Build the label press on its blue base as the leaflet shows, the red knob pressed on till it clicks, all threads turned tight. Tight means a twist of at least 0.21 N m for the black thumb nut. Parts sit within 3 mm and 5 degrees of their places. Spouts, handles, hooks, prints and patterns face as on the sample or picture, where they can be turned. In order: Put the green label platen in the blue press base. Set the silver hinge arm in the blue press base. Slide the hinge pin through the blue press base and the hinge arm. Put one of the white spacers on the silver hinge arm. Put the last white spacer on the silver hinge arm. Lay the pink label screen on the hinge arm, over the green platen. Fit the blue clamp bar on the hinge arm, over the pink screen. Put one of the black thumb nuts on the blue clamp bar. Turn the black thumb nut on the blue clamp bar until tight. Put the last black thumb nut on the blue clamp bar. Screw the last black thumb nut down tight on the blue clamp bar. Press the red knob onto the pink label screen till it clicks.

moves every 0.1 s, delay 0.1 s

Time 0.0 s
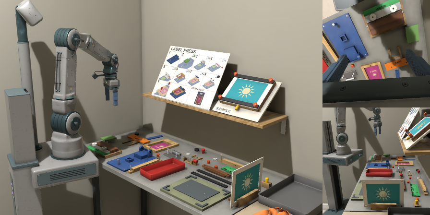C516 R433644786500600500454500589110e395550715

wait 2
R499503499499499500500
R498507498497497500500
R498511497494495500500
R497515496491493501500
R496519495489491501500
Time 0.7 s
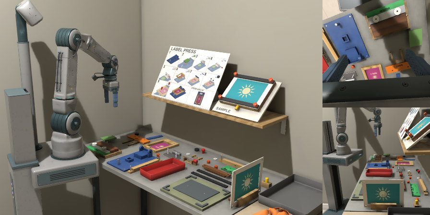C516 R432648785500600492448507585110e397551719

R496523493488489502500e515505521
R495526491487488502500e518507523
R495528489485486503500e521509525
R493529489484483504500e523512528
R493529488483482505500e527514529
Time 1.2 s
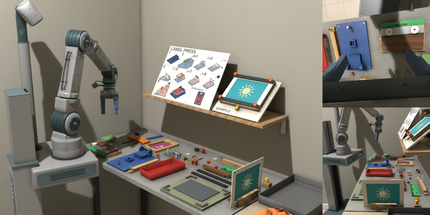C516 R430661781501595470431522569110e404553728

R493530487483480506500e530517529
R493530488484479508500e532520529
R493529489485478509500e535524528
R493528490486477510500e538527526
R493527492487476511500e540531523
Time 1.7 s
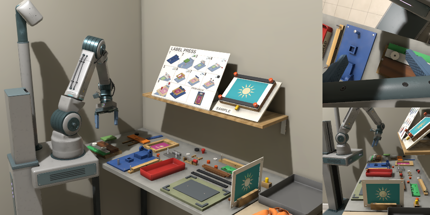C516 R426676775506583445409527531110e420563744

R493526495489475512500e541534520
R492524499492476513500e542537516
R492522502495476513500e542539512
R492521506498477513500e542541508
R491519509500478514500e541544504
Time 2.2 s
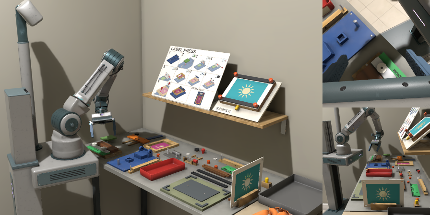C516 R422689774516576437402507484110e441581754

R491516513503480514500e540545500
R493513517506482513500e538546496
R494510519509484512500e535546492
R495507521511486511500e532547489
R497502523512488510500e528546487
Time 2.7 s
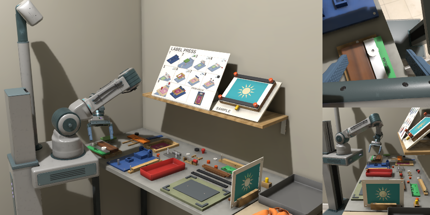C516 R418696782516585450413488452110e461605754

R500499524513490509500e525544485
R503497523514493508500e522545484
R505494522514496507500e519542483
R508492520514498506500e514538484
R511491518513499504500e513535482
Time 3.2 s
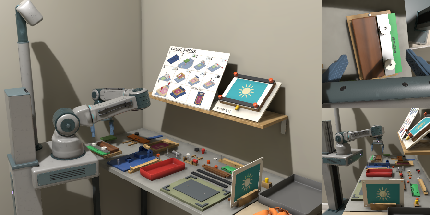C516 R419694794508596474423489438110e474628746

R512491516512500503500e511533483
R513492513511501503500e509529486
R513492511510502502500e506524487
R512493509508502502500
R510494506506502501500e503518491
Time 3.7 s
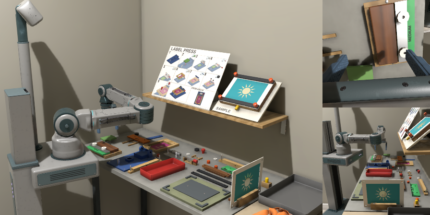C516 R425689801501600494422497437110e479644738

R508495504505502501500e501517494
R506497503e501511496
R503498501501501500500e500503499
hold
hold
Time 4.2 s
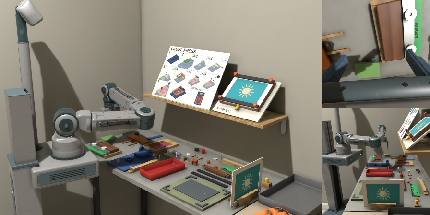C516 R428687803500600500420500439110e480650735

hold
hold
R498506507501500501484e500494501
R496512515503500501500e500487503
R493520527504500502500e497484510
R491525536505500504500e494497517
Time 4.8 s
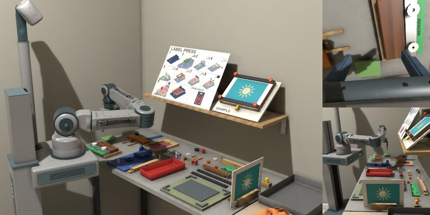C516 R427690806499600501420500439094e480648736

R490525541506500504500e492508521
R490524539506500504500e490518522
R492515531505500503500e491515518
R494510521
R497505511502500501500
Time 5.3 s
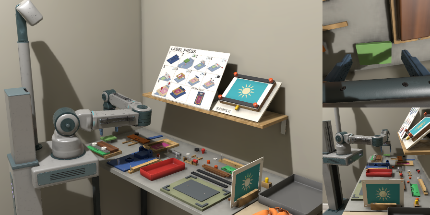C516 R422701825493599510420500439094e476651745

hold
R500500500
hold
hold
R500504500498500498500
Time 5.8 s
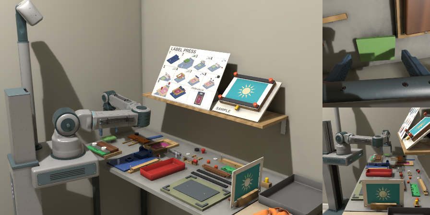C516 R421703828492599511420500439094e475652747

R499509501495500496500
R498514502493500495500
R498517501492500495500
R499517500494500496500e493505512
R500514500
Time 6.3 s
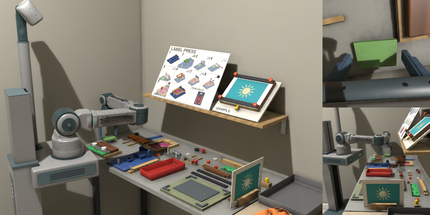C516 R421709828499600501420500439094e472651753

R500508500
hold
R500500500
hold
R500500499500500500460
R500500499500500500460
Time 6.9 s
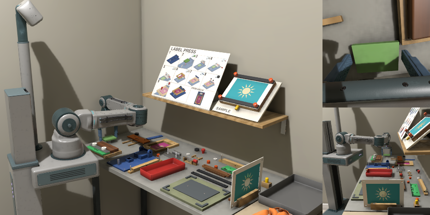C516 R421712828500600500420500439094e471653755

R500500500500500500460
R500500500500500500490
R500498500500500500490
R500490500500500500490
R501481498
R505471490500499500500e506487491
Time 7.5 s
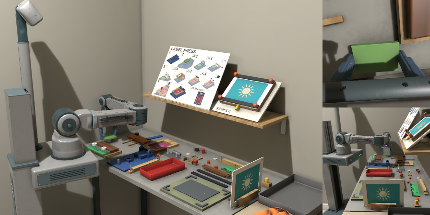C516 R421710828500600500420500439079e471652755

R510466479e512485480
R517471464500498500500e517487467
R523480451500498500500e522491452
R526489444500498500500e522496443
R527496442499498500500e519500439
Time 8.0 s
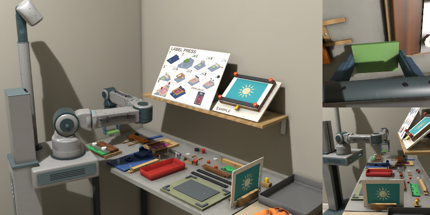C516 R429696811500600501422501437079e478645741

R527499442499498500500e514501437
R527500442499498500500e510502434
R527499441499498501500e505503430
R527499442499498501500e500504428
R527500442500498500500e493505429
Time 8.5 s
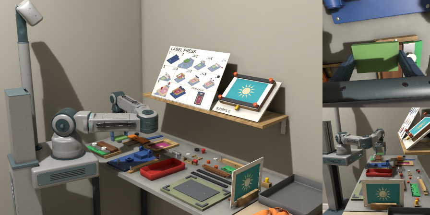C516 R444695781500600501424500434079e485646707

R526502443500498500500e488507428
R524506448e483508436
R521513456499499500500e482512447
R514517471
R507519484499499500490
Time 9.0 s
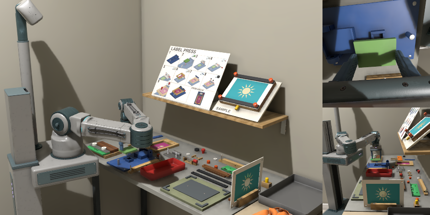C516 R457699755500600501426500432069e479650672

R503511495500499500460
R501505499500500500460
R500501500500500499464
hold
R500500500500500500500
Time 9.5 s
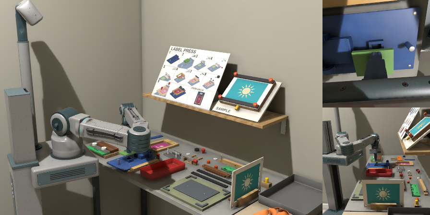C516 R458703753500600501427501432000e477653666

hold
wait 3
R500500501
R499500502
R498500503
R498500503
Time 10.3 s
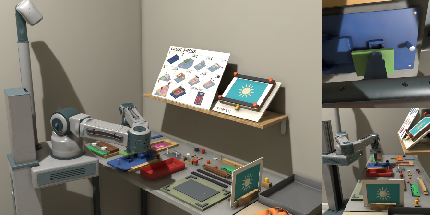C516 R458703753500600501427500432000e477652667

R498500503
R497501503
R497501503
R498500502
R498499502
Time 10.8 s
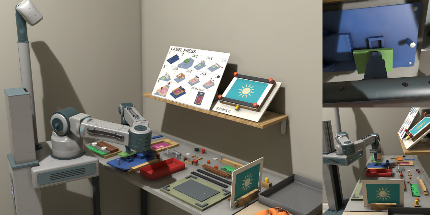C516 R457703755500600501427500432000e478652669

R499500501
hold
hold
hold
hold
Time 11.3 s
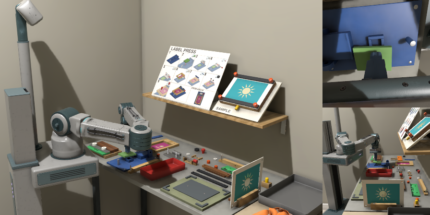C516 R456703755500600501427500432000e478652669

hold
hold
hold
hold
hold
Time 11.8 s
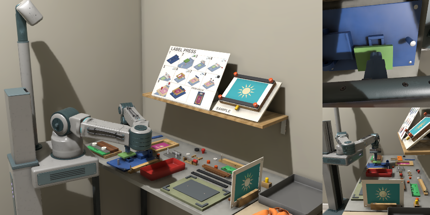C516 R456703755500600501427500432000e478652669

hold
R500500500500500500540
R500500500500500500540
R500500500500500500540
R500500500500500500540
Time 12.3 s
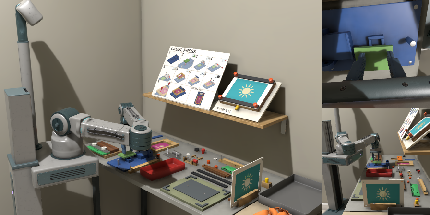C516 R456703755500600501427500432054e478652669

R500500500500500500533
hold
R499500501
R496500507500501500500
R492502514e507502517
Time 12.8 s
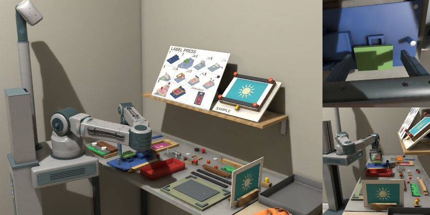C516 R456703755500600501427500432091e478652669

R491508517499501500500e508506522
R492514514499501500500e506510518
R496515508500501500500e502510510
R498513503
R500508500
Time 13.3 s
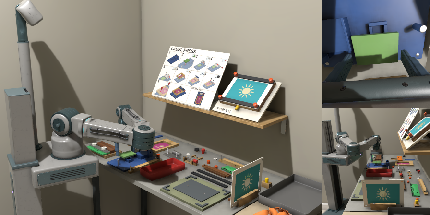C516 R453708762500600500425500433091e481655678

hold
R500500500
hold
R500499500500500500460
R500500500500500500460
R500500500500500500460
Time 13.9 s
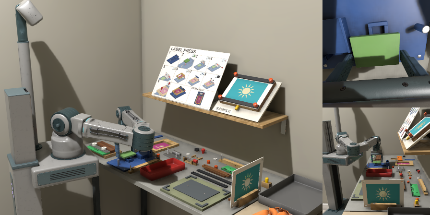C516 R452710762500600500425500433079e481656678

R500500500500500500490
R500499500500500500490
R500493500500500500490
R501487498
R504485492500499500500e498492489
R507486486500499501500e495495481
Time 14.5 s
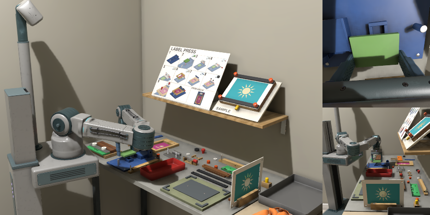C516 R453706761500600500426500433079e480654676

R508491483500499501500e493496479
R507497486e493500484
R504499492
R501500497
hold
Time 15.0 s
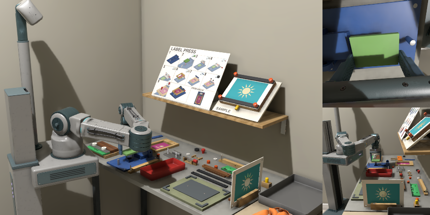C516 R456703755499600501426499432079e478653669

hold
R500500500
R500502500499499499500
R500503500499499498500
R500504500
R500505500
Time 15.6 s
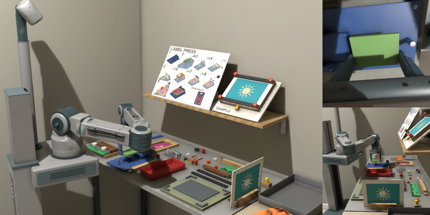C516 R456704755501600500427500432079e478653670

R500505500499500500500
R500505500
R500504500
R500504500
R500505500
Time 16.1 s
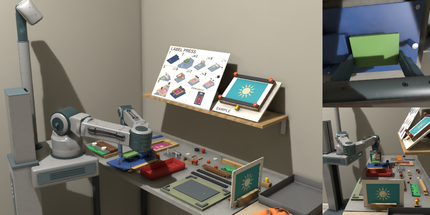C516 R456707755501600499427500432079e478654670

R500505500
R500504500
R500503500
R500502500
R500501500
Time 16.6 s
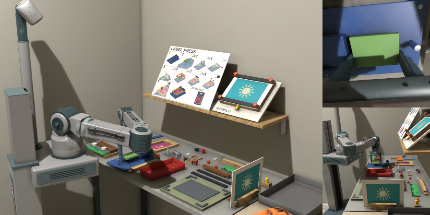C516 R456709755501600499427500432079e478655670

hold
hold
hold
R500500500500500500510
hold
hold
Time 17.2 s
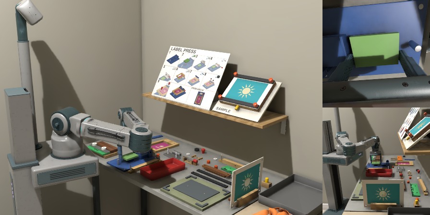C516 R456710755501600499427500432089e478655670

hold
R500495500e500502501
R500486500500501500500
R506478502501507499500
R515475505502517498500
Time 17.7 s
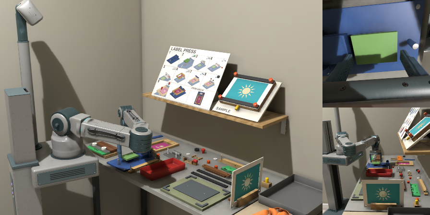C516 R456706755501600499426500433089e478655670

R526480507503526498500e500491499
R535487509503530498500e500497500
R540493511503532498521e501500501
R542497512504532498500e502498505
R542500512504532498500e502502503
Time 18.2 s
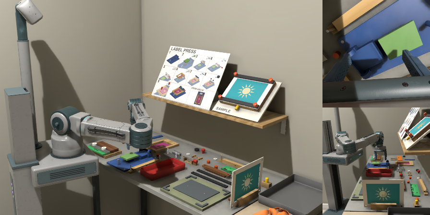C516 R472698760504600503403505476110e479650670

R542500511505532499500e502502506
R542501511505532499500e502503506
R542503511505532499500e503505509
R542503512505532499500e503507510
R541504511506532499500e503507511
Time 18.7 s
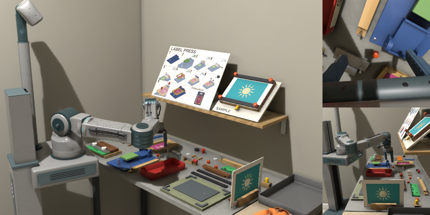C516 R494699766508599507406505535110e480651674

R539505511506530499500e503507512
R536508510505528500500e503507512
R529508508505523500500e502508510
R520507505504516500500
R512504503502509499500
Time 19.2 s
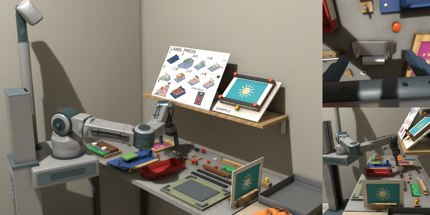C516 R512702771512599511434499575110e481655680

R505502501501504499500
hold
hold
hold
R502507502
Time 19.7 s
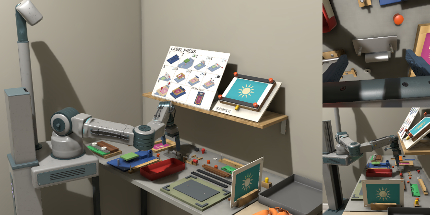C516 R515703772513598512438499579110e481656681

R504514502500500501500
R505521503498500503500e501511510
R505523504495500505500
R504522503493500507500
R503516501493500507500
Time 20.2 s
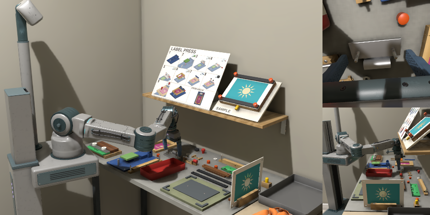C516 R517712773508599507439499579110e482659685

R501511500495500506500
R500507500496500504500
R500504500
hold
hold
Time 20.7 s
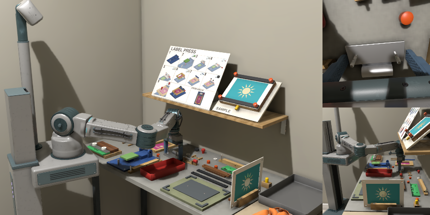C516 R517717774500600500438500579110e483659692

hold
R500500500500500500460
R500500500500500500460
R500500500500500500460
R500500500500500500490
R499497500501500499490
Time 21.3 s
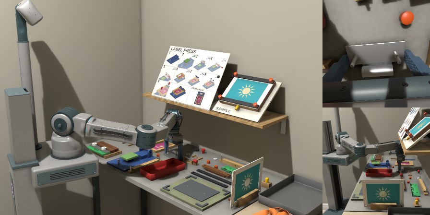C516 R517717773500600500438500579103e483659692

R499493499503500497490
R498487498505500494500e497501484
R496480497508499492500e495501476
R490473496507498493500e495495475
R480467494503498497500e497488481
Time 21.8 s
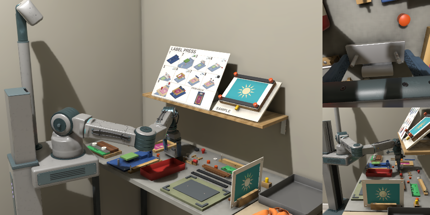C516 R516711773509599509438499578103e482659685

R467469494499498501500e499485489
R456477495496497504500e500487494
R449486495495497505500
R445493496495497505500e501480498
R446497496495497505500
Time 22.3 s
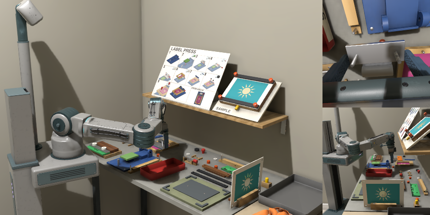C516 R496699769506600506434500575103e481653679

R451499496496497505500
R461503497497498505500
R473508498e500507502
R485508499
R493505499
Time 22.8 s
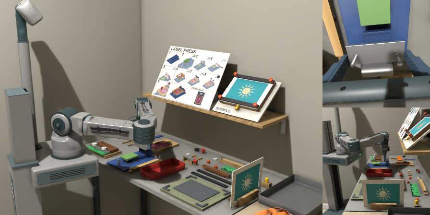C516 R475700768500600501432500573103e482649679

hold
hold
hold
R500500500499500500500
R500502501
R500504501499501500500
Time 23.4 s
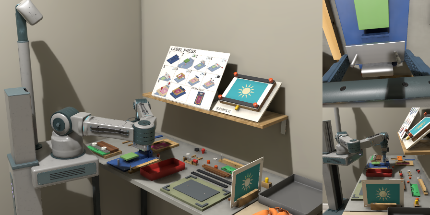C516 R475701767500600500432500573103e482650679

R500505500
R500505500
R500505500
R500505500
R500505500
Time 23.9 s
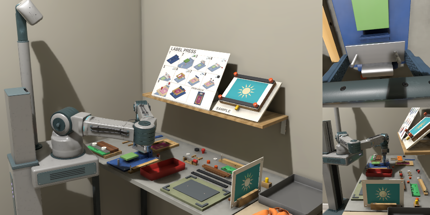C516 R475704768500600499432500574103e482651680

R500505500
R500505500
R500504500
R500504500e500505500
R500505500e500505501
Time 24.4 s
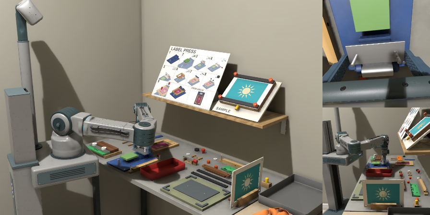C516 R475707768500600499432500574103e482652680

R500505500e499506500
R500504500
R500504500
R499503500
R500501500
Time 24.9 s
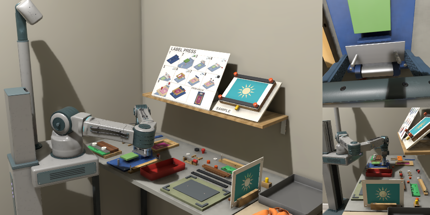C516 R475709768500600499432500574103e481654680

R500501500
hold
hold
R500500500
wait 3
R500500500500500500510
hold
hold
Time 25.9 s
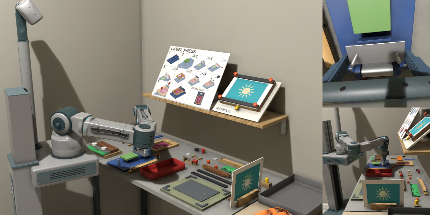C516 R474709768500600500432500574110e481654679

hold
R500497500
R500488500
R500478500
R500468499e501485499
R501467494
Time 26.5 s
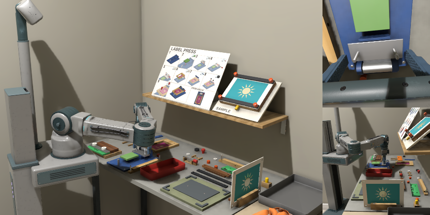C516 R475705768500600499432500574110e482651680

R504475481e495478480
R507486466500500500460
R510495453500500500460e481485452
R511504450500499500460e477494450
R509514455500499500460e478506456
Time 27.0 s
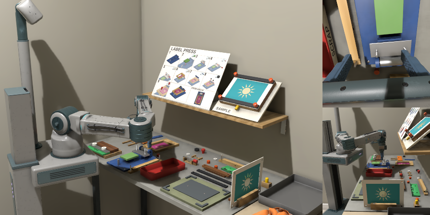C516 R477694755500600500432500574077e477642667

R507520466
R504520480
R502516491
R500509498
hold
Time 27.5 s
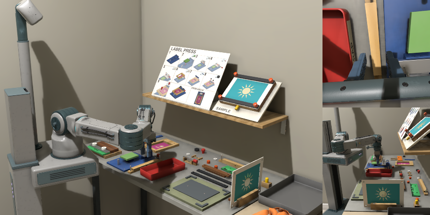C516 R481703740500600500432500573037e469646652

hold
R499506498e498508497
R498513496
R498519496
R498521498
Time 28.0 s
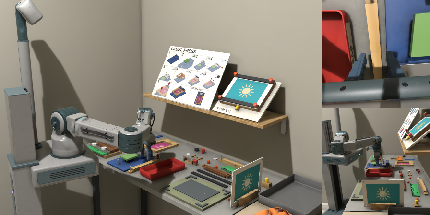C516 R481706739500600500432500573037e469648651

R499519499
R500513500e499510500
R500506500
hold
hold
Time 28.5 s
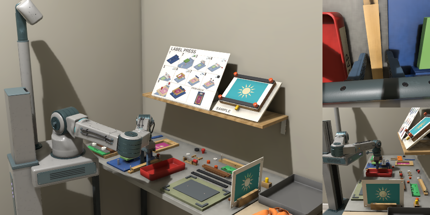C516 R480714738500600500432500573037e468653651

R500500500
R500500500500500500463
hold
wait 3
R500499500
R500497500
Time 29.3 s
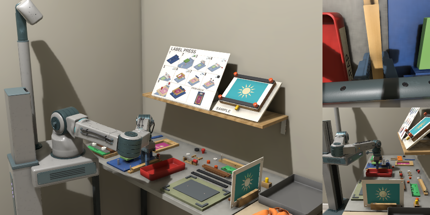C516 R480714738500600500432500573021e468653651

R499496499
R497496497
R494498494
R491499492
R489499491
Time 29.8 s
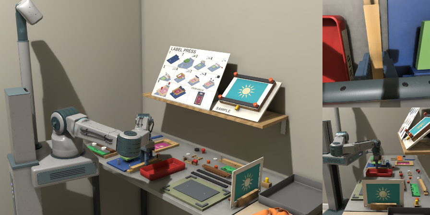C516 R479712737500600500432500573021e467652649

R489499491500500501500e492504490
R490501491e492504490
R491502492e493501491
R494502494e495500494
R496502496
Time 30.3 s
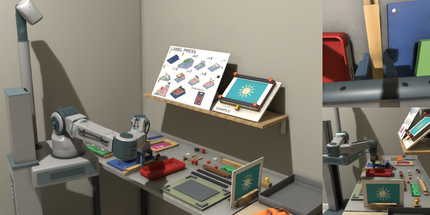C516 R474713732500600500432500573021e463652644

R498503498
hold
R500501500
hold
hold
R500500500500500500514
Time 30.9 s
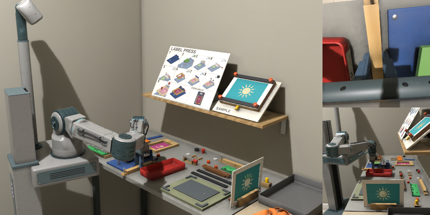C516 R473714731500600500432500573021e462653643

hold
hold
hold
R500498500
R500489500
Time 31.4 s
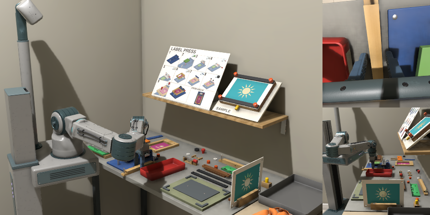C516 R473714731500600500432500573035e462653643

R501479500500499500500e501488499
R504468500502493501500e499485497
R510463501504486503500e498485496
R524468502505480503500e500491499
R537479503507476503497e502499502
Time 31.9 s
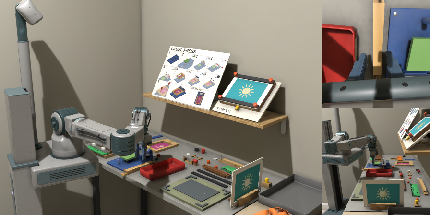C516 R476700731497600504423496563035e462647642

R545491503508473503500e505508507
R547498503509473502500e506511508
R547503504509473501500e509512512
R547506504510474501500e511513515
R548506504510474500500e511514516
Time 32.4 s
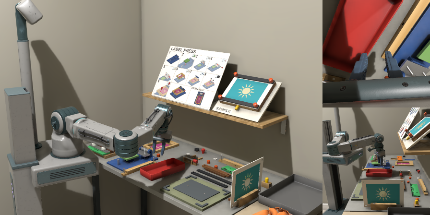C516 R499697733488598515403485519032e465650646

R548507503511474499500e513512520
R547508503511474498500e514511523
R547508504511474497500e515509526
R547508504512474496500e516506529
R547510504512475496500e517506534
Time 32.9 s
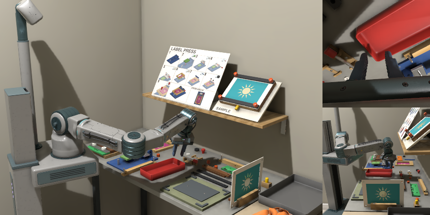C516 R524700736479594527405488470032e472656657

R544510503511477496500e517503537
R538511503510480496500e515503537
R529509503508484496500
R519508502506489497500
R510504501503495498500
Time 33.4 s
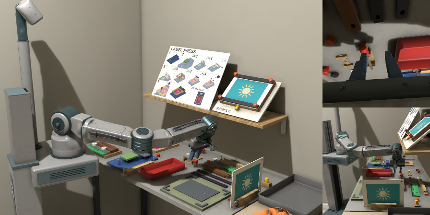C516 R543705737473589536422501438032e480657676

hold
hold
hold
R501502506501500499500
R503504511501499498500
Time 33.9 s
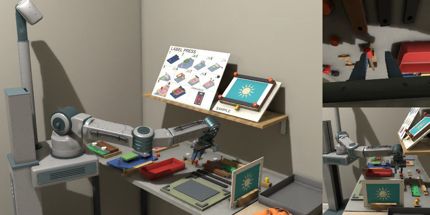C516 R545706738473589537423504436032e481657679

R503511515500498500500
R503516514498497502500
R502517510497497503500
R501512504497498502500
R500506500
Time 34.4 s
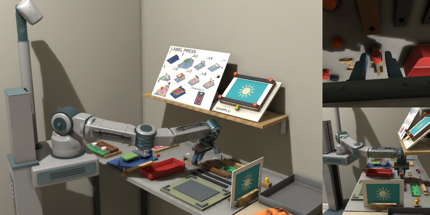C516 R546713744470589534426500432032e483658689

hold
hold
R500500500
R500500500500499500468
hold
hold
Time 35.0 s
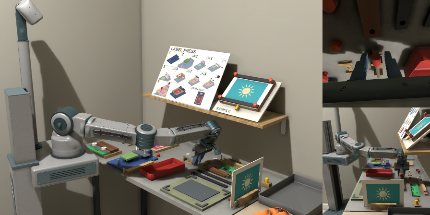C516 R546713744469589533427500432017e483658690

hold
R500499500
R499494499501501499500
R497488497503502497500
R492480496505503494500e490504462
R486475496506503494500e487504457
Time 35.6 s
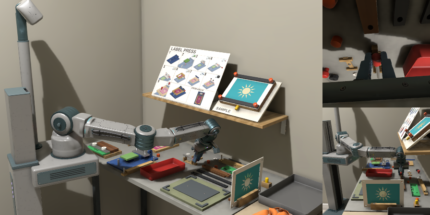C516 R545710743473589536426504433016e482658686

R475475499503502499500e487502464
R464479501498501504500e492498475
R459488504494500508500e495490483
R457494505491499511500e498486491
R458499506490499512500
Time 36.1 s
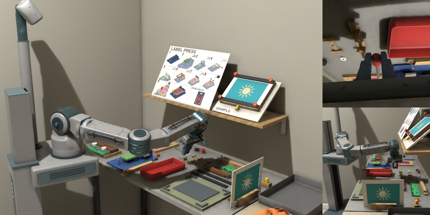C516 R529700743471589535424501435016e477657669

R459502507490499512500e501490500
R460505507491499512500e502486501
R462508506491498512500e503493505
R468513505491498511500e503501508
R475517503492498509500e503501508
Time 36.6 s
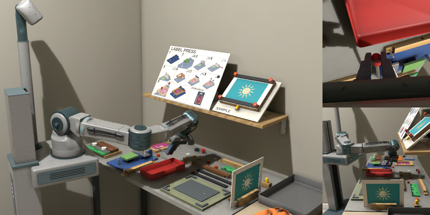C516 R508702746453586518428474435016e478652668

R485516501494499507500e504498509
R492512501496499505500e504497509
R497507501e502498505
R499503500e501500502
Re500500500
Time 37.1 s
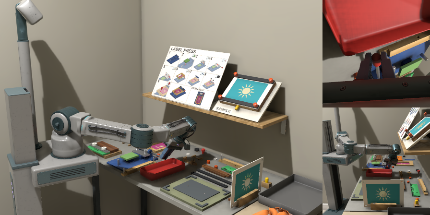C516 R502709747445583510432462437016e479651672

hold
hold
R500499500500499500500
R499499501
R498499503500499501500
R497500504
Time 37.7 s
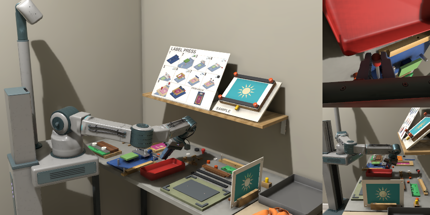C516 R503709747445583510433463436016e479651672

R497500504
R496500504
R496499504
R496500505
R496500505
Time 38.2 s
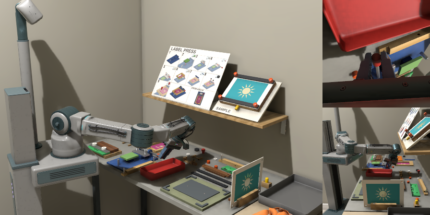C516 R501709749444582510433462436016e480651673

R496500505
R496499504
R496500504
R496500504
R496500504
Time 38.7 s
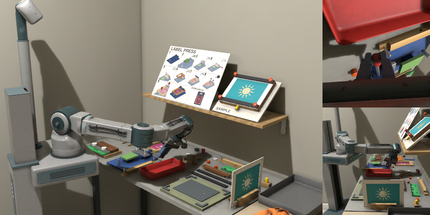C516 R499709751444582510433462436016e480651674

R496500504
R496500504
R496500505
R496500505
R496500505
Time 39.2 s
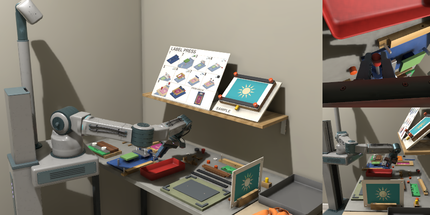C516 R496709753444582510433462436016e480651675

R496500504
R496500504
R496500504e499504499
R495500505
R495500505
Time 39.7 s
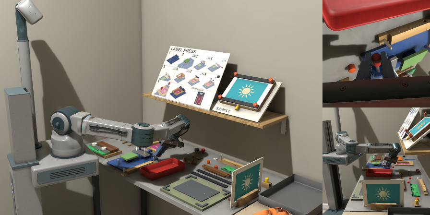C516 R494709755444582510433462436016e480651675

R496499505
R496500504
R496500504
R496500504
R496500505
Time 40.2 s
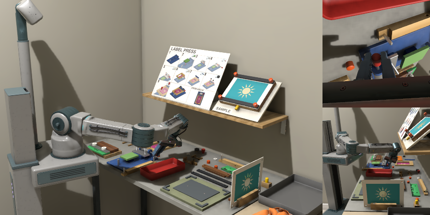C516 R492709758444582510433462436016e480652676

R496500505
R496500504
R496500504
R496500504
R496500504
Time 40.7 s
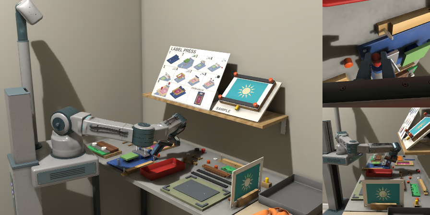C516 R490709760444582510433462436016e481652677

R497500503
R497500503
R498500503
R498500502
hold
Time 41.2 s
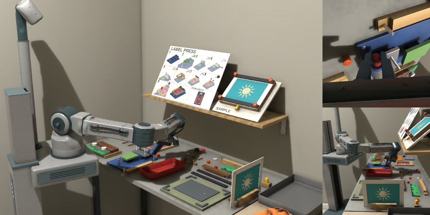C516 R489708762444582509433462436016e481651678

hold
R500500500500500500500
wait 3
R499500501500500500510
R499500502501500500508
R498500502
hold
hold
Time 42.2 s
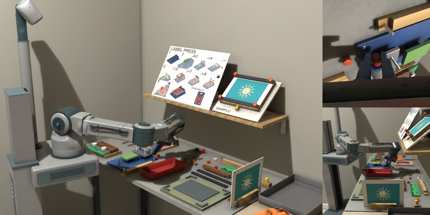C516 R489708762444582510433462436016e481651678

hold
R501498500500500499500
R503493501502501497500
R506487502503503495500
R509481504503506492500
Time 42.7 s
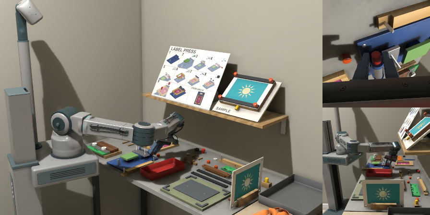C516 R488707763446583511432464436024e481650677

R513479507502510490500
R519483508499516489500e498483492
R524489509497520488510e499483497
R527495509497521489500e499486498
R527499509498522490500
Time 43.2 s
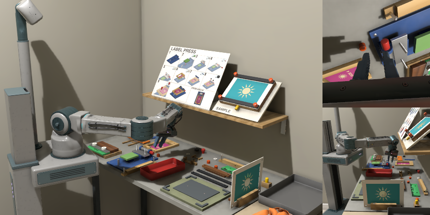C516 R497699766465591521415478453029e480642673

R529501508498523490500
R530502507499523490500
R530504507501523490500e500493501
R529505507502523491500e500496501
R529505507503523492500e501498503
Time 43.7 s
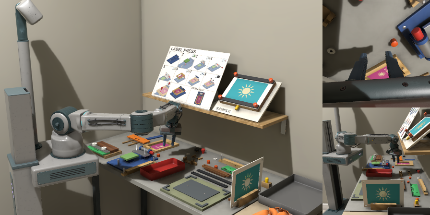C516 R512699770492596528401494492034e480636674

R530505508504523492500e501498503
R531507508505524492500e501500503
R530507507505523493500e502500506
R527508507504522494500e503501509
R524508507504519496500e503503509
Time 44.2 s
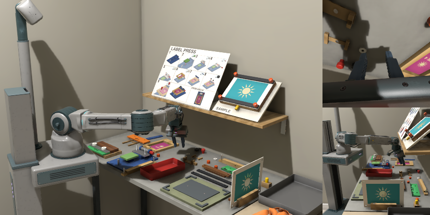C516 R527703775518593533406506533034e480635676

R518507505504514497500e503504508
R512505502502509498500e502504505
R505502501501505499500e501501503
hold
hold
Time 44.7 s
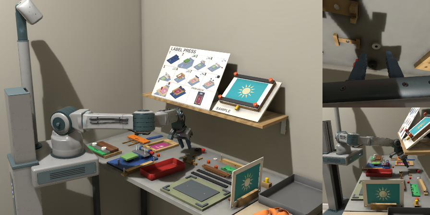C516 R536706777529590532416508554034e482636679

hold
hold
R502505502498500502500
R504511505496500504500
R506516507493500507500
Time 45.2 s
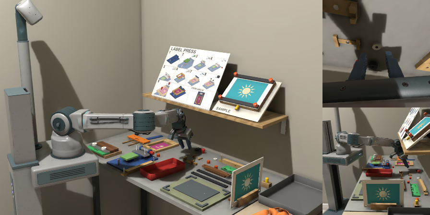C516 R536707777528591531416507555034e482637680

R506516507491499510500
R505515506490499511500
R504514505490500511500
R502511503492500509500
R501507502495500506500
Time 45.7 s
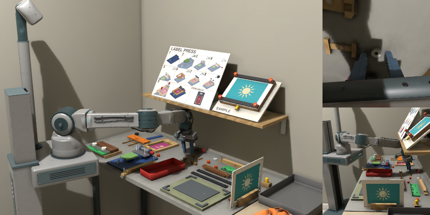C516 R539716781509599514415501553034e485641700

R500503500
hold
hold
hold
R500500500499500500466
hold
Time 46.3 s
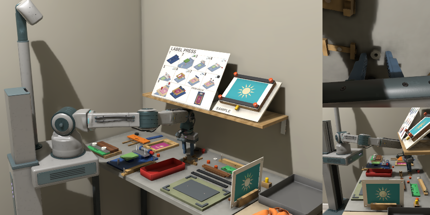C516 R539717781507599512415500553034e485641702

R500500500500500500500
hold
Re499503496
R499497500502500498500
R499494499505500495500
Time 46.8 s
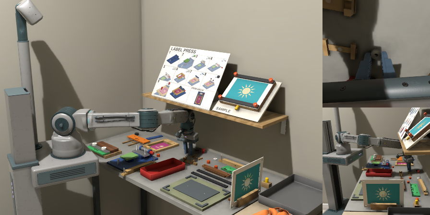C516 R539717781507599512415500553018e485641702

R498488498508500491500e497495470
R497485497511500489500
R494481497512500488500
R489479496511500489500
R476476496
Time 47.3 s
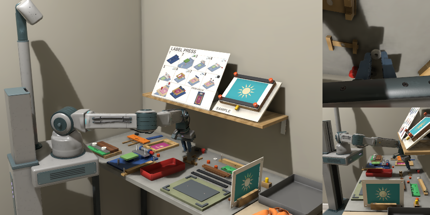C516 R538710780523594526416505554018e483638687

R464475496501500499500e492479479
R454478497497500503500e494480488
R449484497495500505500e495480494
R446489497494500506500e496481498
R445492497494500507500e496481499
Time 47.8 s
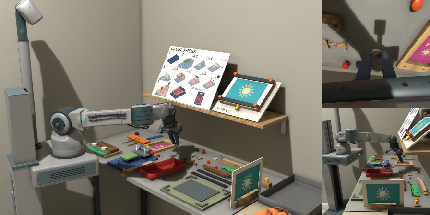C516 R518699778525593528416506554018e480628677

R444493497494500507500e497483502
R444493498494500507500e498485504
R444493499494500507500e499487507
R445494498494500507500e499486509
R449496498495500507500e499488510
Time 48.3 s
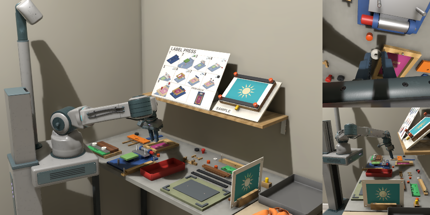C516 R489695776515597519416502553018e478619678

R455497499496499506500e500491510
R467503499497500504500e501496509
R479508499e502502506
R490507499
hold
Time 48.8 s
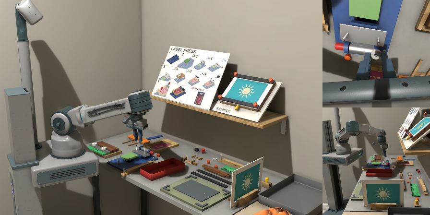C516 R469695774507599513416499554018e478615682

R499500500
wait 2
R499501499
R499502499
R498503499
R498504499499500500500
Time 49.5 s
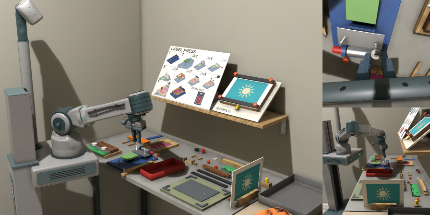C516 R468696774507599513416499553018e478616682

R499504499
R500505499
R500505500
R500506500
R500506500
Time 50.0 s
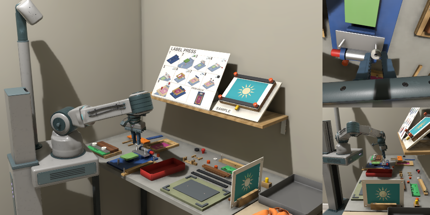C516 R467699774507599512415500553018e479616683

R500505500
R500505500
R500506500
R500506500
R500505500
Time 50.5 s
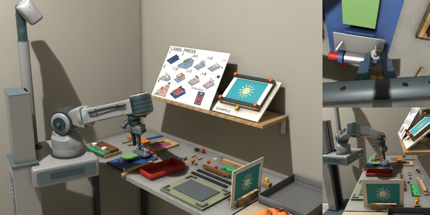C516 R467702774507599512415500553018e479618684

R500505500e502507499
R500505500
R500505500
R500505500
R500506500
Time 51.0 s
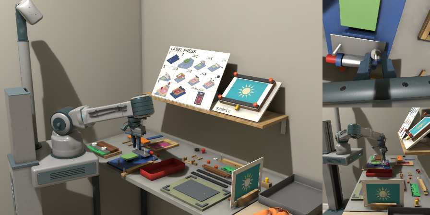C516 R467704774507599512416500554018e480620684

R500506500
R500505500
R500503500
R500502500
hold
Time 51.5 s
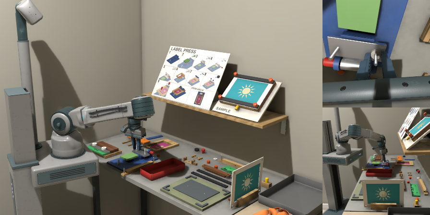C516 R468707774507599512416500554018e480622684

R500501500
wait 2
R500501500500500500511
hold
R500500500
hold
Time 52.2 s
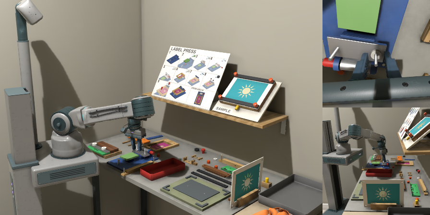C516 R468707774507599512416500553029e481622684

R500493500
R500483500
R502474499e495486494
R507468499501501499500e493485491
R521473497502502498500e493489486
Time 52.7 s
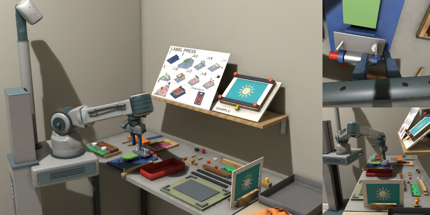C516 R469698774508599512416500554029e479616682

R537484494503503496500e494497482
R551495492505504495505
R557502492506504494500
R559506491506504494500e498514485
R560507492506504494500e499517486
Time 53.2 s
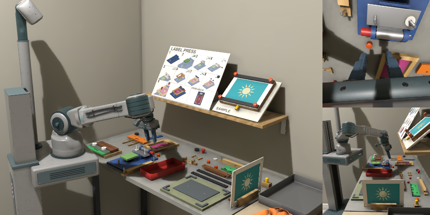C516 R491694771516597519419502559034e476617674

R560507491506504494500e500517490
R559506491506504494500e501517493
R559505492506504494500e502518495
R560506492506504494500e502519496
R560506491506504494500e503520499
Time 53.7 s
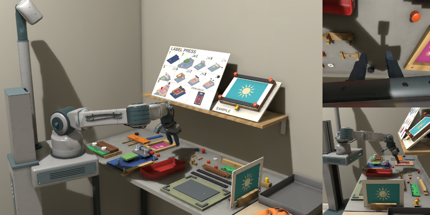C516 R522697767527592528424503565034e477626669

R559507491506504495500e504519503
R559507492507504495500e505520506
R559508493507504495500e506524509
R557509493506504495500e508524515
R554512493505504496500
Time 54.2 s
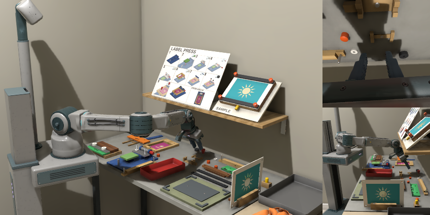C516 R554701763536586536429501570034e479637671

R543511495502503498500
R528508497499502501500
R514504500498501502500
R505502501
hold
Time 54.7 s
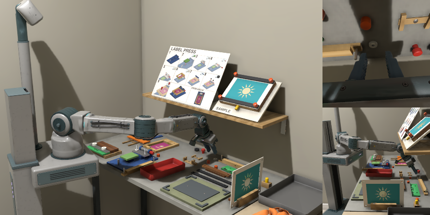C516 R570706761538586535432500573034e482644682

hold
hold
R503505501498500502494
R507511503496500505500
R511519506494500507500
R512521506493500508500
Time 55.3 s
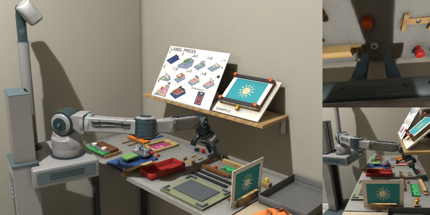C516 R571708761535588533432500573028e483645686

R509518505494501507500
R505513504496501505500
R502506502
R501501500499500500500
hold
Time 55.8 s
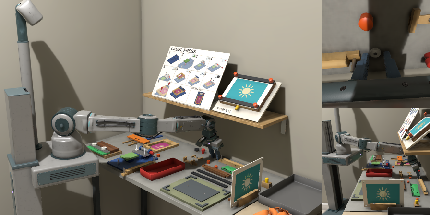C516 R575716764526593525432499573028e485649704

R500500500
R500500500500500500472
hold
hold
hold
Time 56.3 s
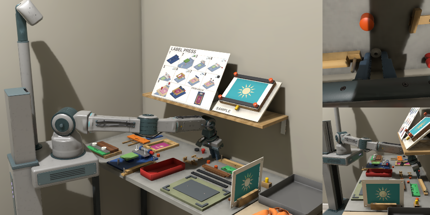C516 R575716764526593524432500573019e485649704

R500499500
R499494499502500498500
R498488498504500496500e498498475
R495480496507500492500e497494459
R491476496509500490500
R481474496510500490500
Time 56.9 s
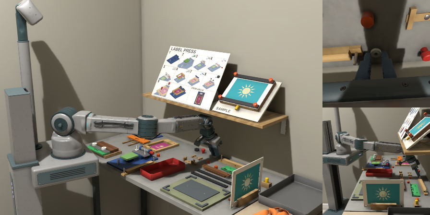C516 R574710763534589531432500573019e485648694

R471475497509500491500
R458479498e485482454
R448484500500499501500e486480465
R443489501497499504500e488477475
R441493501496500505500e489478480
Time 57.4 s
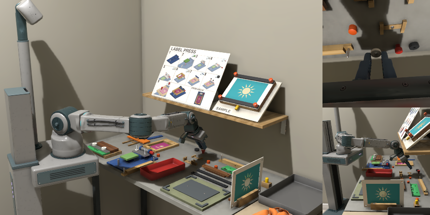C516 R554699761541583538432500573019e478638669

R441494501496500505500e490480484
R441494502496500505500e491480488
R441496502496500505500e492482491
R441495502496500505500e492483491
R441495501496499505500e493483494
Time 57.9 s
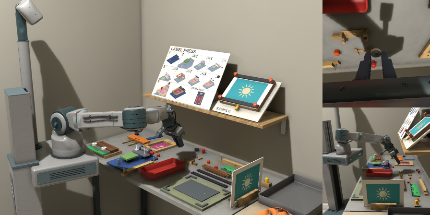C516 R523696761535588533432500574019e473627661

R442495501496499504500e494483497
R442495502496500504500e496484501
R442495502496500505500e497485503
R447496502496500505500e499486505
R453498502497500504500e500489506
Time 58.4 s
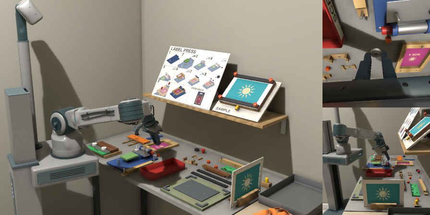C516 R493693761529592527432500573019e470618659

R466503501e502497506
R478508500
R490507500
hold
hold
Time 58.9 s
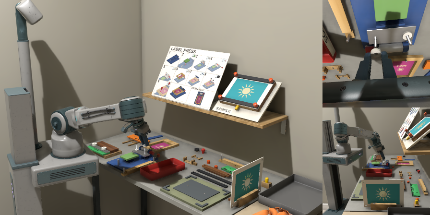C516 R480695761526593525432499573019e470617661

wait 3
R500501500
R500502500
R500503500500500501500
R501503500
R501504500
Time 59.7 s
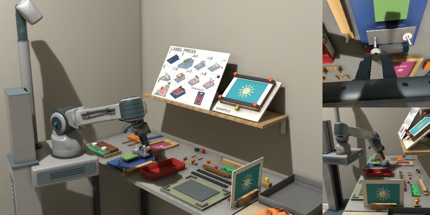C516 R480696761526593525432499573019e471617661

R500505500499500500500
R500505500
R500505500
R500505500
R500506500
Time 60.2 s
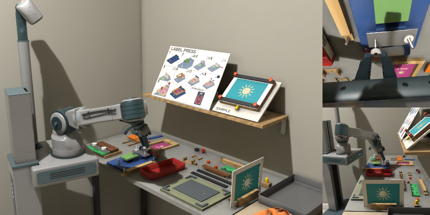C516 R480698761525594524432499573019e471618662

R500506500
R500506500
R500505500
R500505500
R500506500
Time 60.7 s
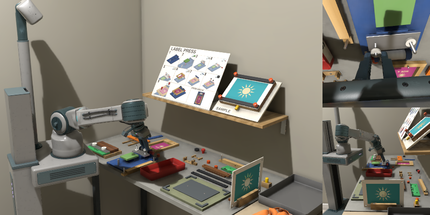C516 R480701761525594524432499573019e472620663

R500506500
R500505500
R500505500
R500506500
R500506500
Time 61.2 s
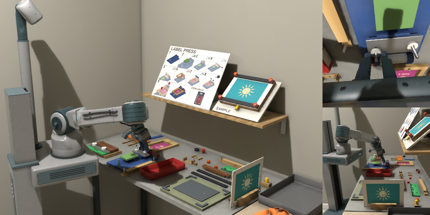C516 R480704761525594524432499573019e473622663

R499505500
R499504500
R500503500
hold
R500501500
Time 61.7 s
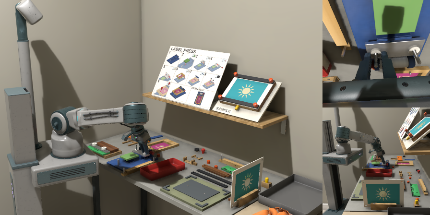C516 R480707761526594524432499573019e473623663

hold
hold
R500501500500500500510
R500500500
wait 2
R500495500e499500498
R500486500e497494497
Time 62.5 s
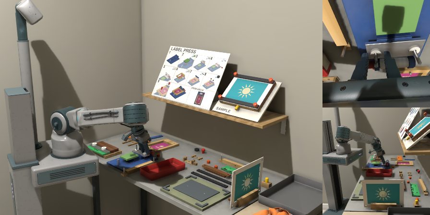C516 R480706761526594524432500573028e473623663

R500476500498500502500e496484500
R500470500496501504500
R499470500493502508500
R496474501490503512500
R493479502489503513500
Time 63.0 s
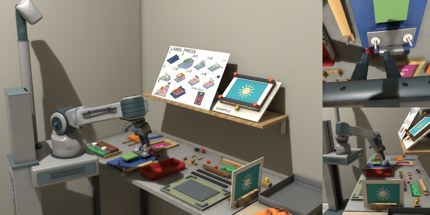C516 R480695761520596519433500574028e472615665

R491483502489503512500e506491521
R491487502491502510500
R493491501494502508500
R495495501496501505500
hold
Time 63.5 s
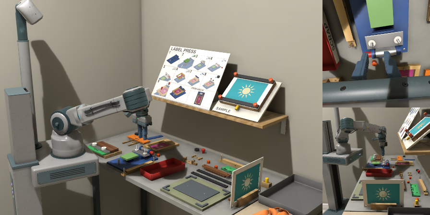C516 R476686762501600501437500578028e474609675

hold
hold
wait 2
Re502508498
Re507525495
Re511540495
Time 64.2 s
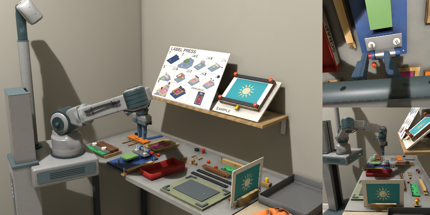C516 R476686762500600500437500577028e474610675

Re511543496
Re509542498
R500500501e508543501
Re507545504
hold
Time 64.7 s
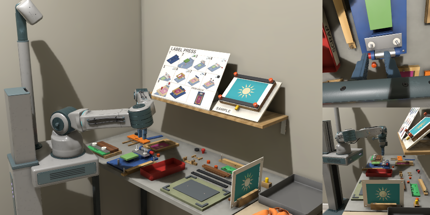C516 R476686762500600500437500577028e479631674

hold
hold
hold
hold
Re502568514
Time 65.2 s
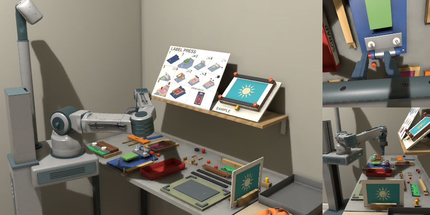C516 R476686762500600500437500578028e480638674

hold
hold
hold
R504502505501500498505e501493500
R511506513503500497500e502485501
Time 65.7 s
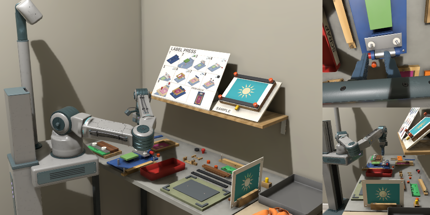C516 R476686762500600500437500578031e481655678

R519510521505500495500e503478504
R525513528506500494500e505472506
R529515532507500492500
R531516534508500491500
R532518535508500491500
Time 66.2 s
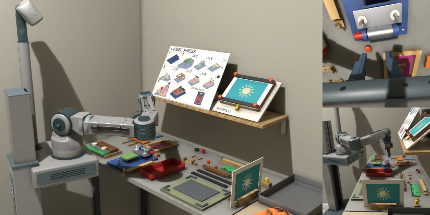C516 R487692775510599509437499578033e482645681

R532518536508500491500
R532517536508500491500
R531517535508500492500e502516519
R529516532507500492500e501518518
R525515529507500493500
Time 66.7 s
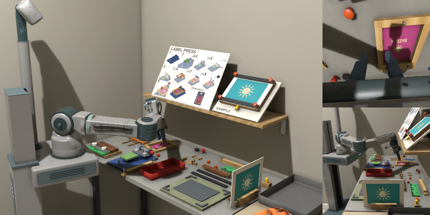C516 R503701794524594522437498578033e484650691

R519511522505500494500
R513508514504500496500
R506504508
R502501503
hold
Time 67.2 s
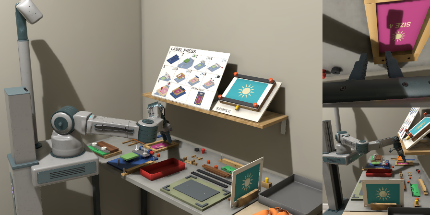C516 R510706802531591529437497577033e484654697

hold
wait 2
R502505501499500501500
R504510502497500503500
R505514504494501507500e501504517
R505514504491501510500e501503525
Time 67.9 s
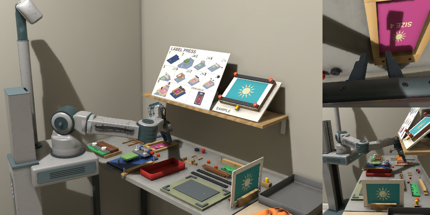C516 R511708803529592527437497577033e484654699

R503513503488500513500
R502510501488500513500
R501509500489500512500
R500507500490500511500
R500505500492500508500
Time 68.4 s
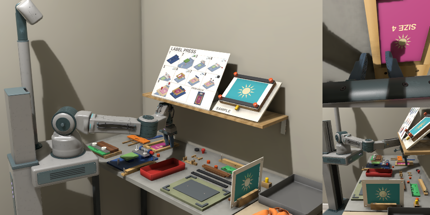C516 R513714804508600507437500578033e484653716

R499504500495500506500
R500502500
hold
hold
hold
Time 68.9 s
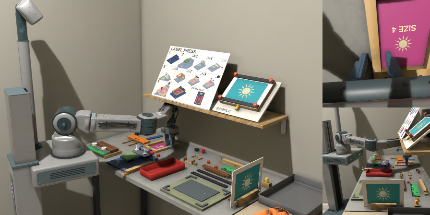C516 R513716804500600500437500578033e483653720

R500500499500500500466
hold
hold
hold
R500499500501500501500
R499498500504500503500e500507493
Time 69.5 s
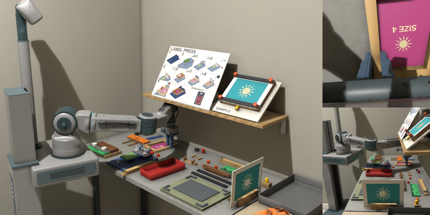C516 R513716804500600500437500578015e483653720

R499495500508500506500
R499493500512500509500
R500491499515500512500
R499491499517500513500
R499488499517500513500e498519481
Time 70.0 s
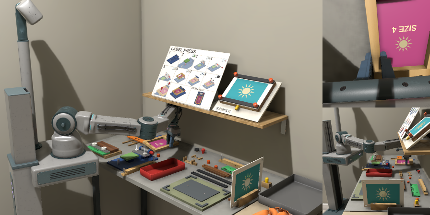C516 R512713804488598516439480576015e484657714

R498486499517500513500
R497483497517500513500
R494480495517499512500e499503477
R488479490515499511500e499497470
R480478484514499510500e498494461
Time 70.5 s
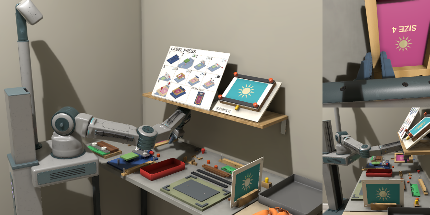C516 R511705803466583544447445564015e483664703

R471482476511499508500e494499453
R464487468
R463491465498499498500e491485451
R469494467491499493500e495469463
R475496469487499490500
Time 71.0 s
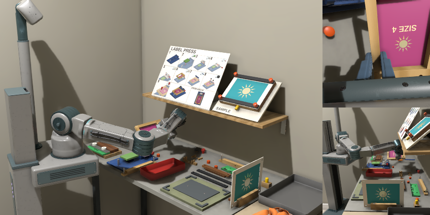C516 R497697789459573554452432555015e480661679

R479497470486499490500
R481497469486499489500
R482497469486499489500e495468486
R482497469486499489500e494469488
R484496468486499489500e493468489
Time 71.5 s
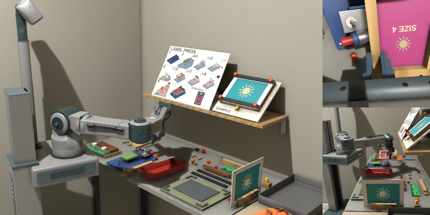C516 R486695773474591534440458568015e478643668

R484496468486499490500e493468492
R484496468486499490500e492467493
R484498469486499490500e493470497
R486498472487499490500
R487500476490500493500
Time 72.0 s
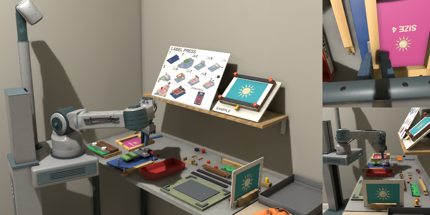C516 R477694756493599510433488574015e474626663

R488505482495500497500
R491507488
hold
hold
hold
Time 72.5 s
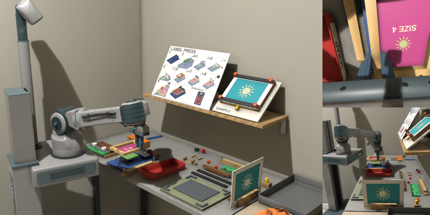C516 R473696748500600501433500574015e471621660

hold
hold
R500501501499500500500
R500503501498499499500
R500504501
R500505500
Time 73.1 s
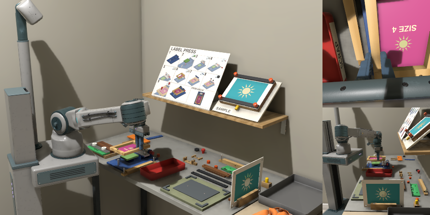C516 R473696748501600499432501574015e472620662

R500505500e502508500
R500505500e501506498
R500505500e501504500
R500505500
R500505500
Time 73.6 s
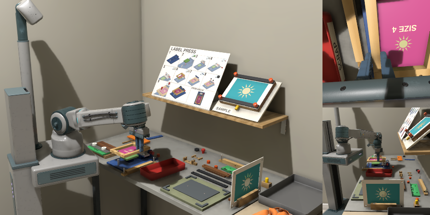C516 R473699748501600499432502573015e473622662

R500505500
R499504500
R500504500
R500505500
R500505500
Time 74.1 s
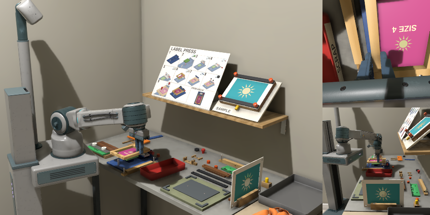C516 R473702748501600499432502573015e473624662

R500505500
R500505500
R500504500
R500503500
R500502500
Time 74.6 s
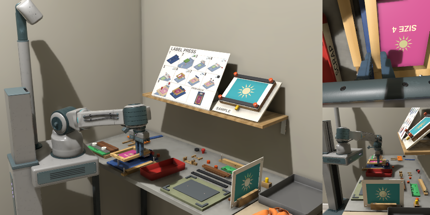C516 R473705748501600499432501573015e474625663

hold
R500501500
hold
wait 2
R500501500499500500510
R500500500
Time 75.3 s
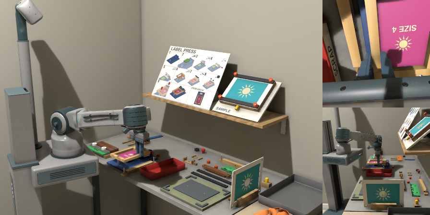C516 R473705749501600500432501573015e474625662

hold
hold
R500495500
R500486500501500499500e497496498
R501480507502501498500
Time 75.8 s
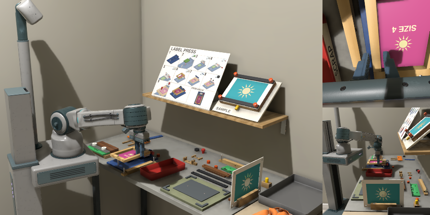C516 R473704749501600499432501573025e474625663

R503478519503502497500
R506482534504502495500
R507490546505502493500e514496536
R508497551505503493514e517503542
R509502553505503493500e516505544
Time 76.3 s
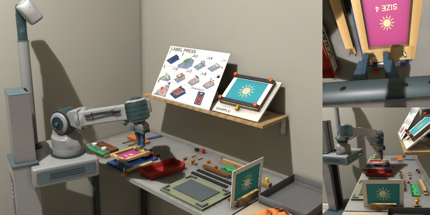C516 R475695761508600505434502575025e476620671

R509504553506503493500e513505544
R508505553506502493500e511507544
R509504553506502493500e509508544
R509505553507502493500e506507544
R509505553507503493500e504508543
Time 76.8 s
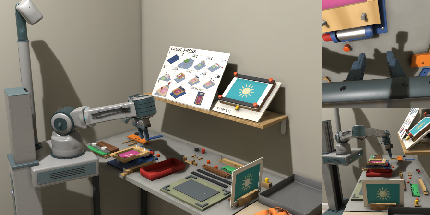C516 R479697789520597514438502579039e483624695

R509505552507503493500e502509543
R509505552506502493500e500510543
R509505553506502493500e498511543
R509506553507503494500e496512542
R509507552507502494500e494513541
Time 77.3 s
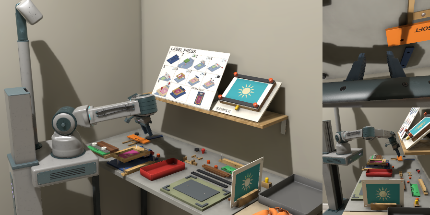C516 R483700820533591524443500582039e482630723

R508508549507502494500e492512540
R507509545506502494500e491513537
R506509536504502496500e492514529
R505508525
R504506514500500500500
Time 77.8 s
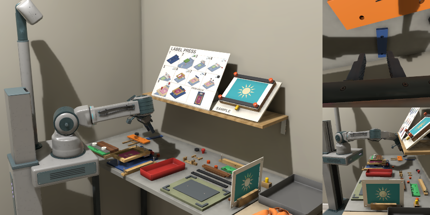C516 R486704841541586530445497584039e479635738

hold
hold
hold
R500500500
hold
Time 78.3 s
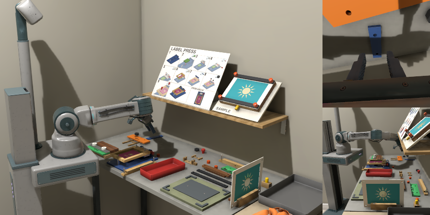C516 R487706845541586530446497584039e478637742

R500505500e500505500
R500512500e500513500
R500518500e500519500
R500517500e500518500
R500511500e500511500
hold
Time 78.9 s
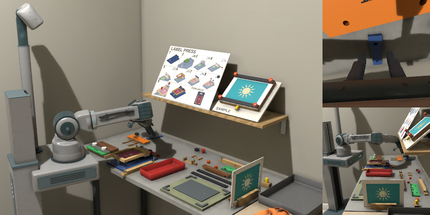C516 R487712845541586530446497584039e477643742

hold
hold
hold
R501501500498501503500
R503501501496501507500
R504501503493500511500
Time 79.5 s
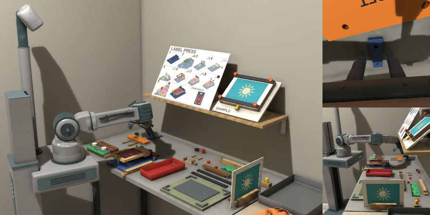C516 R487713845540587529446497584039e477644742

R506502504490500514500
R506503505488500516500e489511523
R506504505488500517500
R504505503489500516500
R502505502490501514500
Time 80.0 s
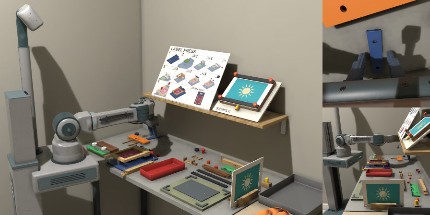C516 R490715847517598512447499585039e473648752

R501505501492501511500
R500504500495500507500
R501502500497500503500
R501500499499500501500
hold
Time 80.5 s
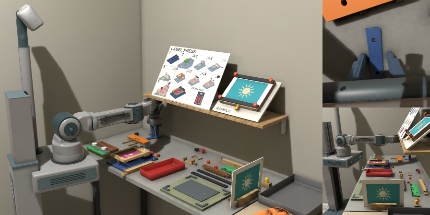C516 R490717848500600500447500585039e465651763

hold
R500499500
hold
R500500500500500500461
R500500500
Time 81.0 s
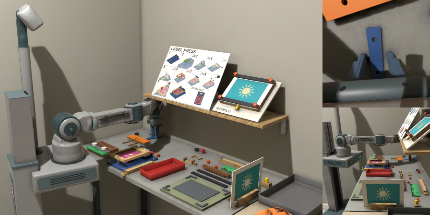C516 R490717848500600500447500585039e465651763

hold
hold
R500499500501500498500
R500498499504500496500
R500496499507500492500
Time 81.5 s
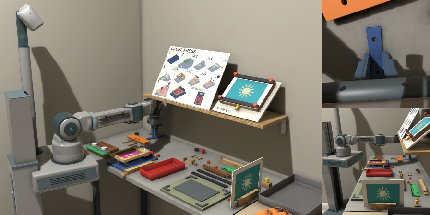C516 R490717848502600501447500585023e467650761

R500494498510500489500e520494468
R500492498513501486500
R500490499515503486500
R499488499516505486500
R498485498516506486500
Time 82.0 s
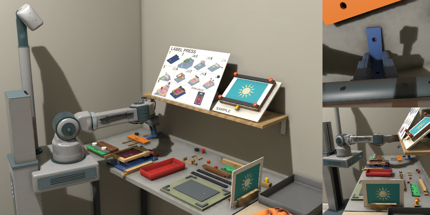C516 R490713847521596519448494585023e475646748

R498481495516507488500e509487475
R496477491517509490500e509491472
R494475481515513496500e509491469
R492473468511516504500e508488468
R491478459506518511500e507489466
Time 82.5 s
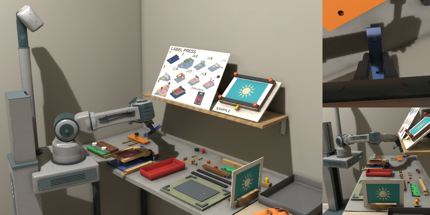C516 R488703843542581540460477589023e480640733

R490486456502518515500e506493467
R490492456500518516500e505497469
R490496455499518516500e504500470
R490498454498519516500e503501470
R490498454498519516500e502501469
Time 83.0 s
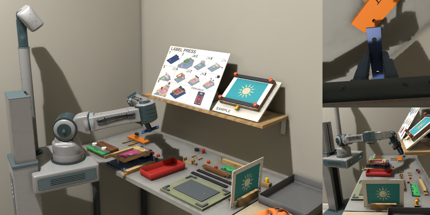C516 R484695821534588532497467594023e484637716

R490498454497519515500e501501468
R489499454496519514500
R489499454496520514500
R490498454495521513500e497498471
R490498454494521513500e497501469
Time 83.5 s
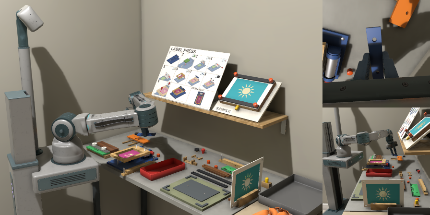C516 R479694797519596518536476590023e484636699

R490498455494520512500e495498470
R490499456494519511500e494497471
R490500459493518510500e494498474
R492503467494514508500e495500479
R494508477497508505500e496504483
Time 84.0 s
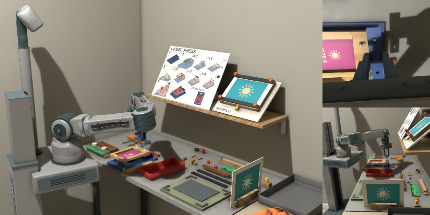C516 R474694773504600504569494572023e481636683

R497509486499503502500e497504489
R499505494e499504495
hold
hold
hold
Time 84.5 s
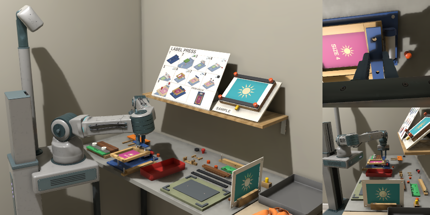C516 R473696767500600501574500567023e480637678

R500501500
R500503499499499499500
R500505499
R500505499
R500505500
R500505500
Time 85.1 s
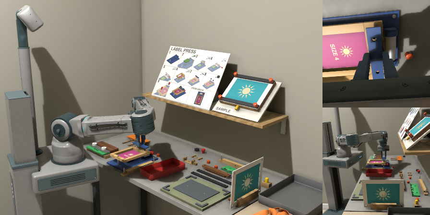C516 R473698766501600500573500568023e480637678

R500505500
R500505500
R500505500
R500505500
R500505500
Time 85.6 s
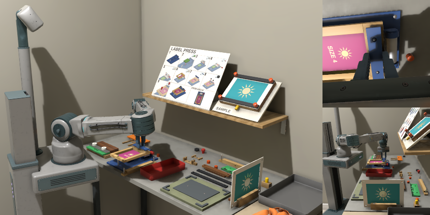C516 R473701766501600500573500568023e481639678

R500504500
R500503500
hold
hold
hold
R500501500500500500510
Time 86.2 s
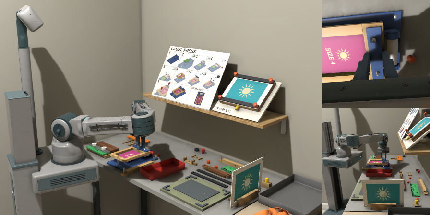C516 R473703766501600500573500568023e481639678

hold
hold
hold
R500494500e500500500
R500484500500499500500e499494499
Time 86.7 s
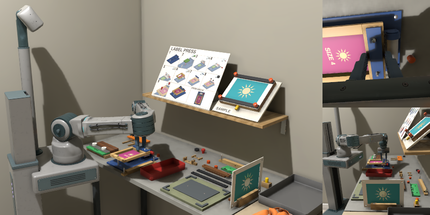C516 R473703766501600500573500568033e481639678

R506478502501495498500e498490499
R518480505503489495500e498492498
R530487509504483493500e499497498
R540496511504480491500e500502498
R544502513503478489507e502508501
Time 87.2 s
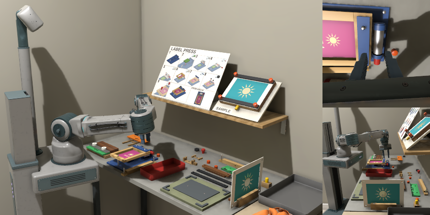C516 R482694769508600505559491580033e480636678

R545505513503478488500e502509502
R545506513503478488500e501506501
R545507513502478488500e501506501
R546506514501478487500e502508504
R545507514500478486500e502507504
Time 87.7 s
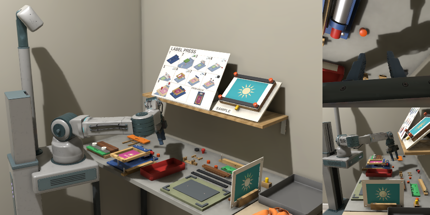C516 R505697776524596516521479596040e481640678

R545507514500479485500e502508504
R545507513499480485500e502507505
R545508513498480485500e503510508
R546509514497480485500
R544510513496480486500
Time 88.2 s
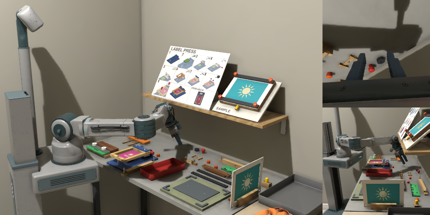C516 R529701784540588527479481596040e482644682

R541511512494482489500e504505517
R533510510492486493500e504505520
R522508507492491498500
R511504504495495500500
R504501502498498501500
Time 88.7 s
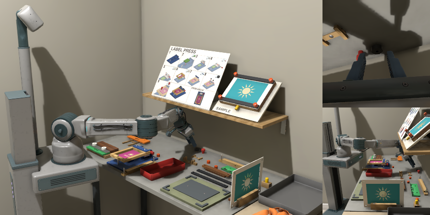C516 R546706789544586528453495588040e484647691

hold
hold
hold
R504504503498500502497
R509510506497500504500
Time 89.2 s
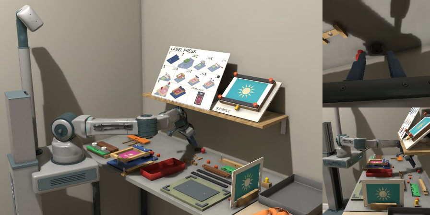C516 R546706789543586527452496588037e484646693

R513516509495501506500
R514519509494501506500
R510517507494501505500
R506513504496500504500
R503506501
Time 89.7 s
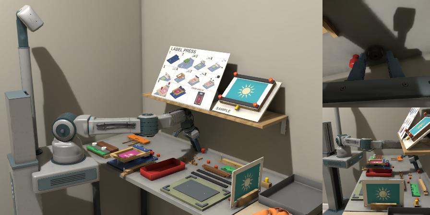C516 R552714793535592518453500588037e485649707

hold
R500500500
hold
R500500500500500500463
hold
hold
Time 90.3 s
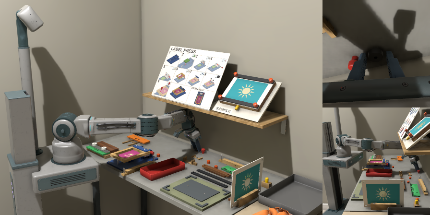C516 R553715794533593518453500588027e485650709

hold
R500499500
R499494499502500498500
R497488498503498495500e500497482
R495481496501488490500e499493472
R493478496498479486500e498487469
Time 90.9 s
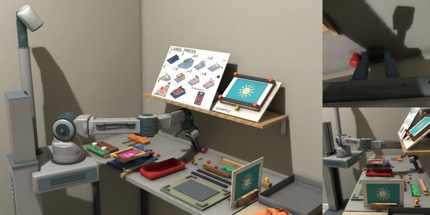C516 R552712793537590521451500587027e485650706

R488478495496474483500e497486466
R483480494494472483500
R478482493490471483500
R473486492486470484500
R470489493482469488500e493474484
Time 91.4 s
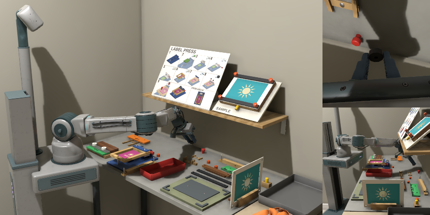C516 R544702790550580533420529552027e484641690

R469490492479470492500e494473493
R469493493477471495500e494471500
R470494493476471497500e495473505
R471496494477471500500e495477507
R471497494478471501500e496480508
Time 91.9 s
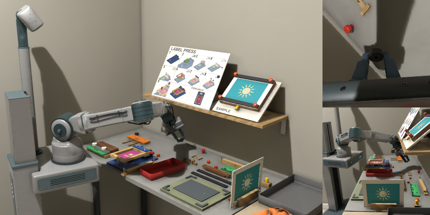C516 R528697786544586528413548489027e480627686

R471497494479470502500e497485508
R471497494479469503500e497486508
R471498494480469504500e497488507
R472497494482469504500e498491507
R472497494483468505500e499494506
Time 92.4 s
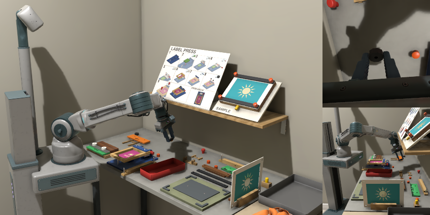C516 R512696782529595514435530430027e478618690

R472497494484468506500e500496507
R471497494485467508500e500497507
R471497494486467509500e501500509
R471497494487467509500e501501508
R471497494488467510500e502503508
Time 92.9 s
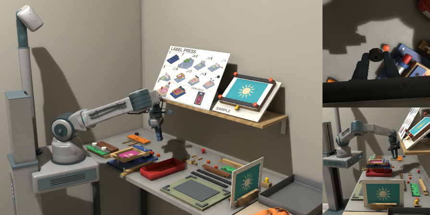C516 R497694779513599500485502401027e478616693

R471497494489467511500e503505508
R472497494490467512500e503505508
R472497494491467513500e503506508
R471497494492468515500e504508508
R471497494494468516500e504510507
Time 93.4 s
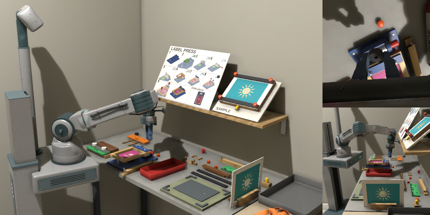C516 R482693775498599484545487412027e479618697

R472497494495468516500e504511507
R473500494496471515500e505514508
R476503495496476514500e505514508
R482506496496486511500e504512508
R487507496496496507500
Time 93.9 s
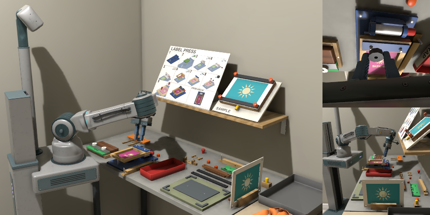C516 R469693772483594471584498446027e481625701

hold
R498502499
R500500500500500500500
hold
R500500500
R500501500
R500503500
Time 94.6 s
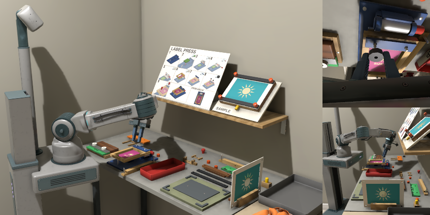C516 R466695771480593468585500447027e482627702

R499503500
R499503500
R499504499
R500505500
R500505500
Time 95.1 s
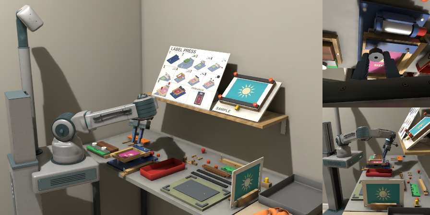C516 R466697771480593468585500447027e482627703

R500505500
R500505500
R500504500
hold
R500501500
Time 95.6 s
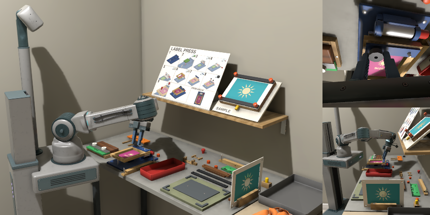C516 R466699771480593468585500447027e483629703

hold
hold
R500500500
hold
hold
hold
R500500500500500500510
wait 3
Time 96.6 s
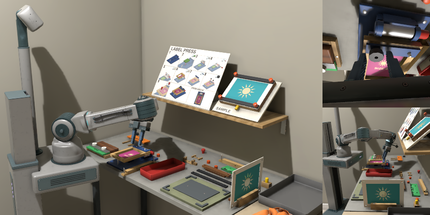C516 R466699771480593468585500447037e483629703

R500500500502500499500
R501501500506499496500
R501501500510497494500
R501501501512497493500
R500501502513497493500
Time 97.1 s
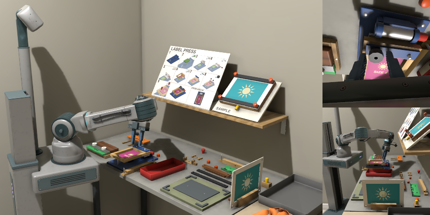C516 R466699771486596477586500449037e482628699

R500501502513497493500
R501501502512497493500e497502479
R501501502510497493500
R500501501508497495463
hold
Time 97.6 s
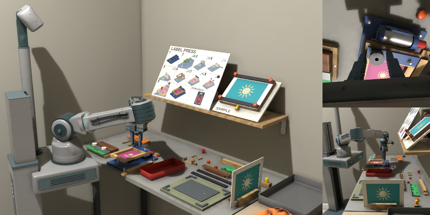C516 R467700772499600497589500454037e481628688

hold
hold
R500500500500509500500
R500500500500532499500e499495500
R500500500500551499500
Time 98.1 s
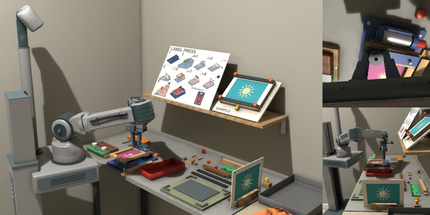C516 R467700772499600500584500446027e480627686

R500500500500559499500e497488502
R500501500500561499500
R501501500500561499500e496485504
R500501500500561499500e496486503
R500501500500560499500
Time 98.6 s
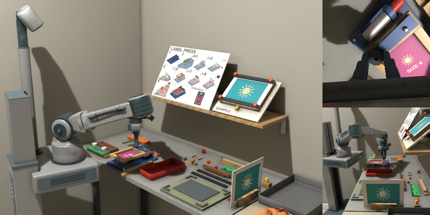C516 R467700773500600500482500402027e478620687

R500501499500554499500e495485504
R500501499500540499500
R500501499500527500500
R500501499499521500500e499495503
R500501499499520500500
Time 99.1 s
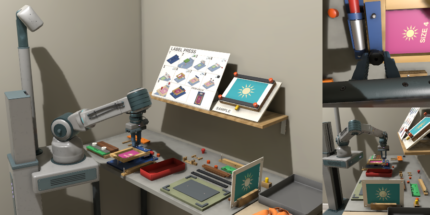C516 R467700773500600501427500432027e476614688

R500500499499520500500
R500500499499526500500e497493503
R500501499499541499500
R500501500500554499500e494484507
R500501500500559500500
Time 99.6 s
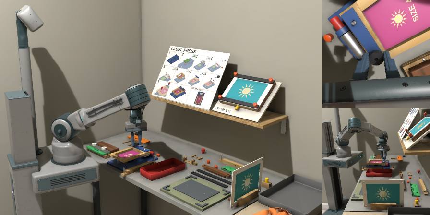C516 R467700773500600500402500481027e475610690

R500500500500560500500e492482508
R500500499500561500500
R500500499500561500500e490481510
R499500500499560500500
R499500500499560500500e489481513
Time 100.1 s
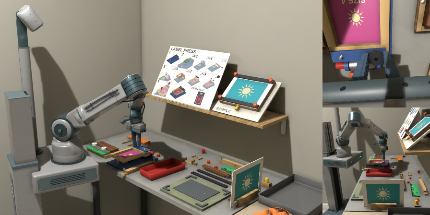C516 R467700772500600501438500579027e470600693

R499500500500561500500
R499500500500561500500e487482513
R499500500500560500500
R499500500500560500500e486482515
R500500500500561500500
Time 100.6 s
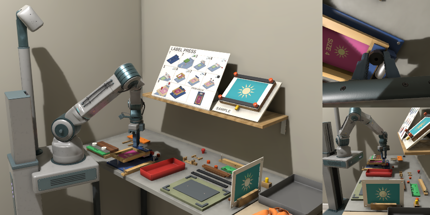C516 R467700772500600500541500591027e463590700

R500500500500552500500e487486514
R500500500499529500500
hold
R500500500500501500500
hold
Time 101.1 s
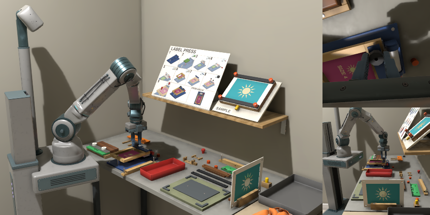C516 R467700772500600500585500553027e458584706

hold
R500500500499496500510
R500500500499477500500
R500500500500456500500e513514488
R500500499500445500500
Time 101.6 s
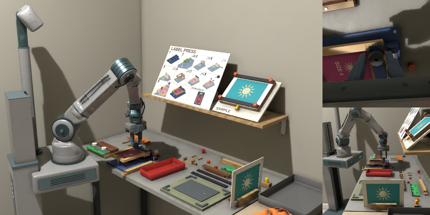C516 R467700773500600500564500577037e460586703

R500500499500443501500e516520484
R500500501499443501500e516521485
R500500501500443500500
R500500500500443500500e513519488
R500500500500443500500
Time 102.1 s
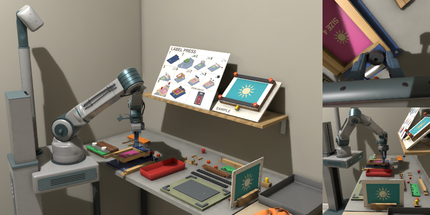C516 R467700773500600500467500594037e468596696

R501500500500443500500e512521489
R500500500500443500500
R499500500499443501500e510520491
R499500500499443500500
R500501500500443500500e509520493
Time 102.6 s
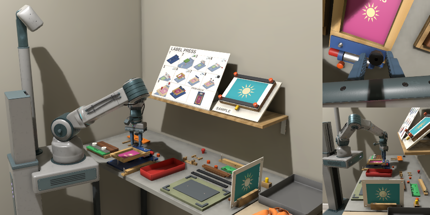C516 R467700772500600500405500530037e472604692

R500500500500443500500
R500500500500443501500e508519494
R500500500500443500500
R500500500500443500500e506518495
R500500500499443500500
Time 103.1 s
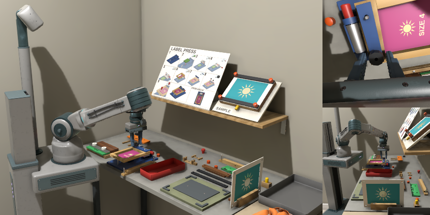C516 R467700772500600501425500434037e476614688

R500500500499443500500e506517497
R500500500500443500500
R500500500500443501500e505517496
R500500500500443501500
R500500500500443500500e503514498
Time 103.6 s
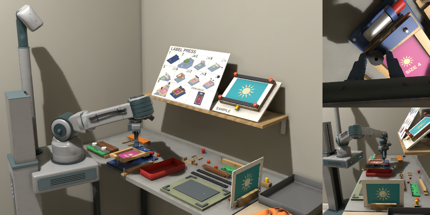C516 R467700772500600500518500402037e479622687

R500500500500443500500
R500500500500443500500e503513499
R500500500500446500463
R499500500500466500500
R500500500500487500500
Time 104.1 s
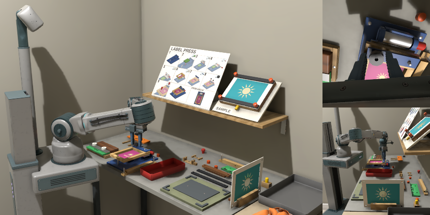C516 R467700772500600500592500461027e481628686

hold
R500500500500504500500e501504499
R500500500500524500500e500499501
R500500500500546500500
R500501500500557500500e497487502
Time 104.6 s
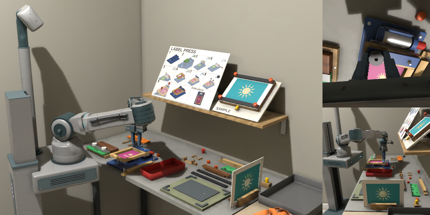C516 R467700772500600500584500445027e481629686

R500501500500559500500e497488502
R500501500500560500500e497488503
R500501500500560499500
R500501500500560499500e496486503
R500501500500560500500
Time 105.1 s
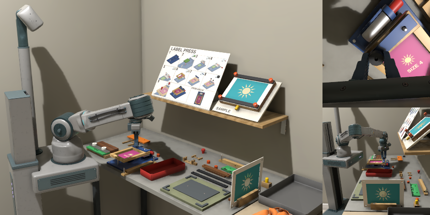C516 R467700772500600500492500400027e479621687

R500501500500559500500e496487504
R500501500500559499500
R500501500500560499500e494484505
R500501500500560500500
R500501500500560500500e494484506
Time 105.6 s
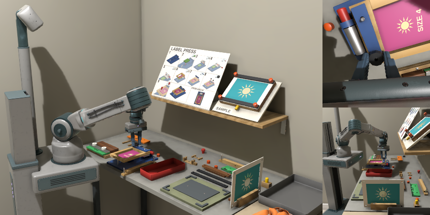C516 R467700772500600500408500460027e476613689

R500501500500560499500
R500501500500559499500e492482508
R500501500500559499500
R500501500500560500500e491482509
R500501500500560500500e491482510
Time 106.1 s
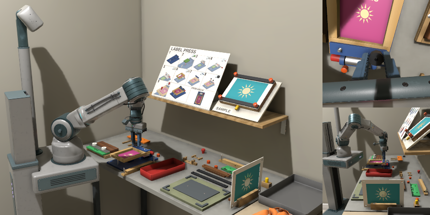C516 R467700773500600500421500561027e472604692

R500501500500560499500e490482511
R500501500500560499500
R500501499500560500500e487480513
R500501499500559500500
R500501499499559500500e486482515
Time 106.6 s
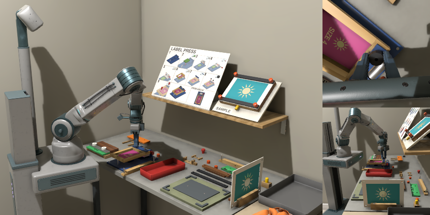C516 R467700773500600501527499596027e464591699

R500501499499560499500e486483516
R500501499499560499500
R500501499499556500500e486484517
R500501500500536500500
hold
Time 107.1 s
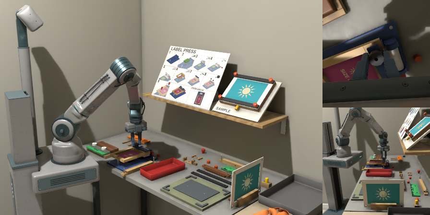C516 R467700773500600500593500537027e458584706

hold
hold
R500500500499476500510
R500500500499452500500e514515486
R500500500500441501500
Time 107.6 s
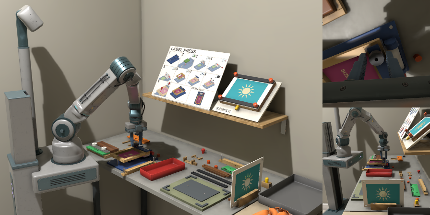C516 R467700773500600499580500561037e460586705

R500500499500440501500e517520482
R500500500500440500500
R500500501500441500500e515520486
R500500500500441501500
R500500500500441501500e514522487
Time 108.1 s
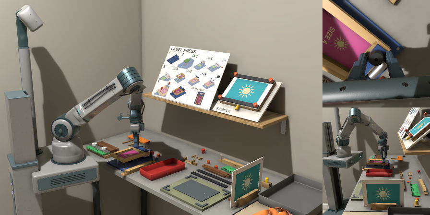C516 R467700772500600500484500599037e468596696

R500500500500440500500
R500500500500440500500e511521490
R500500500499441500500
R500501500499441500500e510521492
R500500500500441500500
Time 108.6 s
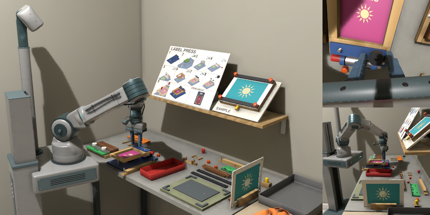C516 R467700772500600500410500543037e472604692

R500500500500440501500e509520492
R500500500500440501500
R500501501500441500500e507519495
R500500500500441500500
R500500499500440500500e505516496
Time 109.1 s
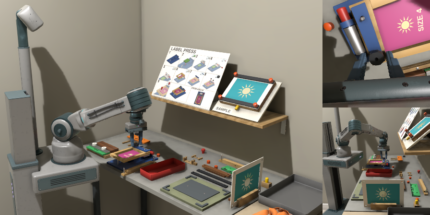C516 R467700773500600500419500442037e476614689

R500500500500440500500e506517496
R499500500500441500500
R500500500500441500500e504514498
R500500500500441500500e504516498
R500500500499440500500
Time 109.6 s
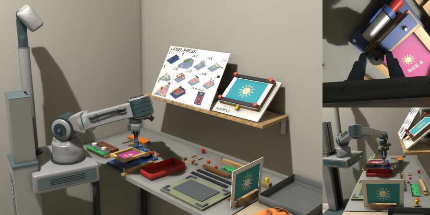C516 R467700772500600500513500401037e479622687

R500500500500440500500e503513499
R500500500500441501500e504516497
R500500499500445501463
R500500500500464500500
hold
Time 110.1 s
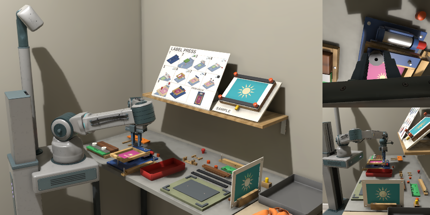C516 R467700772499600500591501459027e481629686

hold
R500500500500504500500
R500500500500524500500e499497501
R500501500500546500500e499495500
R500501500500557499500
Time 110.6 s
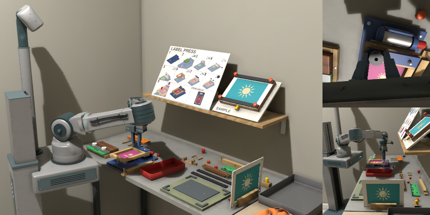C516 R467700772499600500583501444026e481629686

R500501500500559499500e497487503
R500501500500560499500
R500501500500560500500e497489502
R500501500500560500500
R500501500500560499500e496486504
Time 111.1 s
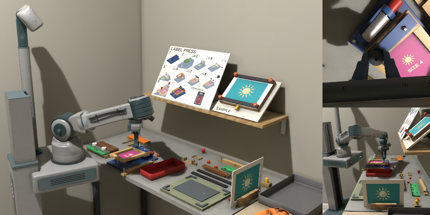C516 R467700772500600501490500400026e479622686

R500501500499559499500
R500501500500559500500e495485505
R500501500500560500500e495486505
R500501500500560500500
R500501500499560499500e494483507
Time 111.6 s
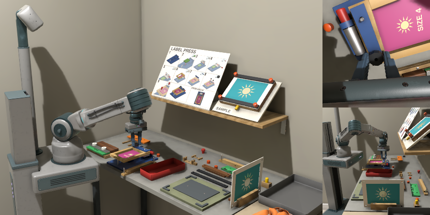C516 R467700772500600501404500471026e476612689

R500501500499560499500
R500501500500559500500e493483508
R500501500500559500500
R500501500500560500500e491482509
R500501500500560499500e491483509
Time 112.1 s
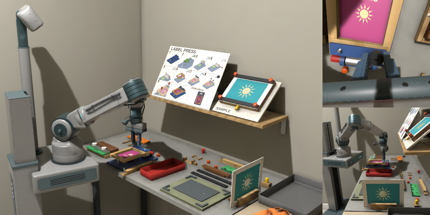C516 R467700772500600500429500571026e471603693

R500501500500560499500
R500501500500560500500e489480512
R500501500500559500500
R500501500500559499500e487481514
R500501500499560499500
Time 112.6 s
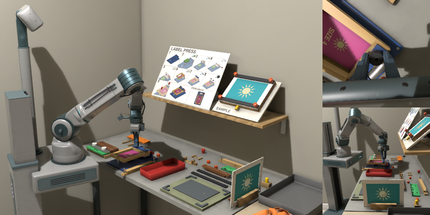C516 R467700773500600501518500598026e467594697

R500501499499560500500e486482515
R500501499500560500500
R500501499500556500500
R500501500499536499500
hold
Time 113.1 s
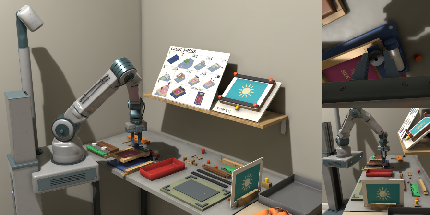C516 R467700773500600500595500532026e457583707

hold
hold
R500500500500500500500
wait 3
R500500500499475500511
R500500499499451500500e514515486
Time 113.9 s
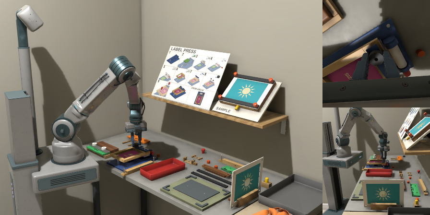C516 R467700773500600500595500530026e457583707

R500500499500441501500
R501500499500441501500e517520483
R500500501500440500500
R500500501500440500500e515521486
R500500500500440501500
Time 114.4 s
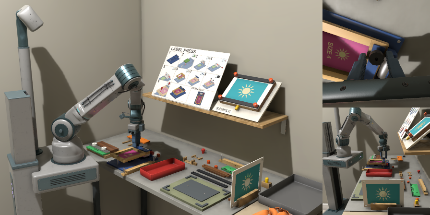C516 R467700773500600500528500596037e464591700

R500500500500441501500e513522487
R500501500500441500500e512521489
R500501500500440500500
R500500499499440500500e510519491
R500500500499440500500
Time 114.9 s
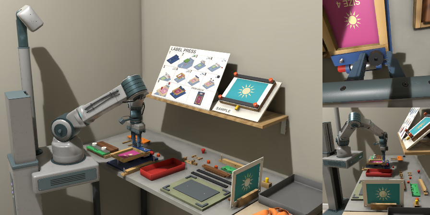C516 R467700773500600500429500570037e471602693

R500500500500441500500e509520493
R500500500500441500500
R500500500500440501500e508519493
R500500500500440500500e508521493
R500500500500441500500
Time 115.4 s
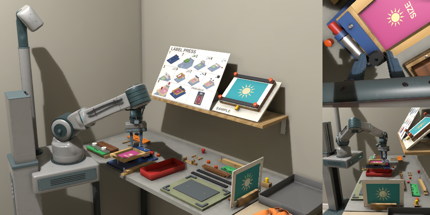C516 R467700772500600500405500470037e476612689

R499500500500441500500e505515497
R499500501499440500500e506517497
R500501500499440500500
R501500500500440500500e504514497
R500500500500440501500
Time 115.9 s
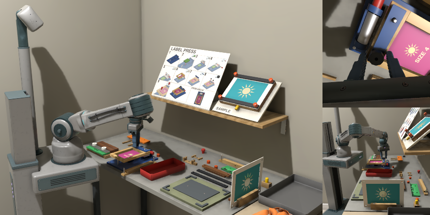C516 R467700773500600500481500402037e479621687

R500500500500441501500e504515497
R500500500500441500500
R500500500500440500500e503513499
R500500499500444500463e503514498
R500500500500464500500
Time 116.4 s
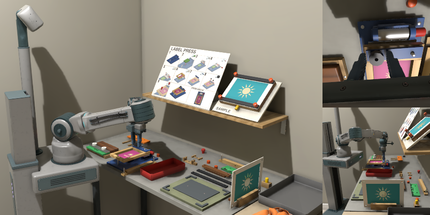C516 R467700772500600500578500437037e480627686

R500500500500486500500
hold
R500500500500504500500
R500500500500524500500
R500500500500546500500e498492501
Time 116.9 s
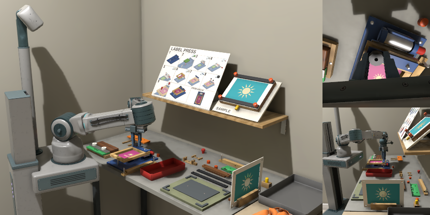C516 R467700772500600500593500463026e481630686

R499500500500558499500
R499501500500557499500e497488504
R500501500500543500500
R500501500500529500500
R500501500500522500500e499497501
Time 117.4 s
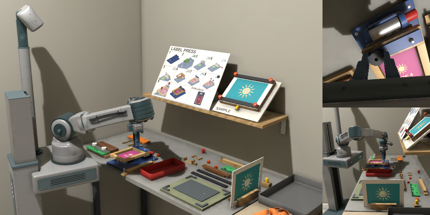C516 R467700772500600500532500405026e480624686

R500501500499520500500
R500501500500519500500
R500501500500522500500
R500501500500536500500e498493502
R500501500500550500500
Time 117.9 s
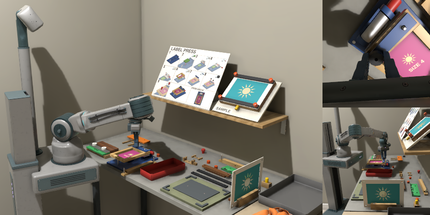C516 R467700772500600501487500401026e478620687

R500501500500558500500e496487504
R500501500499557499500
R500501500499544500500e497490505
R500501500500529500500
R500501500500521500500
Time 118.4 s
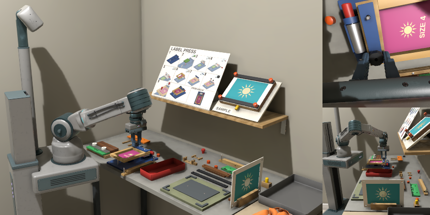C516 R467700772500600500417500444026e477615689

R500501500500520500500
R500501500500520500500e499497502
R500501500500522500500
R500501500500535500500e497491504
R500501500500550499500e494486506
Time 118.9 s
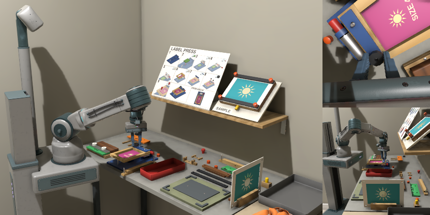C516 R467700772500600500402500479026e475612689

R500501500500558499500
R500501500500559500500e492482508
R500501500500559499500e492482509
R500501500500557499500
R500501500500544499500
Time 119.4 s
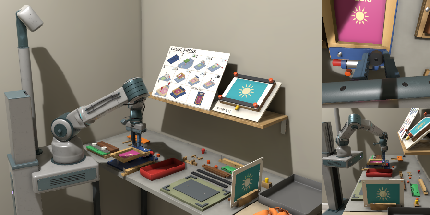C516 R467701772500600500429500570026e472603693

R500501500500530500500e495491505
R500501500500522500500
R500501500500520500500
R500501500499519500500e497495504
R500501500499522500500
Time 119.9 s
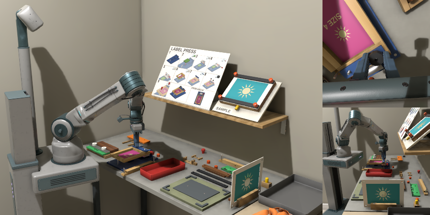C516 R467701773500600500479500598026e468597696

R500501499500535500500e493489508
R500501499500550499500e490484511
R500501499499558499500
R500501499499559500500e485481516
R500501499500559500500e485482516
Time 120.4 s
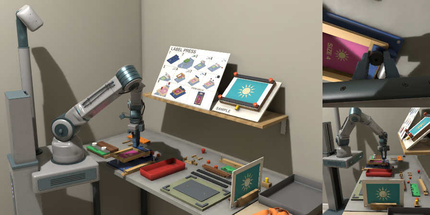C516 R467701773500600500557500582026e462589702

R500501499500556500500
R500500500499536500500
R500500500499514499500
hold
R500500499500500500500
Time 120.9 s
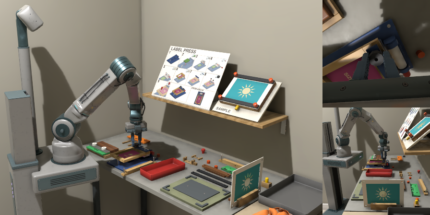C516 R467701773500600500595500531026e458583707

hold
hold
R500500500500476500511
R500500500500452500500
R500500500500441501500e515518484
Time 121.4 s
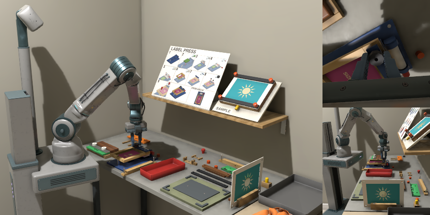C516 R467701773500600500591500542037e458584706

R500500500500441500500e517521482
R500500500500440500500
R500500500500440500500e515520486
R500500500499441500500
R500500500499441500500e513521488
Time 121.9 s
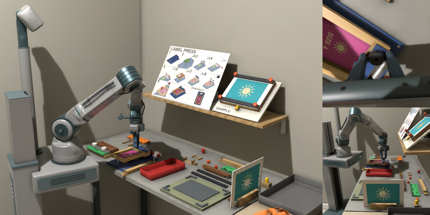C516 R467701772500600500506500600037e466593698

R500500500500440501500
R500500500500440501500e512522488
R501500500500441500500
R500501500500441500500e510520492
R499501500499440500500e510521492
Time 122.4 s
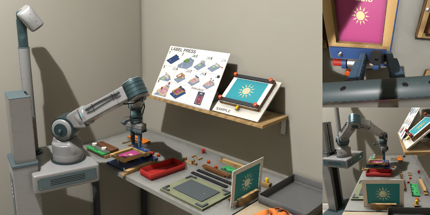C516 R467701772500600501415500553037e472604692

R500500500499440500500
R500500500500440500500e506516494
R500500501500441501500e507518494
R500500500500441501500e507519495
R500500500500440500500e506517496
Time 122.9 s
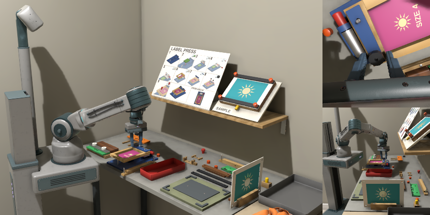C516 R467701772500600500413500450037e476614689

R499500500500440500500
R499500500500441500500e504514497
R500500500500441500500e504515497
R500500500500440500500e504515498
R500500500499440500500e505516498
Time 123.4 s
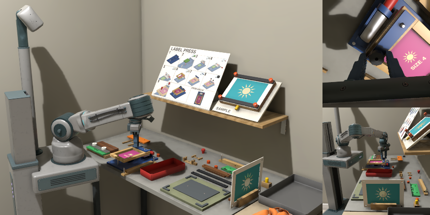C516 R467701772500600500513500401037e479623687

R500500500500440500500
R500500500500440501500e503513497
R500500499500445501463
R500500500500465500500
R500500501500486500500
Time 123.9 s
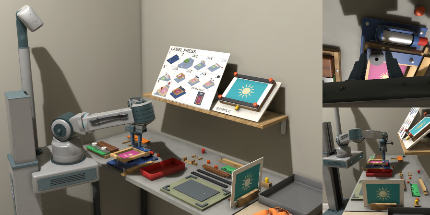C516 R467701772500600500588500453025e481629686

hold
R500500500500504500500
R500500500500523499500e500499499
R500500500500544499500
R500500500500556499500e498490501
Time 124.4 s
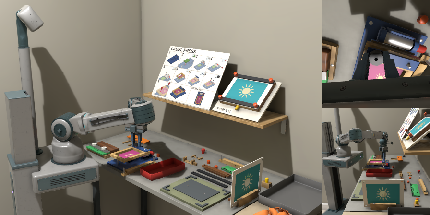C516 R467701772500600500588500453025e481629686

R500501500500558499500
R500501500500558499500e497487503
R500501500500558499500
R500501500500558500500e496487503
R500501499500558500500
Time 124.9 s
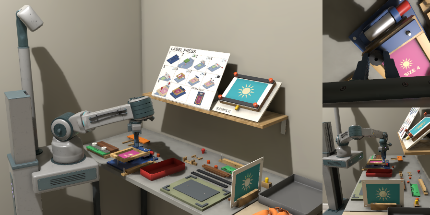C516 R467701773500600500505500400025e479622687

R500501499500558500500e496488503
R500501499499556500500
R500501500499550500500e496487506
R500501500499544500500
R500501500499540500500e497490505
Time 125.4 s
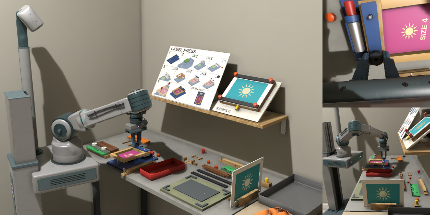C516 R467701773500600501419500441025e477615688

R500501499499539500500
R500501499499539500500e496490505
R500501499499540500500
R500501500499540500500e496490506
R499501500499539500500
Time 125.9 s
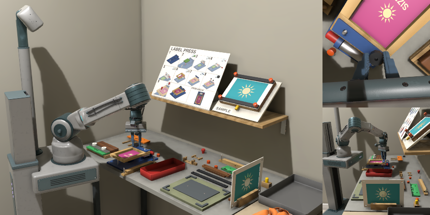C516 R467701773500600501400500510025e474609690

R500501500500539500500
R500501499500540500500e495488506
R500501500500547500500
R499501500500554500500e492484509
R499501500500557500500
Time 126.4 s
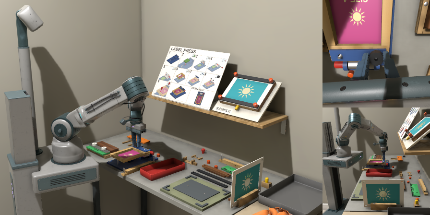C516 R467701773500600501434500575025e471602693

R500500500500488500500
hold
hold
hold
R500500501
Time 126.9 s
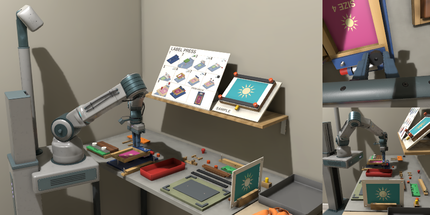C516 R467701772500600501442500582025e470600694

hold
R500500501500502500500e502502500
R500500501500508500500e501500501
R500500500500513500500
R500500499500516500500
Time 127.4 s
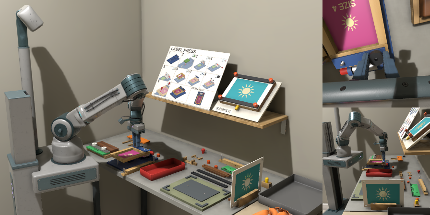C516 R467701773500600501446500584025e470600694

R499500499500514500500
R499500499500509500500
hold
hold
R499500500500501500513
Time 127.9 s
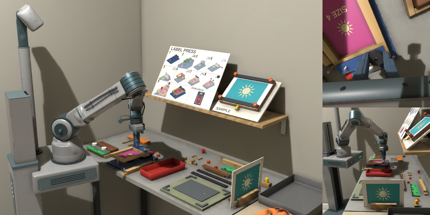C516 R467701773500600501461499592025e469598695

hold
hold
hold
hold
R501492500500499500500
R501484502500498500500e496495495
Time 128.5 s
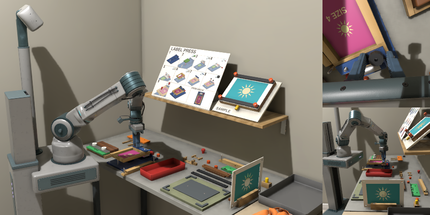C516 R467701773500600501462499593038e469598696

R500480509501497498500e496494500
R499481520502497497500e497494509
R497489535503496496500e500497523
R495498546504494495503e504503535
R495504552505494494500e506507542
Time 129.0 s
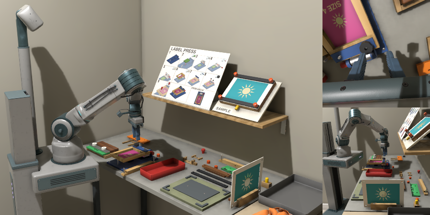C516 R466693781504600504457498590038e467595699

R495506554505494494500e505509544
R496507553505494493500e502510545
R495508554505494493500e500512544
R495508553504494493500e498512544
R495507553504494493500e496513544
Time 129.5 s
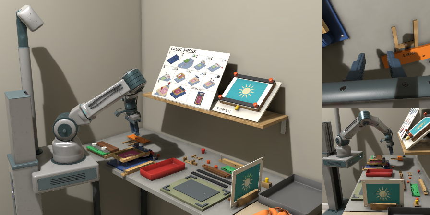C516 R463696808514598513447497585041e469600722

R496507553504493493500e495515543
R496508553504493493500e493516542
R495509553504494493500e490517542
R495510553504494493500e488518541
R496510549504495493500e488518537
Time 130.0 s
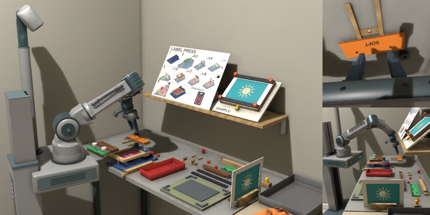C516 R460700836524595521438498578041e465608745

R497510543504495494500e488518533
R498509532503496495500e490515525
R499508522502497496500
R500505511
R500501504
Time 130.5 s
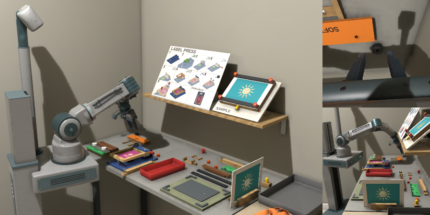C516 R458705856531591528432501573041e460617760

hold
hold
R503505501500500501500
R507512504499500502500
R510518505498500502500
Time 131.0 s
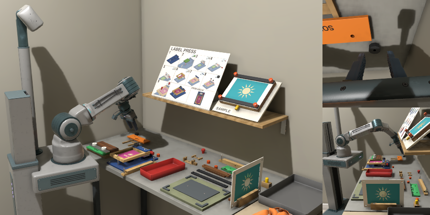C516 R458706857531591529431500573041e459618761

R510520506498500502500
R508517505499501502500
R505512503499501502500
R502506501
hold
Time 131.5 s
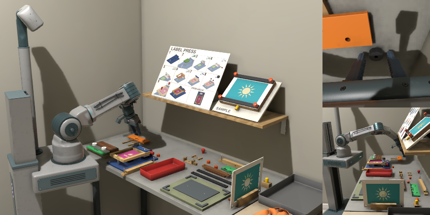C516 R462715860528593526432500573041e460626765

hold
hold
hold
R500500500500500500460
hold
hold
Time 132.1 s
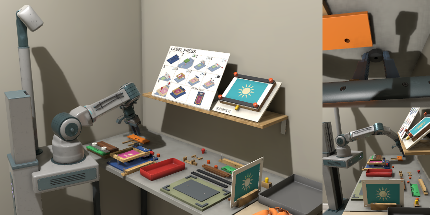C516 R462715860527593525432500573025e460626765

hold
R499496499501499499500
R498488498501498498500e502493495
R497479494500492496500
R497473488498482492500
R498472480494475491500
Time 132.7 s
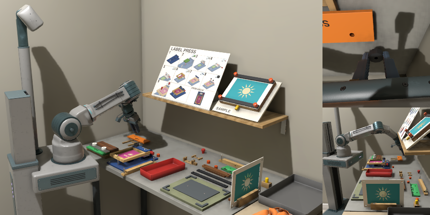C516 R461710858529591528426503567025e460623763

R500474471491472492500e508475472
R502481465488470495500
R505487462487470498500
R505491462486471500500
R506494462486472501500e514497469
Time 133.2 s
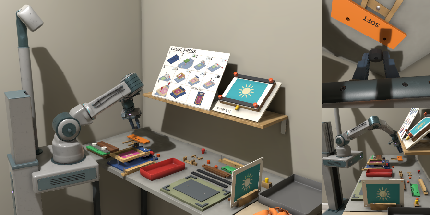C516 R463698840523594526403520514025e466609745

R506496462487471502500e515501468
R506497462489470502500e514502468
R506497462490470503500e512503468
R506497462490470503500e512505469
R507497462491470504500e511507469
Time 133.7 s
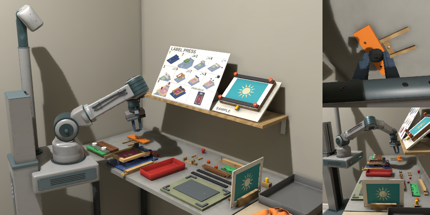C516 R466697822510598516408515464025e472610731

R506497462492470505500e510507469
R506497461493469505500e509509469
R507496462494469505500e509510470
R506497462494469506500e508511471
R506497462495469508500e507512472
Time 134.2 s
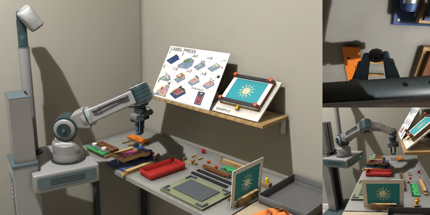C516 R470695800495600504445500417025e478615712

R506497462496469508500e505512471
R506497462498470509500e504513472
R506497462499470509500e504515472
R507496462499470510500
R507497462500470510500
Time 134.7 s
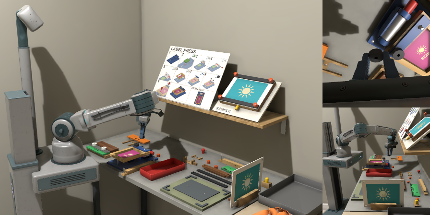C516 R474693782482598495492493401025e480621700

R506497463501470511500
R506498464502471511500e501517477
R506498466502474511500
R504502472501481508500
R503507479500490504500
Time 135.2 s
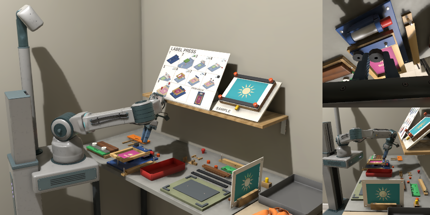C516 R477692764468594484542499409025e481628687

R501509487500496502500
R501505494
hold
hold
hold
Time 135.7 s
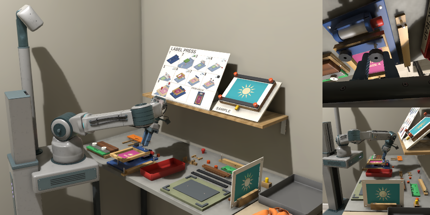C516 R478694759467593482547500412025e480630683

R500500500
R500502499
R500503499
R500503500
R500503501
R500504500499500500500
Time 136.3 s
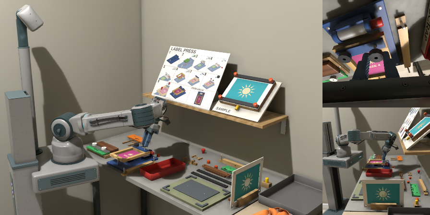C516 R478696759467593482547500412025e481631683

R500505500
R500505500
R500505500
R500504500
R500504500
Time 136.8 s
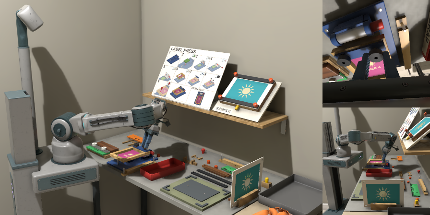C516 R478698759467593482547499412025e481632683

R500505500
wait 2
R500496500e500502499
R500488500
R499488500
hold
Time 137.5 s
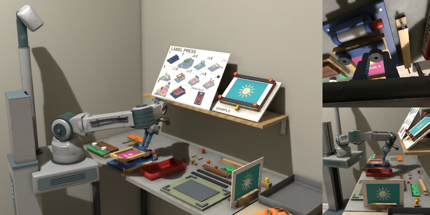C516 R478696759467593482547499412025e481632683

hold
hold
hold
R501501500
R502502500
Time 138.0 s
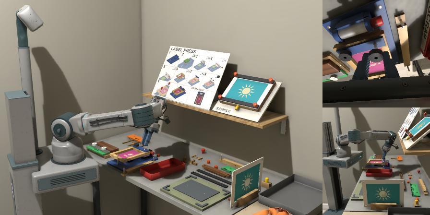C516 R478694759467593482547499412025e481631683

R502503500501500500500
R501503500
R500504500
R500504500
R500505500
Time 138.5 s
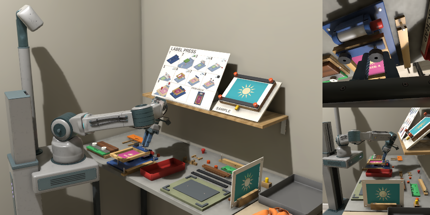C516 R479696759467593482547500412025e481632683

R500505500
R500504500
R500503500500500499500
R500503500
hold
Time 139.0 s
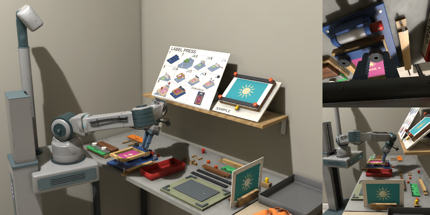C516 R479698759468593482547500412025e481632683

R500504500
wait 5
R500503500
R500503499
R499503500
hold
R499503501
R500503501
R501503501
hold
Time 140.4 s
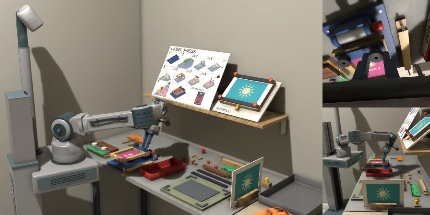C516 R479698759467593482547499412025e481632683

hold
R502503499
hold
R501503499
R500503498
hold
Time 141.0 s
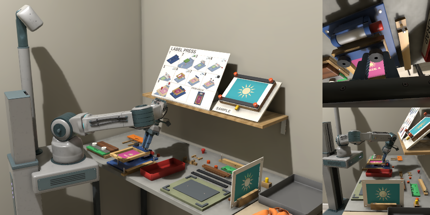C516 R479698759467593483547500412025e481632683

R499503498
hold
R498503498
R497503499
R498503500
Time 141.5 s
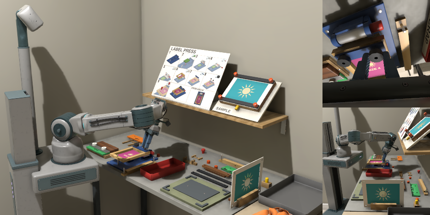C516 R479698759468593483547500412025e481632683

hold
R499503502
R500503503
R500503503
R501503503
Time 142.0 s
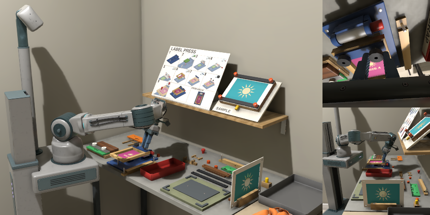C516 R478698759468593482547499412025e481632683

R502503503
R503503502
R503503500
R503503499
R503503499
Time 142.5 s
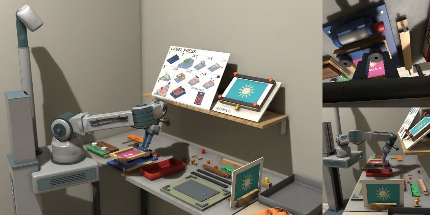C516 R479698760467593482547500412025e481632684

R503503498
R503503497
R502503497
R501503497
R500503496
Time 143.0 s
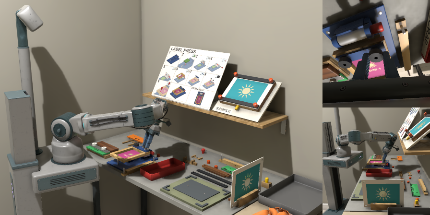C516 R479698759467593483547500412025e481632683

hold
R499503496
R498503497
R497503497
hold
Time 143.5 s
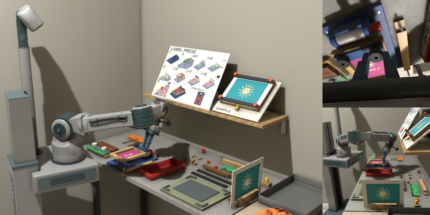C516 R479698758468593483547500412025e481632682

R498503499
R497503500
hold
R497503501
R497503502
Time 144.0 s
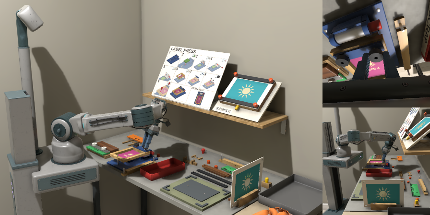C516 R478698758468593483547500412025e480631682

R497503502
R498503502
R499503503
hold
R499501499
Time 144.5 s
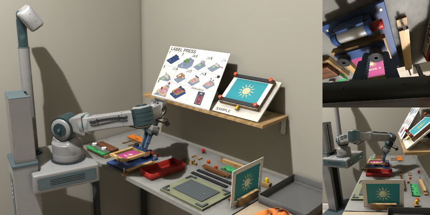C516 R478698759468593482547500412025e481631683

R499501499
R500502499
R500503499
R500504499500500499500
R500505500
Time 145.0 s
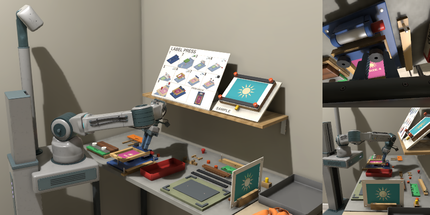C516 R478699759467593483547500412025e481632683

R500505500500500499500
R500505500501500500500
hold
R500504500501500500500
hold
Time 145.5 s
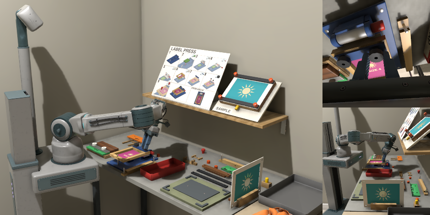C516 R478699759467593484547501412025e481632682

hold
R500500500500500500500
hold
hold
hold
hold
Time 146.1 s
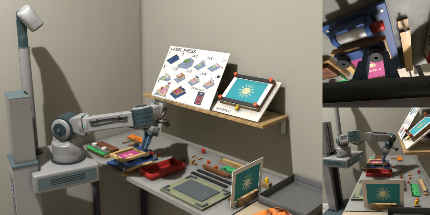C516 R478699759467593484547501412025e481632682

R500500500500500500512
hold
hold
hold
R500500500501499499500
R500501500505494495500
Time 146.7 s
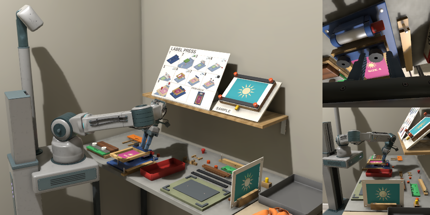C516 R478699759467593484547501412037e481632682

R500501500509488491500
R500501500510485489500
R501501500509485489500
R500501501508485489500e495499485
R500501501508485489500
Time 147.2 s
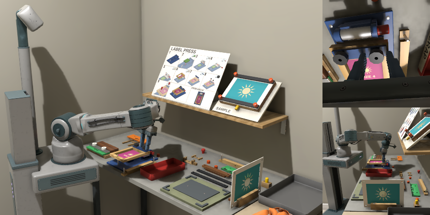C516 R478699759486599493566504425037e479630676

R500501501506485490500
R500500500504487492463
R500500500502492496500e499503495
hold
hold
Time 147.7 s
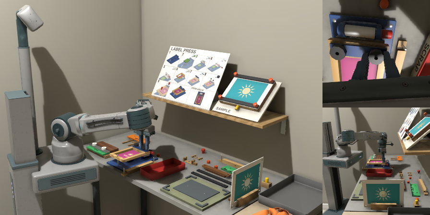C516 R478700759500600500580500440027e477630671

R499501500500505500500
R499501500501527500500
R499501500501549500500e498492502
R499501500500559500500
R499501500500557500500e498489503
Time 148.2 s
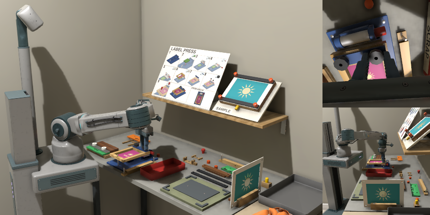C516 R478700759500600501545501411027e476628671

R499501500499543499500
R499501499499529500500
R499501499500521500500e499497501
R499501499499520500500
R499501499499520500500
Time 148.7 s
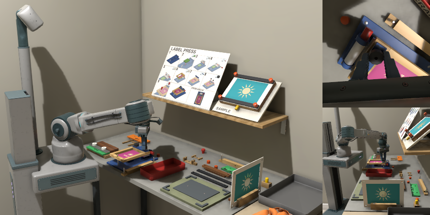C516 R478700760500600501480501402027e476623673

R499501498500524500500e499497502
R499501498500538500500
R499501498500548500500e497489503
R499501498499541500500
R499501498499529500500
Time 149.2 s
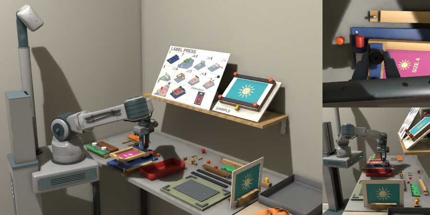C516 R478700760500600501425501434027e474619674

R498501497499522500500e499496501
R498501497499520500500
R498501497500520500500
R498501497499520500500
R498501497499520500500e498494501
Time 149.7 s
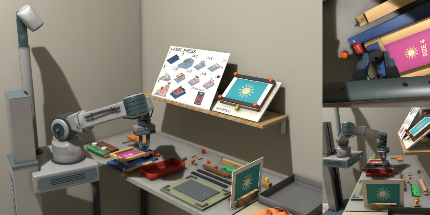C516 R479700760500600501407501463027e474617674

R498501497499520500500
R498501497499520500500
R497501496499520500500e499496501
R497501496499520500500
R497501496499524500500
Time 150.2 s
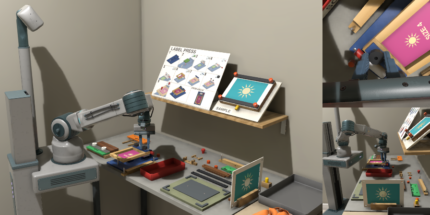C516 R479700760500600501400500498027e473614676

R497501496499538500500e496489504
R497501496499548500500e495487505
R496501496499541500500e496489505
R496501496499529500500
R496501496499522501500
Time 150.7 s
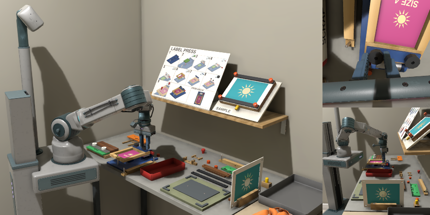C516 R479700760501600501419500559027e471609677

R496501497499520501500
R495501497499520501500
R495501497499524501500e498494503
R495501497499538501500e496490505
R495501497499548501500e494486508
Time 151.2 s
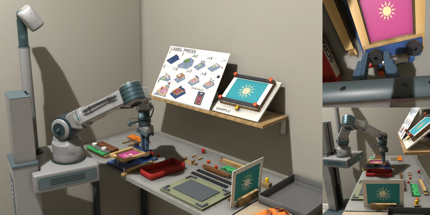C516 R479700760501600501459500591027e469604680

R495501497499541501500e494487508
R495501498499528501500e496491505
R495501498500522501500e497493504
R495501498500520501500e497493504
R495501498500520501500e497494504
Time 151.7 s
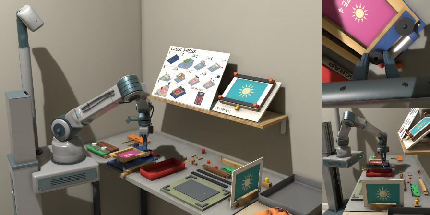C516 R479700760501600500513500599027e467598683

R495501498500524501500e496493505
R495501499500537501500e494488509
R495501499500548501500e492485512
R495501499500541501500e493487510
R495501499500528501500e495491507
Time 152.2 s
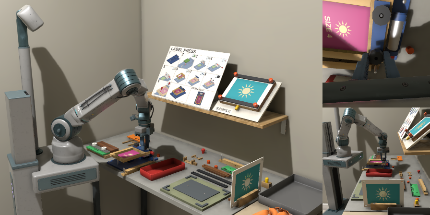C516 R479700759501600500566500575027e464593686

R495501500500521501500e496493506
R496501500500520501500e496494505
R496501500500520501500e496494505
R496501500500518501500e497495504
R496500500500511501500
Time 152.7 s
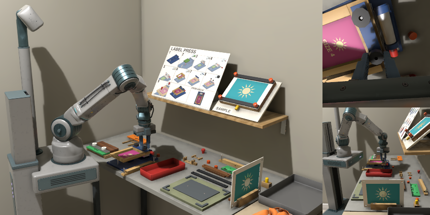C516 R479700759500600500591500542027e461589690

hold
hold
R499500500500500500500
hold
hold
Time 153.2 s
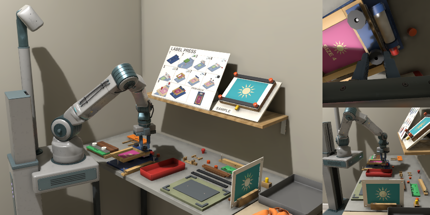C516 R479700759500600500592500538027e461588691

hold
R500500500500500500500
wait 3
R498500500500476501510e505508492
R496500500500453501500
R496500500500442501500e511519483
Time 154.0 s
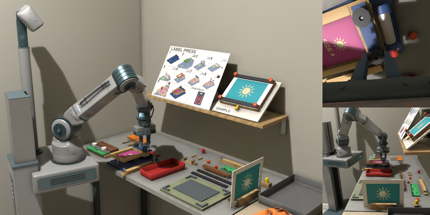C516 R479700759500600499582500557037e462589690

R499500500500442500500e512521483
R500500500500442501500
R500500500500442501500e510520487
R500500501500442501500
R500501500500443500500e509520489
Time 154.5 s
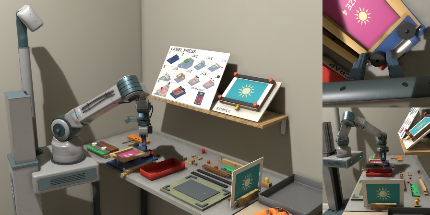C516 R478700759500600500492500600037e467599682

R500500500500443500500
R500500500500443500500e508520491
R500500500500442500500
R500500500500442501500e507519492
R500500500499442501500
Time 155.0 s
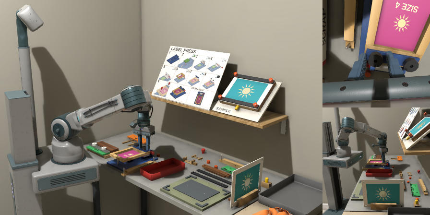C516 R478700759500600500410500543037e471609677

R500501500500443500500e506519495
R500500501500443500500
R500500500500443500500e505518496
R500500500500442500500
R500500500500442500500e504516496
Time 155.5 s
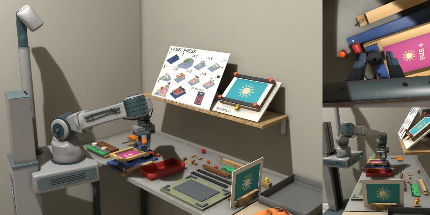C516 R478700759500600500423500436037e474620673

R500499500500442500500
R500500500500443501500e503514497
R500500500500443500500e503514497
R500500500500442500500
R500500500500442500500e503513500
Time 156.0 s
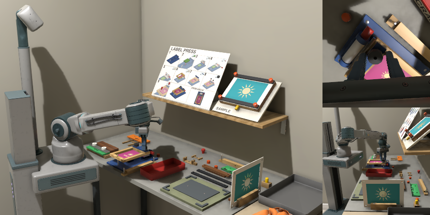C516 R478700759500600501506501400037e476625672

R500501500500442500500
R500500500500443500500e502512498
R499500500499446500463
R500500500500465501500e501507500
R500500500
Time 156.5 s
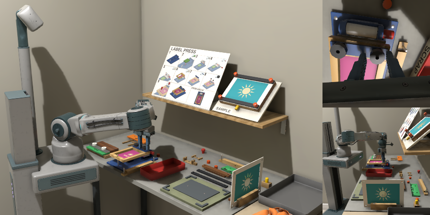C516 R478700760500600500588500453037e477631671

R500500500500498500500
hold
hold
R499500501500504500500
R499500501500524500500e500498500
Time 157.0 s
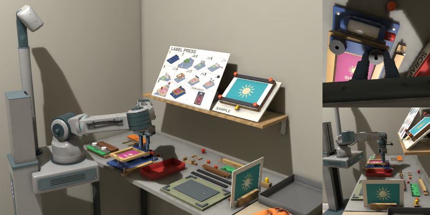C516 R478700759500600500589500454026e477631671

R499501501500546500500
R499501500500558500500e498489500
R499501500500560499500e498489502
R499501500500560499500
R499501499499560499500e498487503
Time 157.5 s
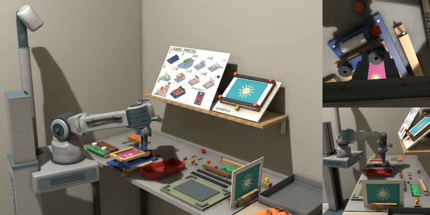C516 R478700760500600501523501403026e476628671

R499501499499560500500
R499501499499560500500e498488504
R499501498499560500500
R499501498499557500500e497487504
R499501497499544500500
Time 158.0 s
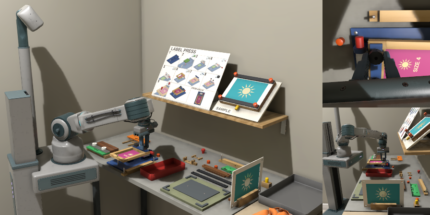C516 R478700760501600501425501433026e475621673

R498500497499529500500
R498500497499521500500
R498501497500520500500e498496500
R498501497500520500500
R498501497499522500500
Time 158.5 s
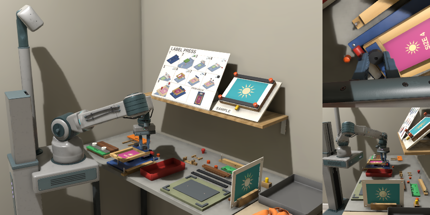C516 R479700760500600501402501478026e474617675

R497501496499535500500e497490503
R497501496499550500500e496487504
R497501496499558500500e495484506
R496501496499560500500e494482507
R496501497500560500500e493481508
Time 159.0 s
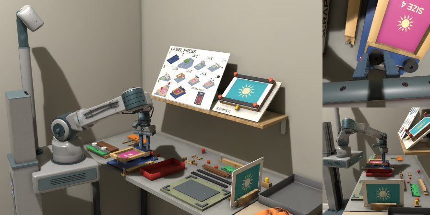C516 R479700760501600500416501554026e472611677

R497501498500560501500e493482509
R497501498500560501500
R496501498500559500500e491480511
R496501498499559500500e492481511
R496501498500560501500e491482512
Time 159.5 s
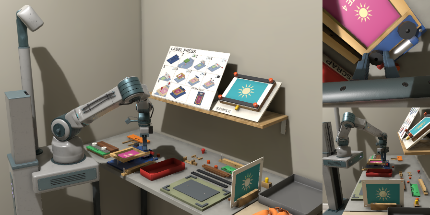C516 R479700760501600500507500600025e468601682

R496500498500560501500e489480514
R496500499500559500500e489480515
R496500499500559500500e489481516
R497500498500556500500e489482515
R497500498500536500500
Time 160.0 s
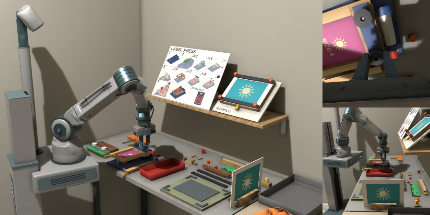C516 R479700760500600500591500542025e463591689

R497500499500514500500
hold
hold
R499500500500500500500
hold
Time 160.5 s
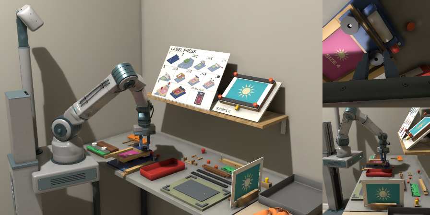C516 R479700760500600500598500521025e461588691

hold
hold
R500500500500500500500
hold
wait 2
R499500500500495500512
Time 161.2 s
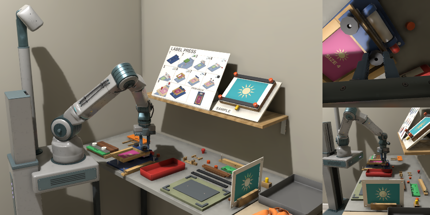C516 R479700760500600500598500520025e461588692

R498500499500475500500e505507492
R497500499500454500500
R499500499500443501500e511519483
R499500500500440501500e512522483
R500500500500440500500e511522484
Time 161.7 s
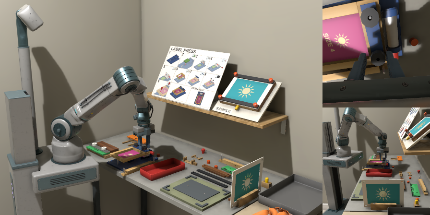C516 R478700759500600500573500568037e464593687

R500500499500440500500
R500500500500441500500e509520488
R500500500500441501500
R500500500500440501500e509521490
R500500501500440500500e508519491
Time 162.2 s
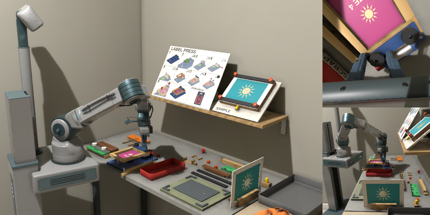C516 R478700759500600500475500597037e469603680

R500501500500441500500e507518492
R500500500499441500500e507518493
R500500500499440500500
R500500500500440500500e505517494
R500500500500441501500
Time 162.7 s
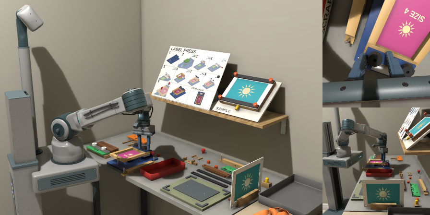C516 R478700759500600500401500513037e473614675

R500500500500441500500e505517494
R500500500500440500500
R499500500500440500500e504516496
R500500500500441500500
R500500500500441501500e504517498
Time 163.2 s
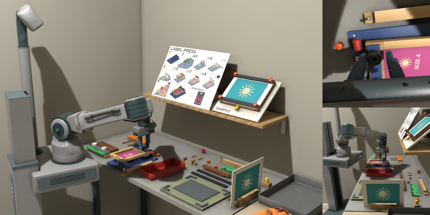C516 R478700759500600500433500425037e475621673

R500500500500440500500
R500500500500440500500e503514498
R500500500500440500500
R500500500499441501500e503513499
R500500500500441500500
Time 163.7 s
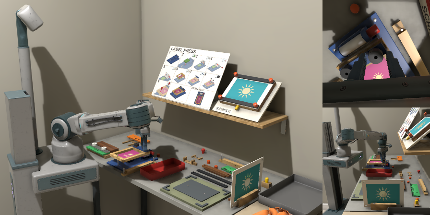C516 R478700759500600500544500410037e477629672

R500500500500444500463e502512499
R500500500500464500500
R499501501500486501500
hold
R498501501500504500500
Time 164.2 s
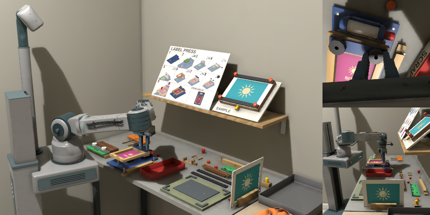C516 R478700759500600500589500454025e477632671

R498501501500524500500
R499501501500546500500e499492501
R499501501500558500500e499492502
R499501501500561500500
R500501500500560499500e498488502
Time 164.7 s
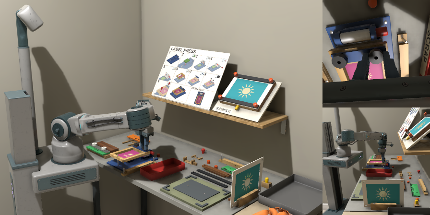C516 R478700759500600500553500415025e477629671

R500501500500557499500
R500501499500544499500e498492501
R500501499500530500500
R500501499500522500500
R500501498500520499500
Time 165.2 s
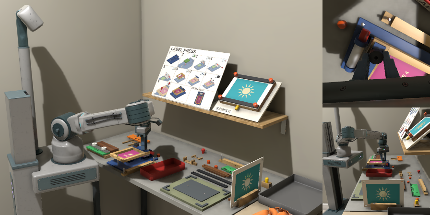C516 R478700760500600500470500405025e476624673

R500501498500519499500e499497500
R499501498500522499500
R499501498500536499500e498493502
R499501498499550499500
R499501497499558500500e496485504
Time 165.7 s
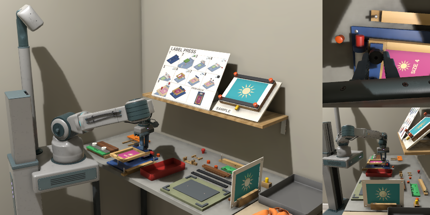C516 R478700760500600501431501427025e475621673

R499501497500560500500e495484503
R498501496499560499500e496486504
R497501496499557499500e495485505
R497501496499544500500e496487504
R496501496499529500500e497490503
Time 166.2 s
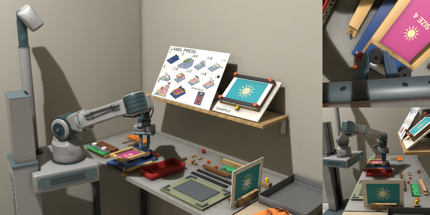C516 R479700760501600501403500523025e473614676

R496501496499521500500
R496501496499520501500
R495501496499520501500
R495501496499522501500e498494502
R495501496499535501500e497491504
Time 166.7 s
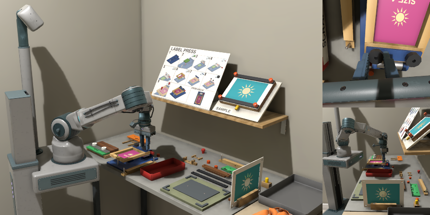C516 R479700760501600501422500563025e472609677

R495501496499550501500e494486506
R494501497499558501500e493483508
R494501497500559501500e492481510
R494501497500560501500e491480511
R494501498500560500500e491480512
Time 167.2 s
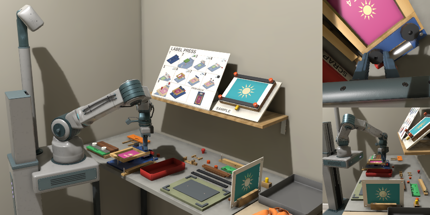C516 R479700760501600500508500600025e468600682

R494501499500560500500e490481513
R494501500500559500500e490480514
R494501500500559500500e489480515
R495501500501555500500e489481515
R496501501501535500500e492488510
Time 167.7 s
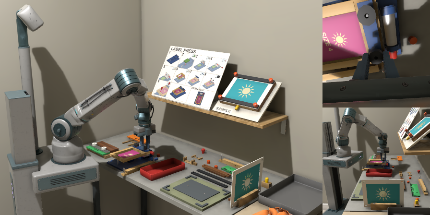C516 R479700759500600500587500550025e464592688

R496501501500514500500
hold
hold
R499500500500500500500
hold
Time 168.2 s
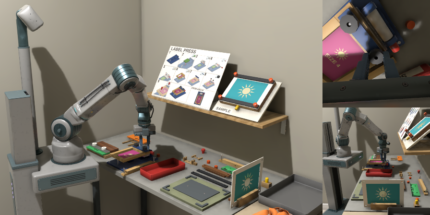C516 R479700759500600500598500520025e461589690

hold
R499500501
R500500500500500500500
hold
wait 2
R499500500500495500512
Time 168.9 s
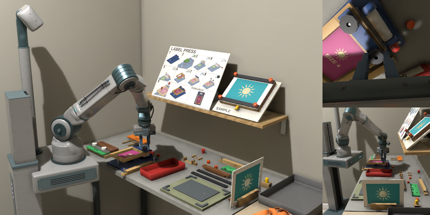C516 R479700759500600500598500519025e461589690

R498500501500475500500e505509492
R497500501500453501500
R498500501500442501500e512520484
R499500500500440501500
R500501500500440500500e511521486
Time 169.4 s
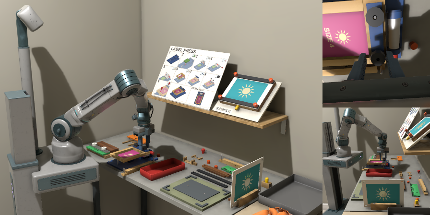C516 R478700760500600500565500576037e464594686

R500501500500440500500
R500500500500440501500e510521488
R500500500500441501500
R500500500500441500500e508520490
R500500500500440500500
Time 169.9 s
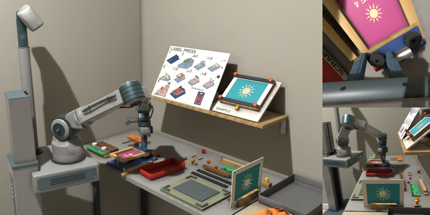C516 R478700759500600500464500593037e470604679

R500500500500440500500e507520492
R500500500500440500500
R500500500500440500500e506519494
R500500500499440500500
R500500500499441500500e505517496
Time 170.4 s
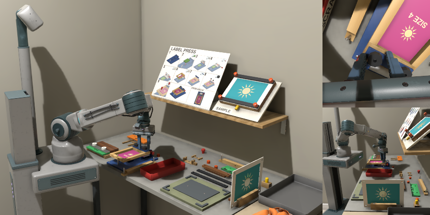C516 R478700759500600500401500512037e473614675

R500500501500441501500
R500500500500440501500e504516494
R500500500500440500500e504516496
R500500500500440500500
R500501500500440500500e503513498
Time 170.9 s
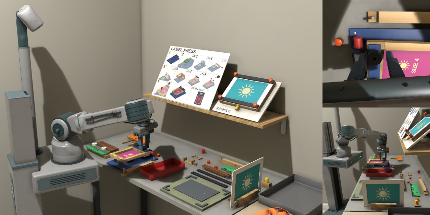C516 R478700759500600500452500413037e475623672

R500500500500440500500e503514497
R500500500500440500500e503514498
R500500500500440500500e502511498
R500500500500441500500e502512499
R500500500499441500500
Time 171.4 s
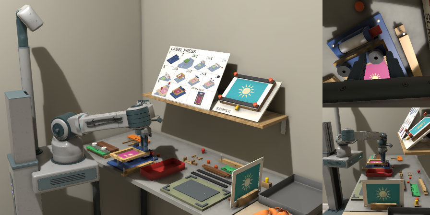C516 R478700759500600501545500411037e477629671

R500500500499444501463e503512500
R500500500500464501500
R499501501501486501500
hold
R498500501500504500500
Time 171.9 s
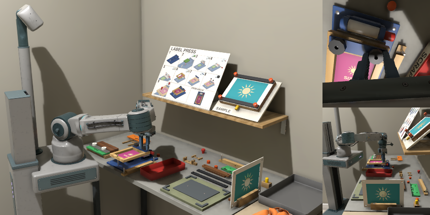C516 R478700759500600500590500456025e477633671

R498501501501524500500
R498501501501546500500e498492500
R498501501501558500500e498491501
R499501501501560500500e498491501
R499501500500560499500e498489502
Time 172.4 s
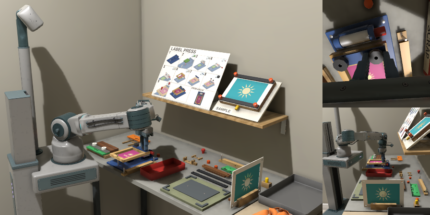C516 R478700759500600500536500407025e477629672

R500501500500561499500
R500501499500561499500e497488501
R500501499500558499500
R500501498500545499500e498491501
R499501498500530499500
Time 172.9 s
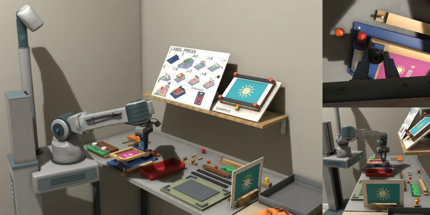C516 R478700760500600500446500416025e476624673

R499501497500523499500
R499501497500521499500
R499501497500521500500e498496500
R499501497499520500500
R499501497499520500500
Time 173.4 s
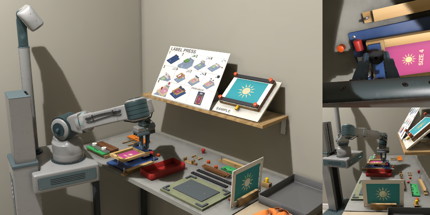C516 R478700760500600501418500443025e475621674

R498501497499521499500e499496500
R498501496499521499500
R498501496499520500500
R498501496499520500500
R498501496499523500500
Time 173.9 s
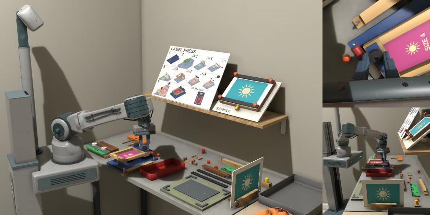C516 R479700760500600501402500479025e474618674

R498501496499537500500e497491502
R497501496499549500500e496488503
R497501496499543500500e496488503
R497501496499530500500e497491502
R496501496499522500500e498494502
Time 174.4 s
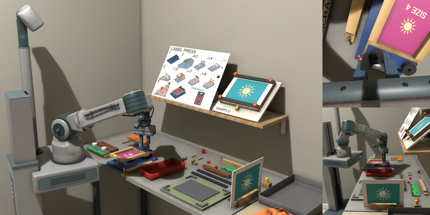C516 R479700760500600501408500539025e473614676

R496501496499520500500e498494502
R496501496499520500500e498493502
R495501496499523500500e497492503
R495501496499536501500e496489505
R495501497499551501500e495486507
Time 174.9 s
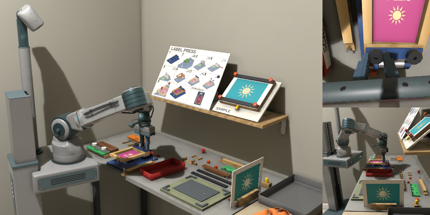C516 R479700760501600501437500577025e471609677

R495501497499559501500e494483509
R495501497500558501500e492481509
R494501498500544501500e494485508
R494501498500530501500e496491505
R494501499500522501500e497494504
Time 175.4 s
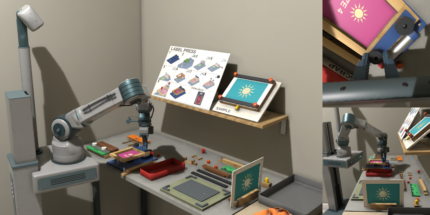C516 R479701760501600500512500599025e469602681

R494501499500520501500e497494504
R494501499500520501500e497494504
R494501499500523501500e497493504
R494501499500536501500e494489508
R495501500500551500500e492483512
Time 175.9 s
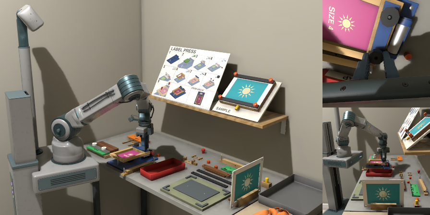C516 R479701759500600500557500582025e466597684

R495501500500559500500e490481514
R495501500501556500500e490482514
R496501501501536500500
R496501501500515500500
hold
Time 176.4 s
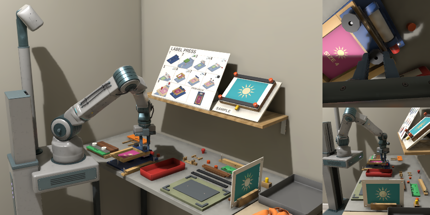C516 R479701759500600500597500523025e463591689

hold
R499500500
hold
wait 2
R500500500
hold
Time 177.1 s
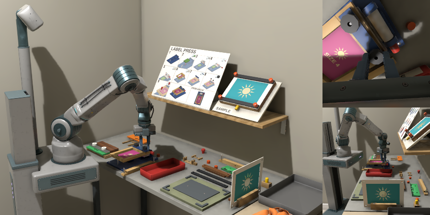C516 R479701759500600500598500522025e462590689

hold
hold
R499500500500496500512
R498500501500476500500e505508493
R497500501500454501500
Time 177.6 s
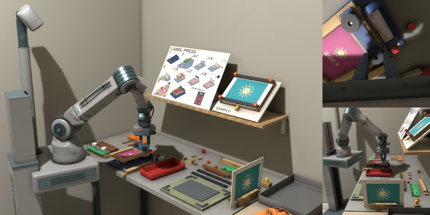C516 R479701759500600500596500528037e463590689

R498501500500443501500e510519485
R499500500500441500500e510520485
R500500500500440500500
R500500499500440501500e510520488
R500501500500440501500e510521488
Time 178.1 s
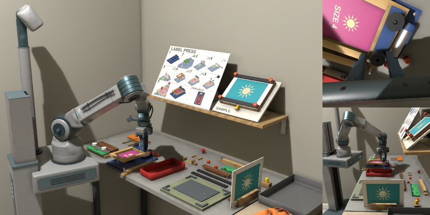C516 R478701759500600500526500597037e467599683

R500500500500441500500e508521489
R500500500500441500500
R500500500500440500500e506517492
R500500500500440500500e507518493
R500501500499440500500e507519494
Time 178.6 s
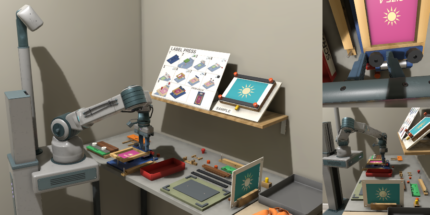C516 R478701759500600500427500569037e471609677

R500500500499440501500
R500500501500440501500e505517495
R500500500500441500500
R500501500500441500500e504516495
R500500500500440500500
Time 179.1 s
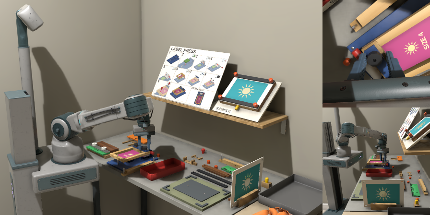C516 R478701759500600500405500468037e474618674

R500500500500440501500e504516496
R500499500500440500500
R500500500500440500500e503514497
R500500500500440500500e503515498
R500500500500441500500
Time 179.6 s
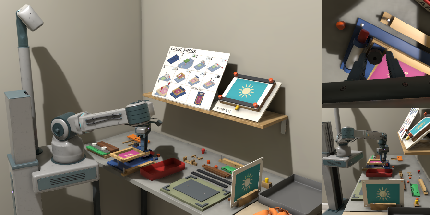C516 R478701759500600500484500401037e476625672

R500500500500441500500e502511499
R499500500500440500500e502512499
R500500500500440501500e502512499
R500500500500444500463e502511500
R500500500500464500500
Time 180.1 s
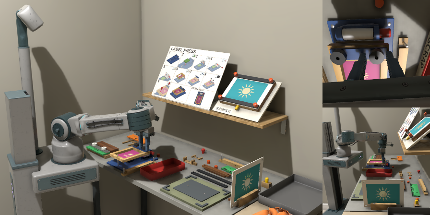C516 R478701759500600500579501438032e477631671

R499500501500486500500
hold
R498501501500504500500
R498501501500523500500
R498501501500544500500e499492501
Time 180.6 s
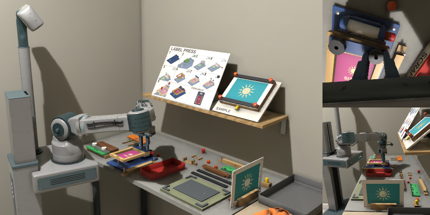C516 R478700759500600500588500452025e477633671

R499501501500556500500e499493502
R499501501500559500500
R499501501500559500500e498488501
R500501500500558499500e498489501
R500501499500558499500e498491502
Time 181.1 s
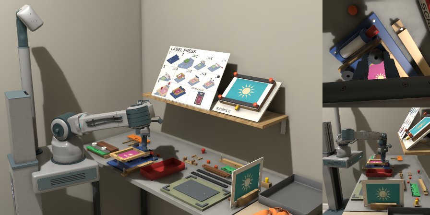C516 R478701760500600501508501400025e476628672

R500501499500556500500
R500501498500543500500e498491502
R499501498499528500500
R499501498499521500500
R499501498499520500500e499496499
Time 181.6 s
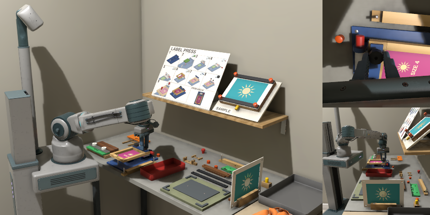C516 R478701760500600501437501423025e476623673

R499501497500519500500
R499501497500520500500
R499501497499527500500e499494501
R498501497499535500500
R498501497499538500500e498491502
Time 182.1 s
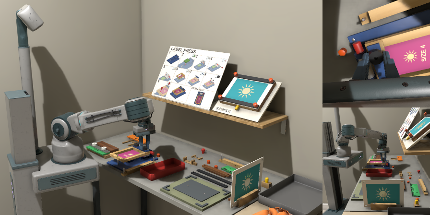C516 R479701760500600501407501462025e475620674

R498501497499539500500
R498501496499539500500e497490503
R497501496499538500500e497491502
R497501496499529500500
R497501496499519500500
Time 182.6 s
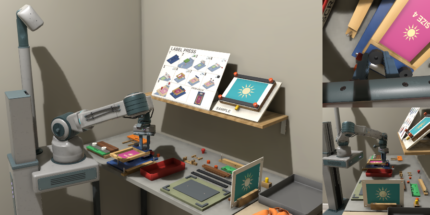C516 R479701760500600501403500523025e474616675

R496501496499514500500
R496501496499513501500
R496501496499513501500
R496501496499515501500e499498501
R496501496499523501500e499496502
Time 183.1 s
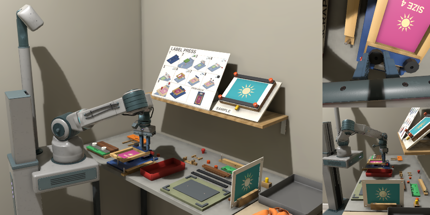C516 R479701760501600501412500547025e473613676

R496501496499534501500e498493504
R496501496499545501500e496487506
R495501497499553501500e494484507
R495501497499557501500e494484508
R499499500500495500500e501501499
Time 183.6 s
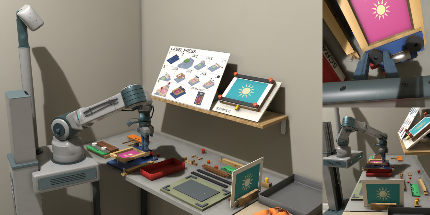C516 R479701760501600500467500594025e471608678

hold
hold
hold
hold
hold
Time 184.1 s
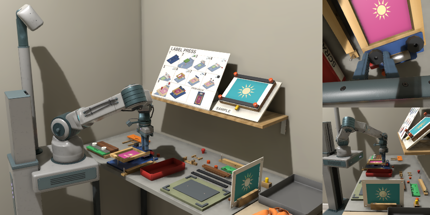C516 R479701760501600500454500589025e471608678

R499500499500507500500
R499500499500514500500
R499500499500518500500
R499500499500517500500e498496500
R499499499500512500500
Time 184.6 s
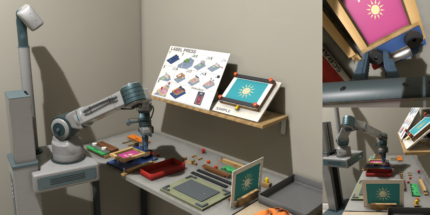C516 R479701760501600500472500596025e471606679

hold
hold
R500500500500500500500
hold
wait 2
R500500500500500500513
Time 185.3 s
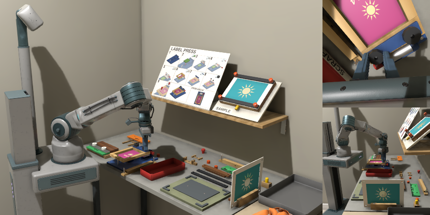C516 R479701760501600500479500598025e471606679

hold
hold
hold
R500499500
R500492500
R500483500501499500500
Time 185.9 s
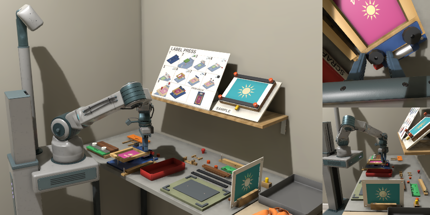C516 R479701760501600500479500598038e471606679

R509479502502496498500
R521482504504494495500e496498492
R534491508506493493500e501507493
R542499510507492492497e505513495
R546504511507491491500e508516498
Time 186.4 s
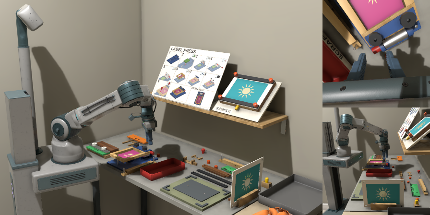C516 R487693762506600506471496596038e469604676

R547507511506491490500e509517499
R547508511506491489500e509518500
R547508512506491489500e509519501
R547508512506491489500e509520501
R547508512506491489500e509521502
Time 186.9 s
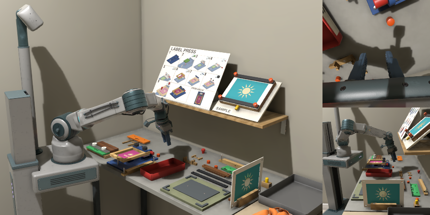C516 R512696768521596519455492589035e473613676

R547508511506491489500e509521503
R547508511505491488500e509522504
R547509512504491488500e510523508
R547510513504492488500e510525510
R545511511503493491500
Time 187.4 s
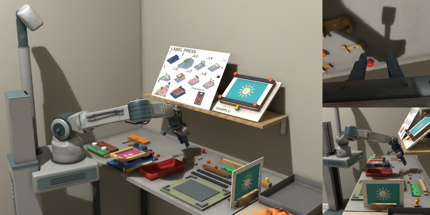C516 R536700774535588533440494580035e478625678

R541512510500493494500
R532510508498495497500
R519507506496497500500
R508503503497498501500
hold
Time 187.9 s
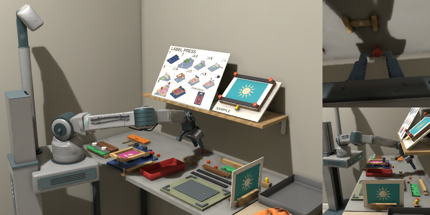C516 R555706779538586535432500573035e483635688

R501500500
hold
hold
R503502504499500502500
R507505509497500504500
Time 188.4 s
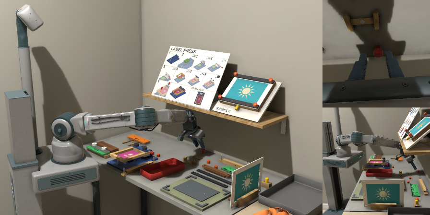C516 R555706779538586535431500572035e483636690

R511512513495500506500
R512517514494500507500
R510517511494500506500
R506514507495501504500
R503508502498501502500
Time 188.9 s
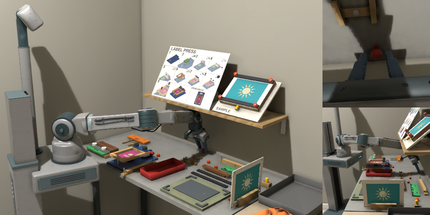C516 R560712785529592528431500572035e485642704

hold
R500500500500500500500
hold
R500500500500500500465
Re500503498
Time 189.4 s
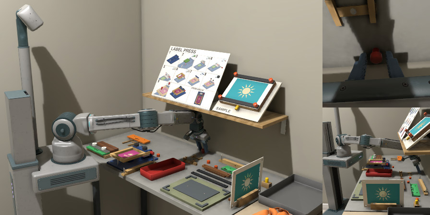C516 R561714786527593526432500573035e485643707

hold
hold
hold
R499495499502500498500
R498489498504499496500
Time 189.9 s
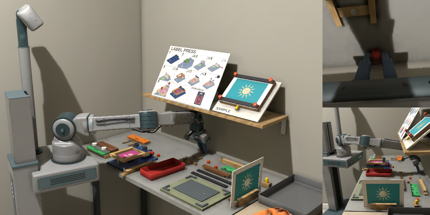C516 R561714786527593526432500573020e485644707

R496481495506496492500
R492476495508492488500e496486460
R485475492508488485500e492484451
R476476489507486485500e489483450
R465480487501485489500e487480457
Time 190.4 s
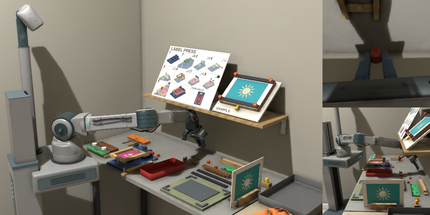C516 R556703783540582541423506564020e482635685

R457484485495483495500
R454489484490481499500
R453493484489481502500e488481480
R452496484489481502500e489486482
R452497484489481502500e489489482
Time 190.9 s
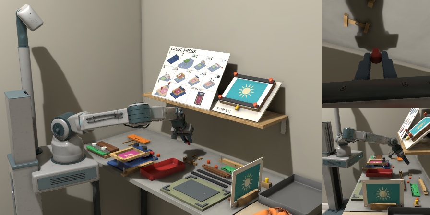C516 R536697775534583544409516539020e476626673

R453497484490480503500e489490482
R452497484491480503500e490492485
R453497484491480503500e489492484
R452497484492479503500e490494485
R452497485493479504500e490496485
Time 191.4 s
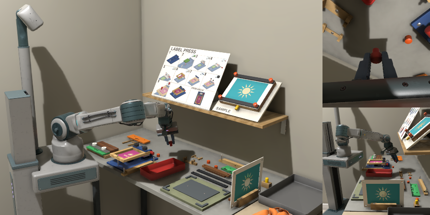C516 R509695765516591538402517498020e469620661

R452497484494479504500e490497485
R453497484495479504500e490499486
R453497484495478504500e491500486
R452497484496478505500e492503487
R452497485497479505500e492504486
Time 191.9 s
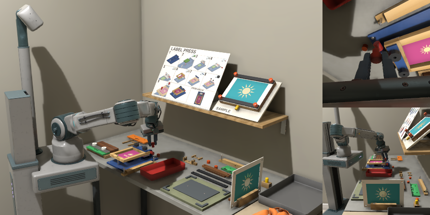C516 R487694757500595532407512464020e465619655

R453497484498479505500e492506487
R453497484498478505500e493507487
R453496484499478506500e494509487
R453497485500479506500e494509487
R455498486501480506500e495511489
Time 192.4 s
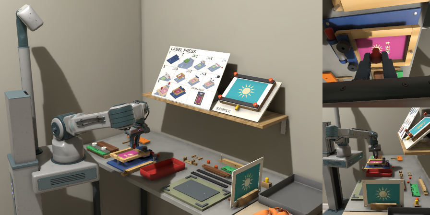C516 R462692748481595524427503431020e461621647

R459501486501482506500e496513490
R469506489501488504500
R479511493501494503500
R489509497
R497504499
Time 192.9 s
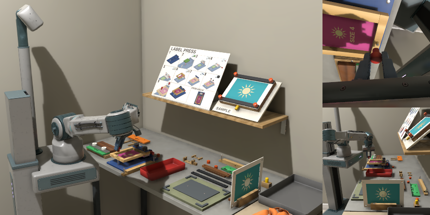C516 R444694742468593520447500415020e458627643

hold
hold
hold
R500501500
R500502500
R501503500499499500500
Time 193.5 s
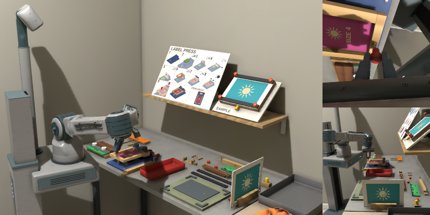C516 R443695741468593520448500415020e458627642

R501503500
R501504500
R500505500
R500505500
R500505500
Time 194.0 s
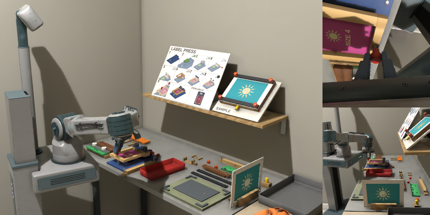C516 R443697741467593519448499414020e459628643

R500505500
R499505500
R499504500
R500504500
R500502500500500500500
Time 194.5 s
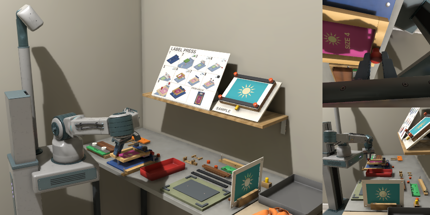C516 R443700741468593519448499414020e460629643

hold
hold
R500501499
R502501498
R502502497
R502503497
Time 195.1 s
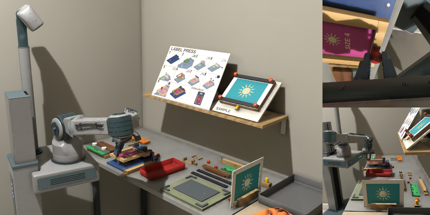C516 R444700741468593519448499414020e459629643

R501505498
R501507499
R501508499
R501508499e503506502
R501509499
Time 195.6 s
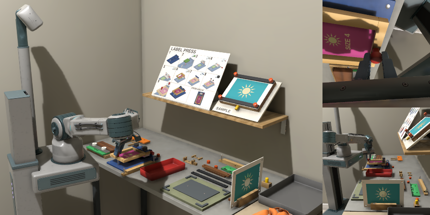C516 R444700741467593519448500414020e459630643

hold
hold
R501506499
R501502499499500499516
hold
hold
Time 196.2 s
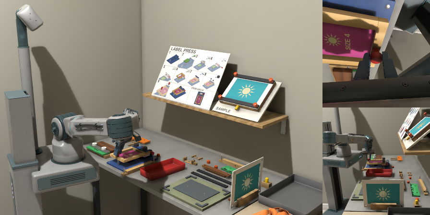C516 R444700741468593519448500414035e459630642

hold
R500497500500500500540
R500490500500500500540
R500481501499500499540
R502473503496500494534
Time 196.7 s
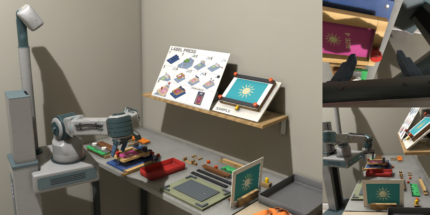C516 R444698741468593519448499414076e459629642

R504468505493500489500e500462517
R507466508492500487500
R509466509492500486500
R511468509492500487500
R510471509493500488500
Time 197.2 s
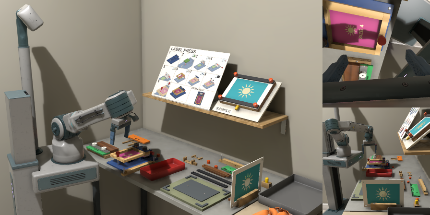C516 R447681744488599507448500414110e458610651

R508478508494499491500
R505486505496500494500
R503493502
hold
hold
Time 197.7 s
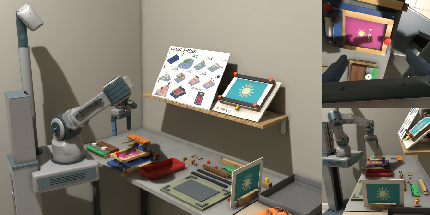C516 R450672747500600500448500415110e456597660

hold
hold
hold
hold
hold
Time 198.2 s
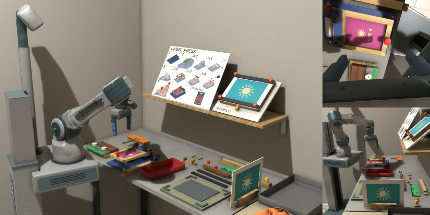C516 R450672747500600500448500414110e456597660

hold
hold
hold
hold
hold
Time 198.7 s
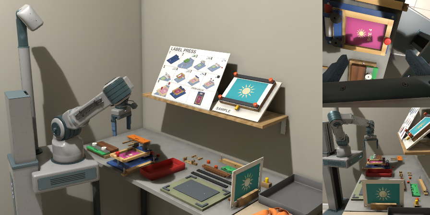C516 R450672747500600500448500414110e456597660

done
